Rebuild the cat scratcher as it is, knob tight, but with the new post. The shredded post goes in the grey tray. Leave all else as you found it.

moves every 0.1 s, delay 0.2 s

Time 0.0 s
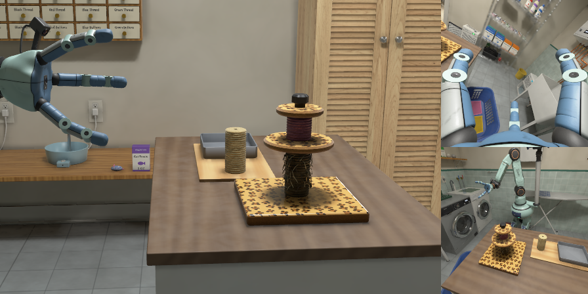C514 R458530467600507496496492400142t500418647i571541647m429541647e375455516

hold
R500498500
R500491500e499492500
R500483500e499483499
R501478500e499478500
R501474500e497478503
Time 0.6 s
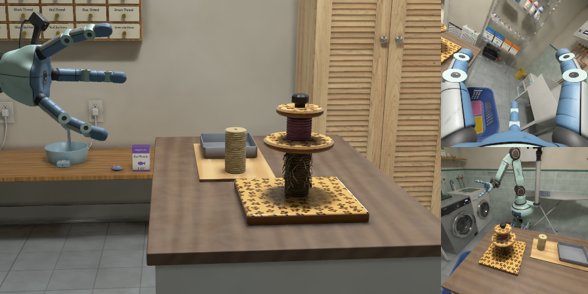C514 R457527467600507496497492400142t500418647i571541647m429541647e374454517

R500473500e497477503
R500475500e498477501
R501477500e500477499
R501478500e501477497
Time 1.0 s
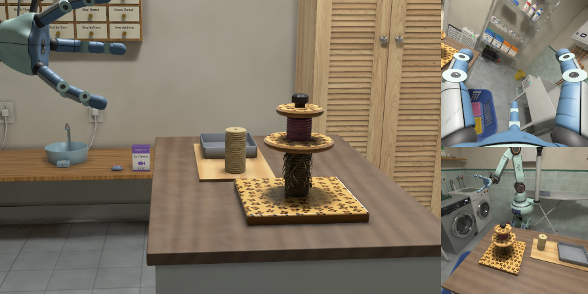C514 R458516467600507496497492400142t500418647i571541647m429541647e373444518

R500480500e502477495
R500482499e503477492
R500487499e506479488
hold
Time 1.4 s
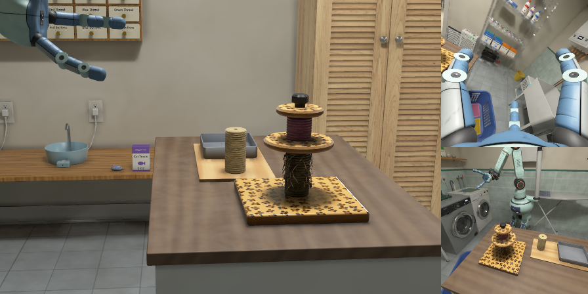C514 R458507467600507496497492400142t500418647i571541647m429541647e373434517

hold
hold
hold
hold
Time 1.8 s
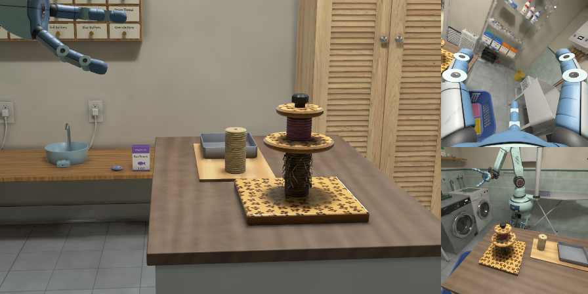C514 R458505467600507496497492400142t500418647i571541647m429541647e375428514

hold
B502503504
B504509510
B507516517
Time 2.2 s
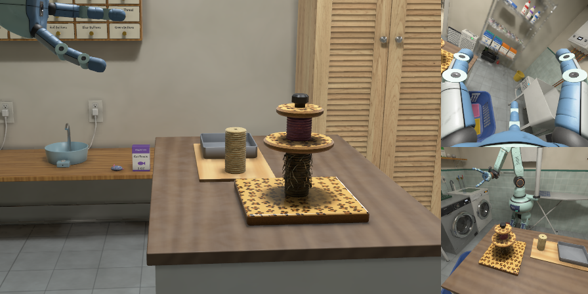C514 R458505467600507496497492400142t500418647i571541647m429541647e374428514

B510522523
B513526528
B514530532
B515533536
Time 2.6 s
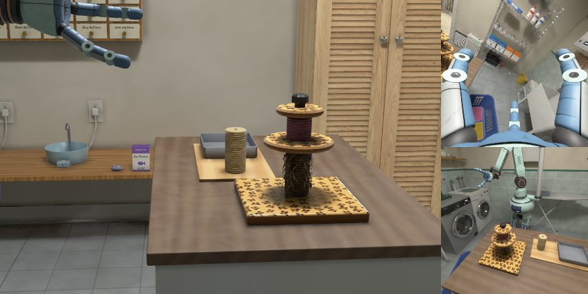C514 R466504479600507502502492400142t500418647i571541647m429541647e379428520

B516535538
B516535538
B516535538
B515533536
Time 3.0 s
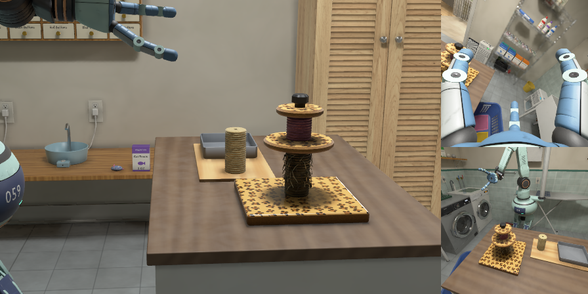C514 R480504503599507513513492401142t500418647i571541647m429541647e388428534

B513530532
B511525527
B509520521
B507513515
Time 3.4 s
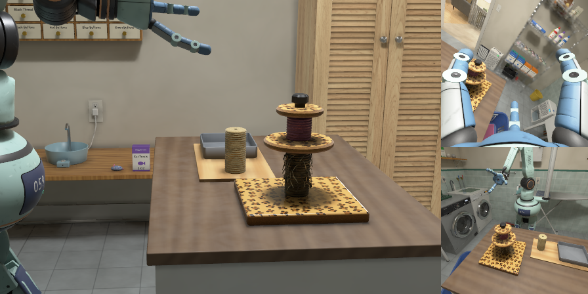C514 R491504528597507523523492403142t500418647i571541647m429541647e397428550

B504507508
R500500498
hold
hold
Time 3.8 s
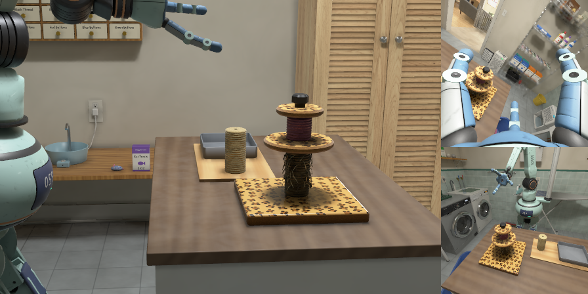C514 R494504538596507527527492404142t500418647i571541647m429541647e400428557

hold
hold
R502501505502498502500t500511500i491495500m509495500
R504503509505495504500t500512500i490494500m510494500
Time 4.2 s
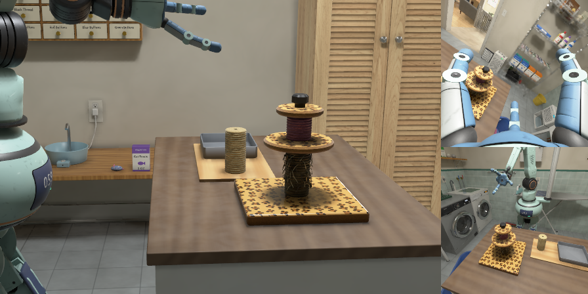C514 R494504537596507527527492404142t500418647i571541647m429541647e400428557

R506505514508493507500t500511500i490495500m510495500
R507506519510491509500t500507499i491495499m509495499
R506506521511490510500t500506500i491495500m509495500
R505507520510490511500t500505500i491494500m509494500
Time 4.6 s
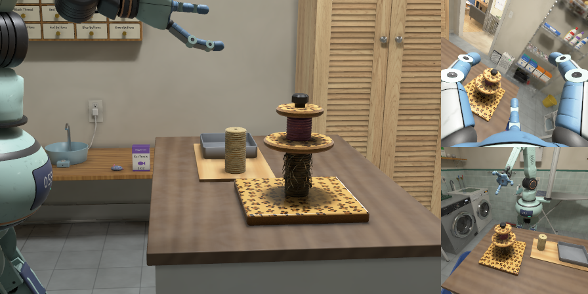C514 R496506542593511535535503406123t500431647i560535647m440535647e401428556

R505508519509491512500t500506500i490494500m510494500
R505508519509491513500t500507500i490494500m510494500
R504509518509492514500t500508500i490494500m510494500
R503509517508492514500t500508500i490494500m510494500
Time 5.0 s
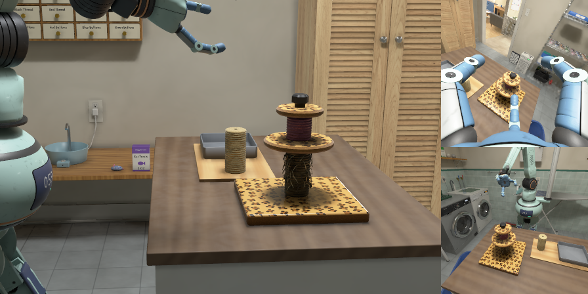C514 R498510551584520550545524414100t500438647i549528647m451528647e403429555

R502509517507492515500t500508500i490494500m510494500
R502510516506493516500t500508500i489494500m511494500
R501510515505494516500t500508500i490494500m510494500
R501510514505495516500t500511500i495497500m505497500
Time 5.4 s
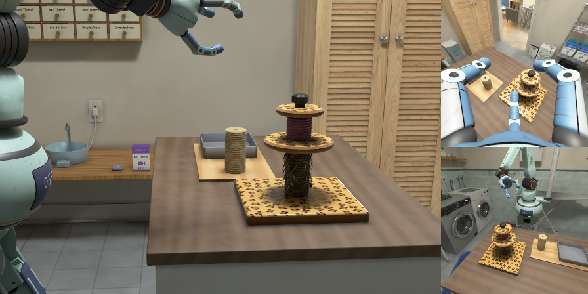C514 R499514559572531563547545424076t500448647i537521647m463521647e406430554

R501511513504496517500t500512500i496498500m504498500
R501511512502496518500t500512500
R501511511501497518500t500503499i493496498m507496498
R501512510500499517500t500511497i483490494m517490494
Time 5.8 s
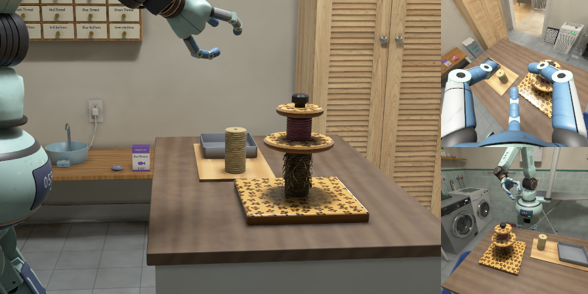C514 R499519566557543570539561431056t500461647i530517647m470517647e409431554

R501511508499500517500t500505499i495497499m505497499
R502511507498500518500t500511498i492495497m509495497
R503511505498501518500t500498502i510506503m490506503
R504511504496502517500
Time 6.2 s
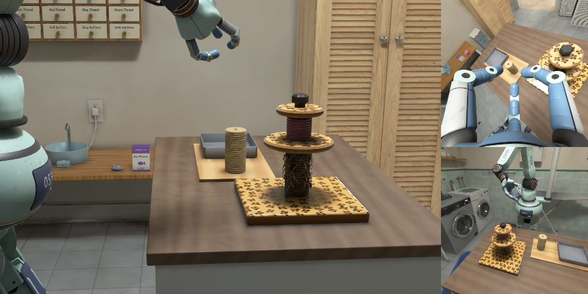C514 R499525570543556571523569431034t500470645i519511644m481511644e412432554

R505511503495503517500
R506510501494505516500
R507510500493506515500t500499500
R509508499492507514500
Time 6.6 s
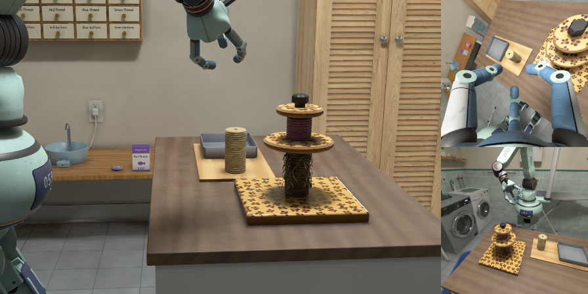C514 R500530571528570566502568427048t500468647i528516646m472516646e417434554

R511507498491509513500
R513506497490510512500
R515505497489510510500
R517504497489512508500
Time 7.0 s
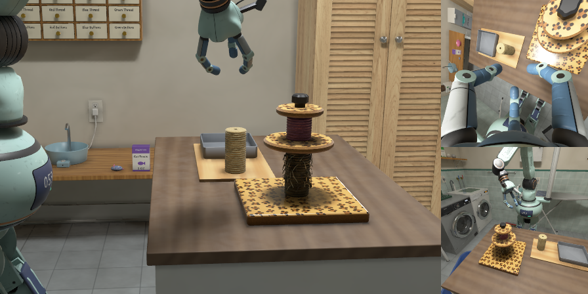C514 R504534570519583553480556420049t500467647i528516647m472516647e421435556

R519501497489513506500
R522499496489514504500
R524498497489514502500
R525496498490515500500
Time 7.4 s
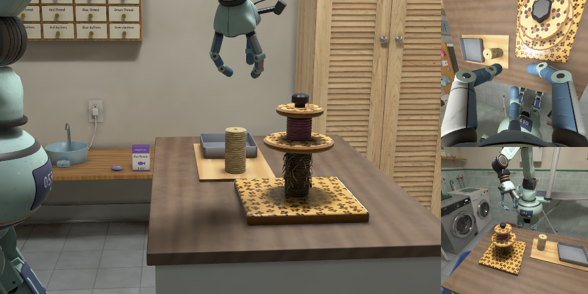C514 R512536567516592535460539417050t500467647i528516647m472516647e425437558

R527493500491515498500
R528491501491515497500
R529488502492516495500
R528488504493515493500
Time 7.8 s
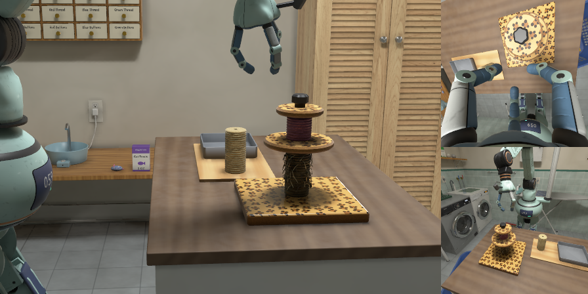C514 R524534566521596517442526423050t500467647i528516647m472516647e429439560

R522490504495511494500
R516492503497508495500
R508495501
hold
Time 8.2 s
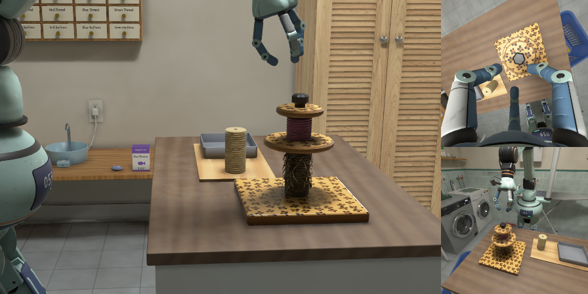C514 R535529567531595502430524433050t500467647i528516647m472516647e432441564

hold
hold
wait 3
R502506499500502503500t500503499i497498499m503498499
R504512498500503507500t500507498i492495498m508495498
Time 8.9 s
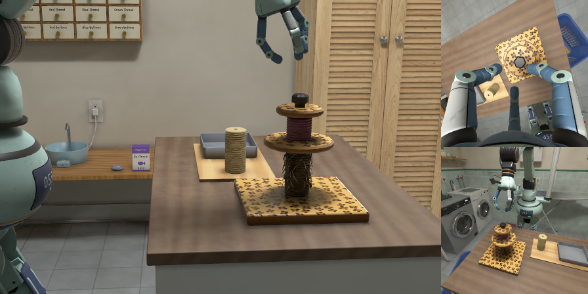C514 R536529567532595501429525434050t500467647i528516647m472516647e433442564

R507520497500504512500t500503499i497498499m503498499
R509525496500505515500t500507498i492495497m508495497
R509526496501506516500t500497501i503502501m497502501
R508525497501506516500
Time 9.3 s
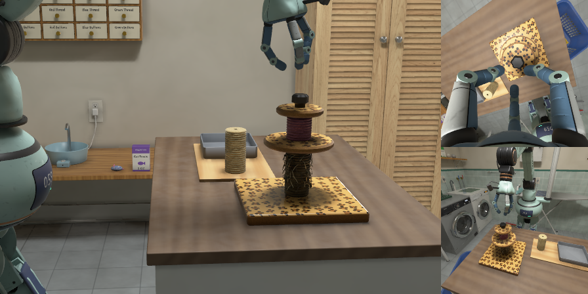C514 R538535566520598500423515438039t500472645i524513645m476513645e439446564

R505526497500504511500
R503527498500502505500t500503501i498499501m502499501
R501521499
R500514500t500505500
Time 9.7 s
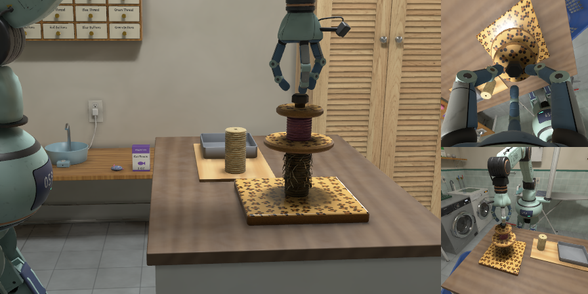C514 R540546564500600500417500444044t500469646i526515646m474515646e454461564

R500506500t500505500i496498500m504498500
Rt500501500i496498500m504498500
R500501500i496498500m504498500
Ri499499500m504498500
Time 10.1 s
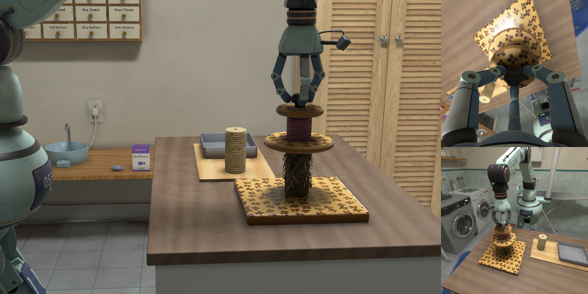C514 R540551564500600500417500444034t500475647i522513646m478512646e456464564

Rt500506498i495497498m505497498
Rt500512496i489494495m511494495
Rt500514495i486492493m513492493
R500500500500498500500
R500500500500489500500
R500500500499481500500i487491493
R500500500499477500500m513492493
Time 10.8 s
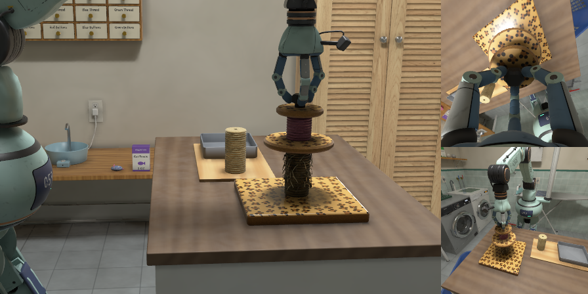C514 R540552564500600500418500443029t500476647i519512646m481511646e456464564

R500500500500476500500
R500500500500476500500i488489494
R500500500499477500500
R500500500499486500500t500510496i491490495m511495495
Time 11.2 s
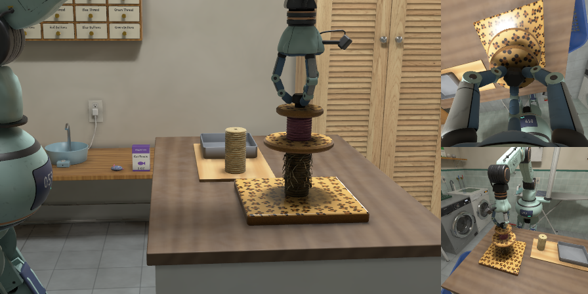C514 R540552564500600500440500420029t500476647i518513646m481510646e456464564

R500500500500495500500
hold
hold
R500500500500477500500
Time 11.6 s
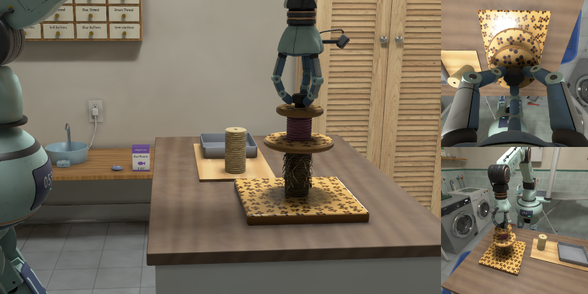C514 R540552564500600500459500409029t500476647i519512646m481511646e456464564

R500500500499454500500t500511496i489490494m511493495
R500500500499446500500t500512495i488489493m512492494
R500500501499446500500t500513494i486488492m513492493
R500500501499445500500t500514494m514491493
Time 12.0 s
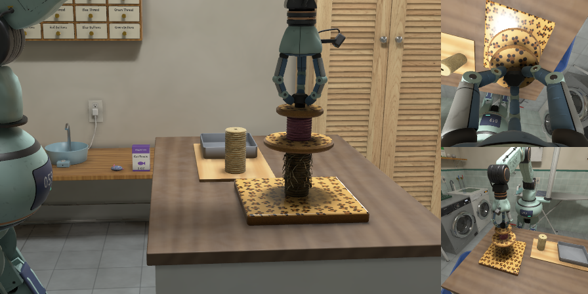C514 R540552564500600500492500400029t500476647i519512646m481511646e456464564

R500500501499445500500
R499500500499445500500t500513495
R499499500499445500500
R499499501499445500500
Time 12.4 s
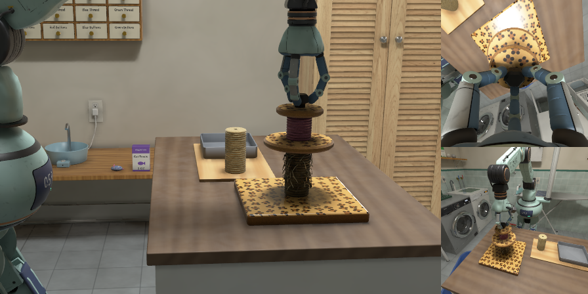C514 R540552564500600500567500425029t500477646i519512646m481511646e457464564

R499500501499445500500
R499499500499446499500
R499499500499445500500
R499499500499446500500
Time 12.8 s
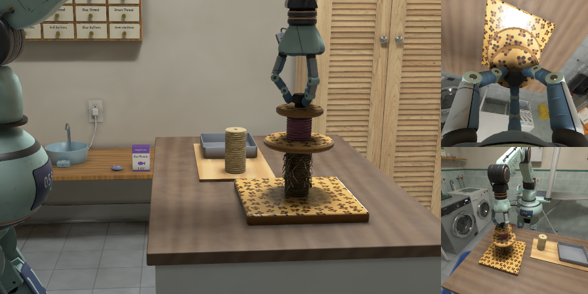C514 R540551564500600500600500498029t500477646i519512646m481511646e457464564

R499499500499445500500
R499499500499445500500t500512495i486487492m516491492
R499499500499446500500
R500499500499446500500
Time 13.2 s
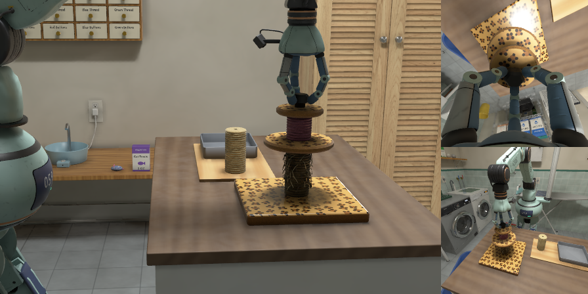C514 R540551564500600500569500572029t500477646i519512646m481511646e456464564

R500499499499445499500
R500499499499445499500
R500499499499445500500
R500499500499445500500
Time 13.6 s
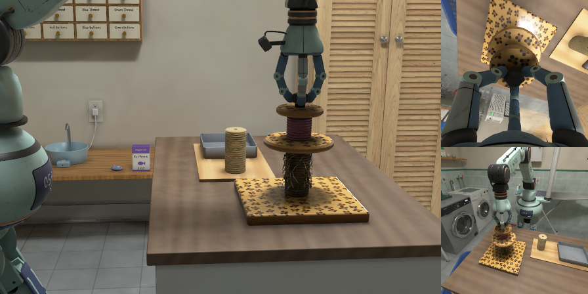C514 R540551564500600500495500600029t500477646i519512646m481511646e456464564

R500499500499446499500
R500499500499445499500
R500499500499449500500t500509496i490490494m512494494
R500499499499467500500t500503499i496496498m504498498
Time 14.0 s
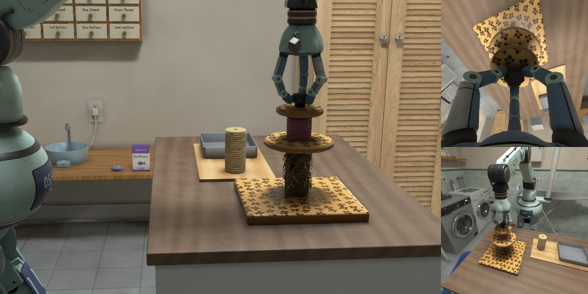C514 R540551564500600500423500564029t500477646i519512646m481511646e456464564

R501499500500486500500t500499500i501501500m499501500
R501499500500504500500t500497500i503502500m497501500
R500500500500518500500t500495500i504502500m496502500
R500500500501535500500t500493500i507503500m493504500
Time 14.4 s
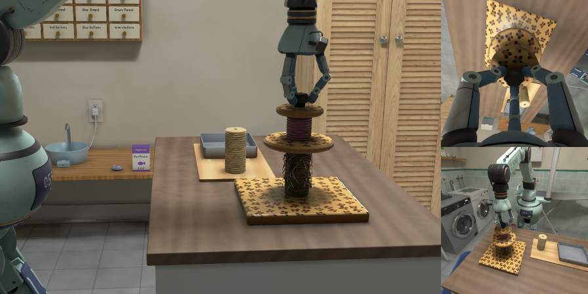C514 R540551564500600500402500518031t500476647i520513646m480512647e457464564

R500500500501548500500t500495500i505502500
R500500500501553500500m496502500
R500500500501555500500
R500500500501555500500i501500500
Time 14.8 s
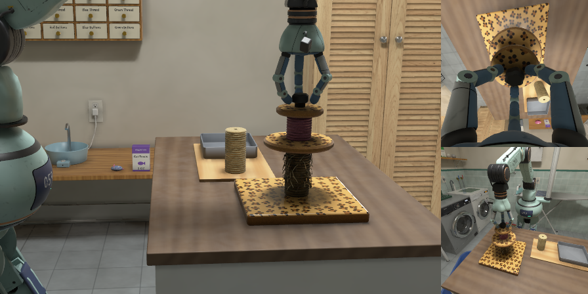C514 R540551564500600500421500561045t500469647i526516646m474515647e457464564

R500500500501555500500
R500500500501554500500
R500500500501554501500
R500500500501555501500
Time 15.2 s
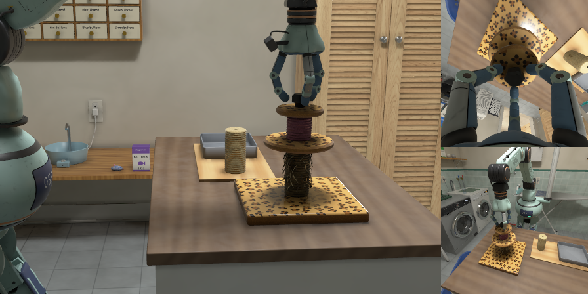C514 R540551564500600500493500600047t500469646i527516646m472516647e456464564

R500501500501555500500
R500500500501556500500
R500500500501555500500
R500500500501555500500
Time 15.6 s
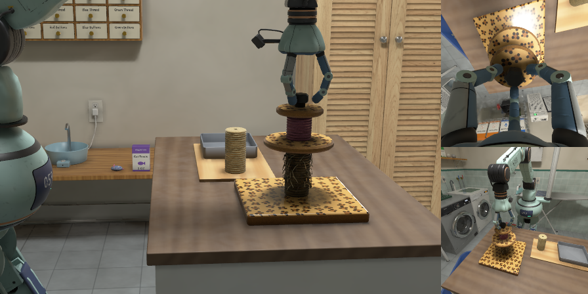C514 R540551564500600500568500573047t500469646i527516646m472516647e456464564

R500500500501555500500
R500500500501555500500
R500500500501556500500
R500500500501555500500
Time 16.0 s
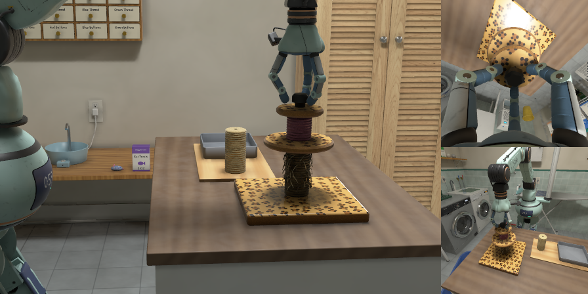C514 R540551564500600500600500499047t500469646i527516646m472516647e456464564

R500500500501555500500
R500500500501555500500
R500500500501555500500
R500500500501556500500
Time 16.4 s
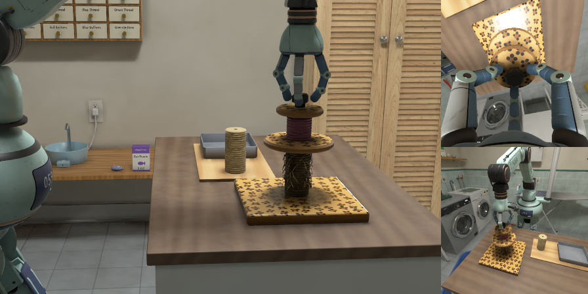C514 R540551564500600500566500425047t500469646i527516646m472516647e457464564

R500500500501556500500t500505500i496498500m505498500
R500500500501555500500
R500500500501555500500t500505500i496498500m505498500
R500500500501555500500t500505500i496498500m504497500
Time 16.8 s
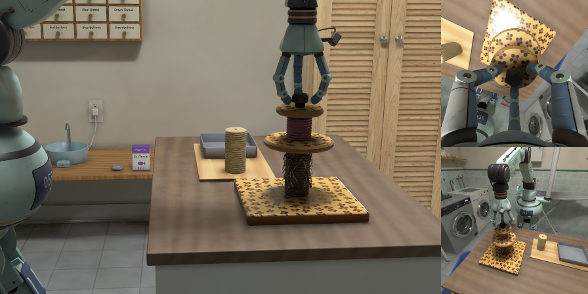C514 R540551564500600500490500401046t500469646i527516646m473515647e457464564

R500500500501551500500t500505500i496498500m504497500
R500500500500532500500t500505500i496498500m504497500
R500500500500511500500t500499500i496497500m505497500
R500500500500502500500t500501500i499499500m502499500
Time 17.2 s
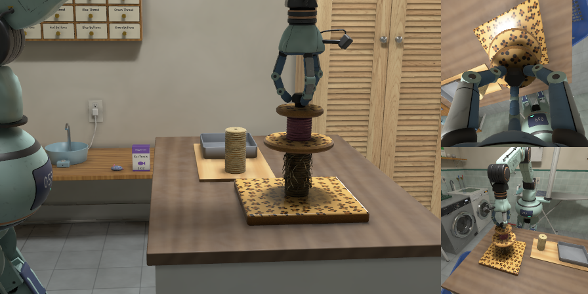C514 R540551564500600500421500439033t500476647i522513646m479512647e457464564

Rt500506498i493496497m507495497
Rt500512495i487493494m513492493
R500500500500496500500t500511496i488494495m512492494
R500500500500478500500
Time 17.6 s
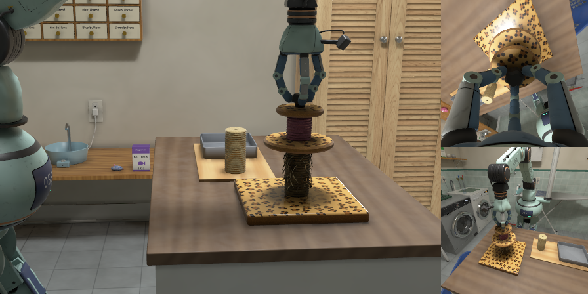C514 R540551564500600500415500447030t500477647i520511647m481512647e456464564

R500499500499458500500i489494495m511493494
R500499500499449499500i489493495m512493494
R500500500499447499500t500511495i488492494m513493493
R500500499499448500500t500512495i487491493m515492492
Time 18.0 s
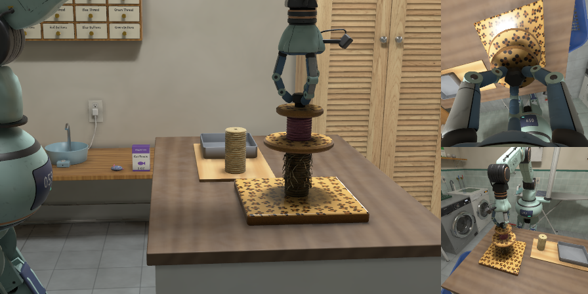C514 R540551564500600500444500417029t500478647i519512646m480511647e457464564

R500499500499448500500t500513494i485490492m517491491
R500499500499447500500
R500499500499448500500
R500499500499448500500
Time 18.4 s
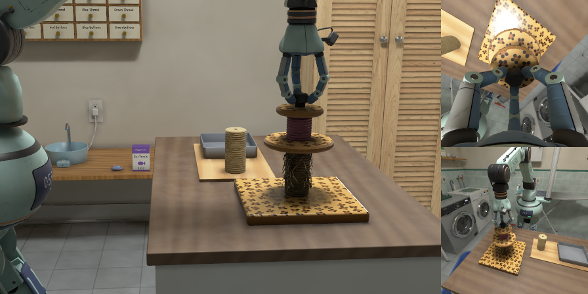C514 R540551564500600500519500402028t500478646i519512646m481511646e456464564

R500499500499447500500
R500499500499448500500
R500499500499447500500
R500499500499447500500
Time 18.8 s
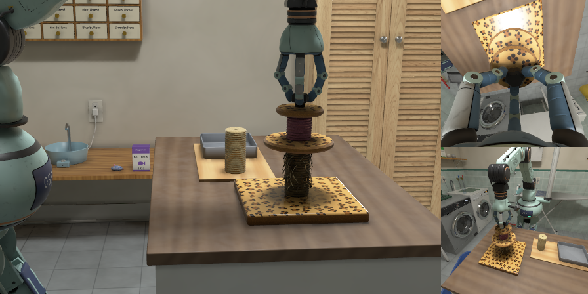C514 R540551564500600500583500444028t500478646i519512646m481511646e456464564

R500499500499448499500
R500499500499448499500
R500499500499447500500
R500499500499448500500
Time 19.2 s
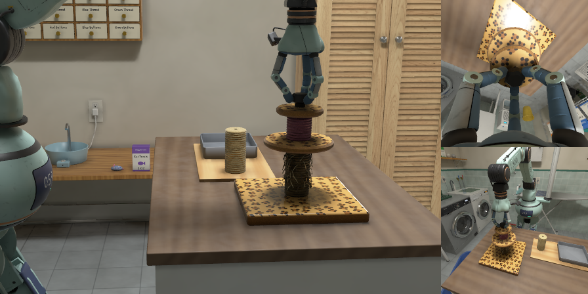C514 R540551564500600500598500520028t500478646i519512646m481511646e456464564

R500499500499447500500
R500499500499447500500
R500499500499448500500
R500499500499448500500
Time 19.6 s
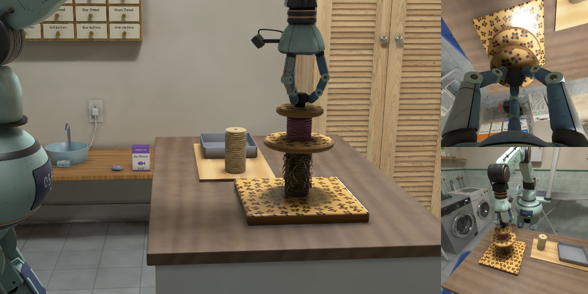C514 R540551564500600500555500584028t500478646i519512646m481511646e456464564

R500499500499447499500
R500499500499448499500
R499499500499447500500
R499499500499447500500
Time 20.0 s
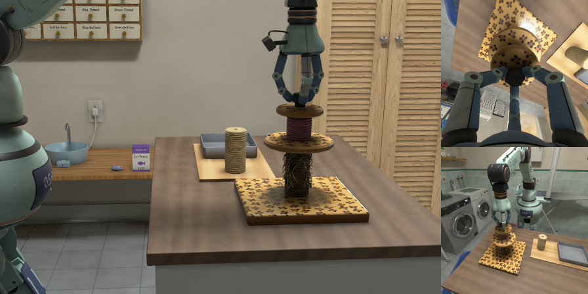C514 R540551564500600500479500598028t500478646i519512646m481511646e456464564

R500499500499448500500
R499499500499448500500
R499499500499450500500t500509496i489492494m513493494
R499499500500467500500t500503499i496497499m504498499
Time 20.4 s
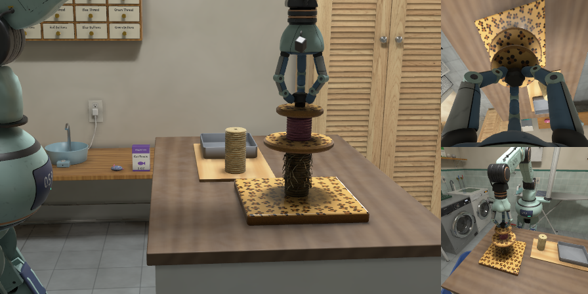C514 R540551564500600500416500554028t500478646i519512646m480511646e457464564

R499499500500487499500t500499500i501501500m499501500
R500499500500505499500t500497500i503502500m497502500
R500500500500518500500t500496500i504503500m496503500
R500500500501535501500t500492500i508504500m493505500
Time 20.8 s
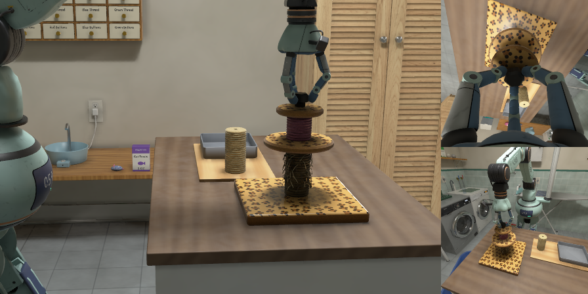C514 R540551564500600500402500519032t500476647i520512646m479511647e456463564

R500500500501548500500t500494500i506503500m495503500
R500500500501554500500
R500500500501555500500
R500500500501555500500
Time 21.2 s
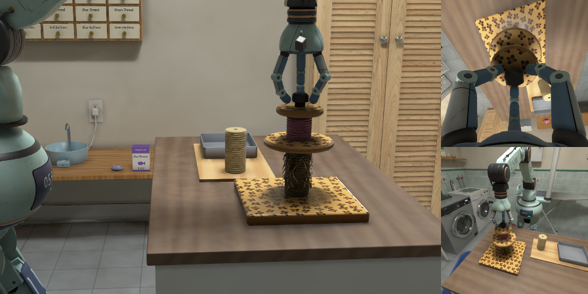C514 R540551564500600500428500569046t500469647i527516646m473515647e456464564

R500500500501555500500
R500500500501555500500
R500500500501555500500
R500500500501555500500
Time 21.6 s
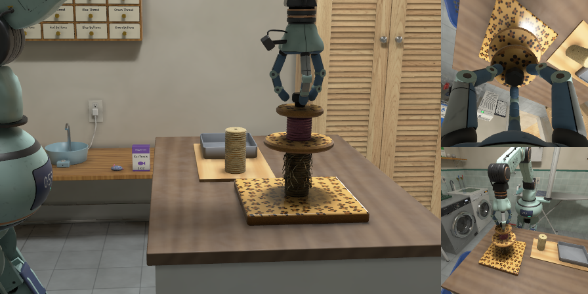C514 R540551564500600500502500600047t500469647i527516646m473515647e456463564

R500500500502556500500
R500500500502556500500
R500500500501555501500
R500500500501555501500
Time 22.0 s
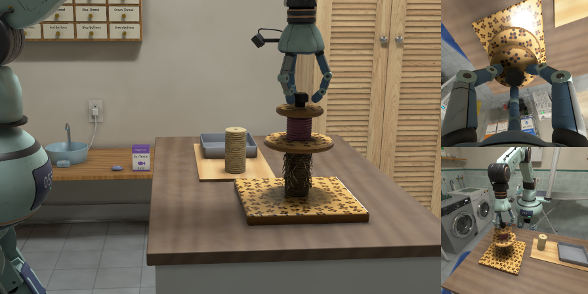C514 R540551564500600500575500566047t500469647i527516646m473515647e456463564

R500500500501554500500
R500500500501555500500
R500500500501556500500
R500500500501555500500
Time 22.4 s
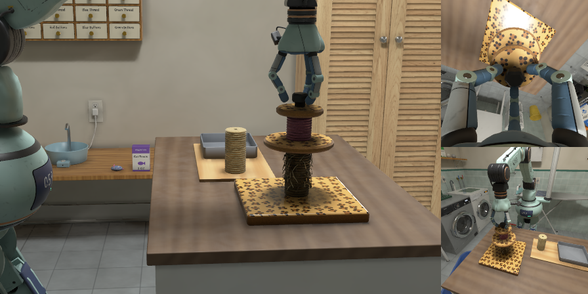C514 R540551564500600500599500489047t500469647i527516646m473515647e456464564

R500500500501555500500
R500500500501555500500
R500500500501555500500
R500500500501555500500
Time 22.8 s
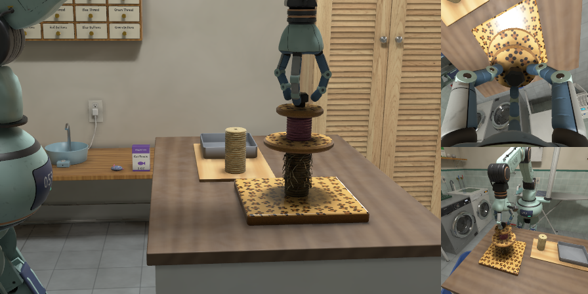C514 R540551564500600500559500419047t500469647i527516646m473515647e456464564

R500500500501555500500t500505500i496498500m505498500
R500500500501556500500
R500500500501556500500t500505500m505498500
R500500500501554500500t500505500i496498500m505497500
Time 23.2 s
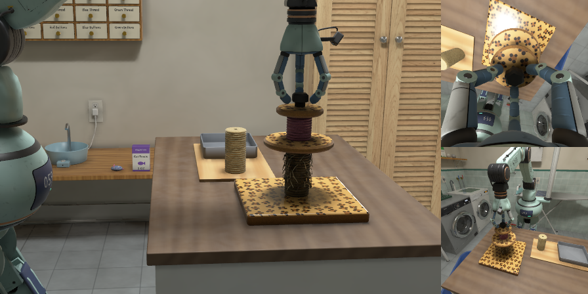C514 R540551564500600500480500402043t500471647i526515646m475515647e456464564

R500500500501550500500t500505500i497498500m505497500
R500500500500532500500t500505500i497498500m505497500
R500500500500512500500t500499500i497498501m502498500
Rt500499499i496498500m500499499
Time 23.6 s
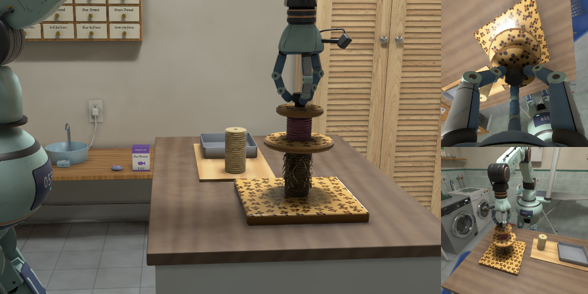C514 R540551564500600500418500443033t500476647i522513646m480512647e456463564

Rt500506498i495497498m507495497
Rt500512496i490494495m513492494
Rt500512496i490494495m513492494
R500500500500488500500
R500500499499467500500i490494495m512491494
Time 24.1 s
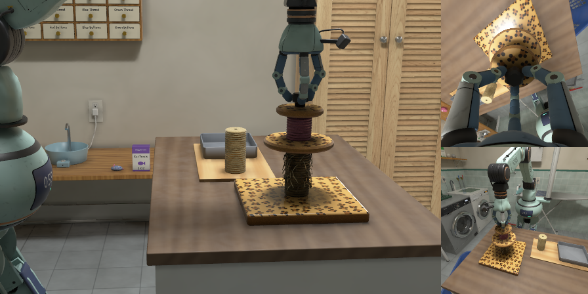C514 R540551564500600500415500447030t500477647i520512646m481512647e456463564

R500500499499453500500
R500499500499449500500t500511496m514492494
R500499500499448500500t500512495i489492494m515492492
R500500500499447500500t500513494i487491493m517491491
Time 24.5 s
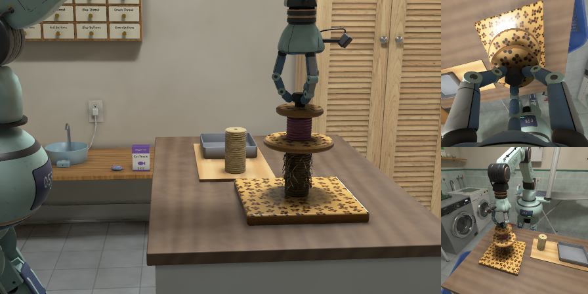C514 R540551564500600500445500417029t500477647i519512646m481511647e456464564

R500500500499448500500t500514494i486490493m518490491
R500499500499448500500m517490491
R500499500499447500500
R500499500499448500500
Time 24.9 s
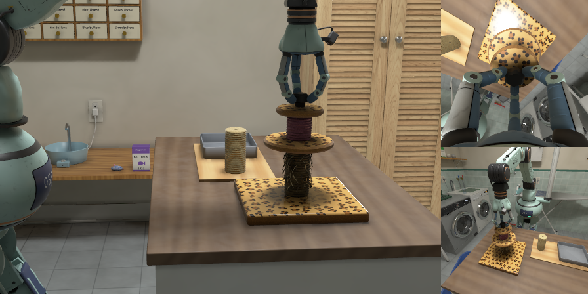C514 R540551564500600500519500402029t500478646i519512646m481511647e456464564

R500499500499448500500
R500499500499447500500
R500499500499447500500
R500499500499448500500
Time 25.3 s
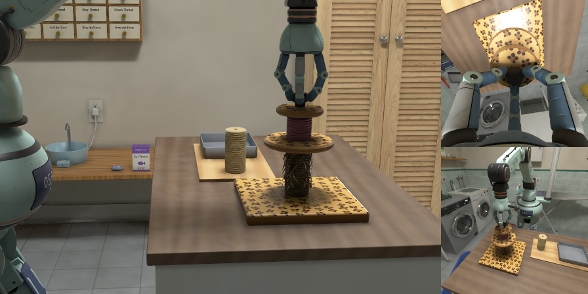C514 R540551564500600500583500444029t500478646i520512646m481511647e456464564

R500499500500447500500
R500499500500447500500
R499499500499448499500
R499499500499447499500
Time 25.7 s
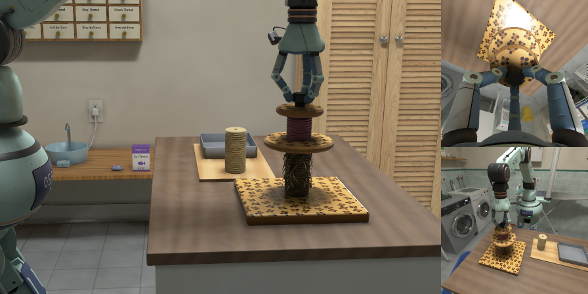C514 R540551564499600500598501520029t500478646i519512646m481511647e457464564

R500499500499447500500
R500499500499448500500
R499499500499448499500t500513495i487489492
R499499500499447499500
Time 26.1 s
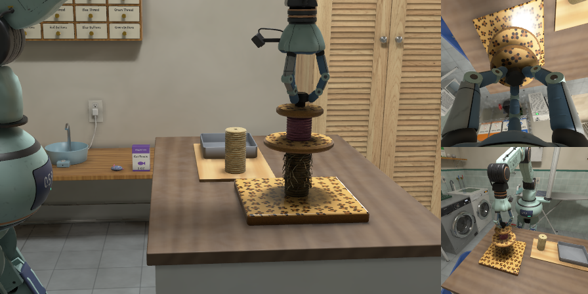C514 R540551564500600500555500584029t500478646i519512646m481511647e456464564

R500499500499448500500
R500499500499448500500
R499499499499448500500
R499499499499448500500
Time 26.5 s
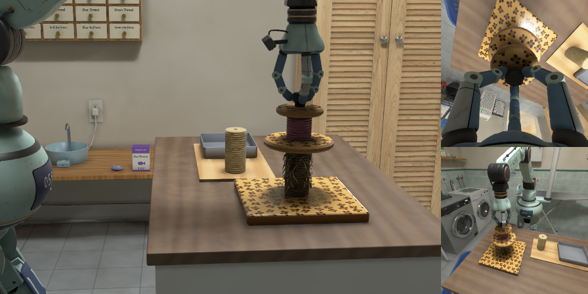C514 R540551564500600500479500598029t500478646i519512646m481511647e456464564

R500499499499448500500
R500499499499448499500
R500499499499458499500t500507498i493495497m509495496
R500499500500477500500t500499500i499500500m500499500
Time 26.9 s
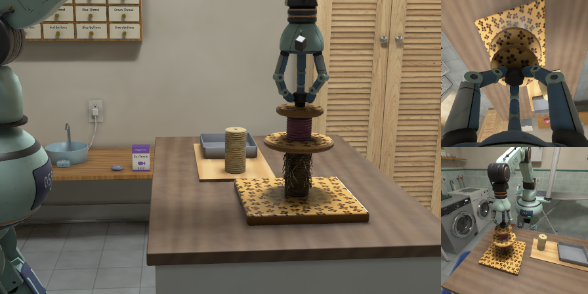C514 R540550564500600500416500554029t500478647i519512646m481511647e456464564

R500499500500496500500t500498500i502501500m498501500
R500500499500511500500t500496500i504502500m497502500
R500500500500527500500t500492500i508503500m493505500
R500500500501543500500m492504499
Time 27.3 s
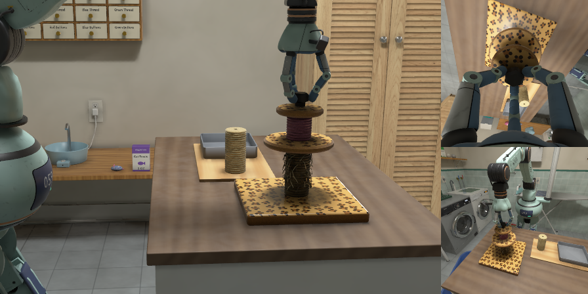C514 R540550564500600500402500519032t500476647i520513646m479512647e456463564

R500500500501552500500i504502500m494503499
R500500500501555500500m498501499
R500500500501554500500
R500500500502555500500
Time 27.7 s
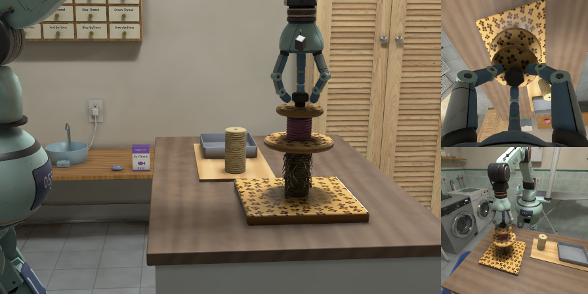C514 R540550564500600500428500570047t500468647i527516646m472516646e456463564

R500500500502555501500t500501500i500500501
R500500500501555501500
R500500500501556500500
R500500500501556500500
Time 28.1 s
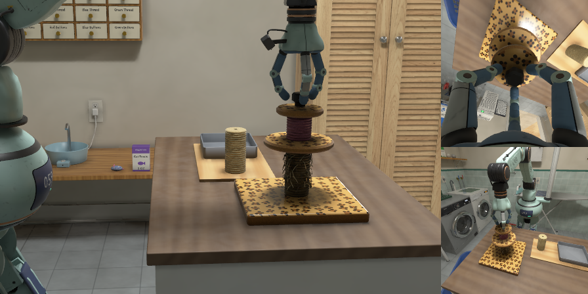C514 R540550564500600500502500600048t500468647i527516646m472516646e456463564

R500500500501555500500
R500500500501555500500
R500500500501555500500
R500500500501555500500
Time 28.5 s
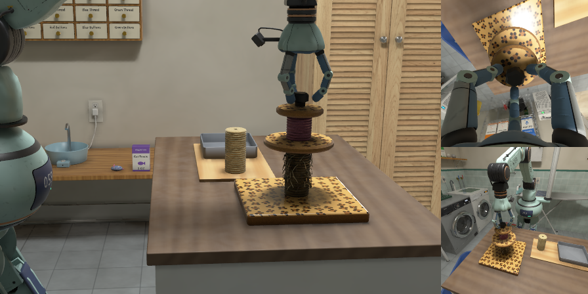C514 R540550564500600500575500566047t500469647i527516647m472516646e456463564

R500500500501555500500
R500500500502555500500
R500500500502556500500
R500500500501555500500
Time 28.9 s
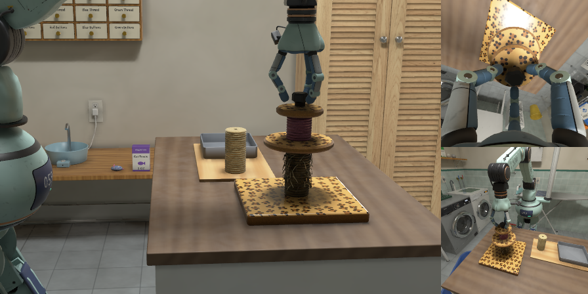C514 R540550564500600499599500489047t500469647i527516647m472516646e456463564

R500500500501554500500
R500500500501555500500
R500500500501556500500
R500500500501554500500
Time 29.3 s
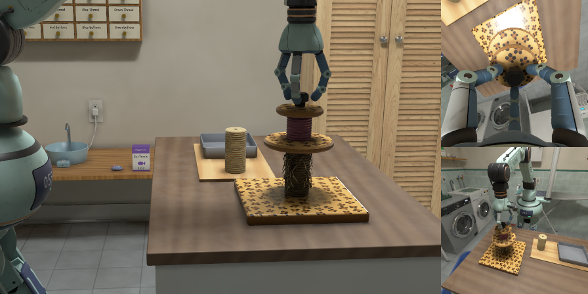C514 R540550564500600500559500419047t500469647i527516647m472516646e456463564

R500500500501555500500t500506500i495497500m503498501
R500500500501556500500
R500500500501556500500t500506500i495497500m504498501
R500500500501554500500t500506500i495497500m505497500
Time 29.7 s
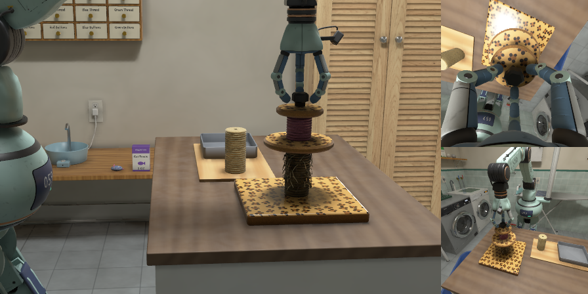C514 R540550564500600500480500402046t500470647i526516647m472516646e456463564

R500500500501542500500t500506500i495497500m505497500
R500500500501521500500t500501499i495497499m506497499
Ri499499499m505497499
Rt500502499i498499499m501499500
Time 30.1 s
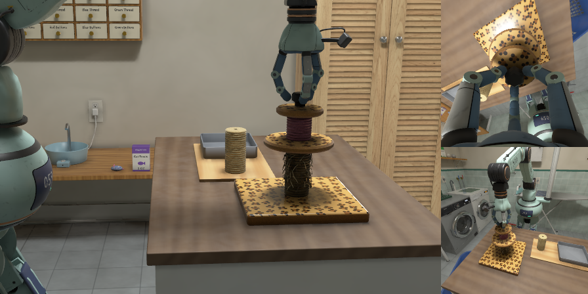C514 R540550564500600500418500443033t500476648i521512647m477513647e456463564

Rt500509498i492496497m506496498
R500500500499488500500t500513496i487494495m511494495
R500500500499467500500t500513495i486493494m512493494
R499500500499453500500i487492494m513494494
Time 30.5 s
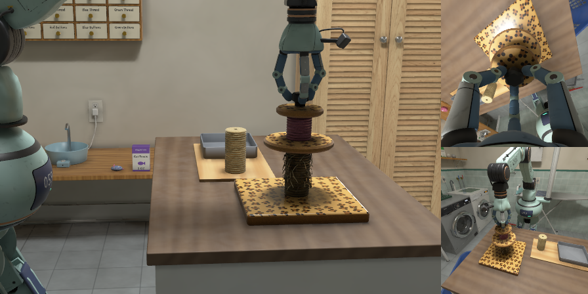C514 R540550564500600500415500447031t500476647i521511647m479511647e456463564

R499500500499448500500t500513495i485490493m515493493
R499499500499448500500t500515494i484489492m516492492
R499499499499447500500i482489491m516491492
R500500499499447500500
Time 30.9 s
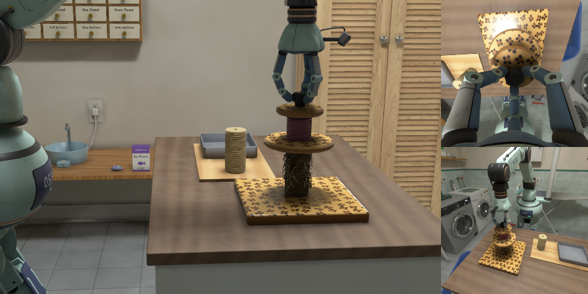C514 R540550564500600500461500408029t500478647i519511647m480511646e456463564

R500500499499449500500
R500499499499448500500
R500499499499448500500
R500500499499447500500
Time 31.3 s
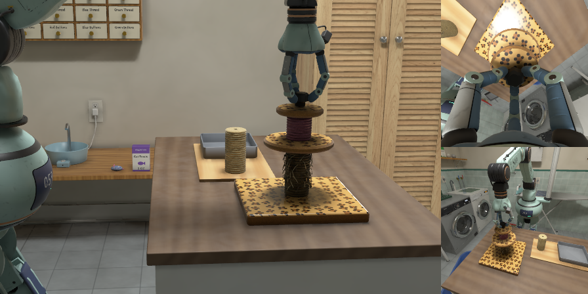C514 R540550564500600500538500408028t500478647i519511647m480511646e456464564

R500499499499447500500
R500499499499448500500
R500500499499448500500
R500499499499447499500
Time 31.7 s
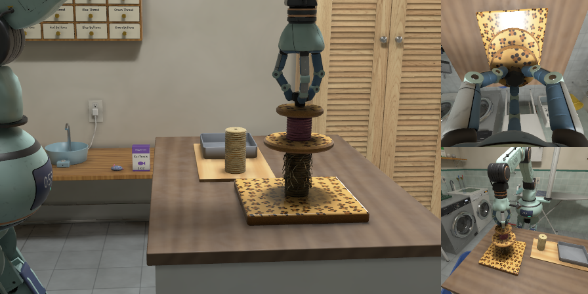C514 R540550564500600500593500462028t500478647i519511647m480511646e456464564

R500499499499448499500
R500500500499448500500
R500500500499448500500
R500499500499447499500
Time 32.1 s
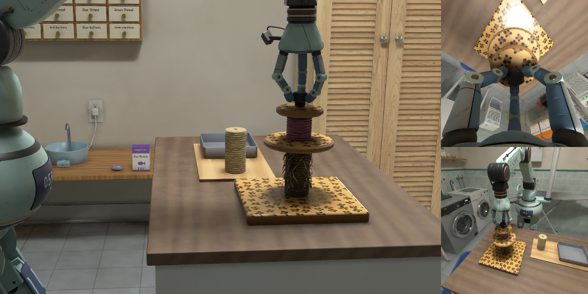C514 R540550564500600500592500539028t500479647i519511647m480511646e456463564

R500499500499447499500
R500499500499448500500
R500500500499448500500
R500500500499447499500
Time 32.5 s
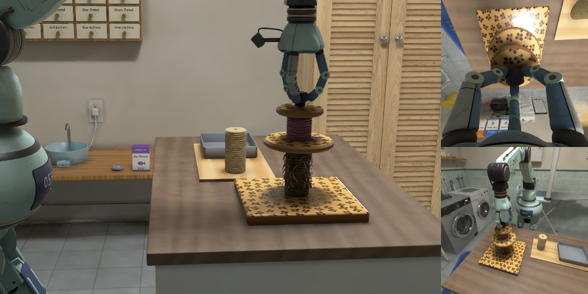C514 R540550564500600500538500593028t500479647i519511647m480511647e456463564

R500499500499447499500
R500499500499447500500
R500500500499447500500i484488491m518491491
R500500500499447499500
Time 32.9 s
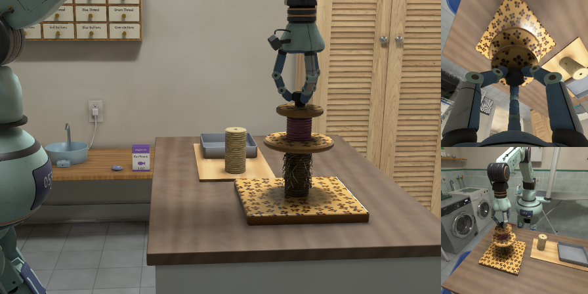C514 R540550564500600500461500592028t500479647i519511647m480511647e456463564

R500499500499448499500
R500499500499459500500t500507497i491494496m509495496
R499500500500477500500t500501500i500501500m500499500
R499500500500496500500t500498500i502502500m498501500
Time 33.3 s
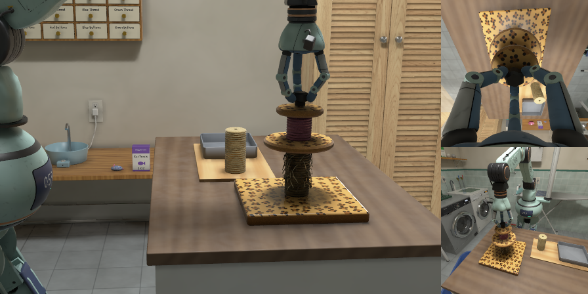C514 R540550564500600500407500537028t500478647i519511647m480511647e456463564

R500500500500511500500t500496500i503502500m496502500
R500500500501526500500t500491499i508505500m492505500
R500500500501540500500t500491499i507504500m493504500
R500500500501549500500t500495500m497503500
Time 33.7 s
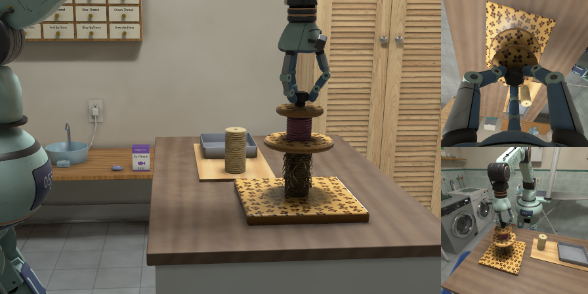C514 R540550564500600500403500526034t500475647i521512647m478512647e456464564

R500500500501552500500t500499500i502501500m500501500
R500500500501553500500
R500500500501553500500
R500500500501552501500
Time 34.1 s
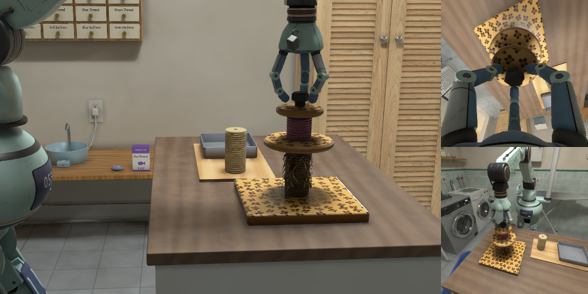C514 R540550564500600500441500580048t500468647i528516647m472516647e456463564

R500500500501552501500
R500500500501552500500
R500500500501553500500
R500500500501553500500
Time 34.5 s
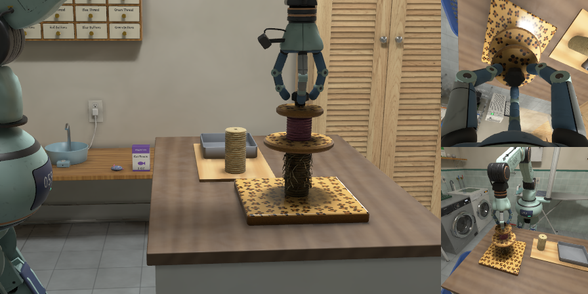C514 R540550564500600500515500599048t500468647i528516647m473516647e456464564

R500500500501552500500
R500499500501551500500
R500500500501552500500
R500500500501552500500
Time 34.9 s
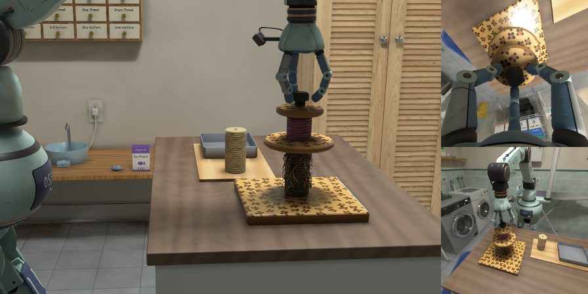C514 R540550564500600500581500559048t500468647i528516647m473516647e456463564

R500500500501552500500
R500500500501552500500t500506500i495497500m505497500
R500500500502553500500
R500500500502553500500i495497500m505497500
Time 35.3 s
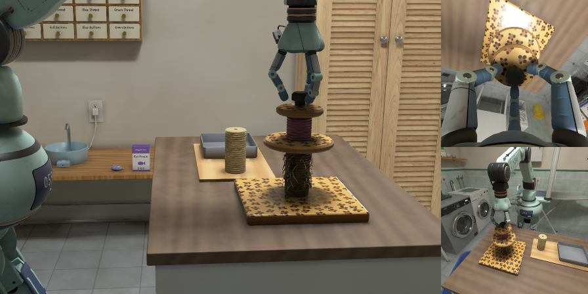C514 R540550564500600500599500485048t500468647i528516647m473516647e456463564

R500500500501552500500t500506500i495497500m505497500
R500500500500540500500t500505500i495497500m505497500
R500500500500519500500t500505500i495497500m505497500
R500500500500505500500t500502499i498499499m501499499
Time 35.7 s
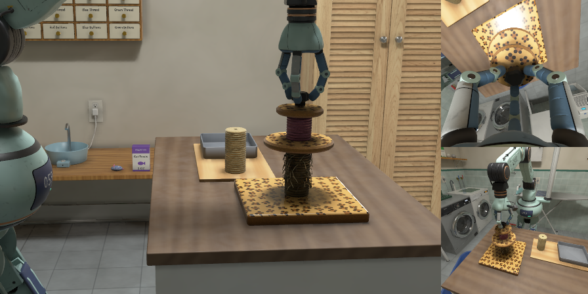C514 R540550564500600500559500419035t500475647i522513647m478513647e456463564

Rt500506497i491495496m507496496
Rt500511495i485492492m513492493
R500500500500488500500t500515493i481490490m517490491
R500499500500468500500t500514494i482490491
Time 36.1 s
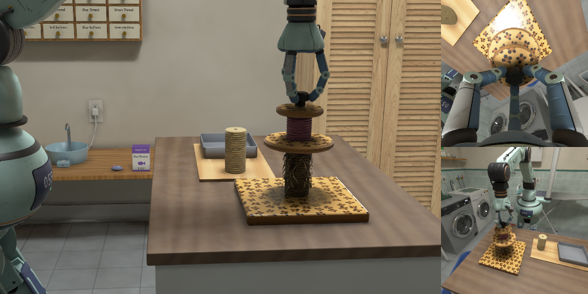C514 R540550564500600500544500410031t500477647i521512647m480512647e456463564

R500499500499454500500
R500499500499448500500i484488492
R500499500499448500500i485488492m517492492
R500499500499448500500
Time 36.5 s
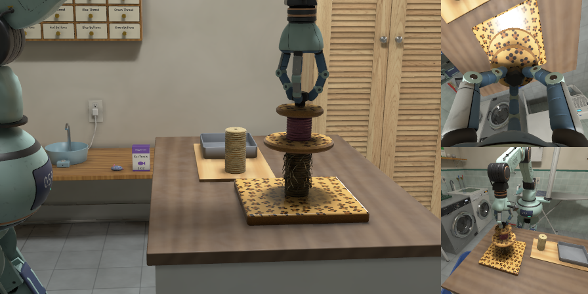C514 R540550564500600500576500435029t500478646i519513646m480510646e456463564

R500498500499448500500
R500498500499448500500
R500499500499448500500
R500498500499448500500
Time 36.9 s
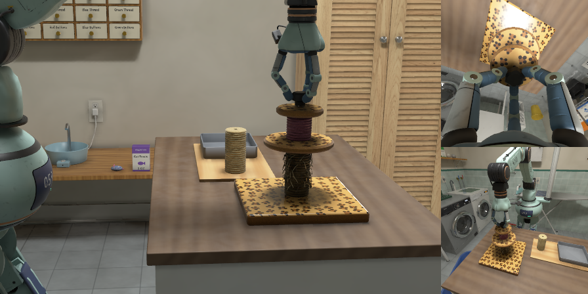C514 R540550564500600500600500508029t500478646i519512647m480510646e456464564

R499498500499448500500i485488492m518493492
R499498500499449499500
R500498500499448499500
R500498500499447500500
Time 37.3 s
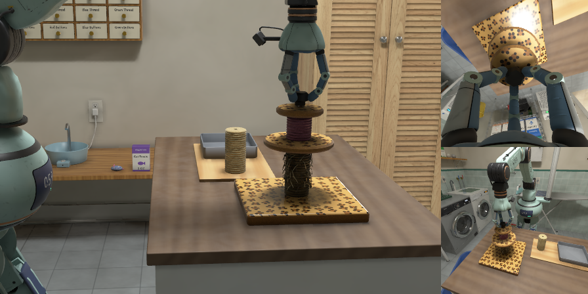C514 R540550564500600500565500576029t500478646i519512647m480511646e456464564

R499498500499448500500
R499498500499448500500
R499498500499448500500
R499498500499448500500
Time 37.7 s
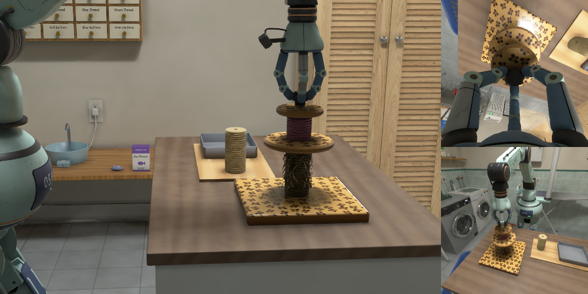C514 R540550564500600500494500600029t500478646i519512647m481511647e456463564

R499498500499448499500
R499498499499447499500
R499497499499460500500
R500498500499481500500
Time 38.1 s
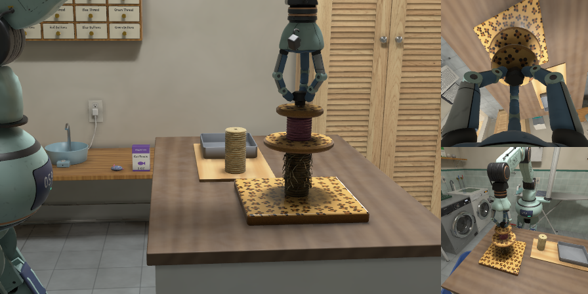C514 R540550564500600500425500566029t500478646i520511647m481511646e456463564

hold
R500499500
R500499500500500500500
hold
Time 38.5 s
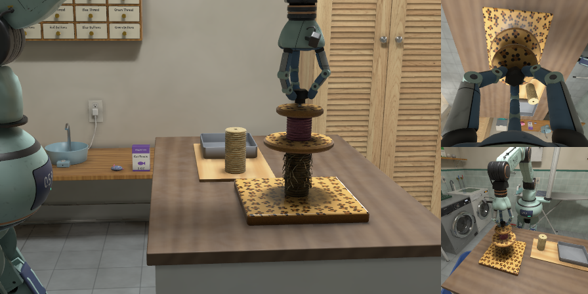C514 R540549564500600500406500535029t500478646i520511647m481511646e456463564

hold
R500494500
R499488500
R494486503
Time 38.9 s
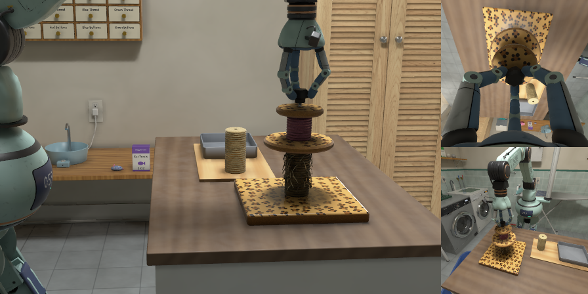C514 R540548564500600500406500535029t500478646i520511647m481511646e456463564

R487489507
R476499513
R466511518
R461520521
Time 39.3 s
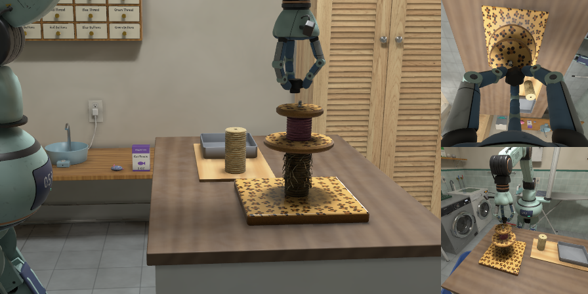C514 R536543566500600500406500535029t500478646i520511647m482511646e453459564

R460525521i483488491m516491492
R460528521
R461529521
R462530521501500501500
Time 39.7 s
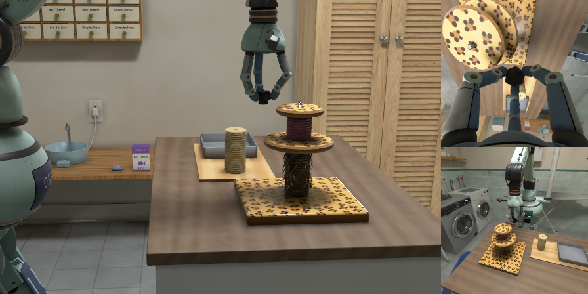C514 R519553575500600499406501535029t500478646i520511647m482511646e443450568

R463531520
R463533519
R463533520
R464534520
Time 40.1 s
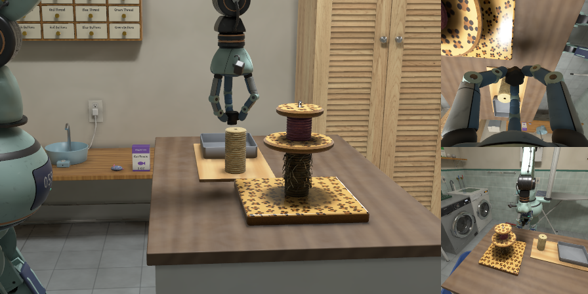C514 R503566585500600500406500535029t500478646i520511647m481511646e438446571

R466534519
R466537518
R468538517
R471538516
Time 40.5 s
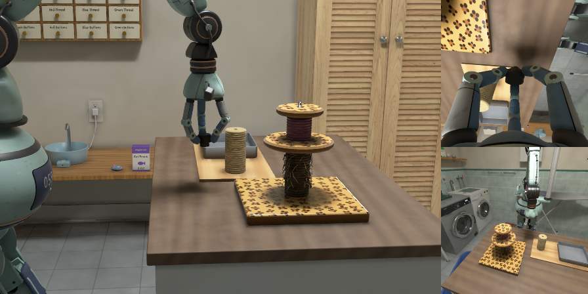C514 R487581593500600500406500535029t500478646i520511647m481511646e438447577

R474539514
R483534509
R492527504
R497519501
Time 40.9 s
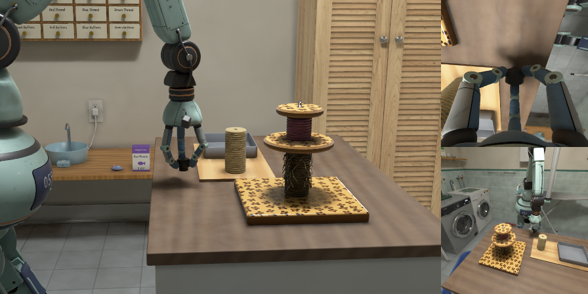C514 R475598599500600499406500535029t500478646i520511647m481511646e444453584

R499512500t500510496i487492494m512493494
R500506500t500503499i495497498m504497498
R500503500t500499500i501500500m499501500
Rt500497500i503501500m497502500
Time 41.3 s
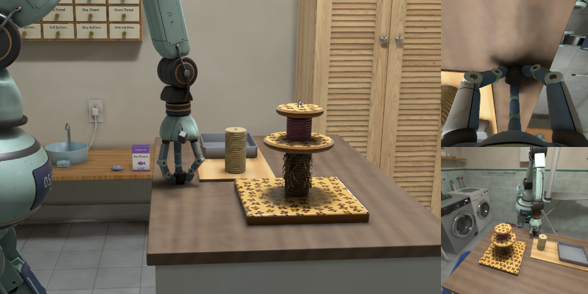C514 R474605600500600500406500535029t500477646i520511647m481511646e449459587

Rt500495500i505502500m496503500
Rt500492500i507505500m492505500
Rt500494500i505504500m494503500
Rt500497500i502502500
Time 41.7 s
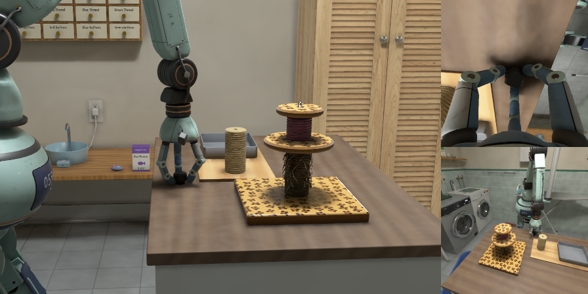C514 R474606600500600500406500535037t500473647i524512647m478513646e449460587

R500499500t500495500i504503500m495503500
R500493500t500484500i514508500m486508500
R501486500500500499500t500473500i524514500m476514500
R503475498502500496500t500474500i524514500m476514500
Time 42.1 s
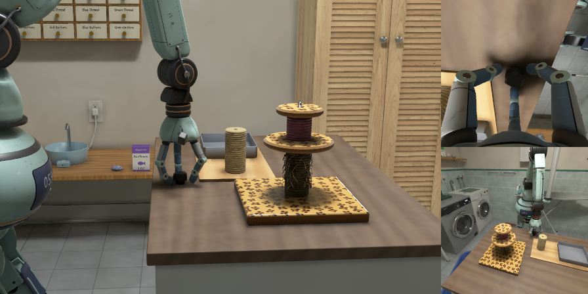C514 R474605600500600500406500535051t500466647i529516647m471517646e449460587

R506465495504501492500
R513461491505504488500
R521462487505506486500
R527463485505508486500
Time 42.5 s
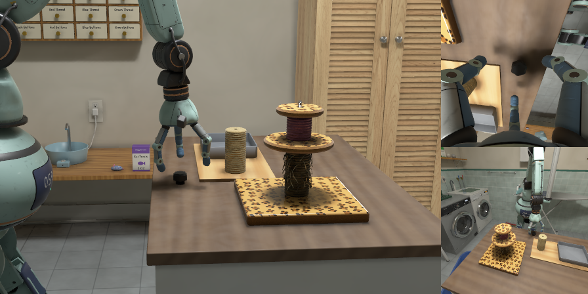C514 R476593599509600504407507536107t500439647i553530647m447531647e442451583

R529464483505510487500
R532465482505511490500
R535466481504513495500
R538466480503514498500
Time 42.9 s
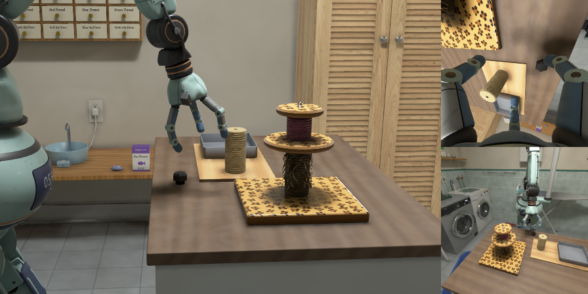C514 R489577592529595508416522549110t500438647i555531647m445532647e431442575

R538467480503515500500
R537469479503515500500
R538471479503514501500
R539472479502514504500
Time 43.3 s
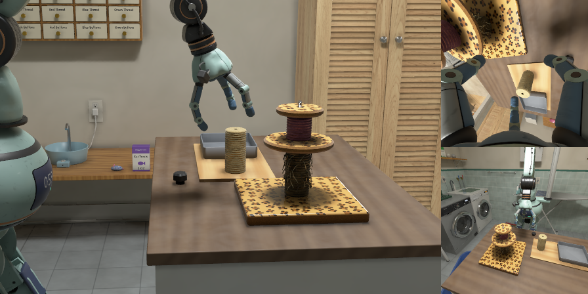C514 R505563584533594506429521567110t500438647i555531647m445532647e427438570

R540474480501513508500
R542476480500511512500
R542478480499509514500
R540482480499507515500
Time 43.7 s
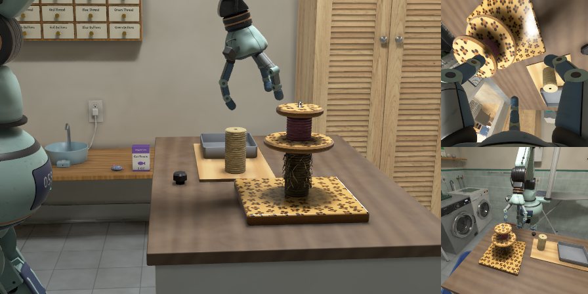C514 R522551574526597503443513581110t500438647i555531647m445532647e431441567

R537486482499504514500
R527492486499502511500
R517497491500501507500
R508499496500500503500
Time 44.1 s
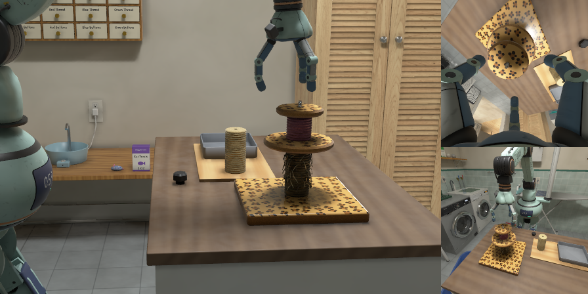C514 R538544566504600500448502586110t500438647i555531647m445532647e449455565

hold
hold
hold
hold
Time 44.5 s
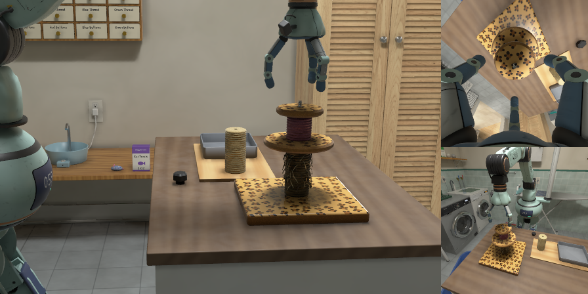C514 R540543564500600500449500586110t500438647i555531647m445532647e455462564

R500506500
R500514500
R500523500
R500528500t500507500i497498500m504497500
R500525500
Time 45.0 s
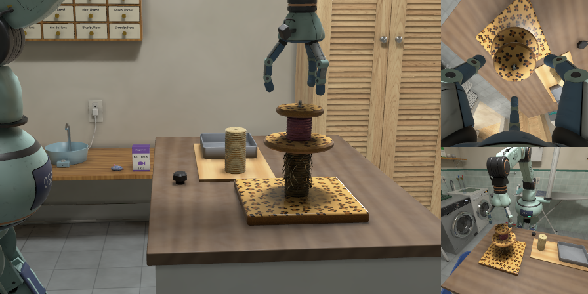C514 R540546564500600500449500586110t500438647i555531647m445532647e455463564

R500517500i496498500m504497500
R500508500t500501500i496498500m505498500
Rt500495500i496498500m505498500
Ri496498500m505498500
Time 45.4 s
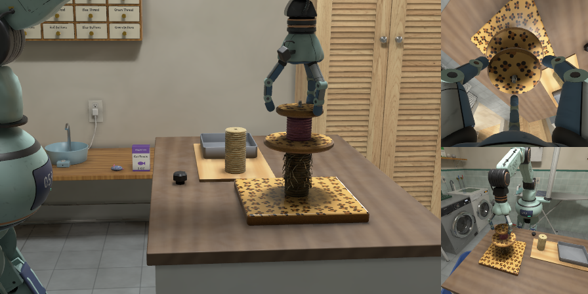C514 R540556564500600500449500586101t500444647i552530647m449529647e457465564

Ri496498500m504497500
Rt500501500i500500499m501500500
Rt500506500i495497500m505497500
Rt500512500i489494500m512493500
Rt500515499i482490499m519489498
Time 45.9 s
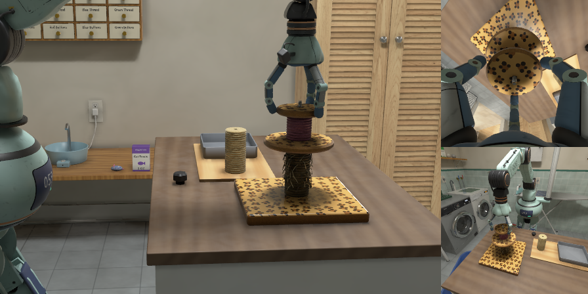C514 R540557564500600500449500586099t500439647i549528647m452527647e458465564

Rt500514499i482490498
hold
hold
Rm519490497
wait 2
R500494499
R500486499
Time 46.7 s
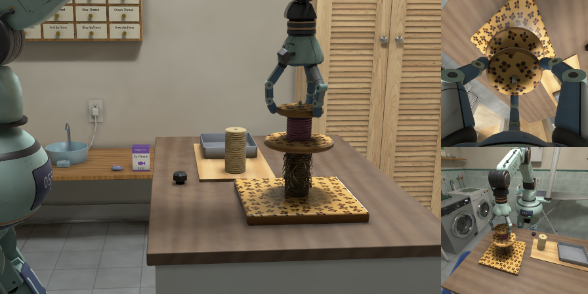C514 R540557564500600500449500586093t500444647i547527647m454526647e458465564

R499475499
R498470500
R490476499
R480485500
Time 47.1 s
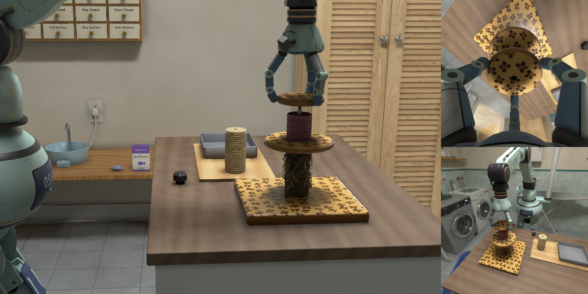C514 R540549564500600500449500586093t500444647i547527647m454527647e456463564

R467500500
R458513500
R455522500
R456527499500501500500
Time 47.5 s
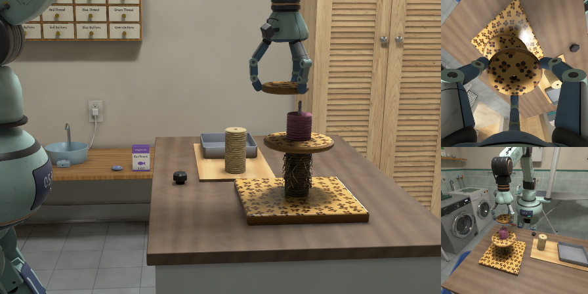C514 R530545564500600500449500586093t500444647i547527647m454527647e449455564

R459531499
R461533499500500500500
R463536500
R465538500
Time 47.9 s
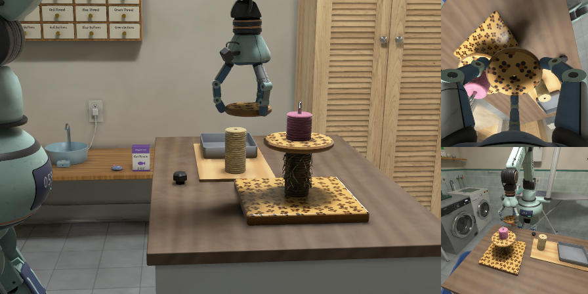C514 R511558564501600500449500586093t500444647i547527647m454527647e439446564

R468541500500500500500
R471542499
R474546499
R479546500
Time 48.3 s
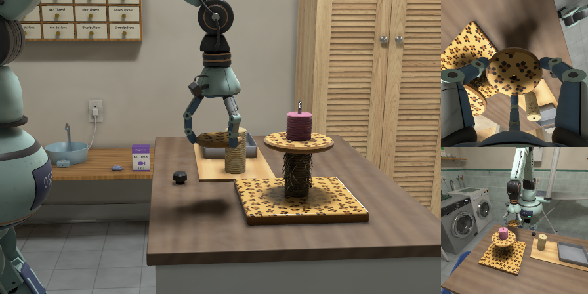C514 R496575564501600500449500586093t500444647i547527647m454527647e438445564

R484547500
R488546500500500499500
R494537500
R497528500
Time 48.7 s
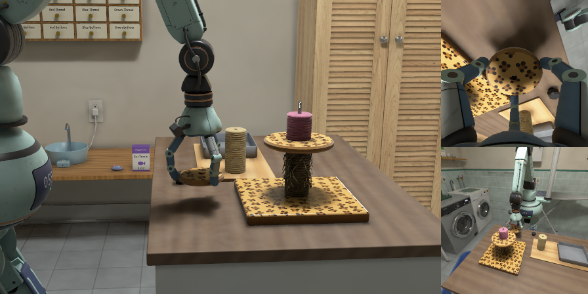C514 R487595564501600500449500586093t500444647i547527647m454527647e446453564

R499518500
R500512500t500510500i486493499m514493499
R500506500t500503500i495498500m505498500
Rt500499500i501500501m499500500
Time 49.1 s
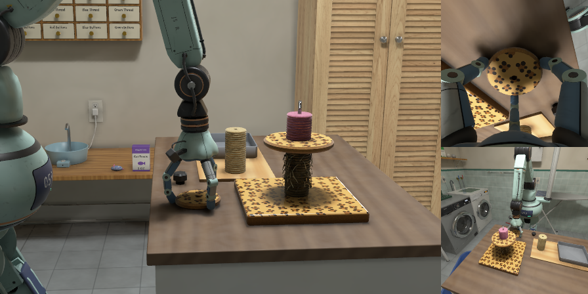C514 R486606564502600500449501586093t500444647i547527646m454527647e454461564

R500504500t500497500i503502501m497501500
Rt500495500i505503501m496503500
Rt500493500i508505501m492505500
Ri510506501m494504500
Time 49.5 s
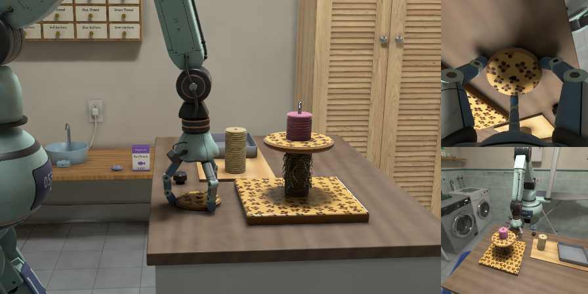C514 R486607564501600500449500586097t500441647i548527646m452527647e455462564

Rt500498500i511507501
Rt500501500i512507501
Ri513507500
R499503500i512507499
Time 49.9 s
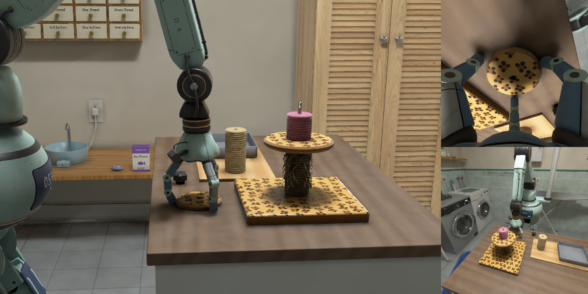C514 R486607564501600500449500586107t500436647i550529647m446531647e455462564

R499497500
R500489500500500497500t500508500i499500500m505497500
R505474500500500492500t500513500i490494500m510494500
R510463500500500486500m510494500
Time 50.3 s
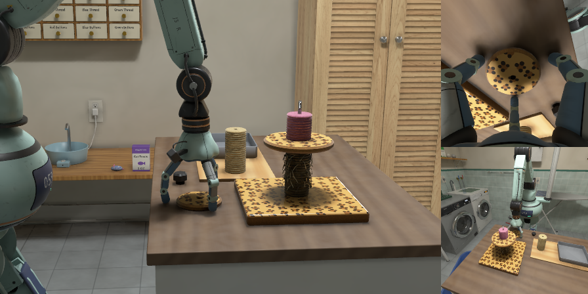C514 R486606564501600500449500586115t500437647i561535646m445531647e455462564

R518460500500500483500i490494500m510494500
R526461500500500482500i489494500m510494500
R532460500501500485500i489494500m504498500
R535461500501500490500t500503500i489494500m504498500
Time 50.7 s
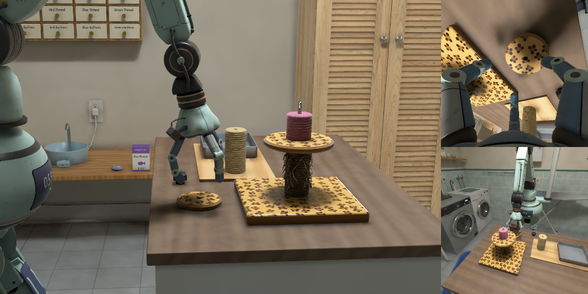C514 R493590564522598500450511586089t500449647i549528646m457525647e444451564

R539461501t500504500i496497500m503498500
R540462501t500504500i496497500
R541462501t500505500
R541463501500500503500t500505500i497499500
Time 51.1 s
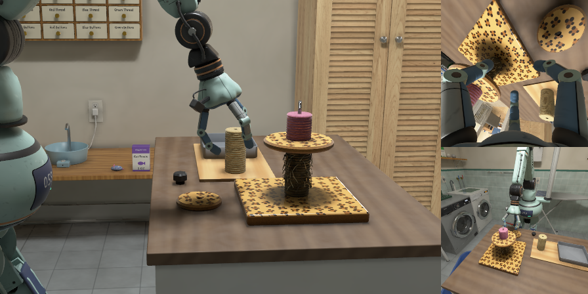C514 R509573564534594501452516586075t500452647i539522647m462522647e436444564

R542465501500500509500t500503499i496498499m504498499
R542467500499500514500t500507499i490495498m510495498
R539471500499500517500t500501500i500500501m500501500
R534474501500500517500i502501501m497502501
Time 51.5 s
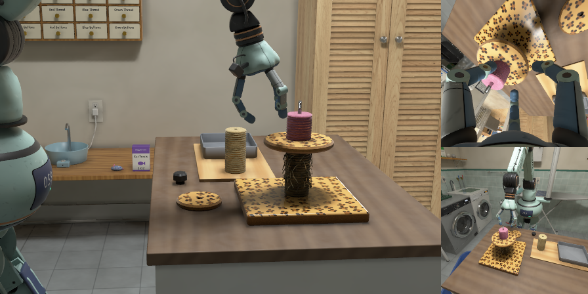C514 R527557564525597501451512586067t500457646i536520646m465520646e438445564

R525481501500500513500
R516488500500500509500
R507495500500500505500m499500500
hold
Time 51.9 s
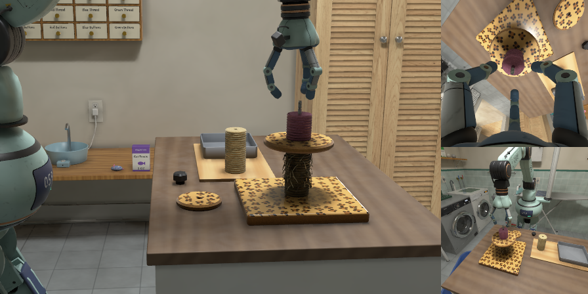C514 R539547564503600500449501586067t500458646i535520647m464521647e452459564

hold
R500500500
hold
hold
hold
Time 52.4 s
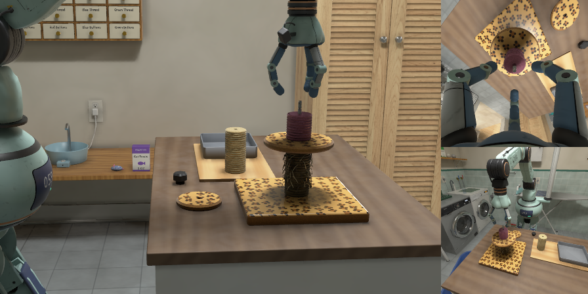C514 R540547564500600500449500586067t500458646i536521647m464521647e456463564

R500504500
R500509500
R500517500
R500524500
R500527500
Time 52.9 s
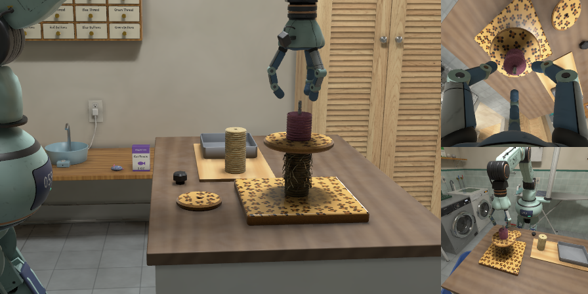C514 R540549564500600500449500586067t500458646i536521647m464521647e456463564

R500524500t500505500i496497500m505497500
R500518501
R500511501t500505500i495498500
R500505500t500505500i495498500m505497500
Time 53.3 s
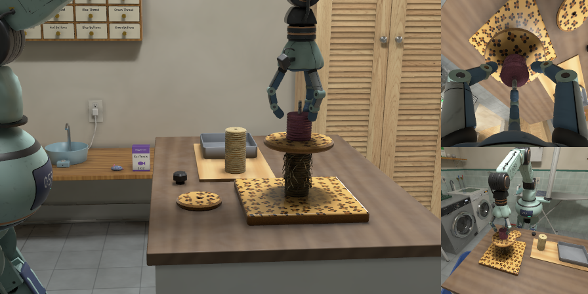C514 R540560564499600500449500586063t500460647i534519647m465520647e458466564

Rt500505500i495498500m505497500
Rt500505500i496497500m505497500
Rt500505500i496497500m505497500
Rt500502499i496498498m504498498
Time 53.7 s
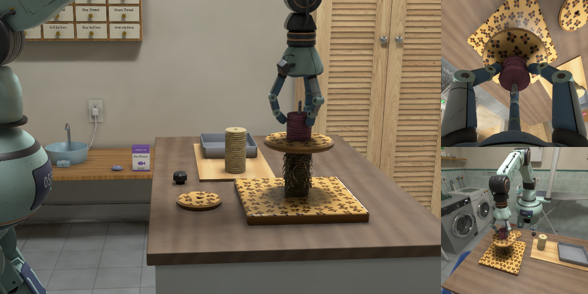C514 R540562564500600500449500586051t500467647i529517647m471517647e459467564

Rt500505498i492495497m508495497
Rt500509497i488493495m512493495
hold
R500499500
R500493500i489494497
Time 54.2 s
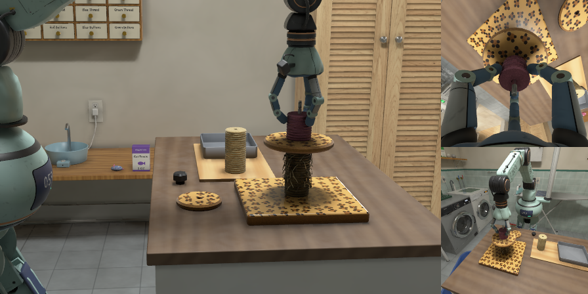C514 R540562564500600500449500586049t500467646i528516646m472516646e459467564

R500485500
R499474500
R499464500
R500458500
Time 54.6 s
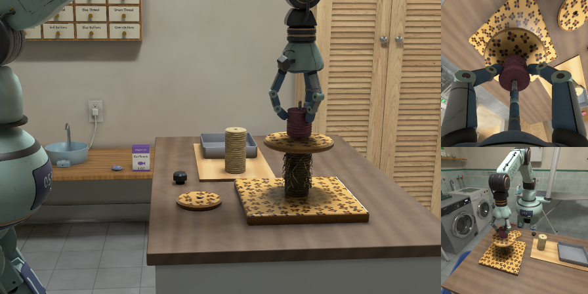C514 R540559564500600500449500586048t500467646i528516646m472516646e458466564

R500460500
R500467500
R497479498
R483495489
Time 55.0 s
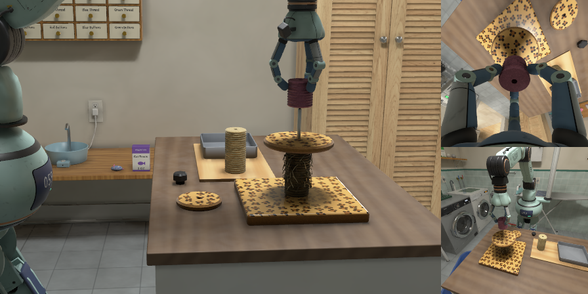C514 R540542564500600500449500586048t500468646i528516646m472516646e455462564

R469510479
R462521474
R462529474500500499500
R464534475
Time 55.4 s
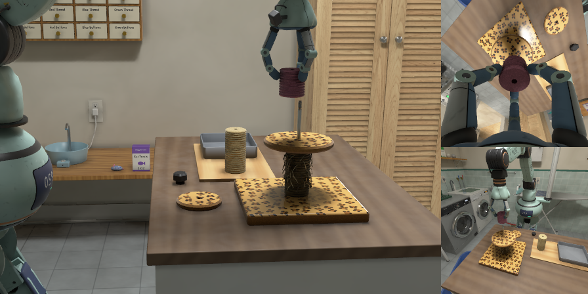C514 R533539560500600500449500586048t500468646i528516646m472516646e449455562

R466535477
R467536477
R467538477499500500500
R468539478
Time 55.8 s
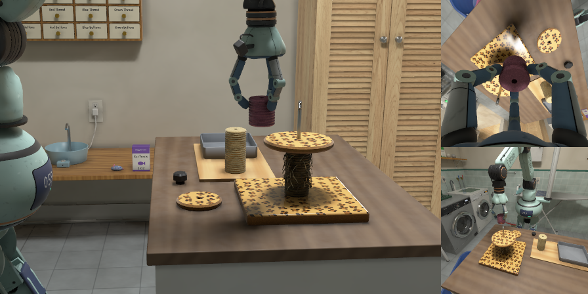C514 R517553549501600501449500586048t500468646i528516646m472516646e441448558

R469540479
R470541479500500500500
R472541480
R475542482
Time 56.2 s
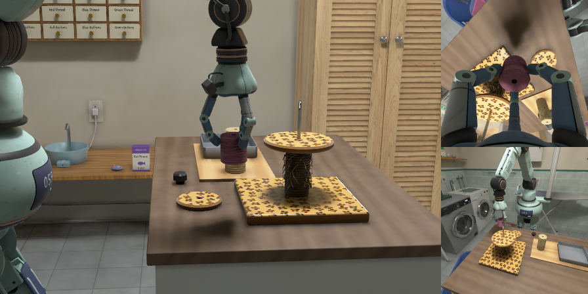C514 R503570540501600500449500586048t500468646i528516646m472516646e440447553

R477543485
R485538490499500499500
R493529495
R497520498
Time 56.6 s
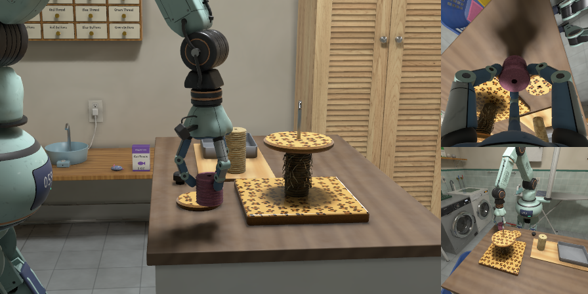C514 R491589532501600501449500586048t500468646i528516646m472516646e445453547

R499512500
R500506500
hold
hold
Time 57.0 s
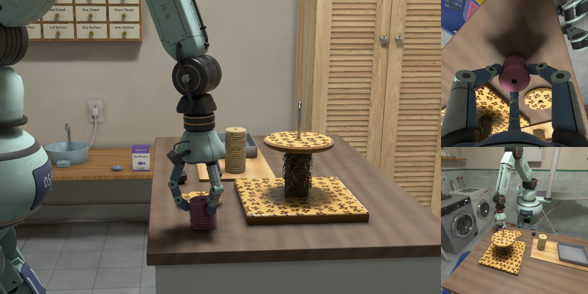C514 R489599531502600500449501586048t500468646i528516646m472516646e450458545

Rt500504499i494495498m507497498
Rt500484503i513506503m488508503
Rt500454499i535520502m464521501
Rt500433486i555532491m441534488
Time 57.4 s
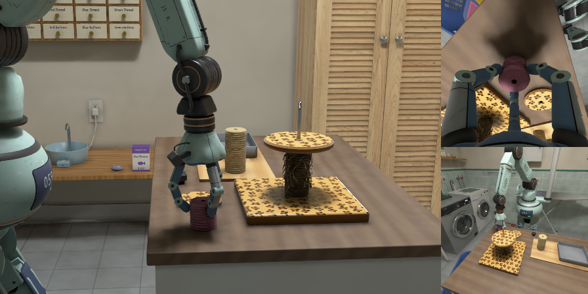C514 R489599531502600500449501586049t500467647i528516646m472516646e450458545

Rt500442480i550530485m445532481
Rm464521481
Rt500486490i520512485m483510487
hold
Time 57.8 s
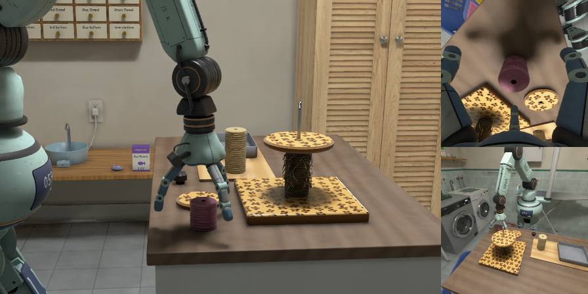C514 R489599531502600500449501586142t500401635i581547640m415549638e450458545

Rt500494494
Rt500498497
hold
R500496500
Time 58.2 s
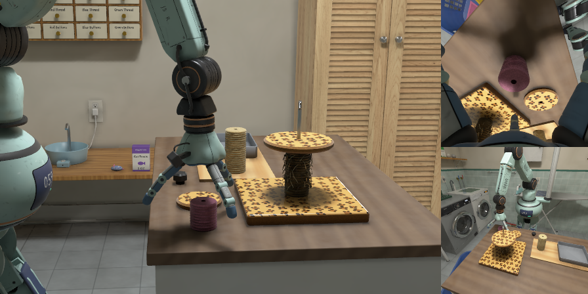C514 R489599531502600500449501586142t500391628i594555630m405555629e450458545

R500490500
R501481501500500498500
R503472503499500494500
R509468507497500489500t500512510i489493508m511493508
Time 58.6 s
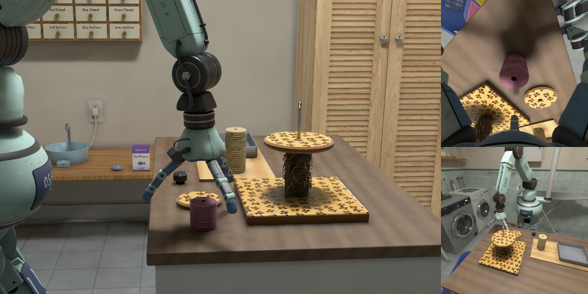C514 R489596531503600500449501586142t500391627i594555630m405555629e449457546

R516469513496500485500
R525471519497500484500t500511509i489494508m511494508
R531473523499500484500t500506504i497498502m503498502
R536475525500500488500t500501500i498499501m502499501
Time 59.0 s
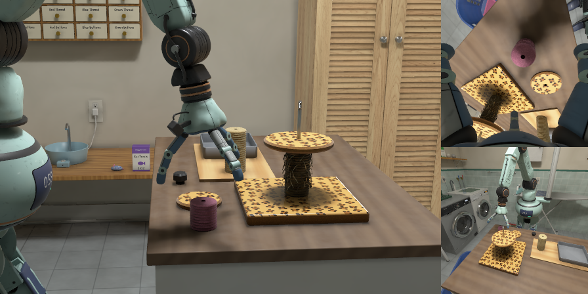C514 R495583535521598496450514586142t500401636i585549636m414549635e440448550

R540477527501500494500t500504502i495497504m506497504
R542478529502499499500t500499499i500501500m501500500
R542479529503499501500t500502501i497498502m504498502
R541481528503499505500t500498499i501500499m499501499
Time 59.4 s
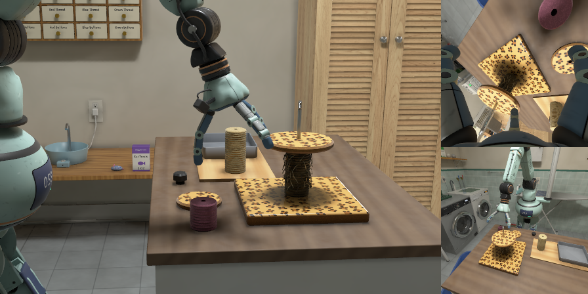C514 R512572545534594495453521586142t500405638i581547639m418547638e437444556

R540484527503500511500t500502501i496497502m503498502
R538486524502500516500t500505502i492496504m507496504
R534488521501500517500t500507504i489494506m510494506
R527490517501500515500
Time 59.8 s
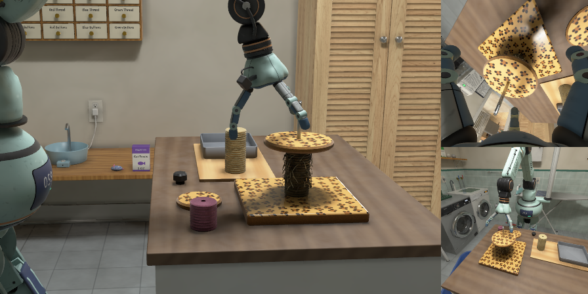C514 R530564557522598499451512586142t500405638i580546640m420546639e444450561

R519493513501500512500t500496499i508504496m493504497
R512496508500499507500
R505498503
R501499500500500500500
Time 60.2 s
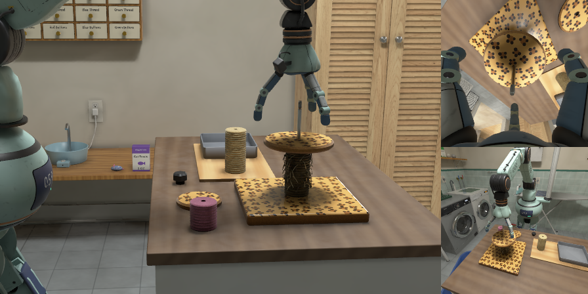C514 R540561564501600500449500586142t500408640i575543643m424544642e457464563

hold
hold
hold
hold
R500506500
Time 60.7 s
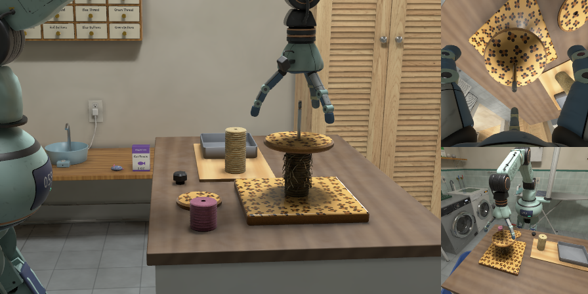C514 R540560564500600500449500586142t500405639i582547639m418548639e458467564

R500514501
R500524501
R500529500t500507505i495498504m506496505
R500525500
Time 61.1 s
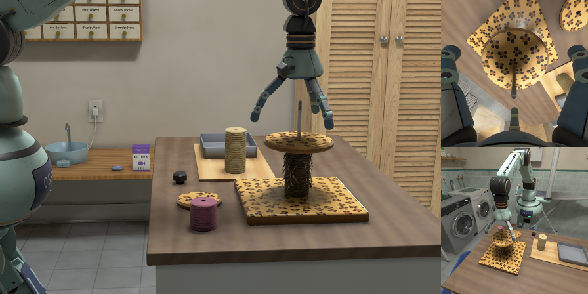C514 R540564564500600500449500586142t500405639i582547639m418548639e459468564

R500517500t500507504i495497504m507496505
Rt500505503i494497504m508496505
R500503500i494496504m508496504
R500500500i495497503m507496502
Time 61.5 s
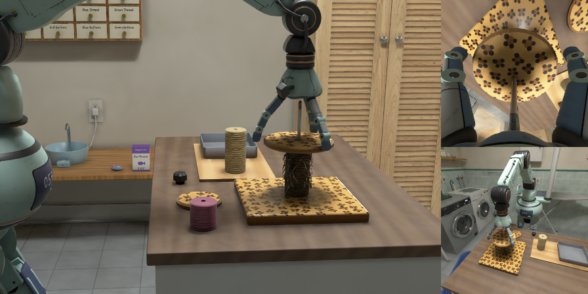C514 R540574564500600500449500586142t500412643i578545643m424544644e462472564

Rt500503501i495497502m506496500
Rt500503501i495497501m500499500
Rt500504501m498501500
Rt500504501i499499501
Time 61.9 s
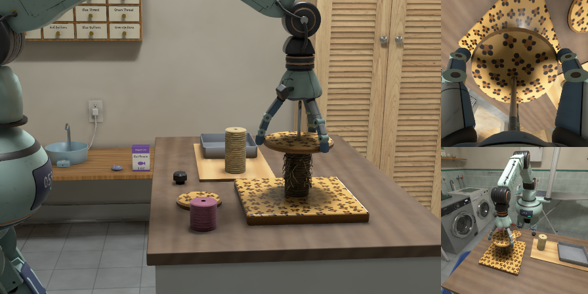C514 R540574564500600500449500586142t500416646i571541646m431540646e462472564

Rt500505502i493496503m509495503
Rt500509503i485491505m518490504
Rt500514504i478486505m523487504
Ri479487505m520489504
hold
R500499499
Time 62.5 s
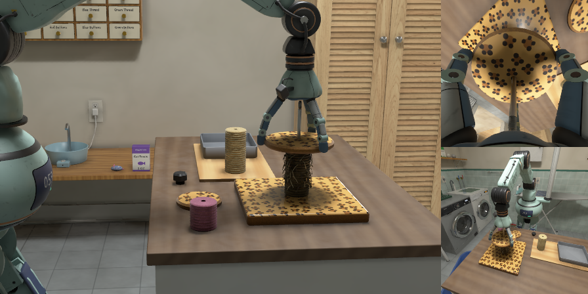C514 R540574564500600500449500586142t500418646i569539647m433538647e462472564

R500494499t500514504
R500486500
R500474500
R500465500
R500461500
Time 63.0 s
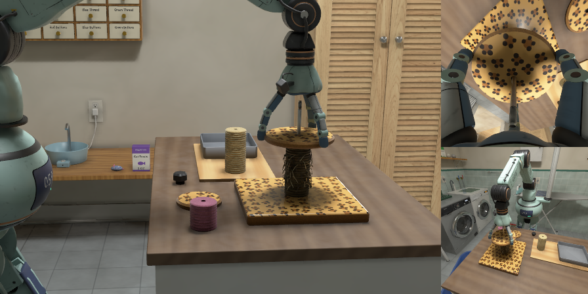C514 R540570564500600500449500586142t500418646i569539647m433538647e461471564

R500460499
R499460499
R497462500
R487471500
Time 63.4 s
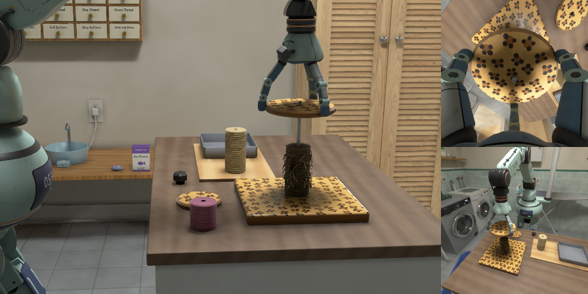C514 R540553564500600500449500586142t500418646i569539647m432538647e457465564

R475480500
R462493499
R453504499t501514504i481487505m520489504
R452514499
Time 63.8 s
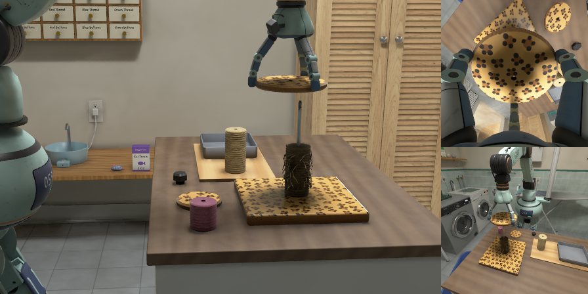C514 R533542564501600500449500586142t500418646i569539647m433538647e450456564

R453521500
R456527500
R459531499500500500500
R462536499
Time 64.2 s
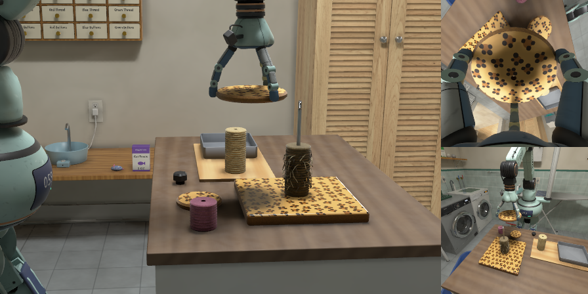C514 R512549564501600500449501586142t500418646i569538647m433538647e436444564

R466539499
R471542499
R475545499t501514504m519489504
R479547500t501514504
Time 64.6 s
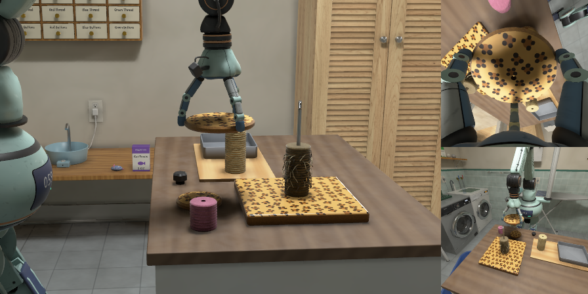C514 R496565564501600500449501586142t500418646i569538647m433538647e432441564

R484548500t501514504
R489549500500500499500t502514504
R494546500t502514504
R496538500t502514504
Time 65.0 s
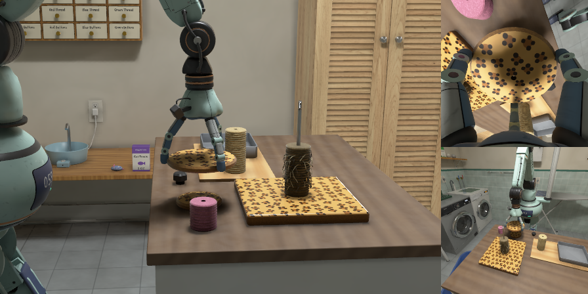C514 R487586564501600500449500586142t500418646i569538647m433538647e440447564

R499527500t502514504m518488504
R500518500t502514504
R500512500t501511503i486491504m514491503
R500505500t501504502i495497502m505497502
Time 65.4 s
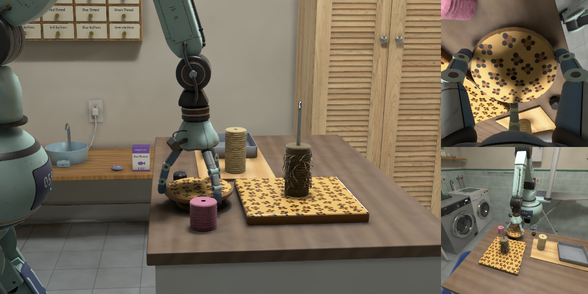C514 R486602564502600500449501586142t500418646i569538647m433538647e451457564

R500502500t500499500i501501500m499501500
Rt500497499i503502500m497502500
R500501500500500500500t500496498i504502499m496503500
Rt500489493i510506494m489507494
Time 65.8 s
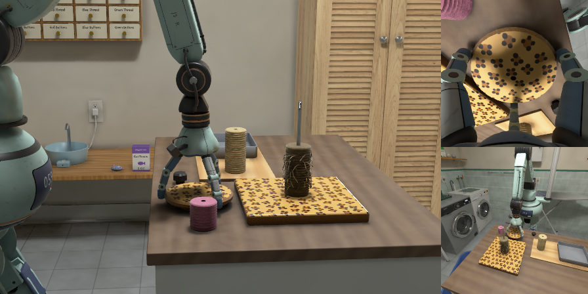C514 R486604564501600500449501586142t500416646i571540646m431539647e453460564

Rt500492495i507505494m491506494
Rt500496497
Ri502502498
hold
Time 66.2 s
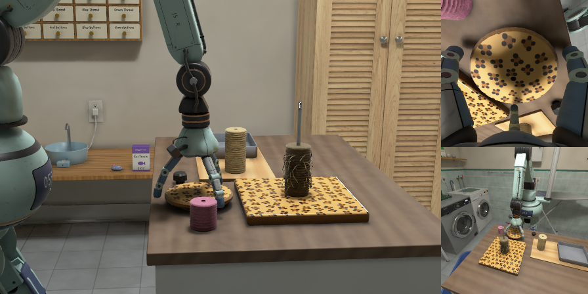C514 R486604564501600500449501586142t500407640i579545642m422545642e453460564

hold
R500493500
R500486500500500499500t500508505i495497504m505497504
R501479500500500494500t500513506i489494506m510494506
R504475500500500488500t500512506i489494506m511494506
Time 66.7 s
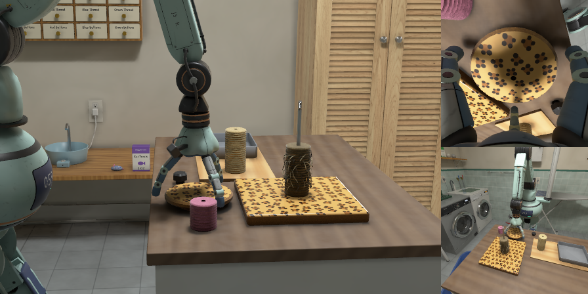C514 R486603564502600500449501586142t500408640i580546640m420546641e452459564

R511474500500500484500t500508502i490494503m511494503
R517475500500500483500t500504501i490495501m509495501
R526475500501500485500t500503500i489494500m511494500
R535473500501500488500t500503500i489494500m510494500
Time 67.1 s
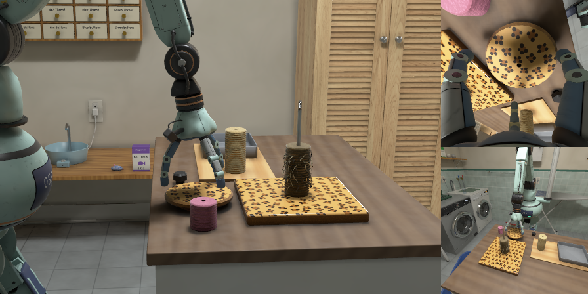C514 R489593564517599500450509586142t500420647i569540646m431540646e444450564

R542473500501500493500t500507500i489494500m510494500
R545474501500500496500t500510500i489494500m510494500
R546476501500500493500t500510500i489494500m510494500
R545479500501500488500t500509500i489494500m510494500
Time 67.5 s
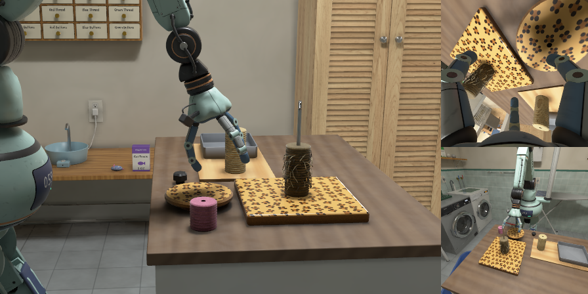C514 R504582564534594500452517586120t500426647i556532646m443533647e439446564

R543481500501500487500t500508500i495497500m510494500
R539483500500500490500t500509500i496497500m504498500
R529488501500500494500t500509500i496498500m504498500
R519493501t500510500
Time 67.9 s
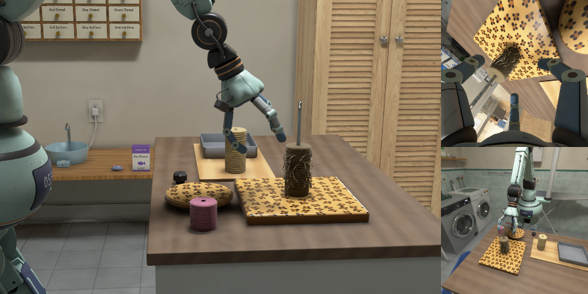C514 R524572564547588500455523586094t500438647i544526646m455526647e441447564

R509497501t500505500i499500500m501500500
Rt500501500i494496500m506496500
Rt500503500i500499500m501499500
Rt500504499i495497499m505497499
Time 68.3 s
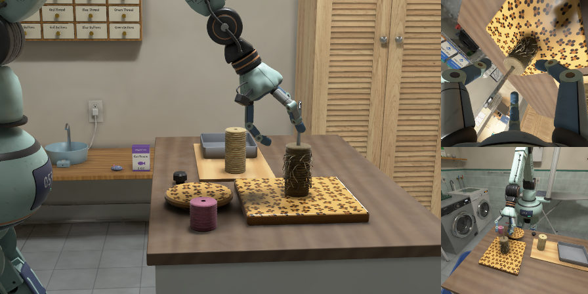C514 R533568564551586500456526586082t500449647i541524646m458524647e443449564

Rt500511499i490494498m510494498
Rt500502500i502501500m498501500
hold
hold
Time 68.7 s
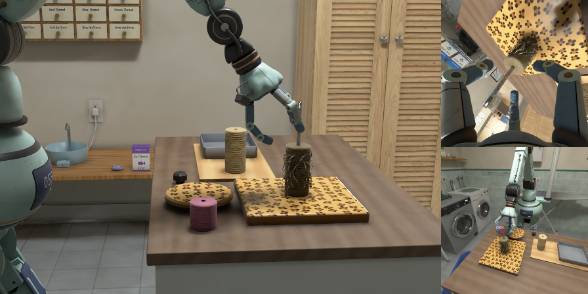C514 R533568564551586500456526586071t500453646i536521646m464521646e443449564

Rt500499500
hold
R503503500
R506508500
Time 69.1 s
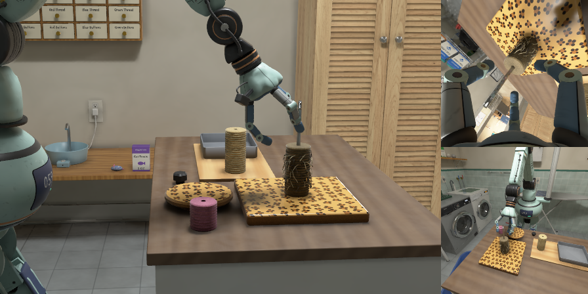C514 R533568564551586500456526586077t500453647i540523646m460523647e443449564

R511515500
R514521500
R512524500
R508522500t500505500i496498500m504498500
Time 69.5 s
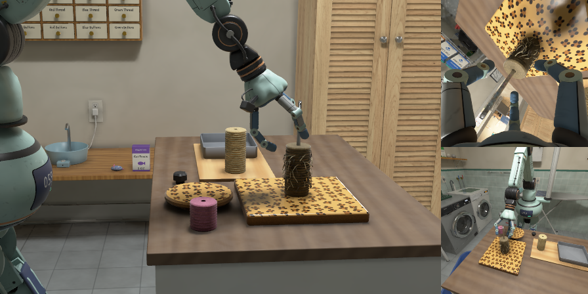C514 R537573564551586500456526586077t500453647i541523646m459523647e446452564

R503517500
R501512499t500505500i496498500m504498500
R500506499t500505500i496498500m504498500
Rt500505500i496498500m504498500
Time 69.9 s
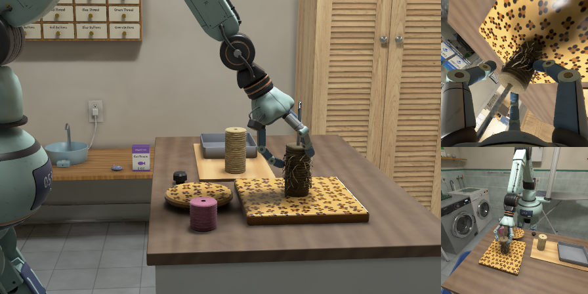C514 R540582564551586500456526586070t500457647i538522646m462522647e453459564

Rt500505500i496498500m504498500
Rt500505500i496498500m504498500
R500500500t500505500i496497500m504497500
Rt500505500i501500500m504497500
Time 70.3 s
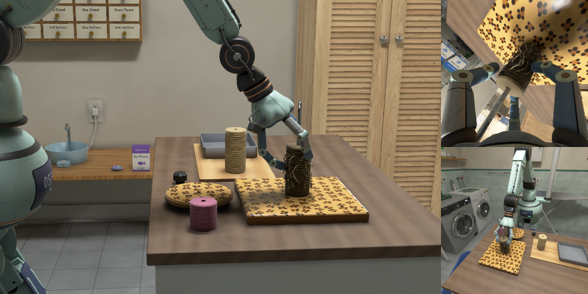C514 R540583564551586500456526586061t500463647i534520646m466520647e453460564

Rt500505500i501500500m504497500
Rt500502499i498499499m502499499
Rt500504498i492495498m506497498
Rt500507497i487493497m510494497
Rt500509498i487493497m512493497
hold
R501499501
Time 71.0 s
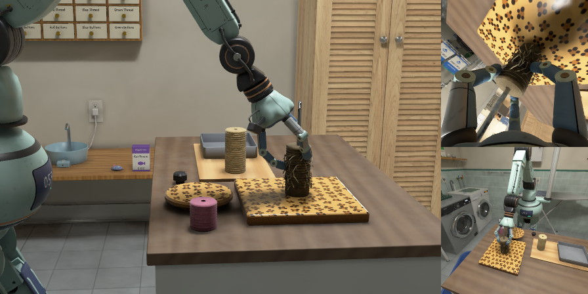C514 R540583564551586500456526586054t500468646i533519646m470518646e453460564

Rt500508497
R500500501
hold
hold
R501495501
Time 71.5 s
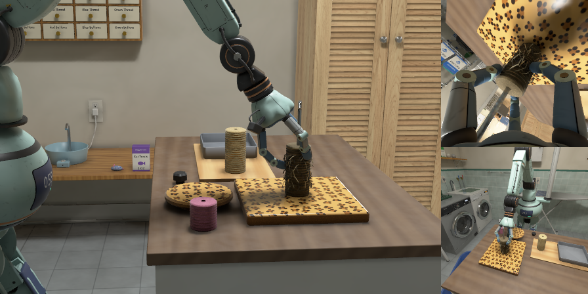C514 R540583564551586500456526586054t500468646i533518646m470518647e453460564

R500489500
R500481500
R500473501500500500500m509493496
R501464501500500505500
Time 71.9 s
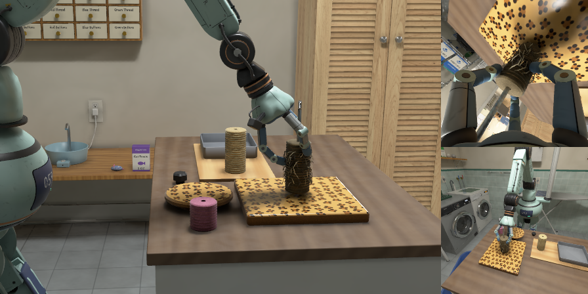C514 R539580564551586500456526586053t500468646i533518646m471518647e452459564

R502458501500500510500
R502455500500500514500
R502454500500500515500
R502455501500500512500t500509498i492496498m507492498
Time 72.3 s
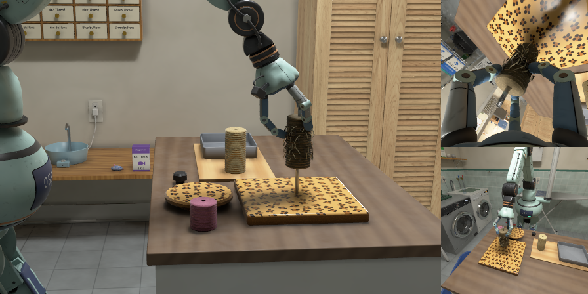C514 R540564564542591500454521586052t500467646i531518646m472518646e446452564

R501455501500500508500
R500454500500500504500
R499454500
R499459500t500509497i494496498m508491496
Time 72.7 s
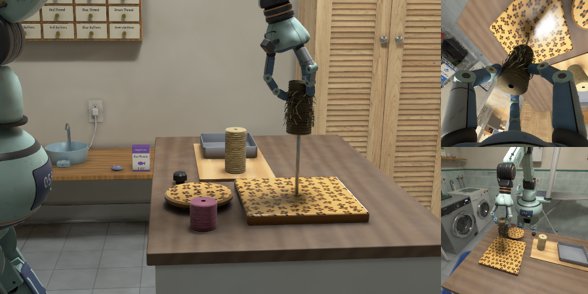C514 R540545564528596500451514586050t500468646i529517646m471517646e443450564

R500464501
R498475505
R496488512500499501500
R492500524500498501500i495495498m507491497
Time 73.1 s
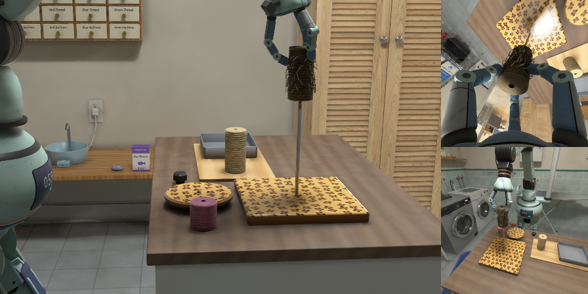C514 R540528565527596500451513586050t500468646i528517646m471517646e438446564

R487509536500497500500
R483514544500496500500
R483517546500494500500
R483520547500491500500
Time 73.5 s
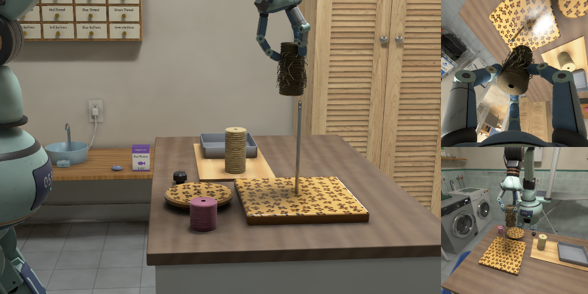C514 R536529577527596501448513585050t500467646i528517645m471516646e436444567

R483521547500490500500i496495499m507491497
R483521547501489500500
R483521546501488500500
R483521546500487500500
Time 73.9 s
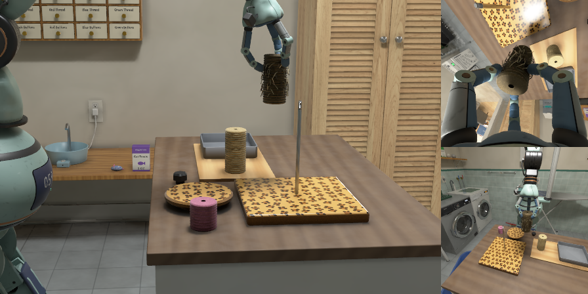C514 R528538598527596504438514577050t500467646i529517646m471516646e434443573

R483522546500486500500
R483521546501486500500
R483522546501487501500
R483522546500487500500
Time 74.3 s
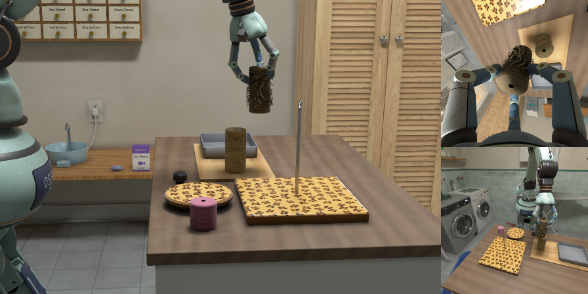C514 R521547618525596509424514563050t500467646i529516646m471516646e434445580

R484522546500488500500i497496499m506490497
R483522546501488500500
R484522545501489500500
R483522545500491500500
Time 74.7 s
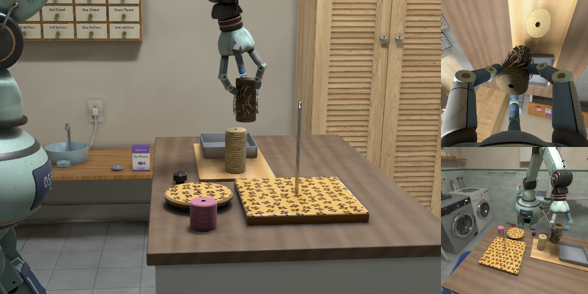C514 R514557638522596514413514548050t500467646i529516646m471516646e437449589

R483522546500492500500
R484521544501494500500
R486518539501497500500
R489513529
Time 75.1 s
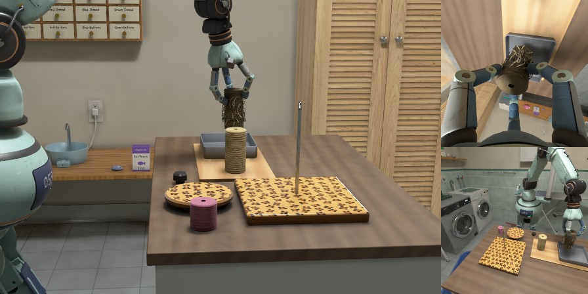C514 R507567658520597516407514535050t500467646i529516646m470516646e439456600

R493507517501499500500
R497503508
hold
hold
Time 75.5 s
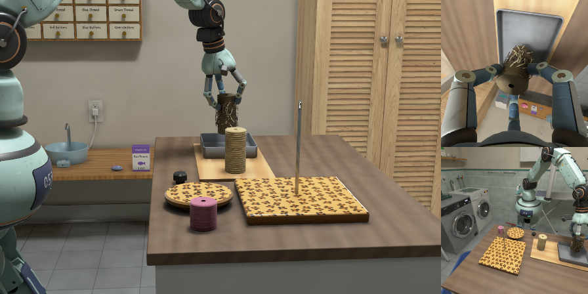C514 R503572669520596517407513533050t500467646i529516646m470516646e439462608

hold
hold
Ri498496499m508491497
R500500499
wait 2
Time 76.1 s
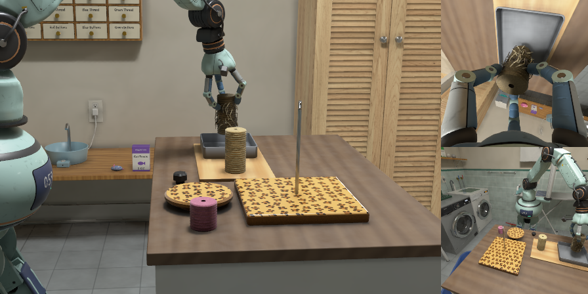C514 R503572669520596518407513533050t500467646i529515646m470516646e439462608

hold
R499503499499500500500
R498508498
R498515498
R499521499
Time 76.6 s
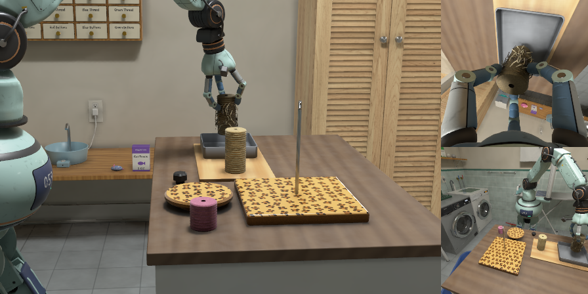C514 R503573669520596517407513533050t500467646i529515646m470516646e439462608

R500519500
R500515500i498498499
R500510500
R500508500t500507498i498499500m506493498
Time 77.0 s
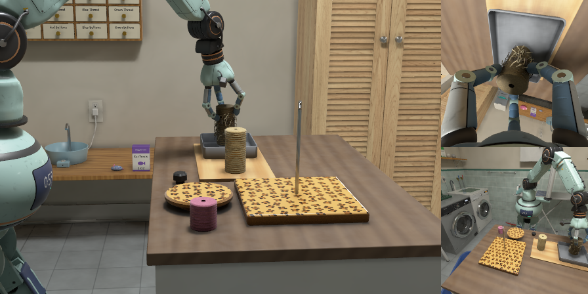C514 R503581668520597517407513533050t500467646i529515646m470516646e441466610

R500505500t500502499i499499500m502498499
R500502500t500499500i501500500m499500500
Rt500497500i503501500m497502500
Rt500495500i505503500m496502500
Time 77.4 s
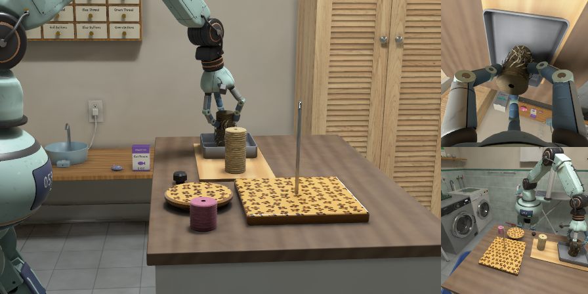C514 R503584668520596517407514533051t500467646i529515646m470516646e442468611

Rt500486500i510507500m489507500
Rt500489500m491506500
Rm494505500
hold
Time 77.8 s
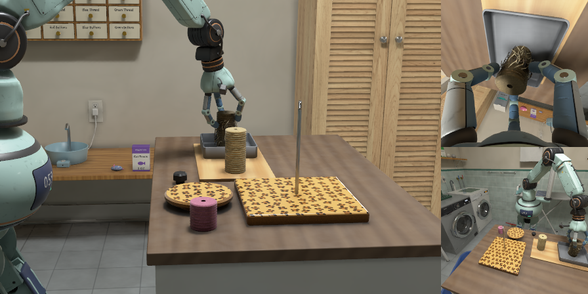C514 R503585668520596517407513533062t500460646i534518646m465518646e442468611

Ri501502500
R500494500i501501501
R500487500
R499477499
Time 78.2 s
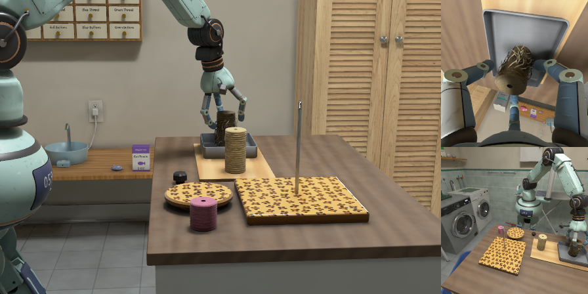C514 R503584668520596517407513533077t500453646i540522646m460523646e442468611

R500470499t500505500i496498500m504498500
R500472494501500500500t500503500
R501480487502501499500t500504500i496498500
R503486473503503497500t500503500i496498500m504498500
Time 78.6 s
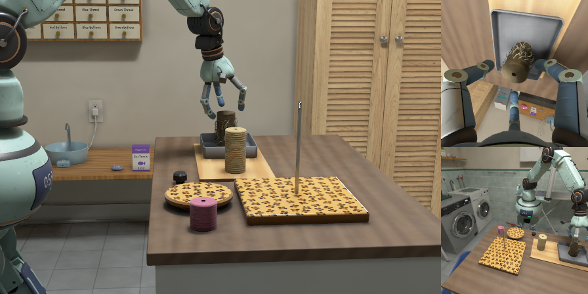C514 R503575668520596517407514533077t500454646i540523647m460523646e440463608

R505490460503505496500t500501500i499500500m500500501
R505493452503507497500t500504499i495497499m505497499
R505496450502509498500t500500501i501500500m499500500
R506498450500510500500t500499500
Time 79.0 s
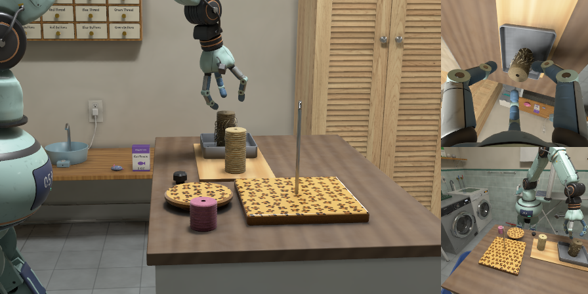C514 R504568657525595520409516538067t500458646i536521647m464521646e436454600

R506499452497510503500m498501501
R506500459494508508500i501501500
R505501466492505512500
R505502472491503515500
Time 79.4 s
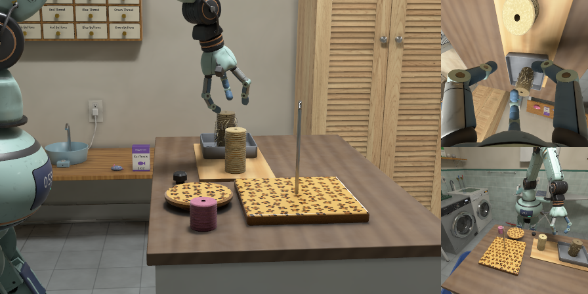C514 R506567636527595517415515550068t500458647i536521647m464521646e435448590

R505502477491503515500t500501500
R504501482492502512500
R503500487495500508500
R501500494498500505500
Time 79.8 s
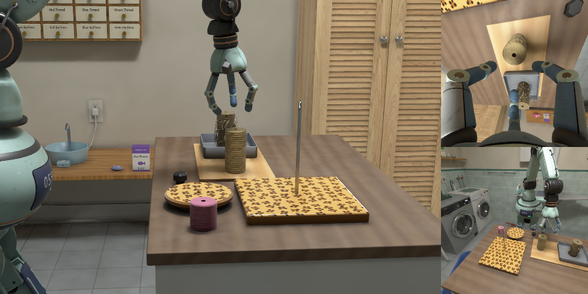C514 R507567623508600505416504554068t500457646i536521647m464521647e440452588

R500500498499500502500
hold
hold
hold
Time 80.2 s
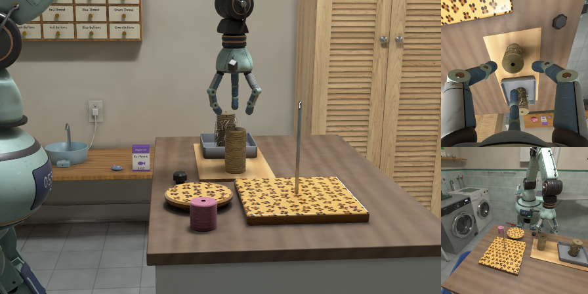C514 R507567619500600500416500554068t500458646i536521646m464521647e443454588

R500504500
R501510500
R502519499
R503526499
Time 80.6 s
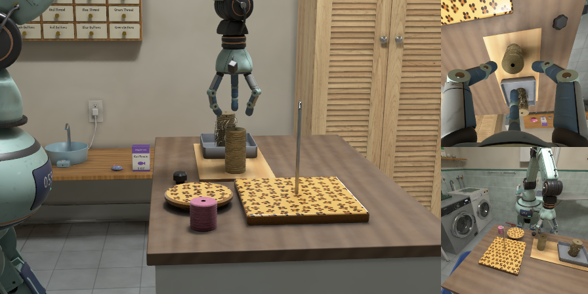C514 R507569619500600500416500554068t500458646i536521646m464521647e443454588

R502528499
R501525500t500505500i496498500m505498500
R500520500
R500512500t500505500i496498500m505497500
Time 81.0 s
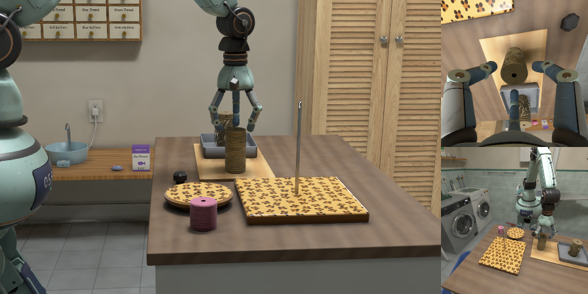C514 R508580619500600500416500554068t500458646i536521647m464521647e448459589

R500506500t500505500i496497500m505497500
Rt500505500i496497500m505497500
Rt500505500i496497500m505497500
Rt500505500i496498500m500499500
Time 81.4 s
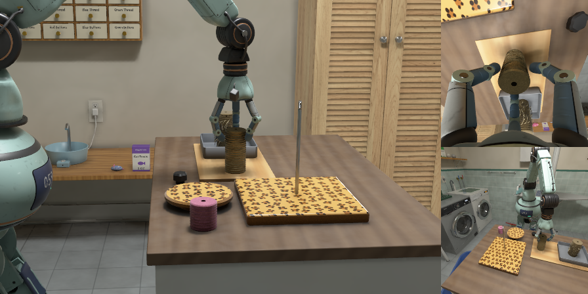C514 R508584619500600500416500554055t500465646i532518647m470518647e450463590

Rt500499500i496498500
Rt500502499i497499499m504497498
Rt500506498i493496498m510494497
Rt500510497i490494496m514493495
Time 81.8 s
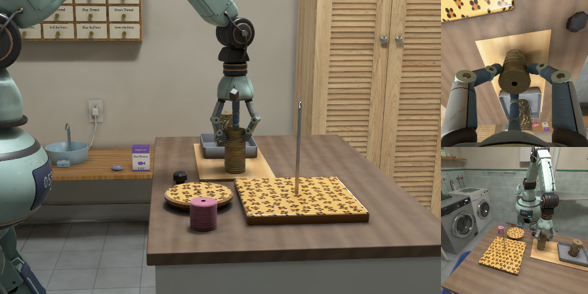C514 R508584619500600500416500554051t500467647i529517647m470517647e450463590

R500499500
R500494500i490494496
R500486499m512493496
R503474494500501500500
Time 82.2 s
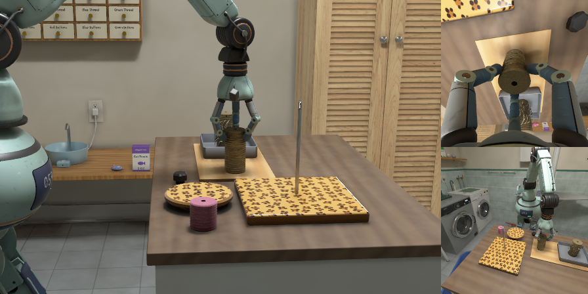C514 R508584619500600500416500554049t500468646i528516646m472516646e450463590

R507464487500502500500
R511460480500504500500
R515458475500506500500
R518459471500508500500
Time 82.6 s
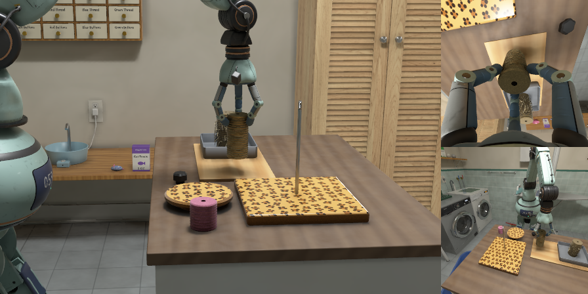C514 R510572615500600500417500556049t500468646i528516646m472516646e447457587

R518462469500509500500
R519463468500510500500
R519464468500511500500
R520465467500511500500
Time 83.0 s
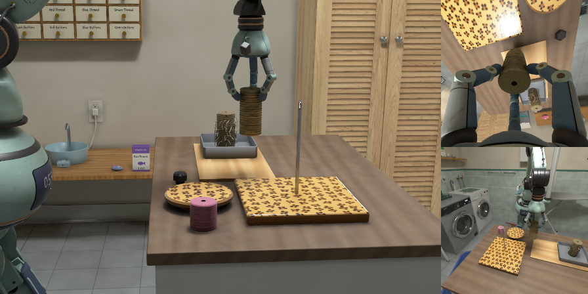C514 R518554602500600500425500566049t500468646i528516646m472516646e443452580

R520466465499511500500
R521468465499511500500
R521468464500510500500
R522469463500509500500
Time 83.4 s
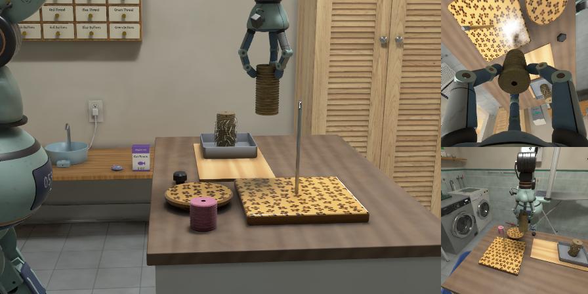C514 R526539587500600500437500578049t500468646i528516646m472516646e443451573

R522473464500507500500
R520479466500505500500
R518486470499503500500
R512497481
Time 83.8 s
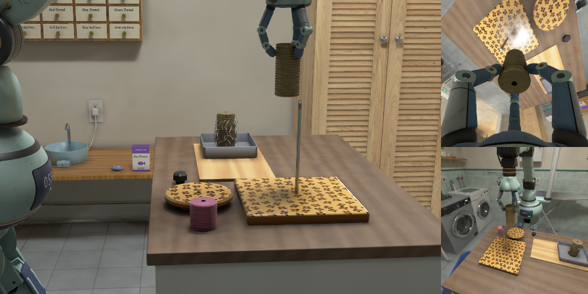C514 R536527571500600500447500585049t500468646i528516646m472516646e448454567

R506504490500501500500
R502504496
hold
hold
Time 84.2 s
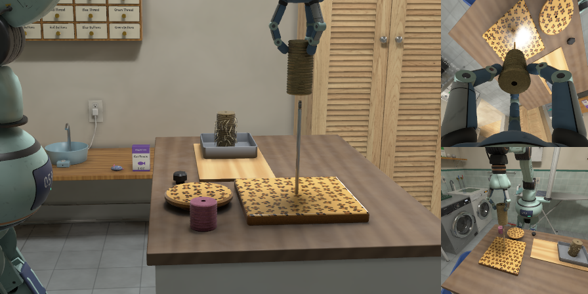C514 R540525564500600500449500586049t500468646i528516646m472516646e453459564

Ri489494497m511493497
hold
R500500500
R500502501499500499500
R500506501499500498500
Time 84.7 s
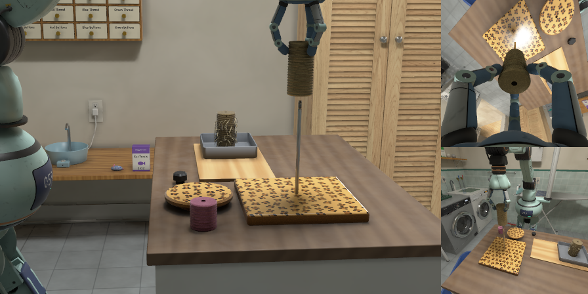C514 R540526564500600500449500586049t500468646i528516646m472516647e453459563

R500509501499500498500
R501510501
R501511500
R500515500
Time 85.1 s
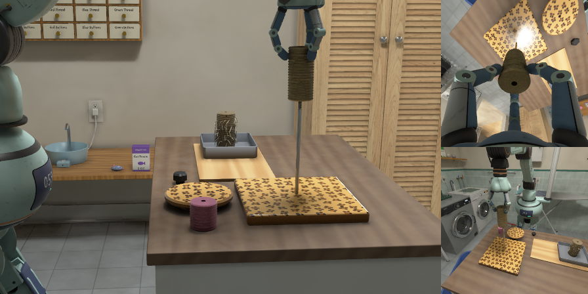C514 R540529564502600499449502586049t500468646i528516646m472516647e452458564

R500520500
R500527500500500498500
R500532500500500493500
R498532499501500487500
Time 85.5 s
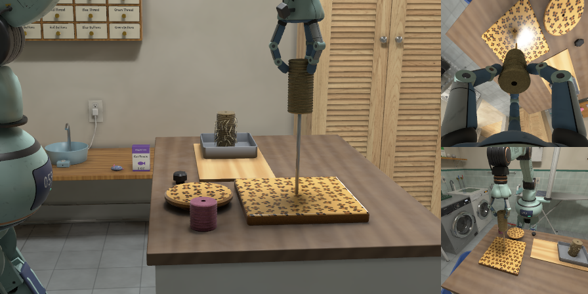C514 R540537564502600499449502586049t500468646i528516646m472516647e453459564

R497530499501500483500
R497530499501500482500
R498531500501500482500
R498533500500500482500
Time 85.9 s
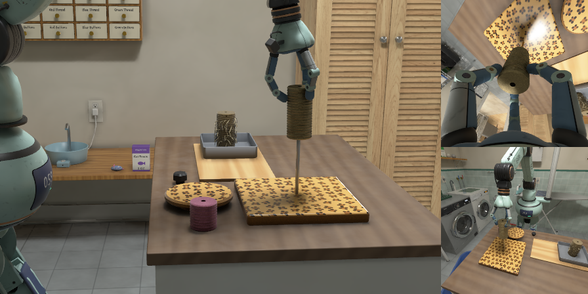C514 R540551564521598500450511586049t500468646i528516646m472516647e448454564

R498533500500500482500
R498533500500500483500
R499534499500500488500t500510497m515495495
R501534500500500494500
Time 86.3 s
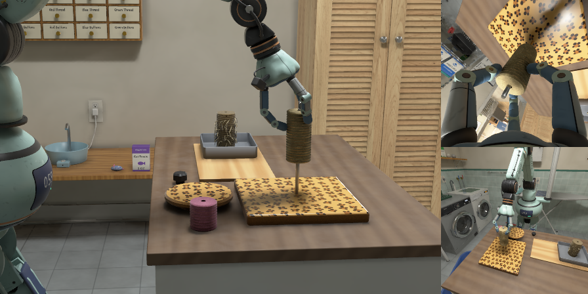C514 R539565564544590500454523586051t500467647i529516646m469515648e445451564

R501530500
R501523500m517496494
R501517500
R501514499
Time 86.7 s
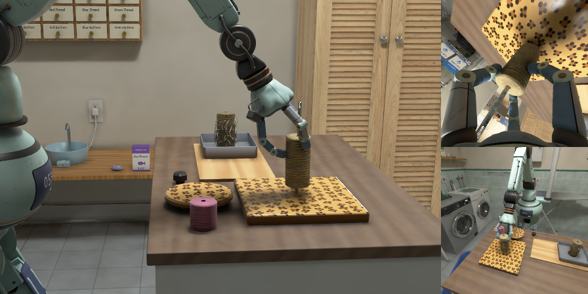C514 R539578564550587500456526586052t500467647i530517646m469515648e450456564

R501510499t500505499i494497499m509498498
R501505500t500499500i499500500m500499500
R501505500t500498500i501501500m498501500
Rt500496500i504502500m497502500
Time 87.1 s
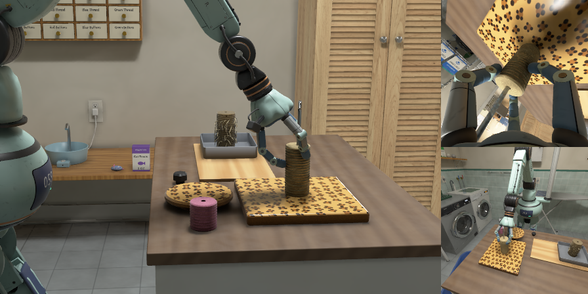C514 R539583564550586500456526586053t500467647i531517646m468516648e453460564

Rt500492500i508505501m493506499
Ri508506501m495505499
Rt500495500i505504501m498504499
Rt500499500i500501500m501501499
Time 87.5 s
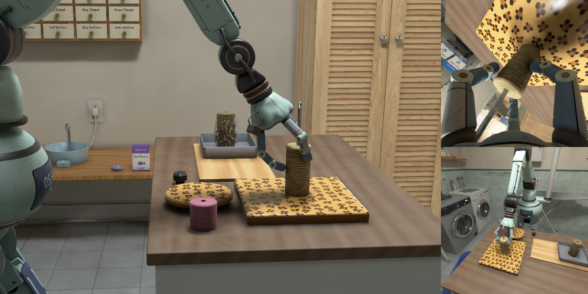C514 R539584564551586500456526586065t500460647i535520646m463519648e454460564

R500496500t500489500i508504500m492506500
R500490500t500477500i518510500m481511500
R500484500t500466500i528516500m472517500
R499478500t500467497i531518496m468519495
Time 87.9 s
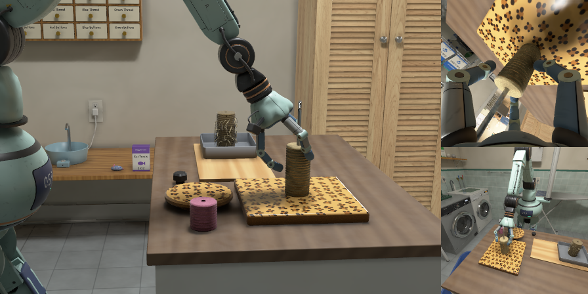C514 R539582564551586500456526586079t500452647i541524647m459524647e453460564

R494479500500500501500t500472493i526515493m474515493
R483488499500500502500
R471499499500500505500t500493497m493504496
R461506499500500510500t500496498
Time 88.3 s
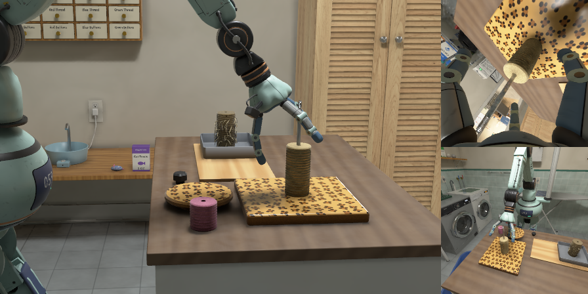C514 R537574564551586500456526586142t500413643i575543643m424544643e449455564

R455512499500500512500
R454515499500500511500t500499500
R454516499500500508500t500501500
R452517499500500506500
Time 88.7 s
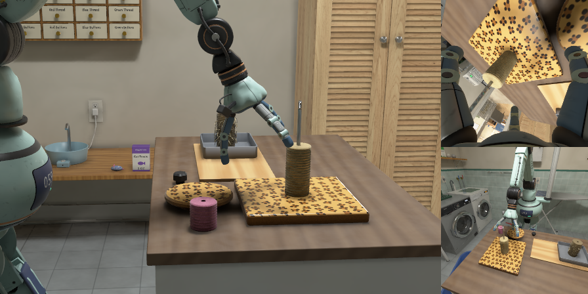C514 R519578564539592500453520586142t500407640i580546641m420546641e443450564

R455517499500500507500
R463515499499500512500
R469514499499500517500
R475512500500500518500
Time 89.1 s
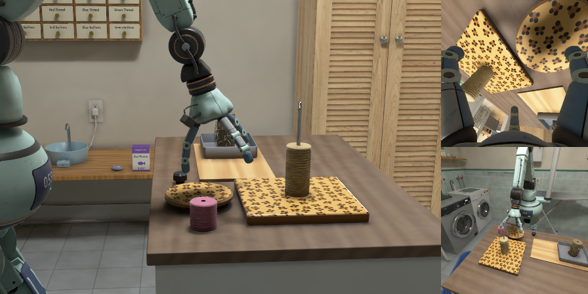C514 R499585563529596500451515586142t500408641i580546641m420546641e440447564

R479509500500500516500
R485506500500500513500
R491504500500500508500
hold
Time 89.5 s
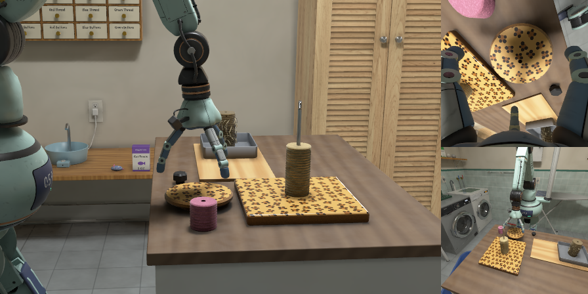C514 R488589563505600500449503586142t500408641i580546641m420546641e443449564

R499500500500500501500
hold
hold
hold
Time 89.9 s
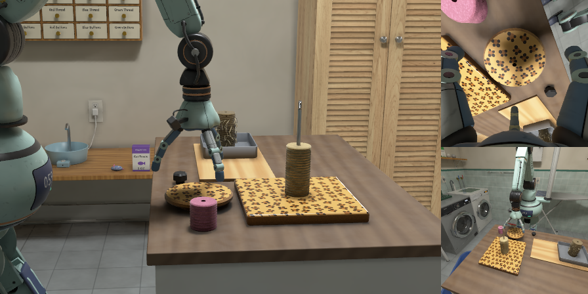C514 R486590563500600500449500586142t500408641i580546641m420546641e444450564

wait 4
R500507500
R500514500
R500523500
R500529500t500504503i495498503m505497503
R500526500
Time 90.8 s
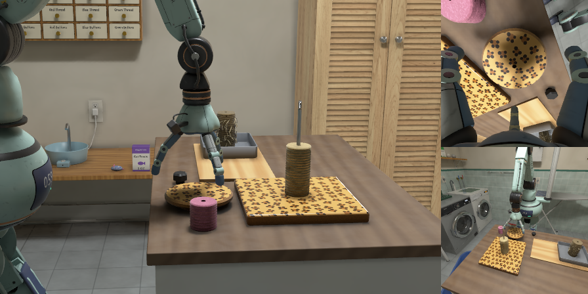C514 R486593563500600500449500586142t500408641i580546641m420546641e446452564

R500517500t500504503i495498503
R500508500t500504502i496498503m503498502
Rt500503502i497498503m502499502
Rt500503502i497497503m502499502
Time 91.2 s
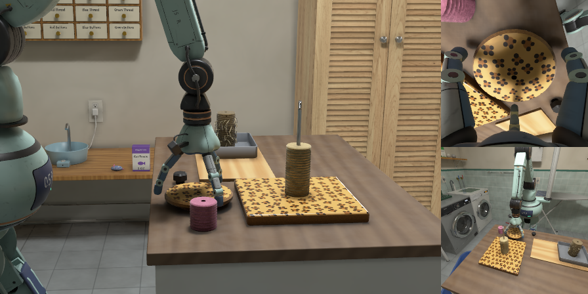C514 R486603563500600500449500586142t500412643i576544643m424544643e453459564

Rt500503502i495496502m503498502
Rt500504502i493496501m504497502
Rt500504501i495497500m505497501
Rt500502500i501501500
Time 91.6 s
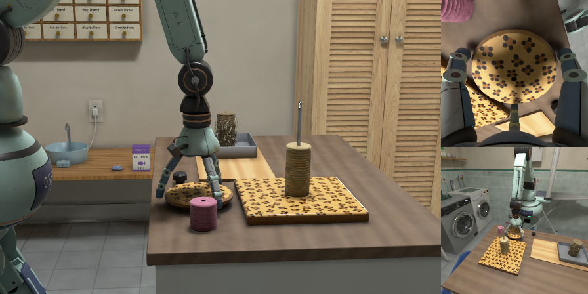C514 R486604563500600500449500586142t500416646i572541646m427542645e453460564

Rt500504501i495497502m504498502
Rt500509503i486492504m510494504
Rt500515504i477487505m517490506
Rt500515505i479487505m519489506
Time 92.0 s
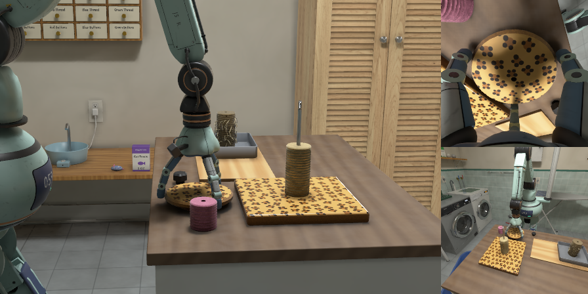C514 R486604563500600500449500586142t500418646i569540647m429541646e453460564

Rm519490506
R500499500
R500494500t500515504m518491505
R500487500
R501475500
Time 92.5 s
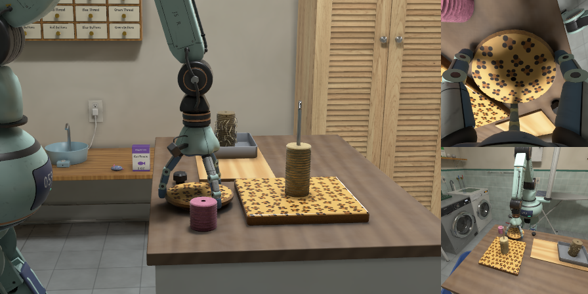C514 R486603563500600500449500586142t500419647i567539647m430540647e453459564

R503463500
R507456500
R512452500
R517452501
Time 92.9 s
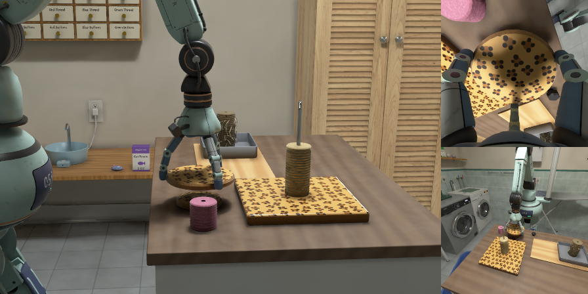C514 R487591563500600500449500586142t500419647i567539647m430540647e446453564

R520454501
R525456501
R529458501
R532462501
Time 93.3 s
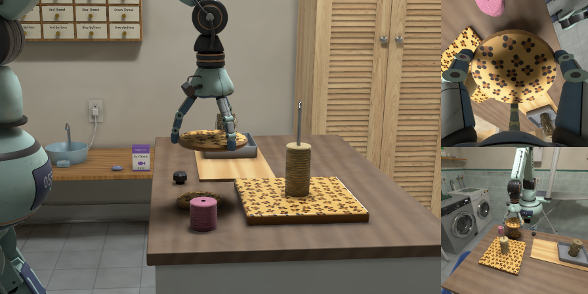C514 R495570564500600500449500586142t500419647i567539647m430540647e436444564

R536464501
R539467501
R541472501
R545477501i480486505
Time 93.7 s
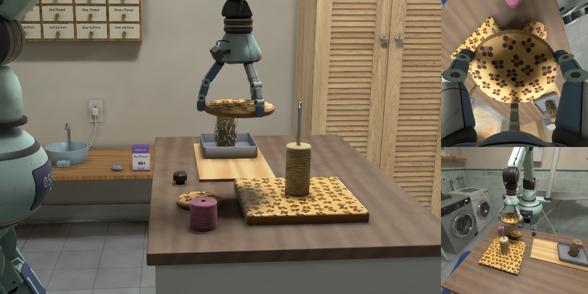C514 R510554564500600500449500586142t500419647i567539647m430540647e435443564

R546484501
R545493501
R541501501
R529506500
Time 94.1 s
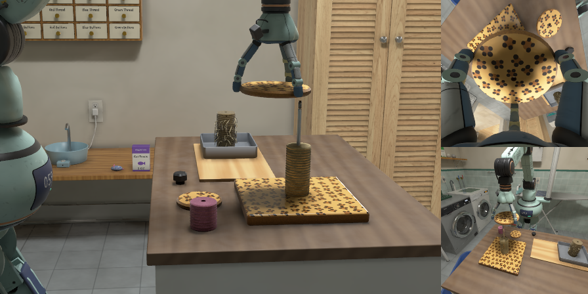C514 R529545564499600500449500586142t500419647i568539647m431540647e445451564

R517507500
R507504500
hold
hold
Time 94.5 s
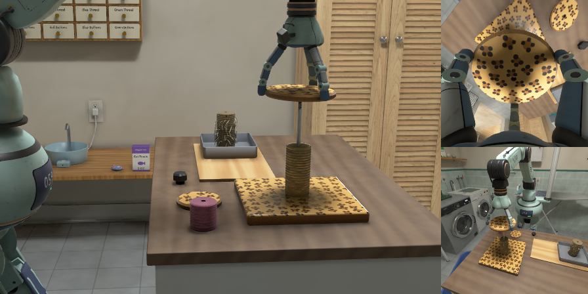C514 R540548564499600500449500586142t500419647i568539647m431540647e455463564

R500502501499500498500
R499506501499500497500
R499508501
R500510500
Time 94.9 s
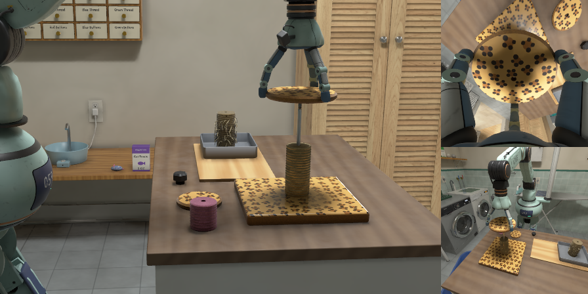C514 R540549564501600499449502586142t500419647i568539647m431540647e455462564

R500516500t501515504i479486505m516491505
R500522500
R500530500
R500536499
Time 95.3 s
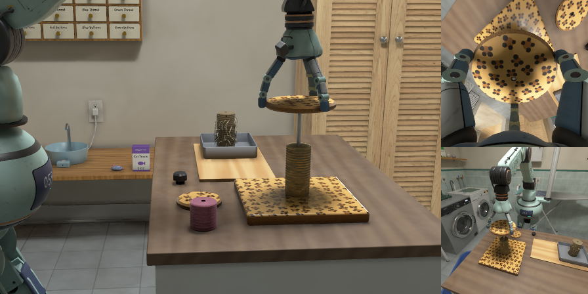C514 R540555564502600499449502586142t500419647i568539647m431540647e456463564

R500534499
R501528500
R500519500
R500513500t501511503i484489504m512493504
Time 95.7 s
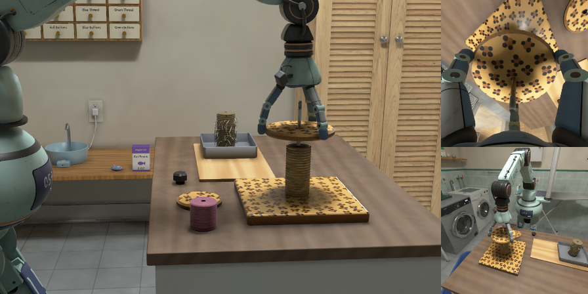C514 R540569564502600499449502586142t500419647i568539647m431540647e459468564

R500507500t500504501i495497502m504498502
R501503500t500499500i501501500m499501500
Rt500497499i503502500m497502499
R500501500t500495498i504502499m496502498
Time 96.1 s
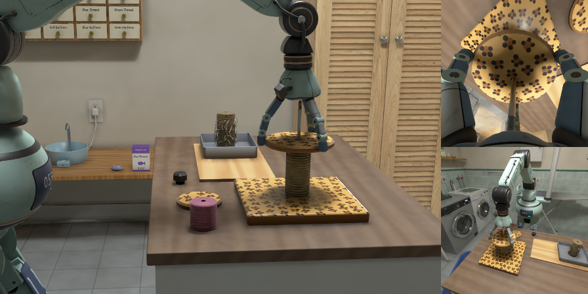C514 R540574564502600499449502586142t500418647i569539647m430541647e461471564

Rt500489493i510506493m491505493
Rt500492495i509505494m492504495
Ri506504495
hold
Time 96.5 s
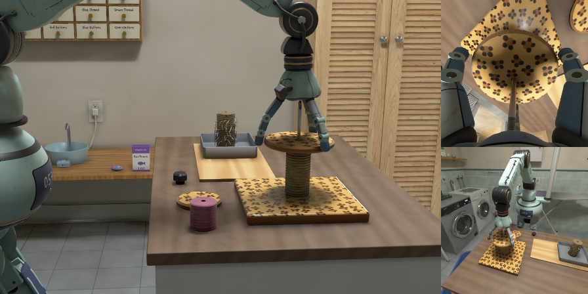C514 R540574564502600499449502586142t500410642i575543644m424544643e461471564

hold
hold
R500493500
R499486500500500499500t500508505i497498503m508495505
R495480497500500495500t500514506i492495506m513492506
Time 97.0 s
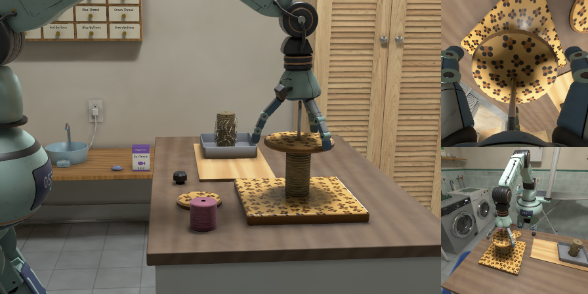C514 R540574564502600499449502586142t500408641i579546640m420546641e461471564

R489479493500500490500t500513505i491495506
R479484486500500486500t500509502i490494504m510494502
R470492481499500484500t500503501i490494502m512493501
R463500476499500485500t500501500i488493501m510494500
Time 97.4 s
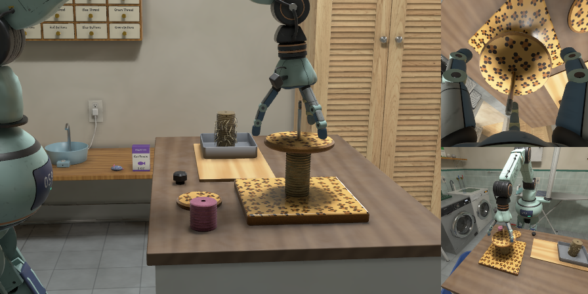C514 R538567563510599499450506586142t500419646i574543645m430540646e455462564

R459506473498500487500t500503500i490494500m510494500
R457510472498500492500t500509500i490494500m510495500
R458513472498500498500t500510500i491494500m510494500
R459516471497501502500t500510500i490494500m510494500
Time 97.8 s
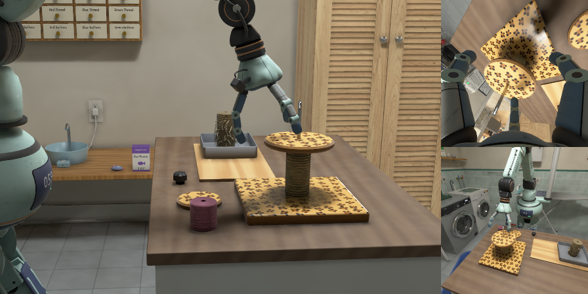C514 R524566553532595497452519586125t500424647i560535647m443533647e440447560

R460518471498501505500t500508500i490494500m510494500
R463518474499500510500t500508500i490495500m510494500
R468518476501500515500t500509500i490494500m509495500
R473518479502500518500t500509500i490495500m504498500
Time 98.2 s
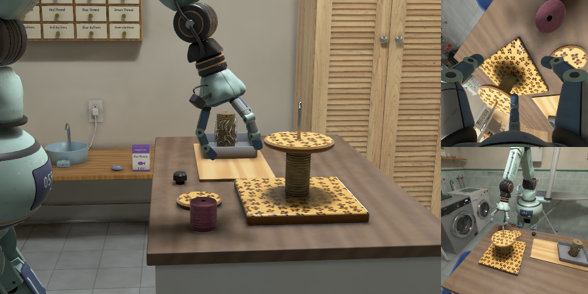C514 R505572541532595494453521586099t500436647i549528647m454526647e434443556

R478518482503500517500t500510500i496498500m504498500
R485515488503500514500t500510500i496498500m502499500
R491512493502500510500t500510500
R496507497t500501499i496498499m504498499
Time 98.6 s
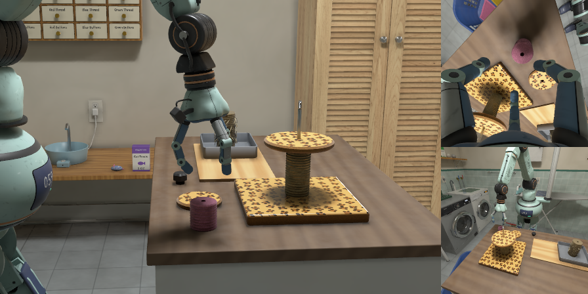C514 R492580532509600498449507586078t500447647i538522647m462522647e438446550

Rt500505499i490494498m509495498
Ri497498499m503498499
Rt500510499i492495499m507496499
R500500500t500502500i505503501m495503501
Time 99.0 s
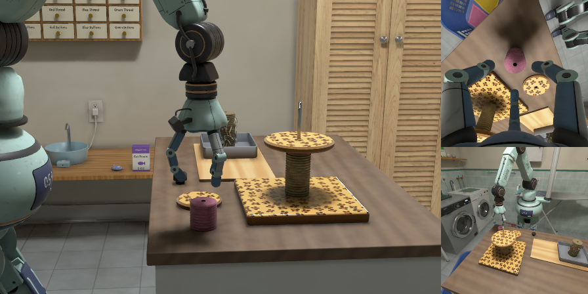C514 R490583530501600500449500586067t500454646i534520646m466520646e441449548

hold
Rt500497501
hold
hold
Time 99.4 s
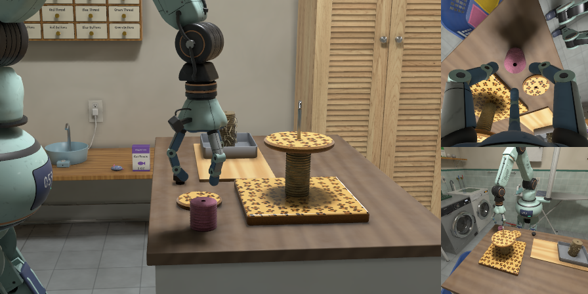C514 R490583531501600500449501586062t500460646i533519646m467519646e441449548

R500504500
R500509500500500501500
R500518500
R499524500
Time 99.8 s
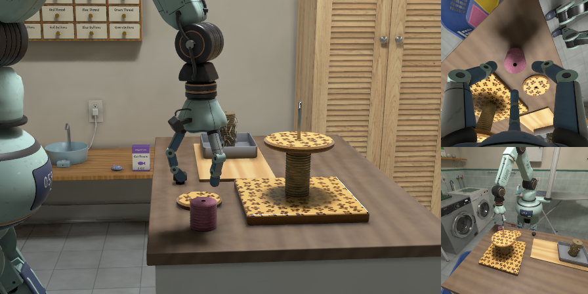C514 R489584531501600500449501586067t500458647i536521647m464521646e441449548

R499527500
R500524500t500505500i496497500m504498500
R500518500
R500511500t500505500m504497500
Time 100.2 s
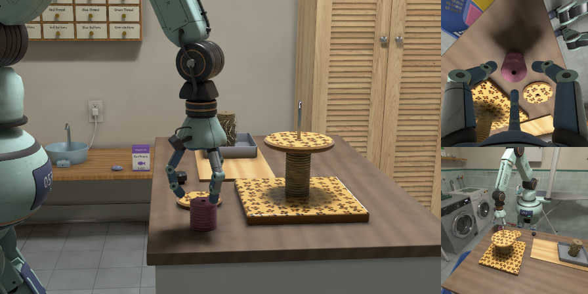C514 R489593531500600500449500586067t500458647i536521647m464521646e447455546

R500506500t500506500i496498500m504497500
Rt500506500i496498500m504497500
Rt500506500i496498500m504498500
Rt500503500i496498500m504498500
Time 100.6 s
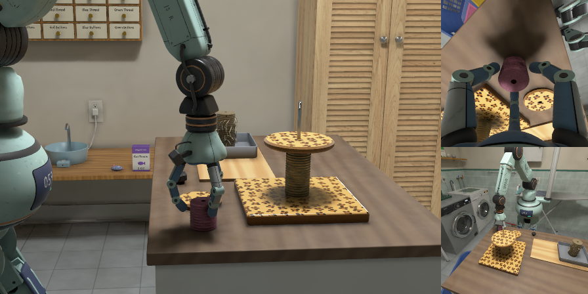C514 R489599531500600500449500586057t500464647i532518647m468518646e450459545

Rt500500499i496498500m499500500
Rt500504499i497498499m503498499
Rt500508498i493496498m508495498
Rt500511497i490494496m513493496
R500499500i489494496
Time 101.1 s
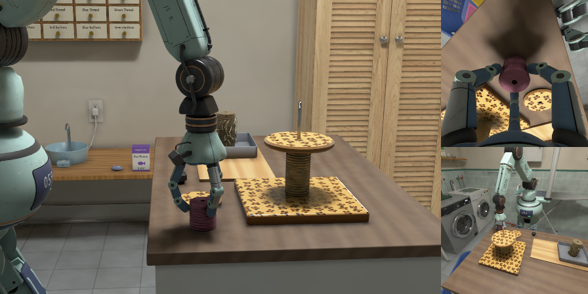C514 R489599531500600500449500586051t500467647i528516647m470517647e450459545

R500494500
R501486501
R503474502
R506463504i490493496m511492496
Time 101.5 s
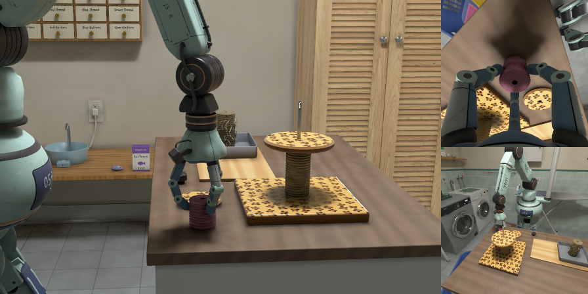C514 R489597531500600500449500586049t500469647i528516646m471517647e450458546

R511456508
R516455511
R521456514
R525457517
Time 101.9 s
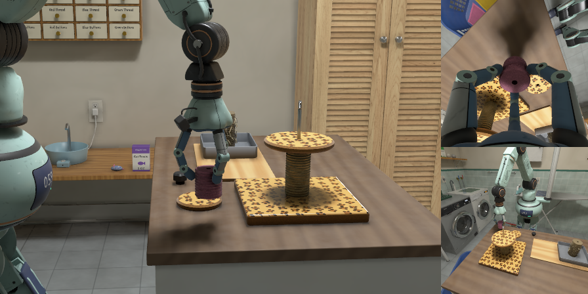C514 R493581533500600499449501586049t500469647i528516646m471517646e442450549

R527460518
R529461520501500500500
R530463521
R531466521
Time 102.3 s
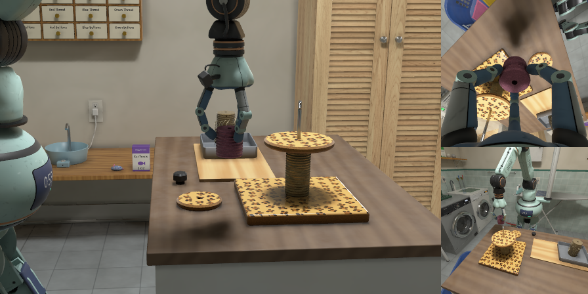C514 R504562540500600499449501586049t500469647i528516646m471517646e437445554

R534468523
R535471523
R536474524
R537477525
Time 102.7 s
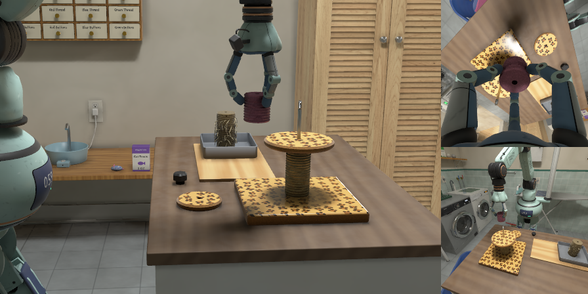C514 R518547550500600499449500586049t500469647i528516646m471517646e439446558

R537483525
R534490523
R525497517
R516500510
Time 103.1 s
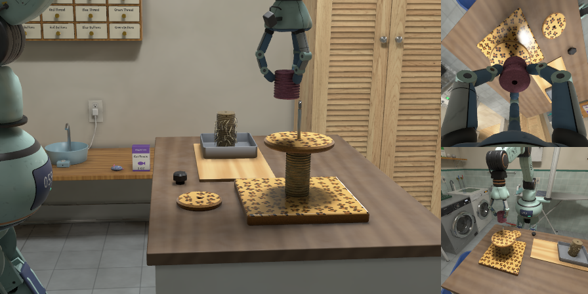C514 R534539560499600499449500586049t500469647i528516646m471517646e448454562

R507501504
hold
R500500500
hold
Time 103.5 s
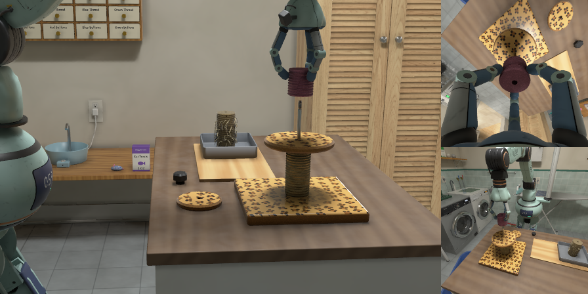C514 R540539564500600499449500586049t500469647i528516646m471517646e454461564

R500501500
R499504500501500498500
R499507500501500497500
R499508500
R500510500500500499500
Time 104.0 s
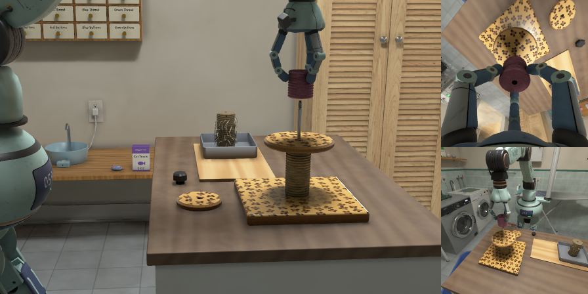C514 R540540564502600500449500586049t500469647i528516646m471517646e454461563

R501513500
R501517500
R500525500
R500532500
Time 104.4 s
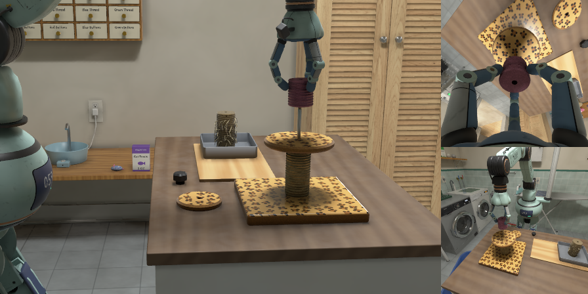C514 R540545564503600500449501586049t500469647i528516646m471517646e454460563

R500531500
R500526500
R500519500
R500512500t500507498i493495498m509495497
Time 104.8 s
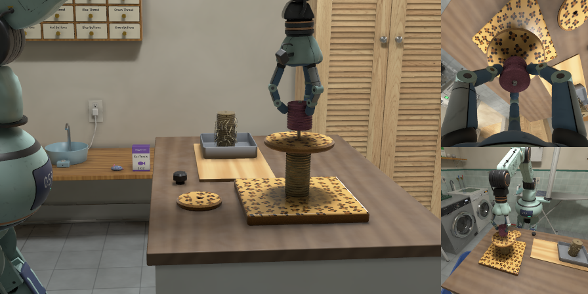C514 R540558564503600500449501586049t500469647i528516646m471517646e456464563

R501506500t500502499i497498499m503498499
Rt500499500i501501500m499500500
R500501500t500497500i503502500m497501500
Rt500495500i504502500m496502500
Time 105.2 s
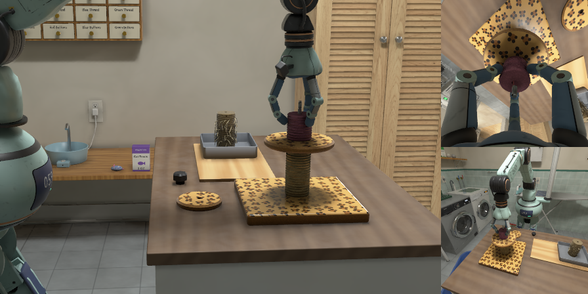C514 R540562564503600500449501586050t500468647i528516646m470517647e458466563

Rt500489500i508505500m492505500
Rt500492500i506503500m495503500
hold
R500499500t500495500i505503500m496502500
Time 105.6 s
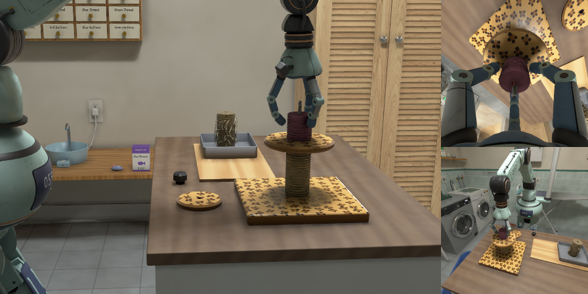C514 R540563564503600500449501586063t500460647i534520646m465520647e458466563

R500494500t500484500i514508500m486508500
R500488500t500480500i518510500m482510500
R499483500500500499500
R497483500500500498500i508505500
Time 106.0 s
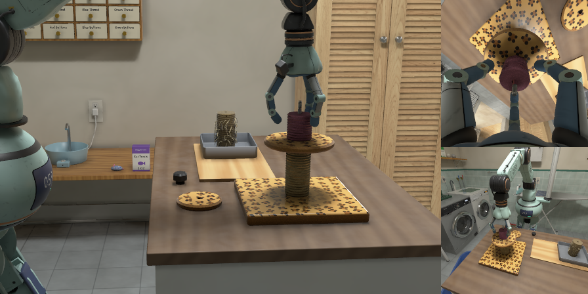C514 R540561564503600500449501586085t500449647i543525647m456525647e458465563

R489492500500500494500
R480503500500500490500m499501500
R471512499500500486500
R465519499501500484500
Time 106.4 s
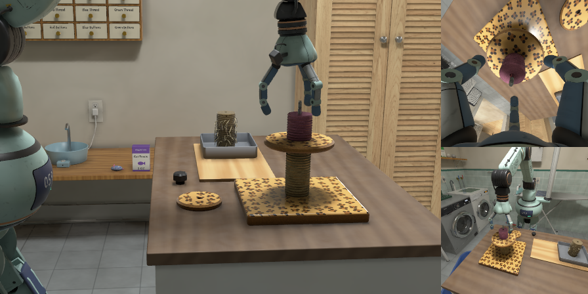C514 R537556564509600500449505586109t500437647i554531647m446531647e453460563

R462524499501500486500
R459528499500500489500
R459530500500500493500
R460531500500500498500
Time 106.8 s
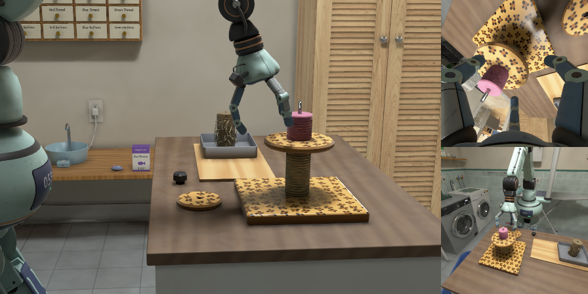C514 R523565564531595501451515586110t500437647i554532647m445532647e440447563

R460532500500501502500
R461532500499500505500
R465529499499500510500
R468527499500500515500
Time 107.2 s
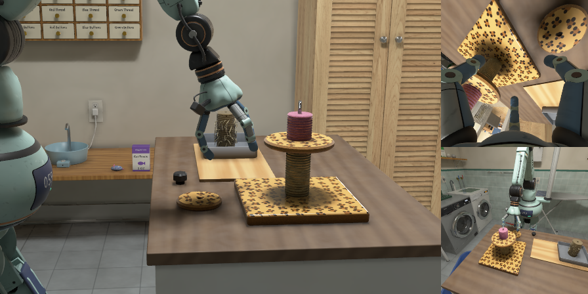C514 R505578564533594501452516586110t500437647i554532647m445532647e437445564

R473524500500500517500
R476522500500500517500
R482516500499500514500
R488510500499500510500
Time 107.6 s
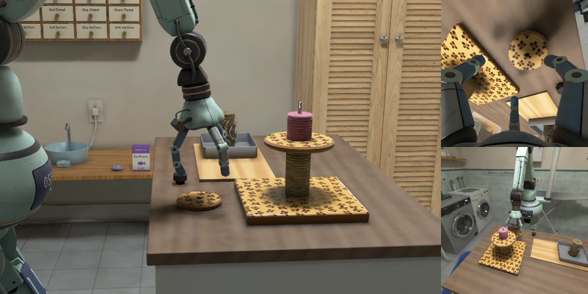C514 R491590564512599500449506586110t500437647i554532647m445532647e442449564

R495505500500500505500
hold
hold
hold
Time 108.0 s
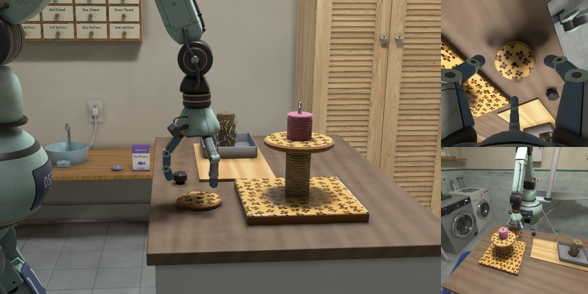C514 R486593564500600500449500586110t500437647i554532647m445532647e446452564

hold
R499506500
R499514500
R500523499
R501528499t500506500i496497500m504498500
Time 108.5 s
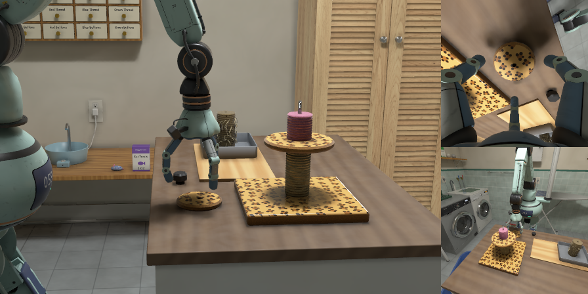C514 R486595564500600500449500586110t500437647i554532647m445532647e447453564

R500525500
R500516500i496497500m504498500
R500507500i496498500m504498500
Ri495498500m504498500
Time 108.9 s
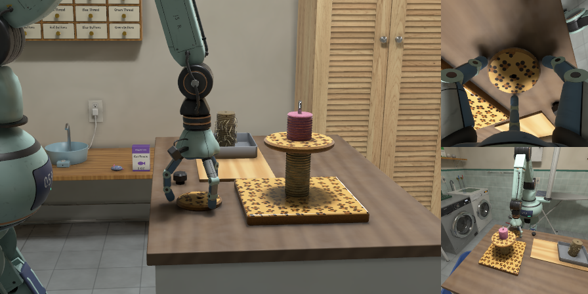C514 R486606564500600500449500586102t500442647i551529647m448530647e454461564

Rt500501500i495498500m504498500
R500501500t500503500i495497500m504497500
Ri499500500m499500500
Rt500502500i496498500m503498500
Rt500507500i489493500m511494500
Rt500512499i482489498m519489498
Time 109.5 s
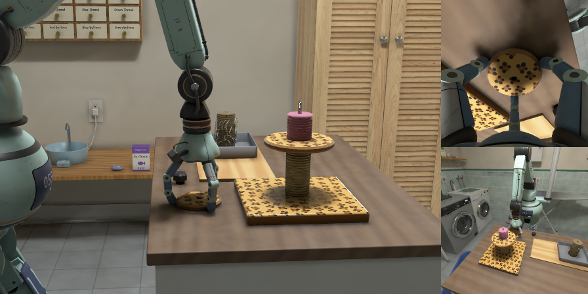C514 R486607564500600500449500586095t500444647i548527646m452528647e455462564

Rt500514499i480488498m519489498
Ri481489498
R500499500
R500495500
R500488500
R502475500
R506464500
R511457501
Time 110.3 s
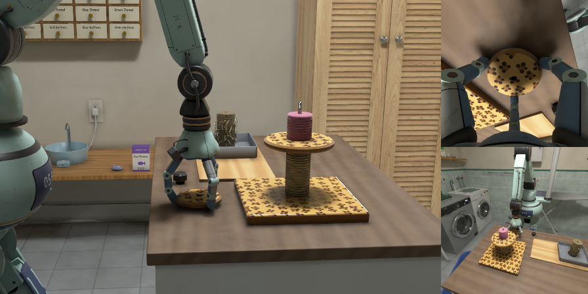C514 R486604564500600500449500586093t500444646i547527646m453527647e454460564

R516453501
R520455500
R524456500
R528457501
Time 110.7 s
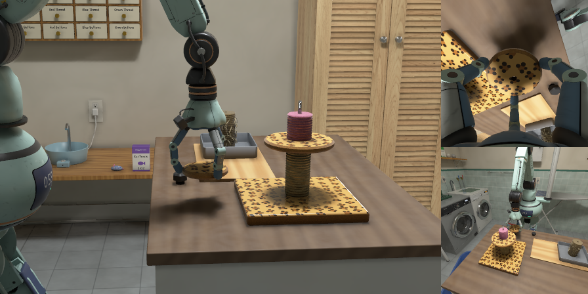C514 R490587564500600500449500586093t500444646i547527646m453527647e444450564

R530459501
R531461501
R533463500
R536465500
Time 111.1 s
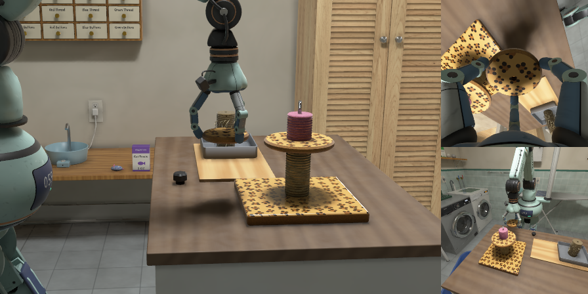C514 R502568564500600500449500586093t500444646i547527646m453527647e438445564

R538467501
R540471501
R542476501
R543485501
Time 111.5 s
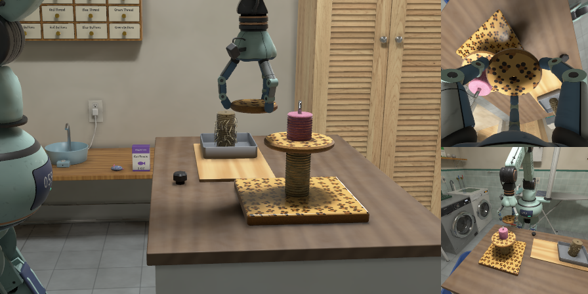C514 R518552564500600500449500586093t500444646i547527646m453527647e441448564

R539494501
R529502501
R517505500
R507504500
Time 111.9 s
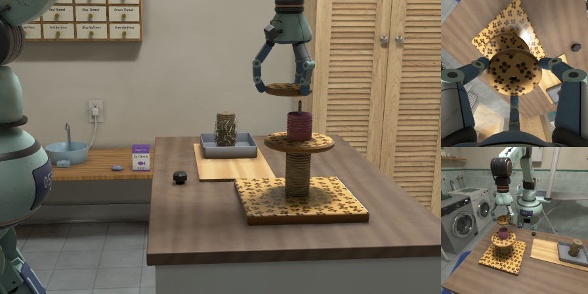C514 R536545564499600500449500586093t500444646i547527646m453527647e452458564

hold
hold
hold
R500503500500500499500
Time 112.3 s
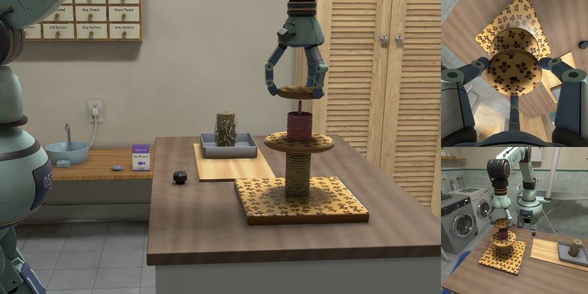C514 R540547564500600500449500586093t500444646i547527646m453527647e455463564

R501507501500500498500
R500509501m518491498
R500510500
R500512500
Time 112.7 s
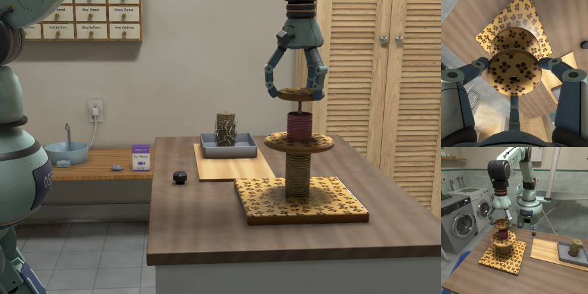C514 R540548564501600500449501586093t500444646i547527646m453527647e455462564

R500514500
R500513500
R500510500t500510500i486492499m514493499
R500507500t500503500i495497500m505498500
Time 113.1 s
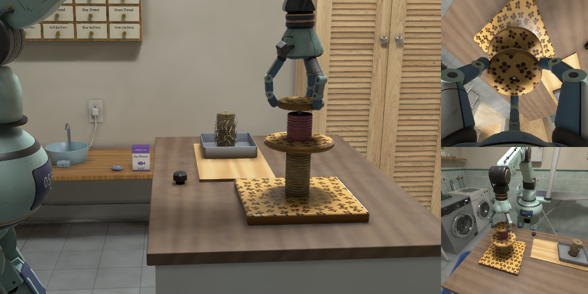C514 R540554564502600500449501586093t500444646i547527646m453527647e456463564

Rt500499500i501501500m499501500
R500501500t500497500i503502500m497502500
Rt500495500i504503500m496502500
Rt500492500i507504500m493504500
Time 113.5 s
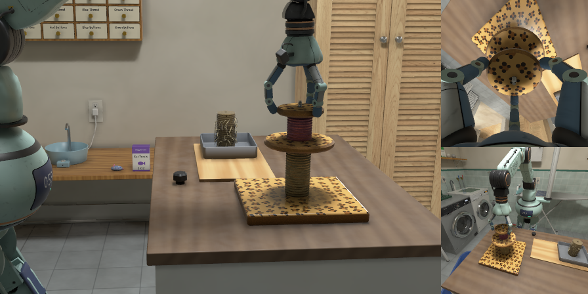C514 R540557564502600500449501586095t500443646i548527646m452528647e457464564

Rt500495500m495503500
Rt500498500i503502500
hold
R500499500
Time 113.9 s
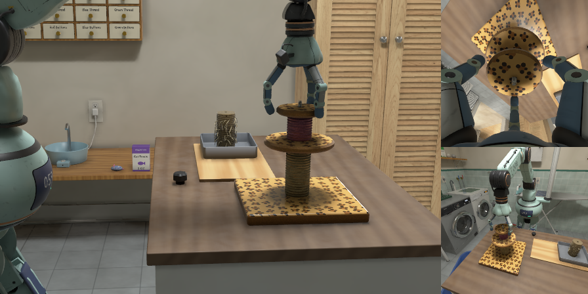C514 R540557564502600500449501586109t500436647i554531646m446531647e457464564

R500494500
R499488500t500509500i494497500m505497500
R495486502500500497500t500515500i489494500m510494500
R489486506500499494500t500513500i489494500m510494500
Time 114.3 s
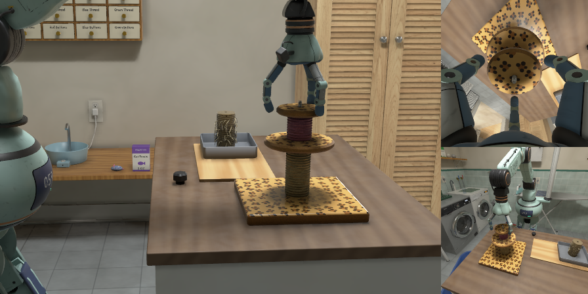C514 R540555564502600500449501586110t500437647i555532646m446531647e457464564

R477491512500496490500i489494500m510494500
R467498516500494487500i489494500m510494500
R462503518500491487500t500502500i490494500m510494500
R462506519499489487500t500505500i490494500m510494500
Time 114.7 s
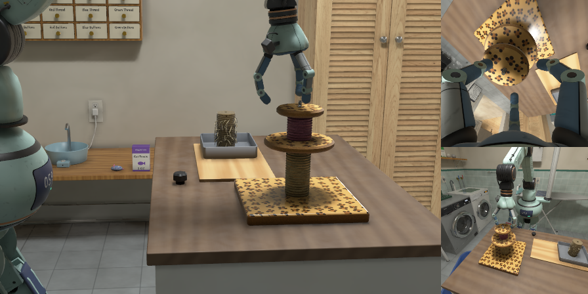C514 R534551568513599500446507584083t500451647i542525646m457525647e448454565

R465509517499487489500t500511500i490494500m511494500
R467511517498485491500t500512500i496497500m509495500
R469512516497484495500t500512500i496497500m505497500
R469513516496484498500t500502499i497498499m503499499
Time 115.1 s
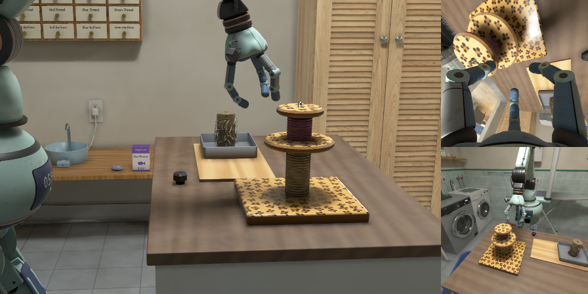C514 R518553576531595503435519573059t500458647i530518646m469518647e431441567

R470515515495483499500t500505499i490494498m508495498
R471515515495483500500t500502500i498499500m503498500
R472516515496483500500t500508499i494497499m508496498
R473517515496483500500t500502500i503502501m497502501
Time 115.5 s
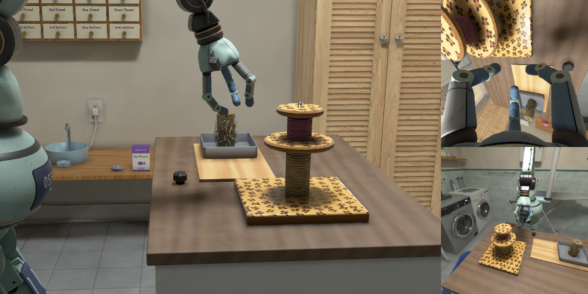C514 R505559583534594505419527553044t500466646i524514645m475514646e425437569

R473519515496483500500
R473521514496484501500t500499501
R474522514495485504500
R476523514495485507500
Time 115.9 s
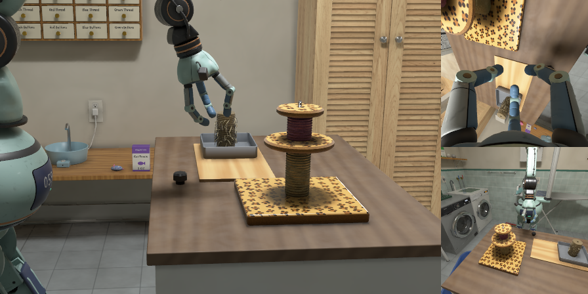C514 R493567590533594508409529529043t500469646i525515646m475515646e423437571

R477526514495486510500
R478528514494489512500
R479530513494491514500
R481530512495493514500
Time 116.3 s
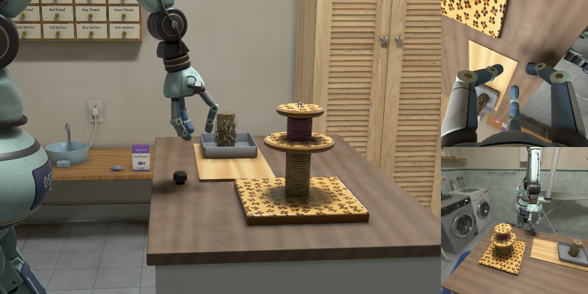C514 R482578595520598507402520507045t500469647i526515646m474515647e428440575

R486523509496496511500
R492516505497499507500
R496508502499500503500
hold
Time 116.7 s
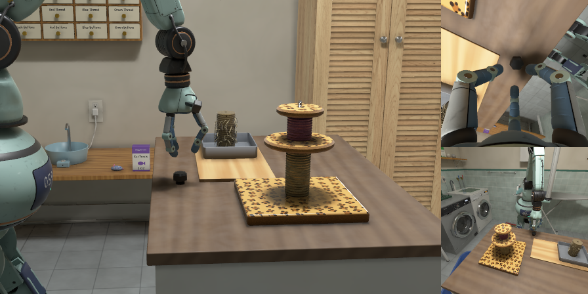C514 R475589600502600500400502498045t500469647i526515646m474515647e437447582

hold
hold
hold
R500507500
R500515499500499500500
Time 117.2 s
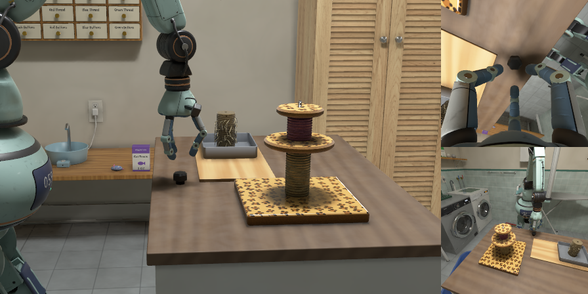C514 R474590600500600500400500498045t500469647i526515646m474515647e439449583

R500524499
R499531500t500505500i496498500m504497500
R500527500
R500518500t500505500m504497500
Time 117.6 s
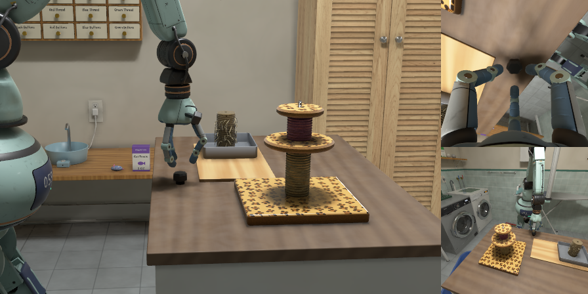C514 R474596600500600500400500497045t500469647i526515646m474515647e443453585

R500508500t500505500i496498500m504498500
Rt500505500i497498500m504498500
Rt500505500i496498500m505498500
Rt500501500i500499500m501499500
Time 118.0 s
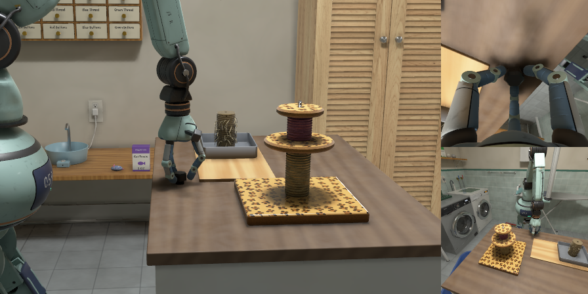C514 R474605600500600500400500497035t500475647i522513646m478513647e448459587

Rt500504498i495497498m505496497
Rt500507496i491495496m509494495
Rt500510496i488494495m511493495
Ri489494495
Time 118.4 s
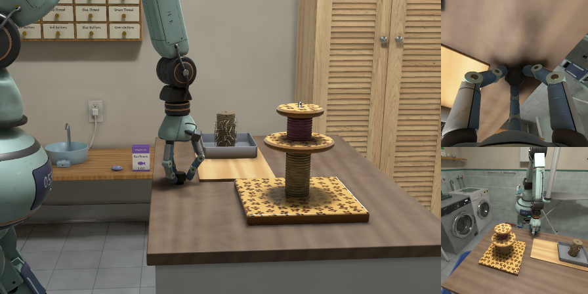C514 R474605600500600500400500497032t500477647i521512647m479512647e448459587

R500499500t500508497
R500494500
R501487500
R505476497
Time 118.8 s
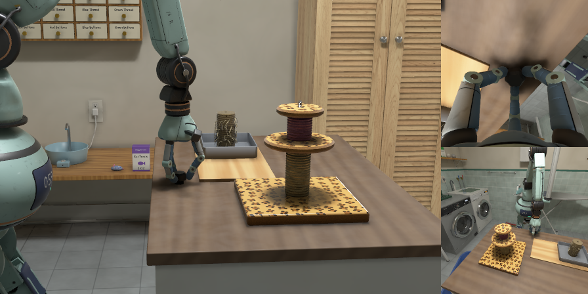C514 R474605600500600500400500497030t500478646i520512646m480512646e448459587

R511466494
R519461490500501500500
R525461486500503501500
R529462484500504501500
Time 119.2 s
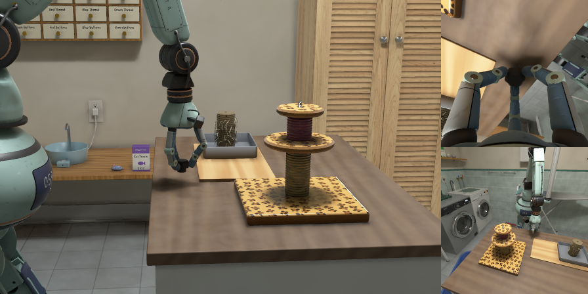C514 R476595599500600500400500497030t500478646i520512646m480512646e443452583

R531464484500504500500
R533465483499504500500
R533466482499505500500
R535467482500506500500
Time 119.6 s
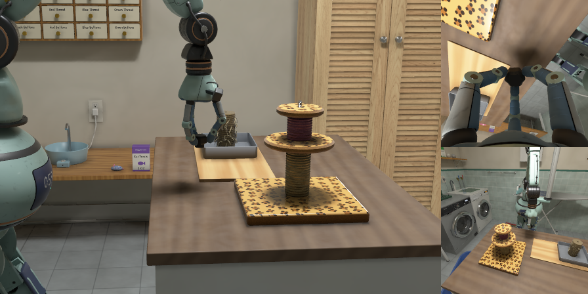C514 R488578592500600501400500502030t500478646i520512646m480512646e437446576

R535469482500506500500
R536470481500505500500
R538471480500505500500
R538474481499505500500
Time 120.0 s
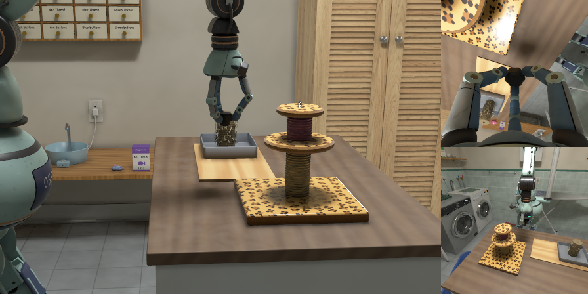C514 R503564584500600500401499510030t500478646i520512646m480512646e437445571

R539474480499505499500
R540477479500504499500
R541480479500504500500i490495496m509492496
R539487480
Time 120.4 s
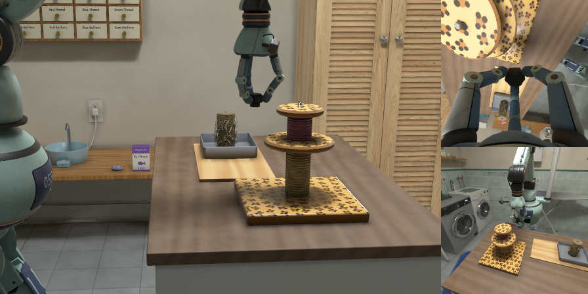C514 R520552575500600500402500518030t500478646i520512646m480512646e442449568

R536493481
R527498486500501499500
R516500492
R507501496m511493495
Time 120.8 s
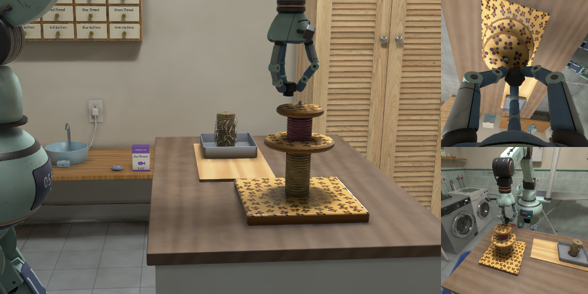C514 R537545566499600500402499521030t500478646i520512646m480511646e453459565

hold
R500500500
hold
hold
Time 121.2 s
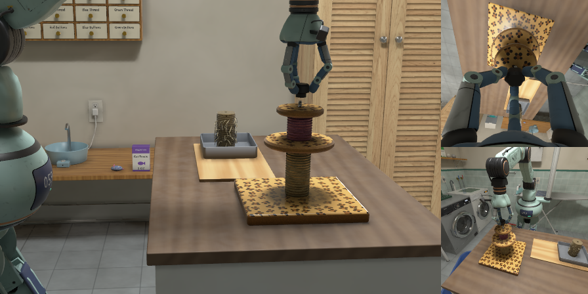C514 R541546564500600500403500522030t500478646i520512646m480512646e456463563

hold
R500502501500500498500
R499505501500500497500
R499507500500500498500
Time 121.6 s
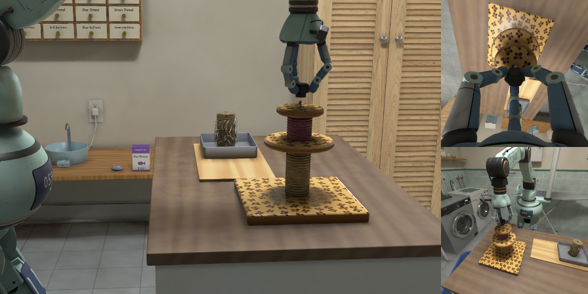C514 R541546564500600500402500522030t500478646i520512646m480512646e456463564

R500508500
R500508500
R500507500500504500500
R500504500501523500500
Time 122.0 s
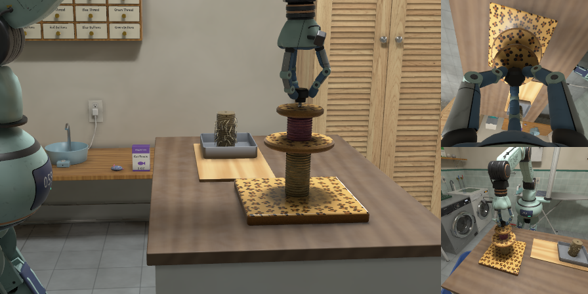C514 R541549564503600500403503522030t500478646i520512646m480512646e455462564

R501501500502543500500
R501501500503553500500
R501501500503556500500
R501501500503555500500
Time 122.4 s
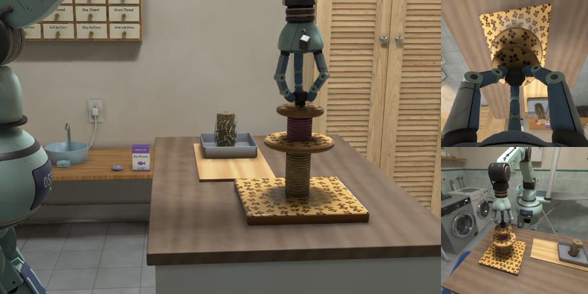C514 R541550564503600500421502561029t500478646i520512646m481512646e455462564

R501501500503555501500
R501501500503555501500
R501501500502555500500m508492496
R501501501502555500500
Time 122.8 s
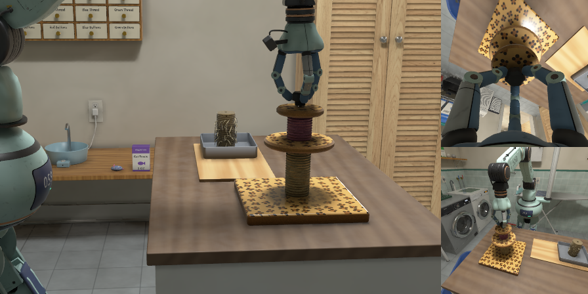C514 R541550564503600501492500600029t500478646i521511646m481512646e455462563

R501501501503555500500
R501501500503556500500
R501501500503555500500
R501501500503554500500
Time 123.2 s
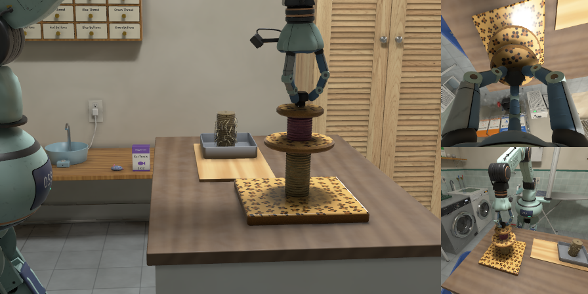C514 R540550564503600500569498572030t500477646i521511646m481511646e455462564

R501501500503555500500
R501501500503555500500
R502501500503555500500
R502501500503555500500
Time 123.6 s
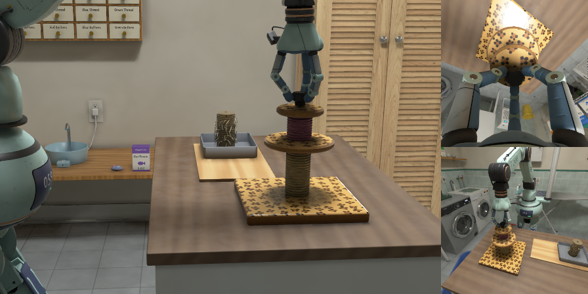C514 R540550564503600500600497498029t500477646i521511646m481511646e455462564

R501501500503555500500
R501501500503555500500
R502501500502555500500
R502501500502556500500
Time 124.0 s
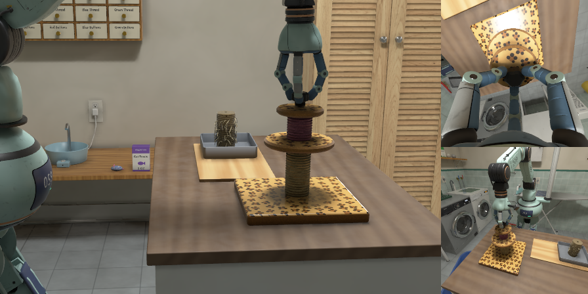C514 R540550564503600501566499425029t500477646i520511646m480511646e455462564

R501501500503555500500
R501501500503556500500
R501501500502556500500
R501501500502555500500
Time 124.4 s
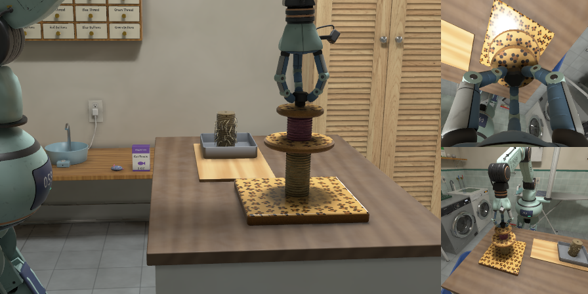C514 R540550564502600501489501401030t500477646i520511646m480511646e455462564

R501501500503555500500
R501501500503556500500
R501501500502552500500t500507498i493497497m507494497
R501501500501534500500t500502499i497499499m503498499
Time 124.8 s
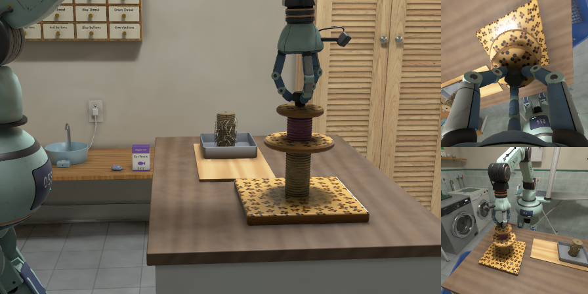C514 R540550564503600501419503441029t500478646i520512646m480511646e455462564

R501501500500513500500t500499500i501500500m499500500
R501501500500496500500t500496500i503501500m497501500
R501501500499482500500t500495500i504502500m496502500
R500501500498465500500t500492500i507504500m493504500
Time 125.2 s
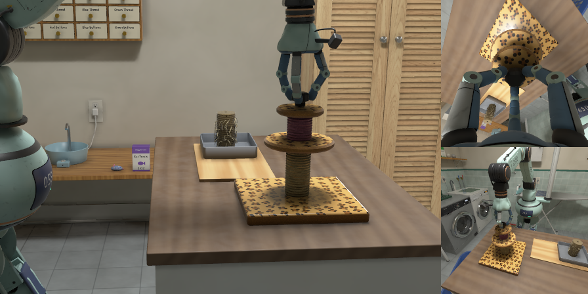C514 R541550564503600500403503478032t500477647i521512646m479512647e455462564

R500500500498452500500i505503500m494504500
R500499500498446499500m497502500
R500500500498446499500t500499500
R500500500497445500500
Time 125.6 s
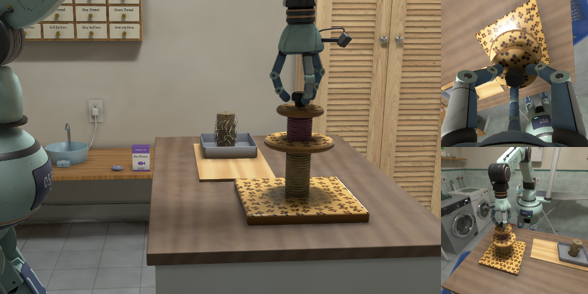C514 R541551564503600500430502428047t500469647i527516646m472516647e455462564

R500500500497444500500
R500500500498445500500
R500499500498445499500
R500500500498445499500
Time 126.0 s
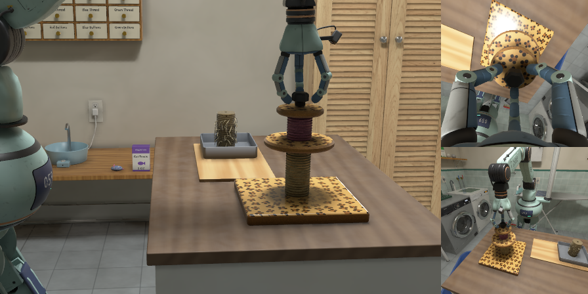C514 R541551564503600500506500400048t500468647i527516646m472516647e455462564

R500500500497445500500
R500500500497445500500
R500500500497445500500
R500500499498445499500
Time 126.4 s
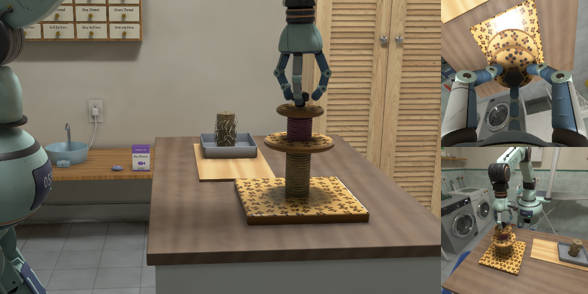C514 R541550564503600500578498437048t500468647i527516646m472516647e455462564

R500500500498445499500
R500500500497444500500
R500500500497445500500
R500500500497445500500
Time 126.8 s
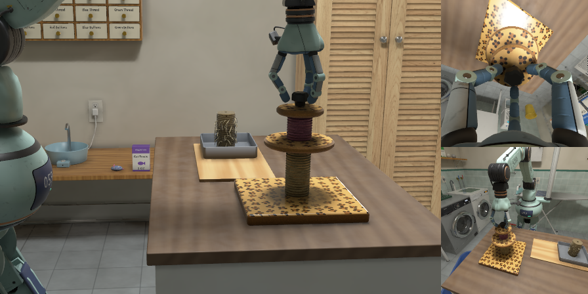C514 R541550564503600501599497514048t500468647i527516646m472516647e455462563

R500499500497445499500
R500500500498444499500
R500500500498445500500
R500500500497445500500
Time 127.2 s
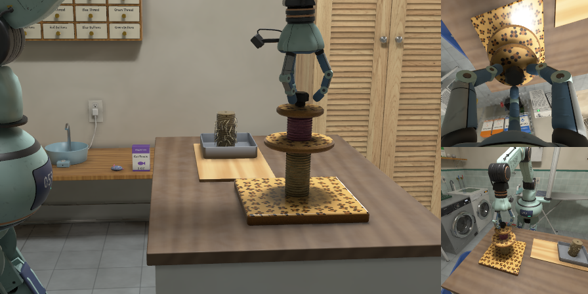C514 R541550564503600500556498583048t500468647i527516646m472516647e455462564

R500500501497445499500t500505500i497498500m504498500
R500500500497445499500
R500500500497445500500t500505500i497498500m504498500
R500500500497445500500t500505500i496498500m504498500
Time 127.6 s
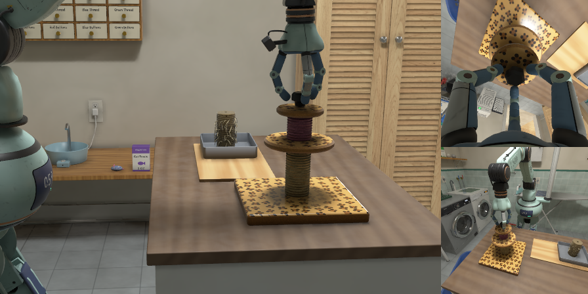C514 R541550564503600501476500597044t500471647i526515646m474515647e455462564

R500500500498449500500t500505500m504498500
R500500500499468499500t500505500i497498500m504497500
Rt500505500i497498500m504497500
Rt500500499i496498500m504497500
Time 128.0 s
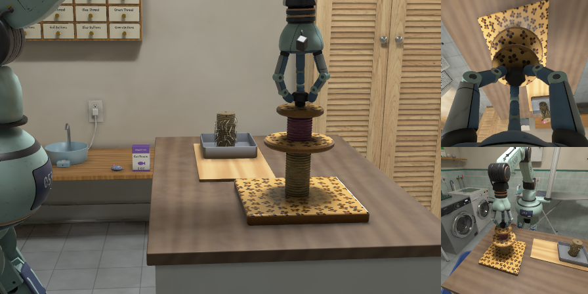C514 R541550564502600501416502554034t500477647i523513646m478513647e455462564

Rt500503499i497498499m504498498
R500500500500503501500t500506497i493496497m508496496
R500500500501522501500t500510496i490494495m511494494
R500500500502542500500
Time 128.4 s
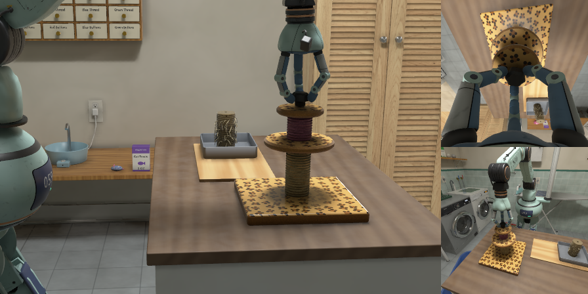C514 R541550564503600501414502551031t500478647i522513647m480511647e455462564

R500499500502551500500
R500499500502552500500i490495496
R500500500502552500500
R500499500503553501500
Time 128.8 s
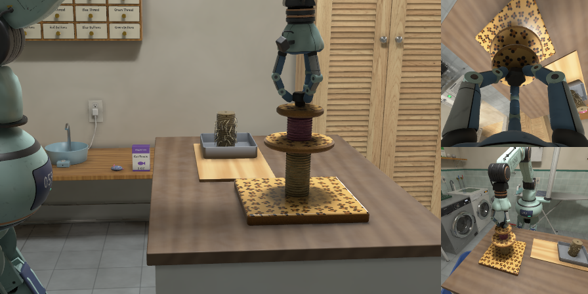C514 R541550564503600500459501591029t500479646i521512646m481512646e455462564

R500499501503552501500
R500500501503552500500
R500499501502552500500t500508497i489496496m508493496
R500499501503553500500
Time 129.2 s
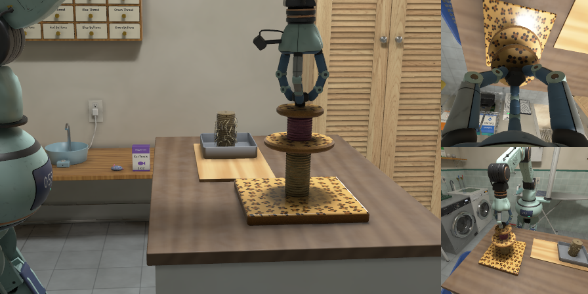C514 R541550564502600500535499594029t500479646i522511646m481512646e455462564

R501500501503553500500
R501500501503554500500
R501500501502553500500
R501500501502553500500
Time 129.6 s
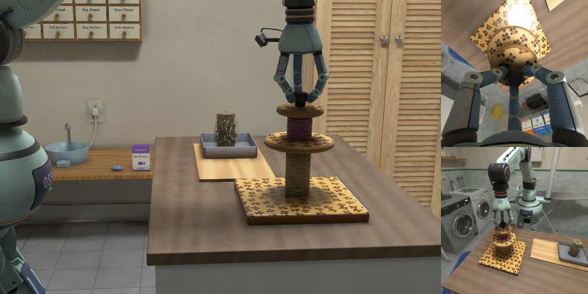C514 R540551564502600500591498540029t500478646i521511646m480511646e455462564

R501500501503552500500
R501500501503552500500
R501500500503552500500
R501500500502553500500
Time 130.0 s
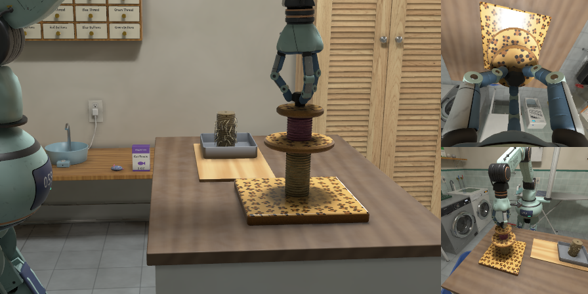C514 R540551564502600500593498463029t500478646i520512646m480510646e455462564

R501500500502553500500
R501500500502552499500
R501500500502553499500t500509497i491494496m510495496
R501500500503553500500
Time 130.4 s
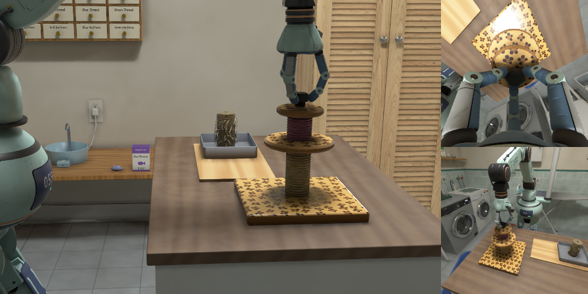C514 R540551564502600500539500408029t500478646i520512646m480510646e455462564

R501500499503552500500
R501500499502553500500
R501500499502553500500
R500500499502553500500
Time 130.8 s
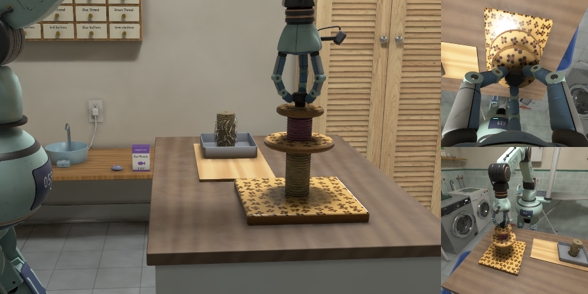C514 R540551564503600501462502407029t500478647i520512646m480511646e455462564

R500500499502553500500
R500500499502549501500t500507497i493496496m507496497
R500500499502532500500t500502499i497499499m503499499
R500500499501513500500t500499500i501501500m499501500
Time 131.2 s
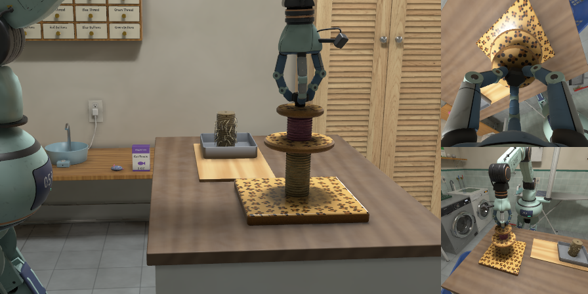C514 R540551564503600500408503462029t500478647i521512646m480511646e455462564

R499500499499496500500t500497500i503502500m497501500
R500500500499482500500t500495500i504503500m496502500
R500500500498465500500t500491500i506504500m493505500
R500500500498452500500i504502500m495503500
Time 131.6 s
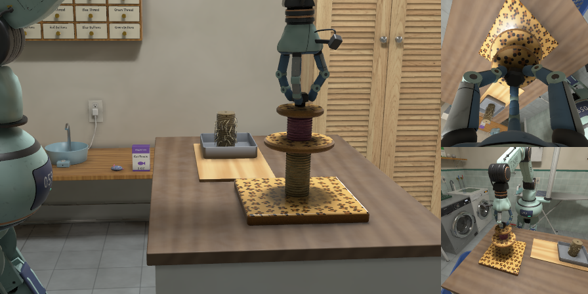C514 R540551564503600500404503473034t500476647i522513646m478512646e455462564

R500500500498446499500t500496500m497502500
R500500500498445499500
R500500500497445499500
R500500500497444500500
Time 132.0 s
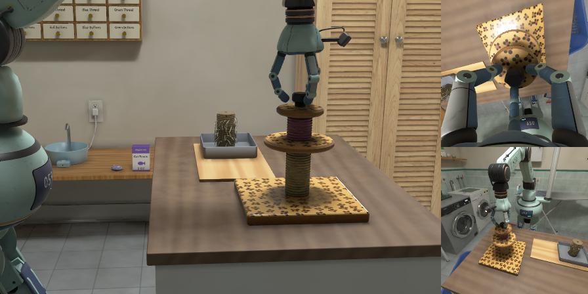C514 R540551564503600501444502417047t500468647i527515646m473515646e455462564

R500500500497444500500
R500500500498445500500
R500500500498445499500
R500500500497446499500
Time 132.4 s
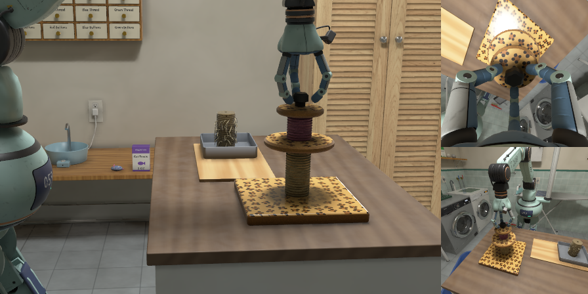C514 R540551564503600500524500403047t500468647i527515646m473515646e455462564

R500500500497445500500
R500500500497444500500
R500500500498444500500
R500500500498445500500
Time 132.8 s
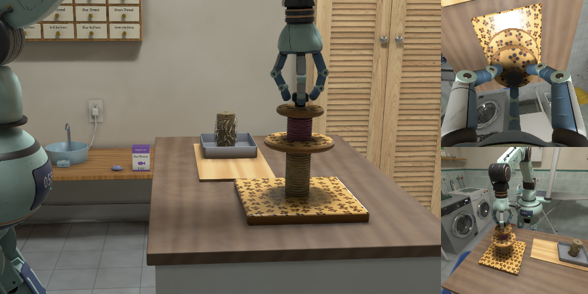C514 R540551564503600500588498452047t500468647i527515646m473515646e455462564

R500500500497446500500
R500500500497445499500
R500500500498445499500
R500500500498445500500
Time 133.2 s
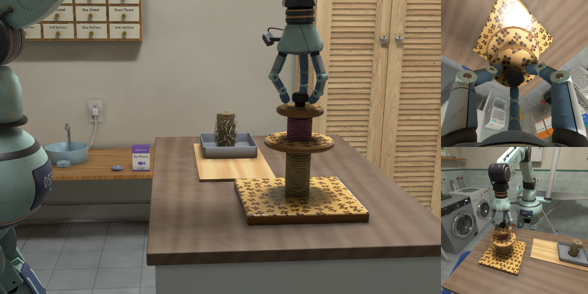C514 R540551564503600500595498533047t500468647i527515646m473515646e455462564

R500500500497445500500
R500500500497445499500
R500500500497444499500
R500500500497446500500t500506500i496498500m504498500
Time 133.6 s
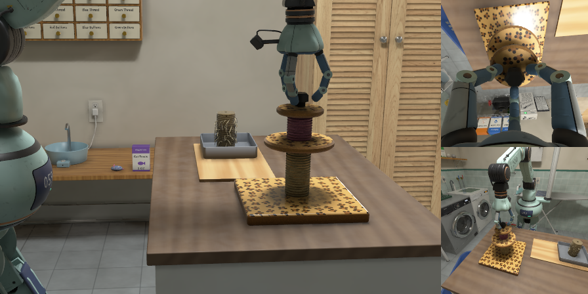C514 R540551564503600500539499592047t500468647i527515646m473515646e455462564

R500500500497445500500
R500500500498444500500t500506500m504498500
R500500500498445500500t500506500i496498500m504498500
R500500500497449499500t500506500i496498500m504498500
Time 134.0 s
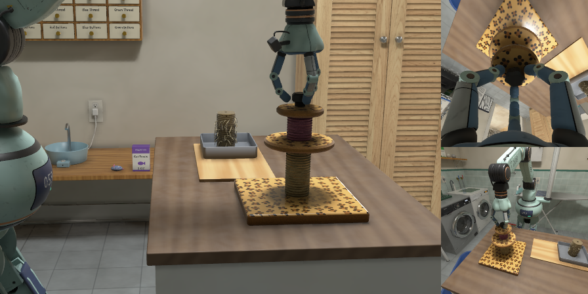C514 R540551564503600500459501591039t500473647i524514646m476514646e455462564

R500500500498468499500t500506500m504498500
R500500501500488500500t500500499i496498500m504498500
Rt500504498i498498499m503499499
R500500500500500500500t500507497i494496497m507496497
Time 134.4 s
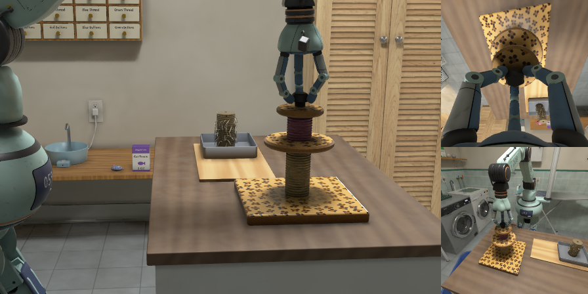C514 R540551564503600500415502553032t500478648i521513647m479512647e455462564

R500500500500504500500t500511496i490494495m510494495
R500500501501522500500i490494495
R499500501502541500500
R499499500502551500500
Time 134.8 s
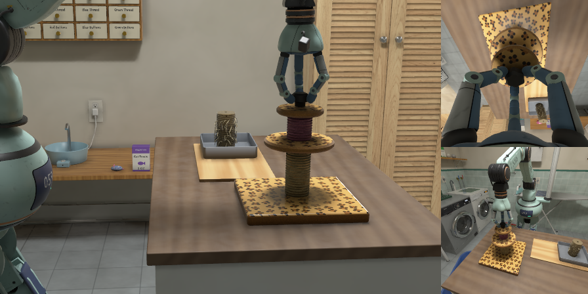C514 R541551564503600501418502557029t500478647i520512646m480512646e455462564

R499499500502553501500
R500500501503552501500
R500500501503553500500
R500499501502552500500
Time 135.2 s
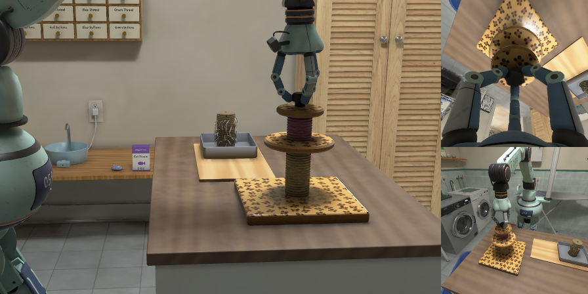C514 R540551564503600500480500598029t500478647i521511646m481512646e455462564

R500500501503552501500
R500500501503552500500
R500499501503553500500i489496496m508493496
R500500501503553500500
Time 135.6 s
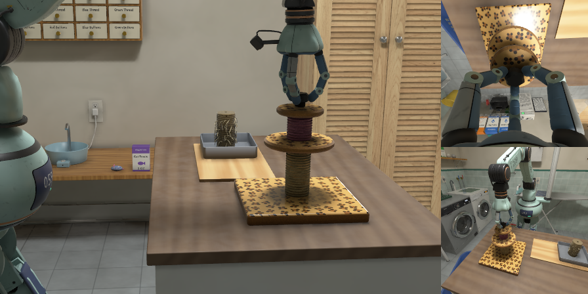C514 R540551564502600500554498584029t500478647i521511646m481512646e455462564

R500500501503552500500
R501499501503552500500
R501500501503553500500
R501500501503552500500
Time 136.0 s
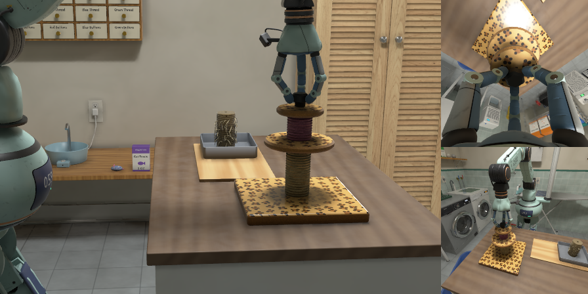C514 R540551564503600500598497520029t500479647i520512646m480512646e455462564

R501500500503553500500
R500500500502552501500
R500500500502552500500
R501500500503553500500
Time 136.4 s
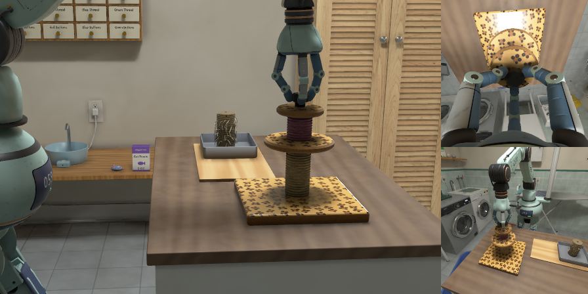C514 R540551564503600500583498445029t500479647i520512646m480512646e455462564

R500500500503552500500
R500500500502552500500
R500500500502552500500
R500500500503553500500
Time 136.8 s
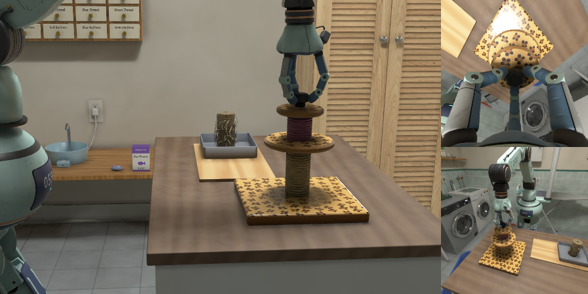C514 R540551564503600501520500402029t500479646i520512646m480512646e455462564

R500500500503552500500
R499500500502552500500
R499500500502553501500
R499500500502553501500
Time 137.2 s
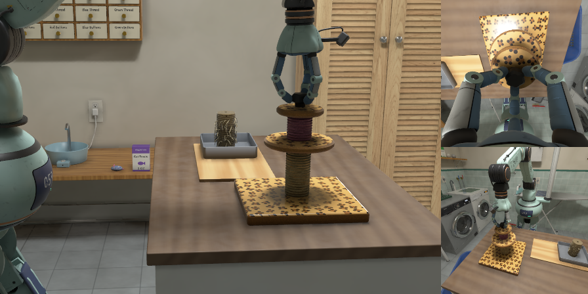C514 R540551564503600501444502417029t500479647i520512646m480512646e455462564

R499500500502550500500t500507497i491496496m506494497
R499500501502533500500t500502499i497499499m502498499
R499500501501514500500t500499500i501501500m499501500
R499500500500496500500t500497500i503502500m497502500
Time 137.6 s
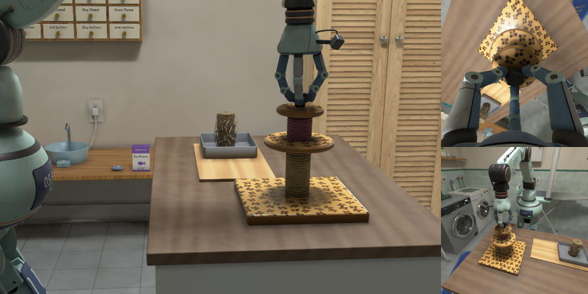C514 R540551564503600500403503476029t500478647i521511646m481511646e455462564

R499500500499482500500t500496500i504503500m495503500
R500500500498465500500t500491499i507505500m493504500
R500500501498451500500i504503500m495502500
R500500500498445499500t500496500m497501501
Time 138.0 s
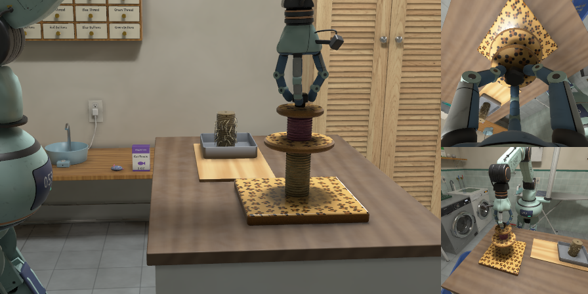C514 R540551564503600500407503464037t500474647i524513646m477514646e455462564

R500500500497445499500
R500500500497445499500
R500500500497445500500
R501500499498446500500
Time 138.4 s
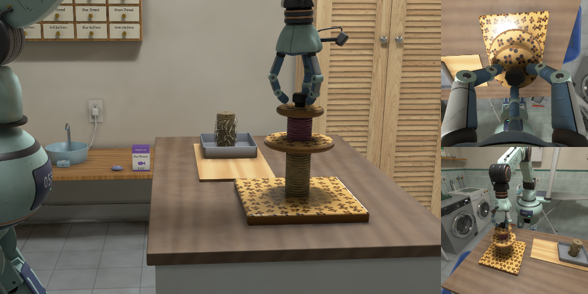C514 R540551565503600500463501407047t500468647i527516647m473516647e455462564

R501500500498445500500
R500500500497445500500m499500500
R499500500497445499500
R500500500498445499500
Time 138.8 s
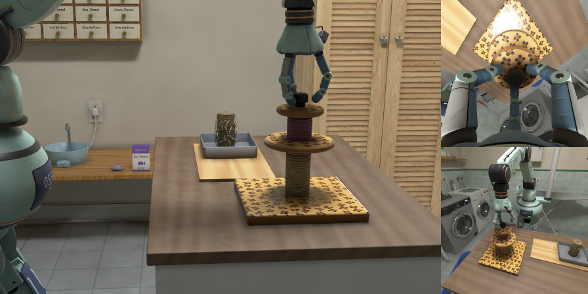C514 R540551564503600500543499410047t500468647i527516647m473515647e455462564

R500500500498444500500
R500500500497445500500
R500500500497445500500
R500500500497446500500
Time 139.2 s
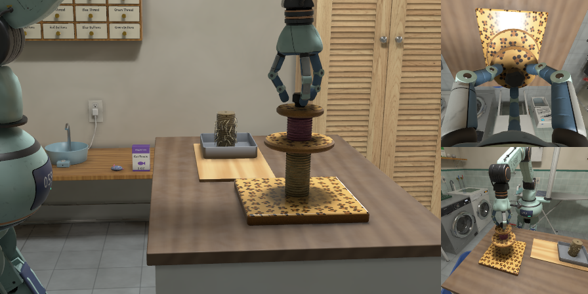C514 R540551564503600501596497471047t500468647i527516647m472516647e455462564

R500500500498445500500
R500500500498445500500
R500500500497445499500
R500500500497444499500
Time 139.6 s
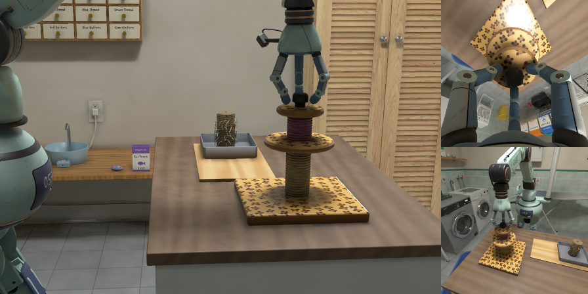C514 R540551565502600501586498551047t500468647i527516647m472516647e455462564

R500500500497445500500
R500500500498445500500
R500500500498445500500t500506500i496498500m505498500
R500500500497445499500
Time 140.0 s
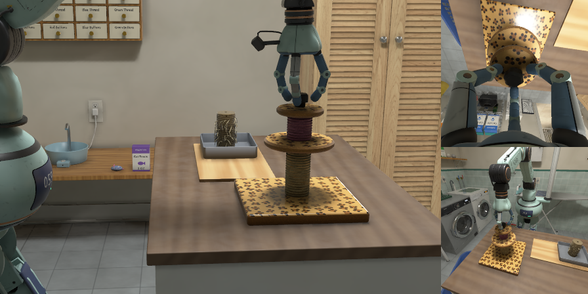C514 R540551564503600500520499598047t500468647i527516647m472516647e455462564

R500500500497446499500t500506500i496498500m505498500
R500500500497445500500t500506500i496498500m505497500
R500500500498449500500t500506500i496498500m505497500
R500500500499468500500t500501500i496498500m505497500
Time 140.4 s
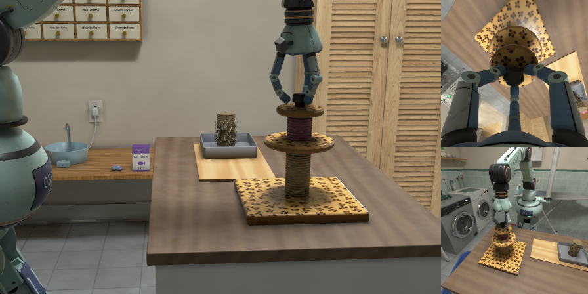C514 R540551564503600500441501581037t500474647i524514647m477514647e455462564

Ri496498500m501499500
Rt500504498i498498499m503498498
Rt500509497i495496497m507496497
R500500500500503500500t500511496i493495496m509496496
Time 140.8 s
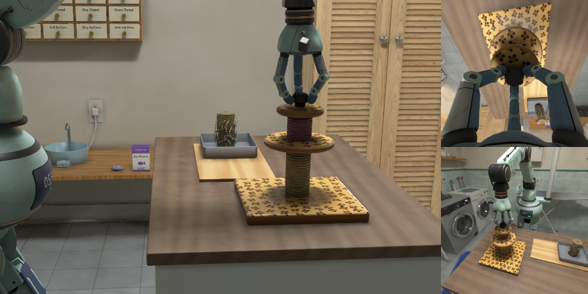C514 R540551564502600500415502553033t500475647i521512647m479511647e455462564

R500500501501521500500
R499500501502542500500t500509497
R499499500502550500500i491496497m508494497
R499499500502553500500t500510496i490496496m508493496
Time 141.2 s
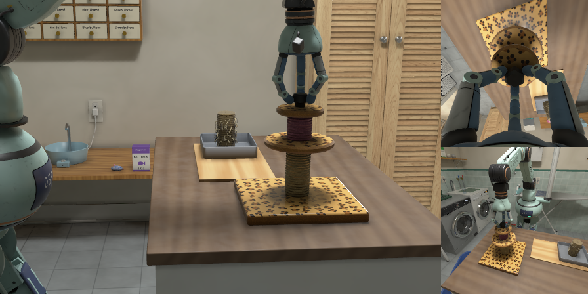C514 R540551564503600500428502570030t500477647i521511646m481512646e455462564

R499500501503553501500t500511496i489495496m510492495
R499500501503553501500
R499499501503553500500m511493495
R499499501503553500500
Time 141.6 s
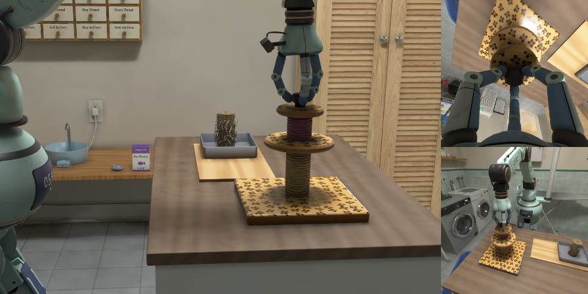C514 R540551564503600500498500600030t500477647i520512646m480511647e455462564

R499500501503553501500
R500500501503553501500
R500499501503553500500
R499499501503553500500
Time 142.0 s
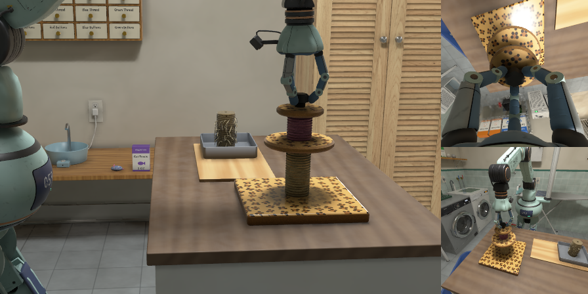C514 R540551564503600500570498572030t500477647i520512646m480511647e455462564

R499500501503553500500
R500500501503553501500
R500499502503552501500
R500499501502553500500i489493494m512491494
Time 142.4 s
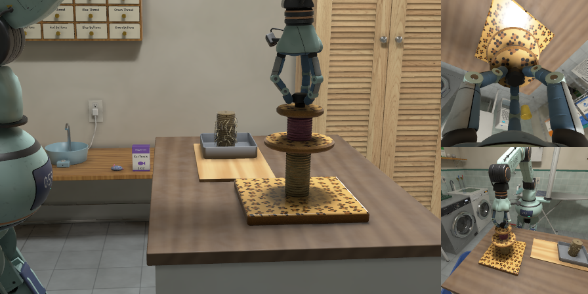C514 R540551564503600500600497502030t500478647i520512647m480512647e455462564

R500499501502553500500
R500499501503554500500
R500499501503553500500
R500499501502552500500
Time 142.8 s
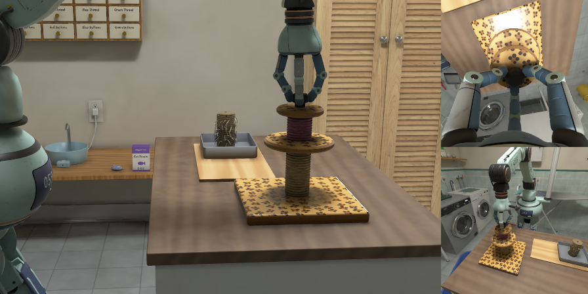C514 R540551564502600500571498430030t500478647i520512647m480512647e455462564

R501499501502552500500
R500499501503552500500
R500499500503552500500
R500499500502552500500
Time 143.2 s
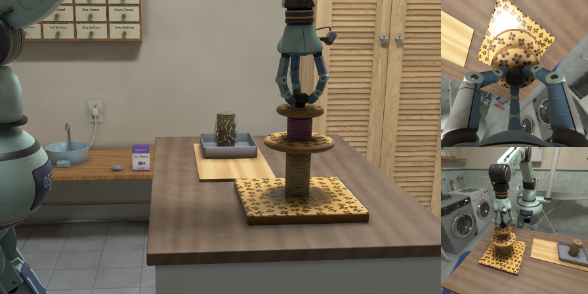C514 R540551564502600500500500400030t500478647i521512647m481512647e455462564

R500499500502552500500
R500499500502553500500
R500499500502552500500
R500499500502549500500t500507497i490495496m508494496
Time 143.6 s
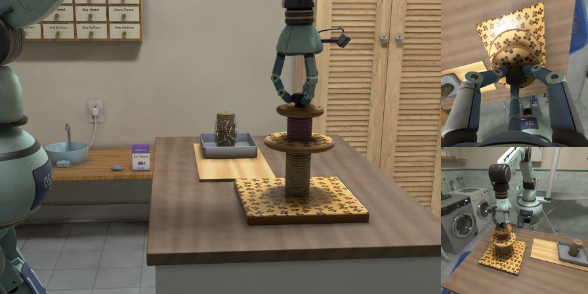C514 R540551565502600501430502429030t500478647i521512646m481511646e455462564

R500499500502533500500t500503499i497498499m503498499
R500499500501514500500t500499500i501501500m499501500
R500499500499496500500t500497500i503502500m497501500
R499499500499482500500t500495500i504503500m495502500
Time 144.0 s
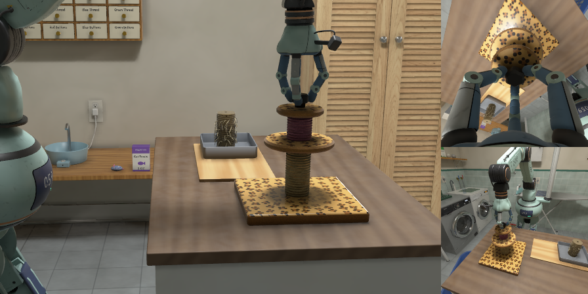C514 R540551565503600501402503480031t500477647i522512647m481512647e455462564

R499500500499467500500t500491499i507505500m492504500
R500501500498455499500t500494499i504503500m494503500
R500501500497449499500i502501500
R500500500497449500500
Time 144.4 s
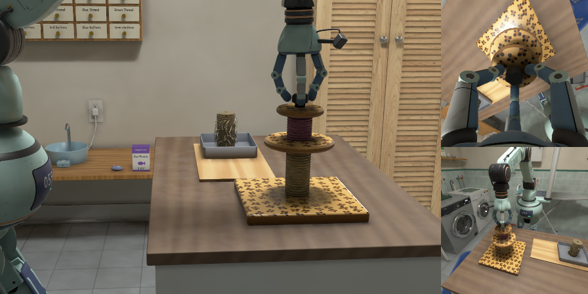C514 R540551565503600501415503447044t500470647i527516647m475515647e455462564

R500500500498448500500
R500500500498449500500
R500500500498449499500
R500500500498449499500
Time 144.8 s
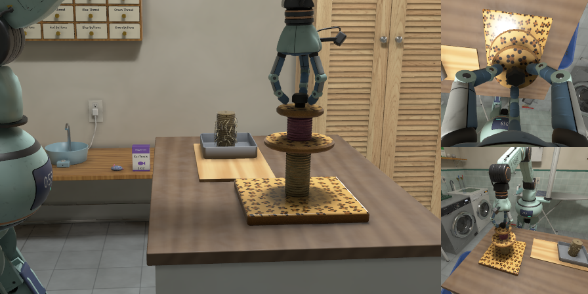C514 R540551565503600500477501403048t500468646i528516647m473516647e455462564

R500500499497449500500
R500500500497449500500
R500500500498449500500
R500500500498449500500
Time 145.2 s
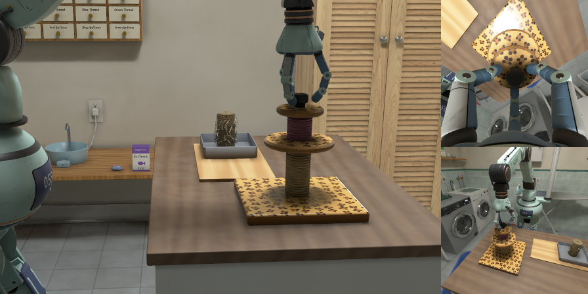C514 R540551564503600500551499414048t500468646i528516647m473516647e455462564

R500500500498449500500
R500500500498448499500
R500500500497448499500
R500500500497449500500
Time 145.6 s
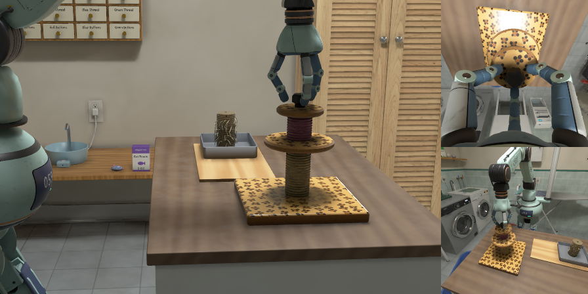C514 R540551565503600501596498474048t500468646i528516647m473516647e455462564

R501500500498449500500
R500500500498449500500
R500500500497449499500
R500500500497449499500t500504500i495498500m504497500
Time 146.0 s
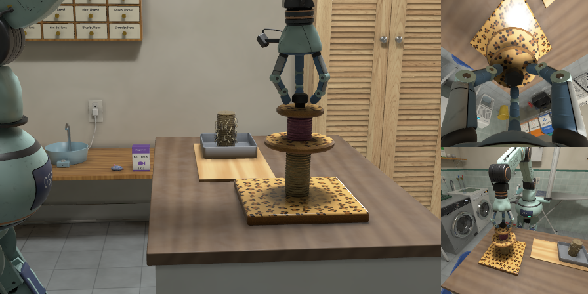C514 R540551564503600501587497549048t500468646i528516647m473516647e455462564

R500500500498449500500
R500500500498449500500t500504500i495498500m504497500
R500500500497448500500t500504500i495497500m505498500
R500499500497453499500t500504500i496497500m505498500
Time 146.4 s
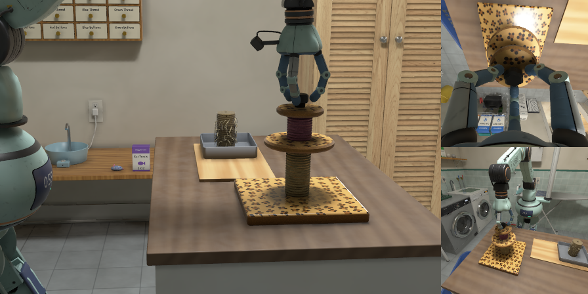C514 R540551564503600501528499596040t500472646i524514647m476514647e455462564

R500500500499470500500t500504500i496497500m505498500
R500500500500489500500t500502500i495497500m504497500
Ri498498499m503498499
Rt500505498i494496497m507496497
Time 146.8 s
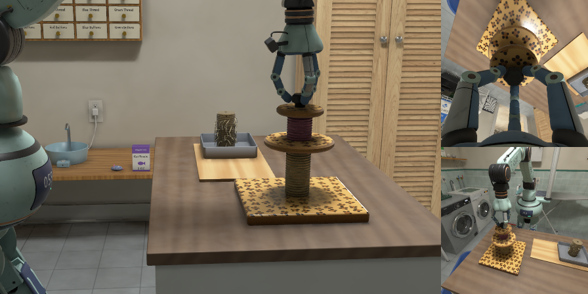C514 R540551564503600501473500596032t500475647i520512647m479512647e455462564

R500501500500504500500t500508497i490493495m511494495
R500500500501523500500t500509496i489493494m512494494
R500500500502542500500i490493495m511494495
R500500500502551501500m510493495
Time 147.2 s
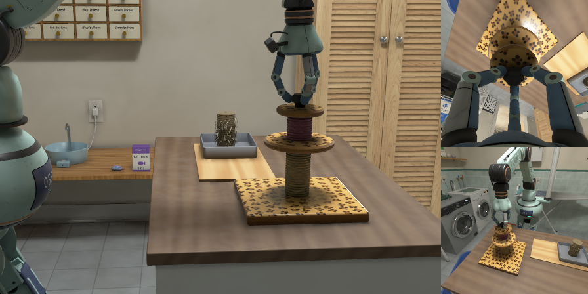C514 R540551565503600501479500598030t500475646i519511647m481512647e455462564

R500500500503553501500t500508497i490495495
R499500500503554500500m509492495
R499500500502553500500
R499500500502553501500
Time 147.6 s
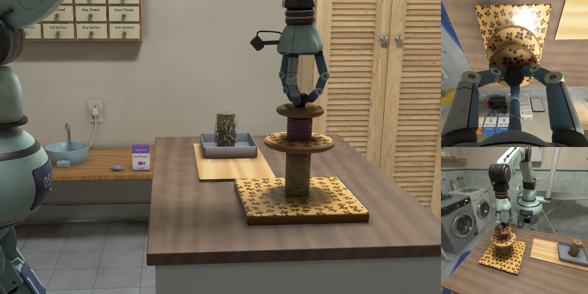C514 R540551564503600501553498585030t500476646i519510646m481512646e455462564

R499500500503553501500
R499500500503553500500
R499500500503553500500
R499500501503554500500
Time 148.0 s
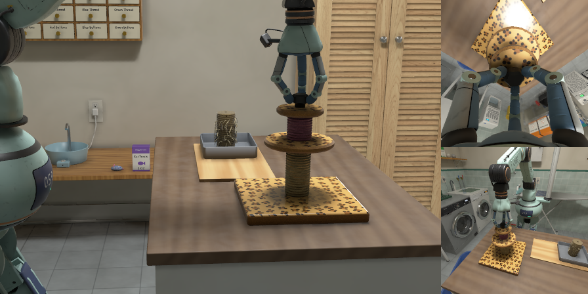C514 R540551564503600500598497522030t500476646i519511646m481512646e455462564

R499500501503553501500
R499500501503553501500
R500500501503554500500t500506498i488494495m509490495
R500499501503554500500
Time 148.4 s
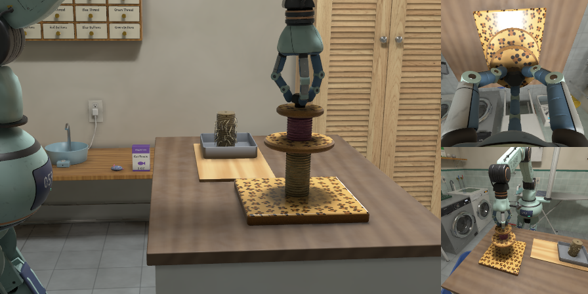C514 R540551564502600500583498445030t500477646i520512646m481513646e455462564

R500499501503554500500
R500500501502553500500
R500500501502553500500
R500500501503554500500
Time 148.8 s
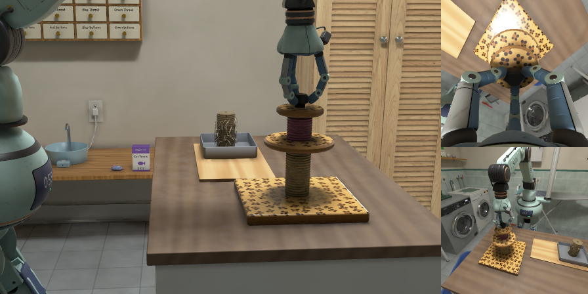C514 R540551564502600500518500402030t500476646i519511647m481512646e455462564

R500500501503553500500
R501500501502547500500
R501500502502542500500t500507497i487497495
R501500501502540500500
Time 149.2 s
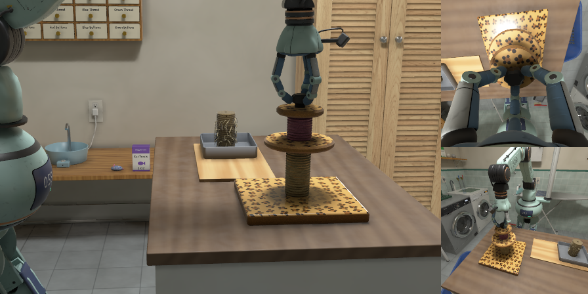C514 R540551564502600500443502418029t500476646i520510646m482512646e455462564

R501499501502537500500i486499495m506488496
R501499501501524500500
hold
Ri485501495m506486496
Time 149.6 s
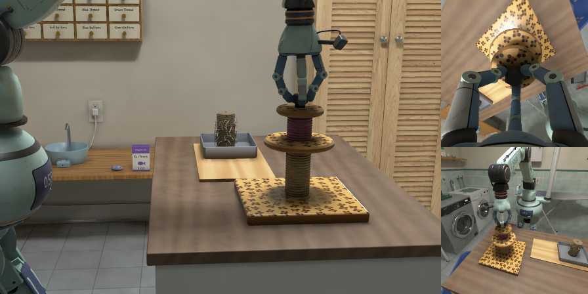C514 R540551564502600501408502461029t500477646i521508646m483514646e455462564

hold
R500500501t500505498i488501496m506493497
R500500501500498499500t500502500i496500499m502496499
R500500501500496500500t500499500i501500500m499501500
R500500501500497500500t500497500i503501500m497501500
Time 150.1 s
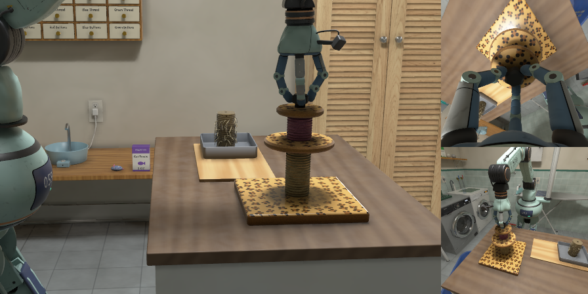C514 R540551564503600501407503463029t500477646i521509646m483514646e455462564

R500499500t500500499i499500500m499500500
R500494500t500498500i500501500m498500500
R500487500t500491501i508507500m491504500
R498477500t500482501i517513499m483507500
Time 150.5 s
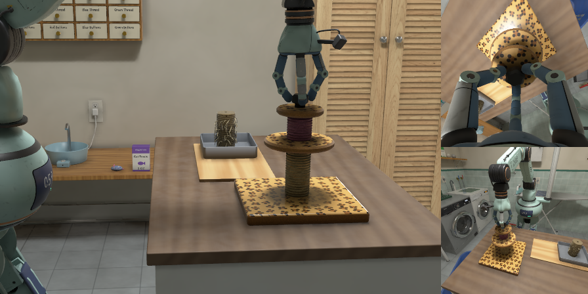C514 R540551564503600501409503460034t500475645i524509647m481515646e455462564

R495470500500499499500i515512499m484506500
R487470500499496495500i508507499
R478474499498493491500i502502500
R470474499498491488500
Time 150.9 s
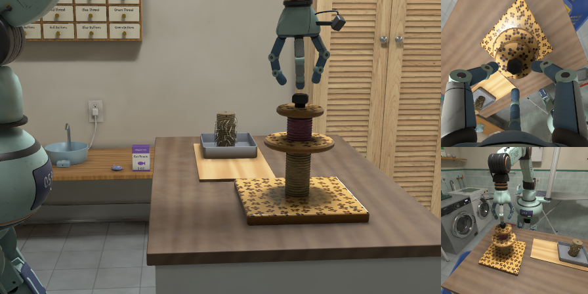C514 R539540564504600501409504459066t500459647i537520646m466521646e452459564

R466474499498490487500m499500500
R466475499498490487500
R469477499498491488500
R477483499498493492500
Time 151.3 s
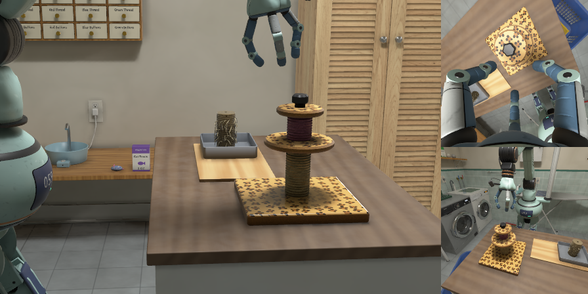C514 R526529564523597499418519446070t500457646i538521646m463522646e433441564

R485490500499495495500
R494496500
hold
R500500500500500500500
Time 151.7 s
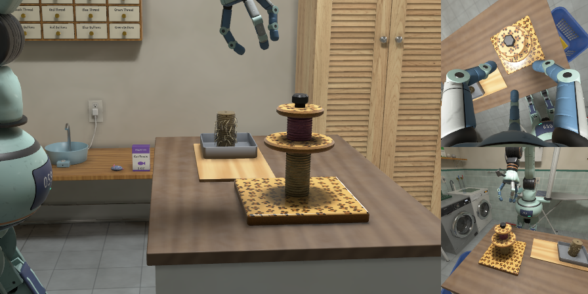C514 R518523564534594500426527438070t500457646i538521647m463522646e415433563

hold
hold
hold
R501500500
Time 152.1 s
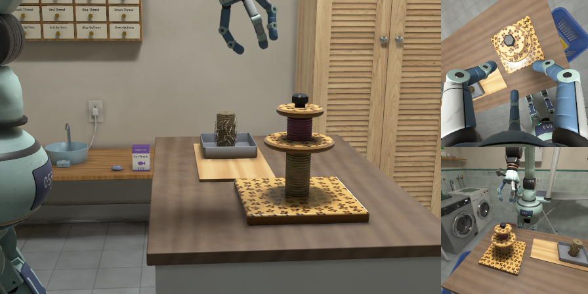C514 R518523564535594500426527438070t500457646i538521647m463522646e414432563

hold
hold
hold
hold
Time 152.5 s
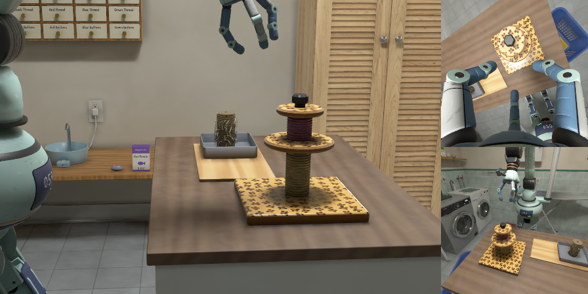C514 R518523564534594500426527438070t500457646i538521647m463522646e414432563

hold
hold
hold
hold
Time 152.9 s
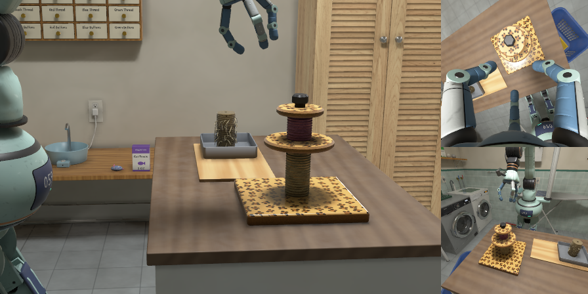C514 R518523564534594500426527438070t500457646i538521647m463522646e414432563

hold
hold
hold
hold
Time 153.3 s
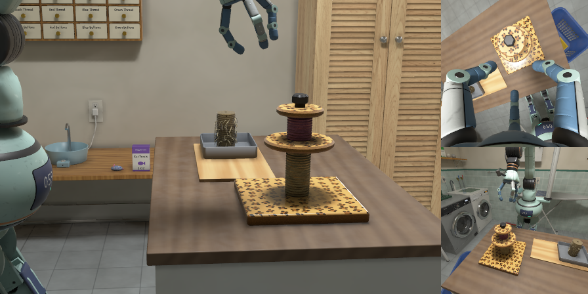C514 R518523564534594500426527438070t500457646i538521647m463522646e414432563

done
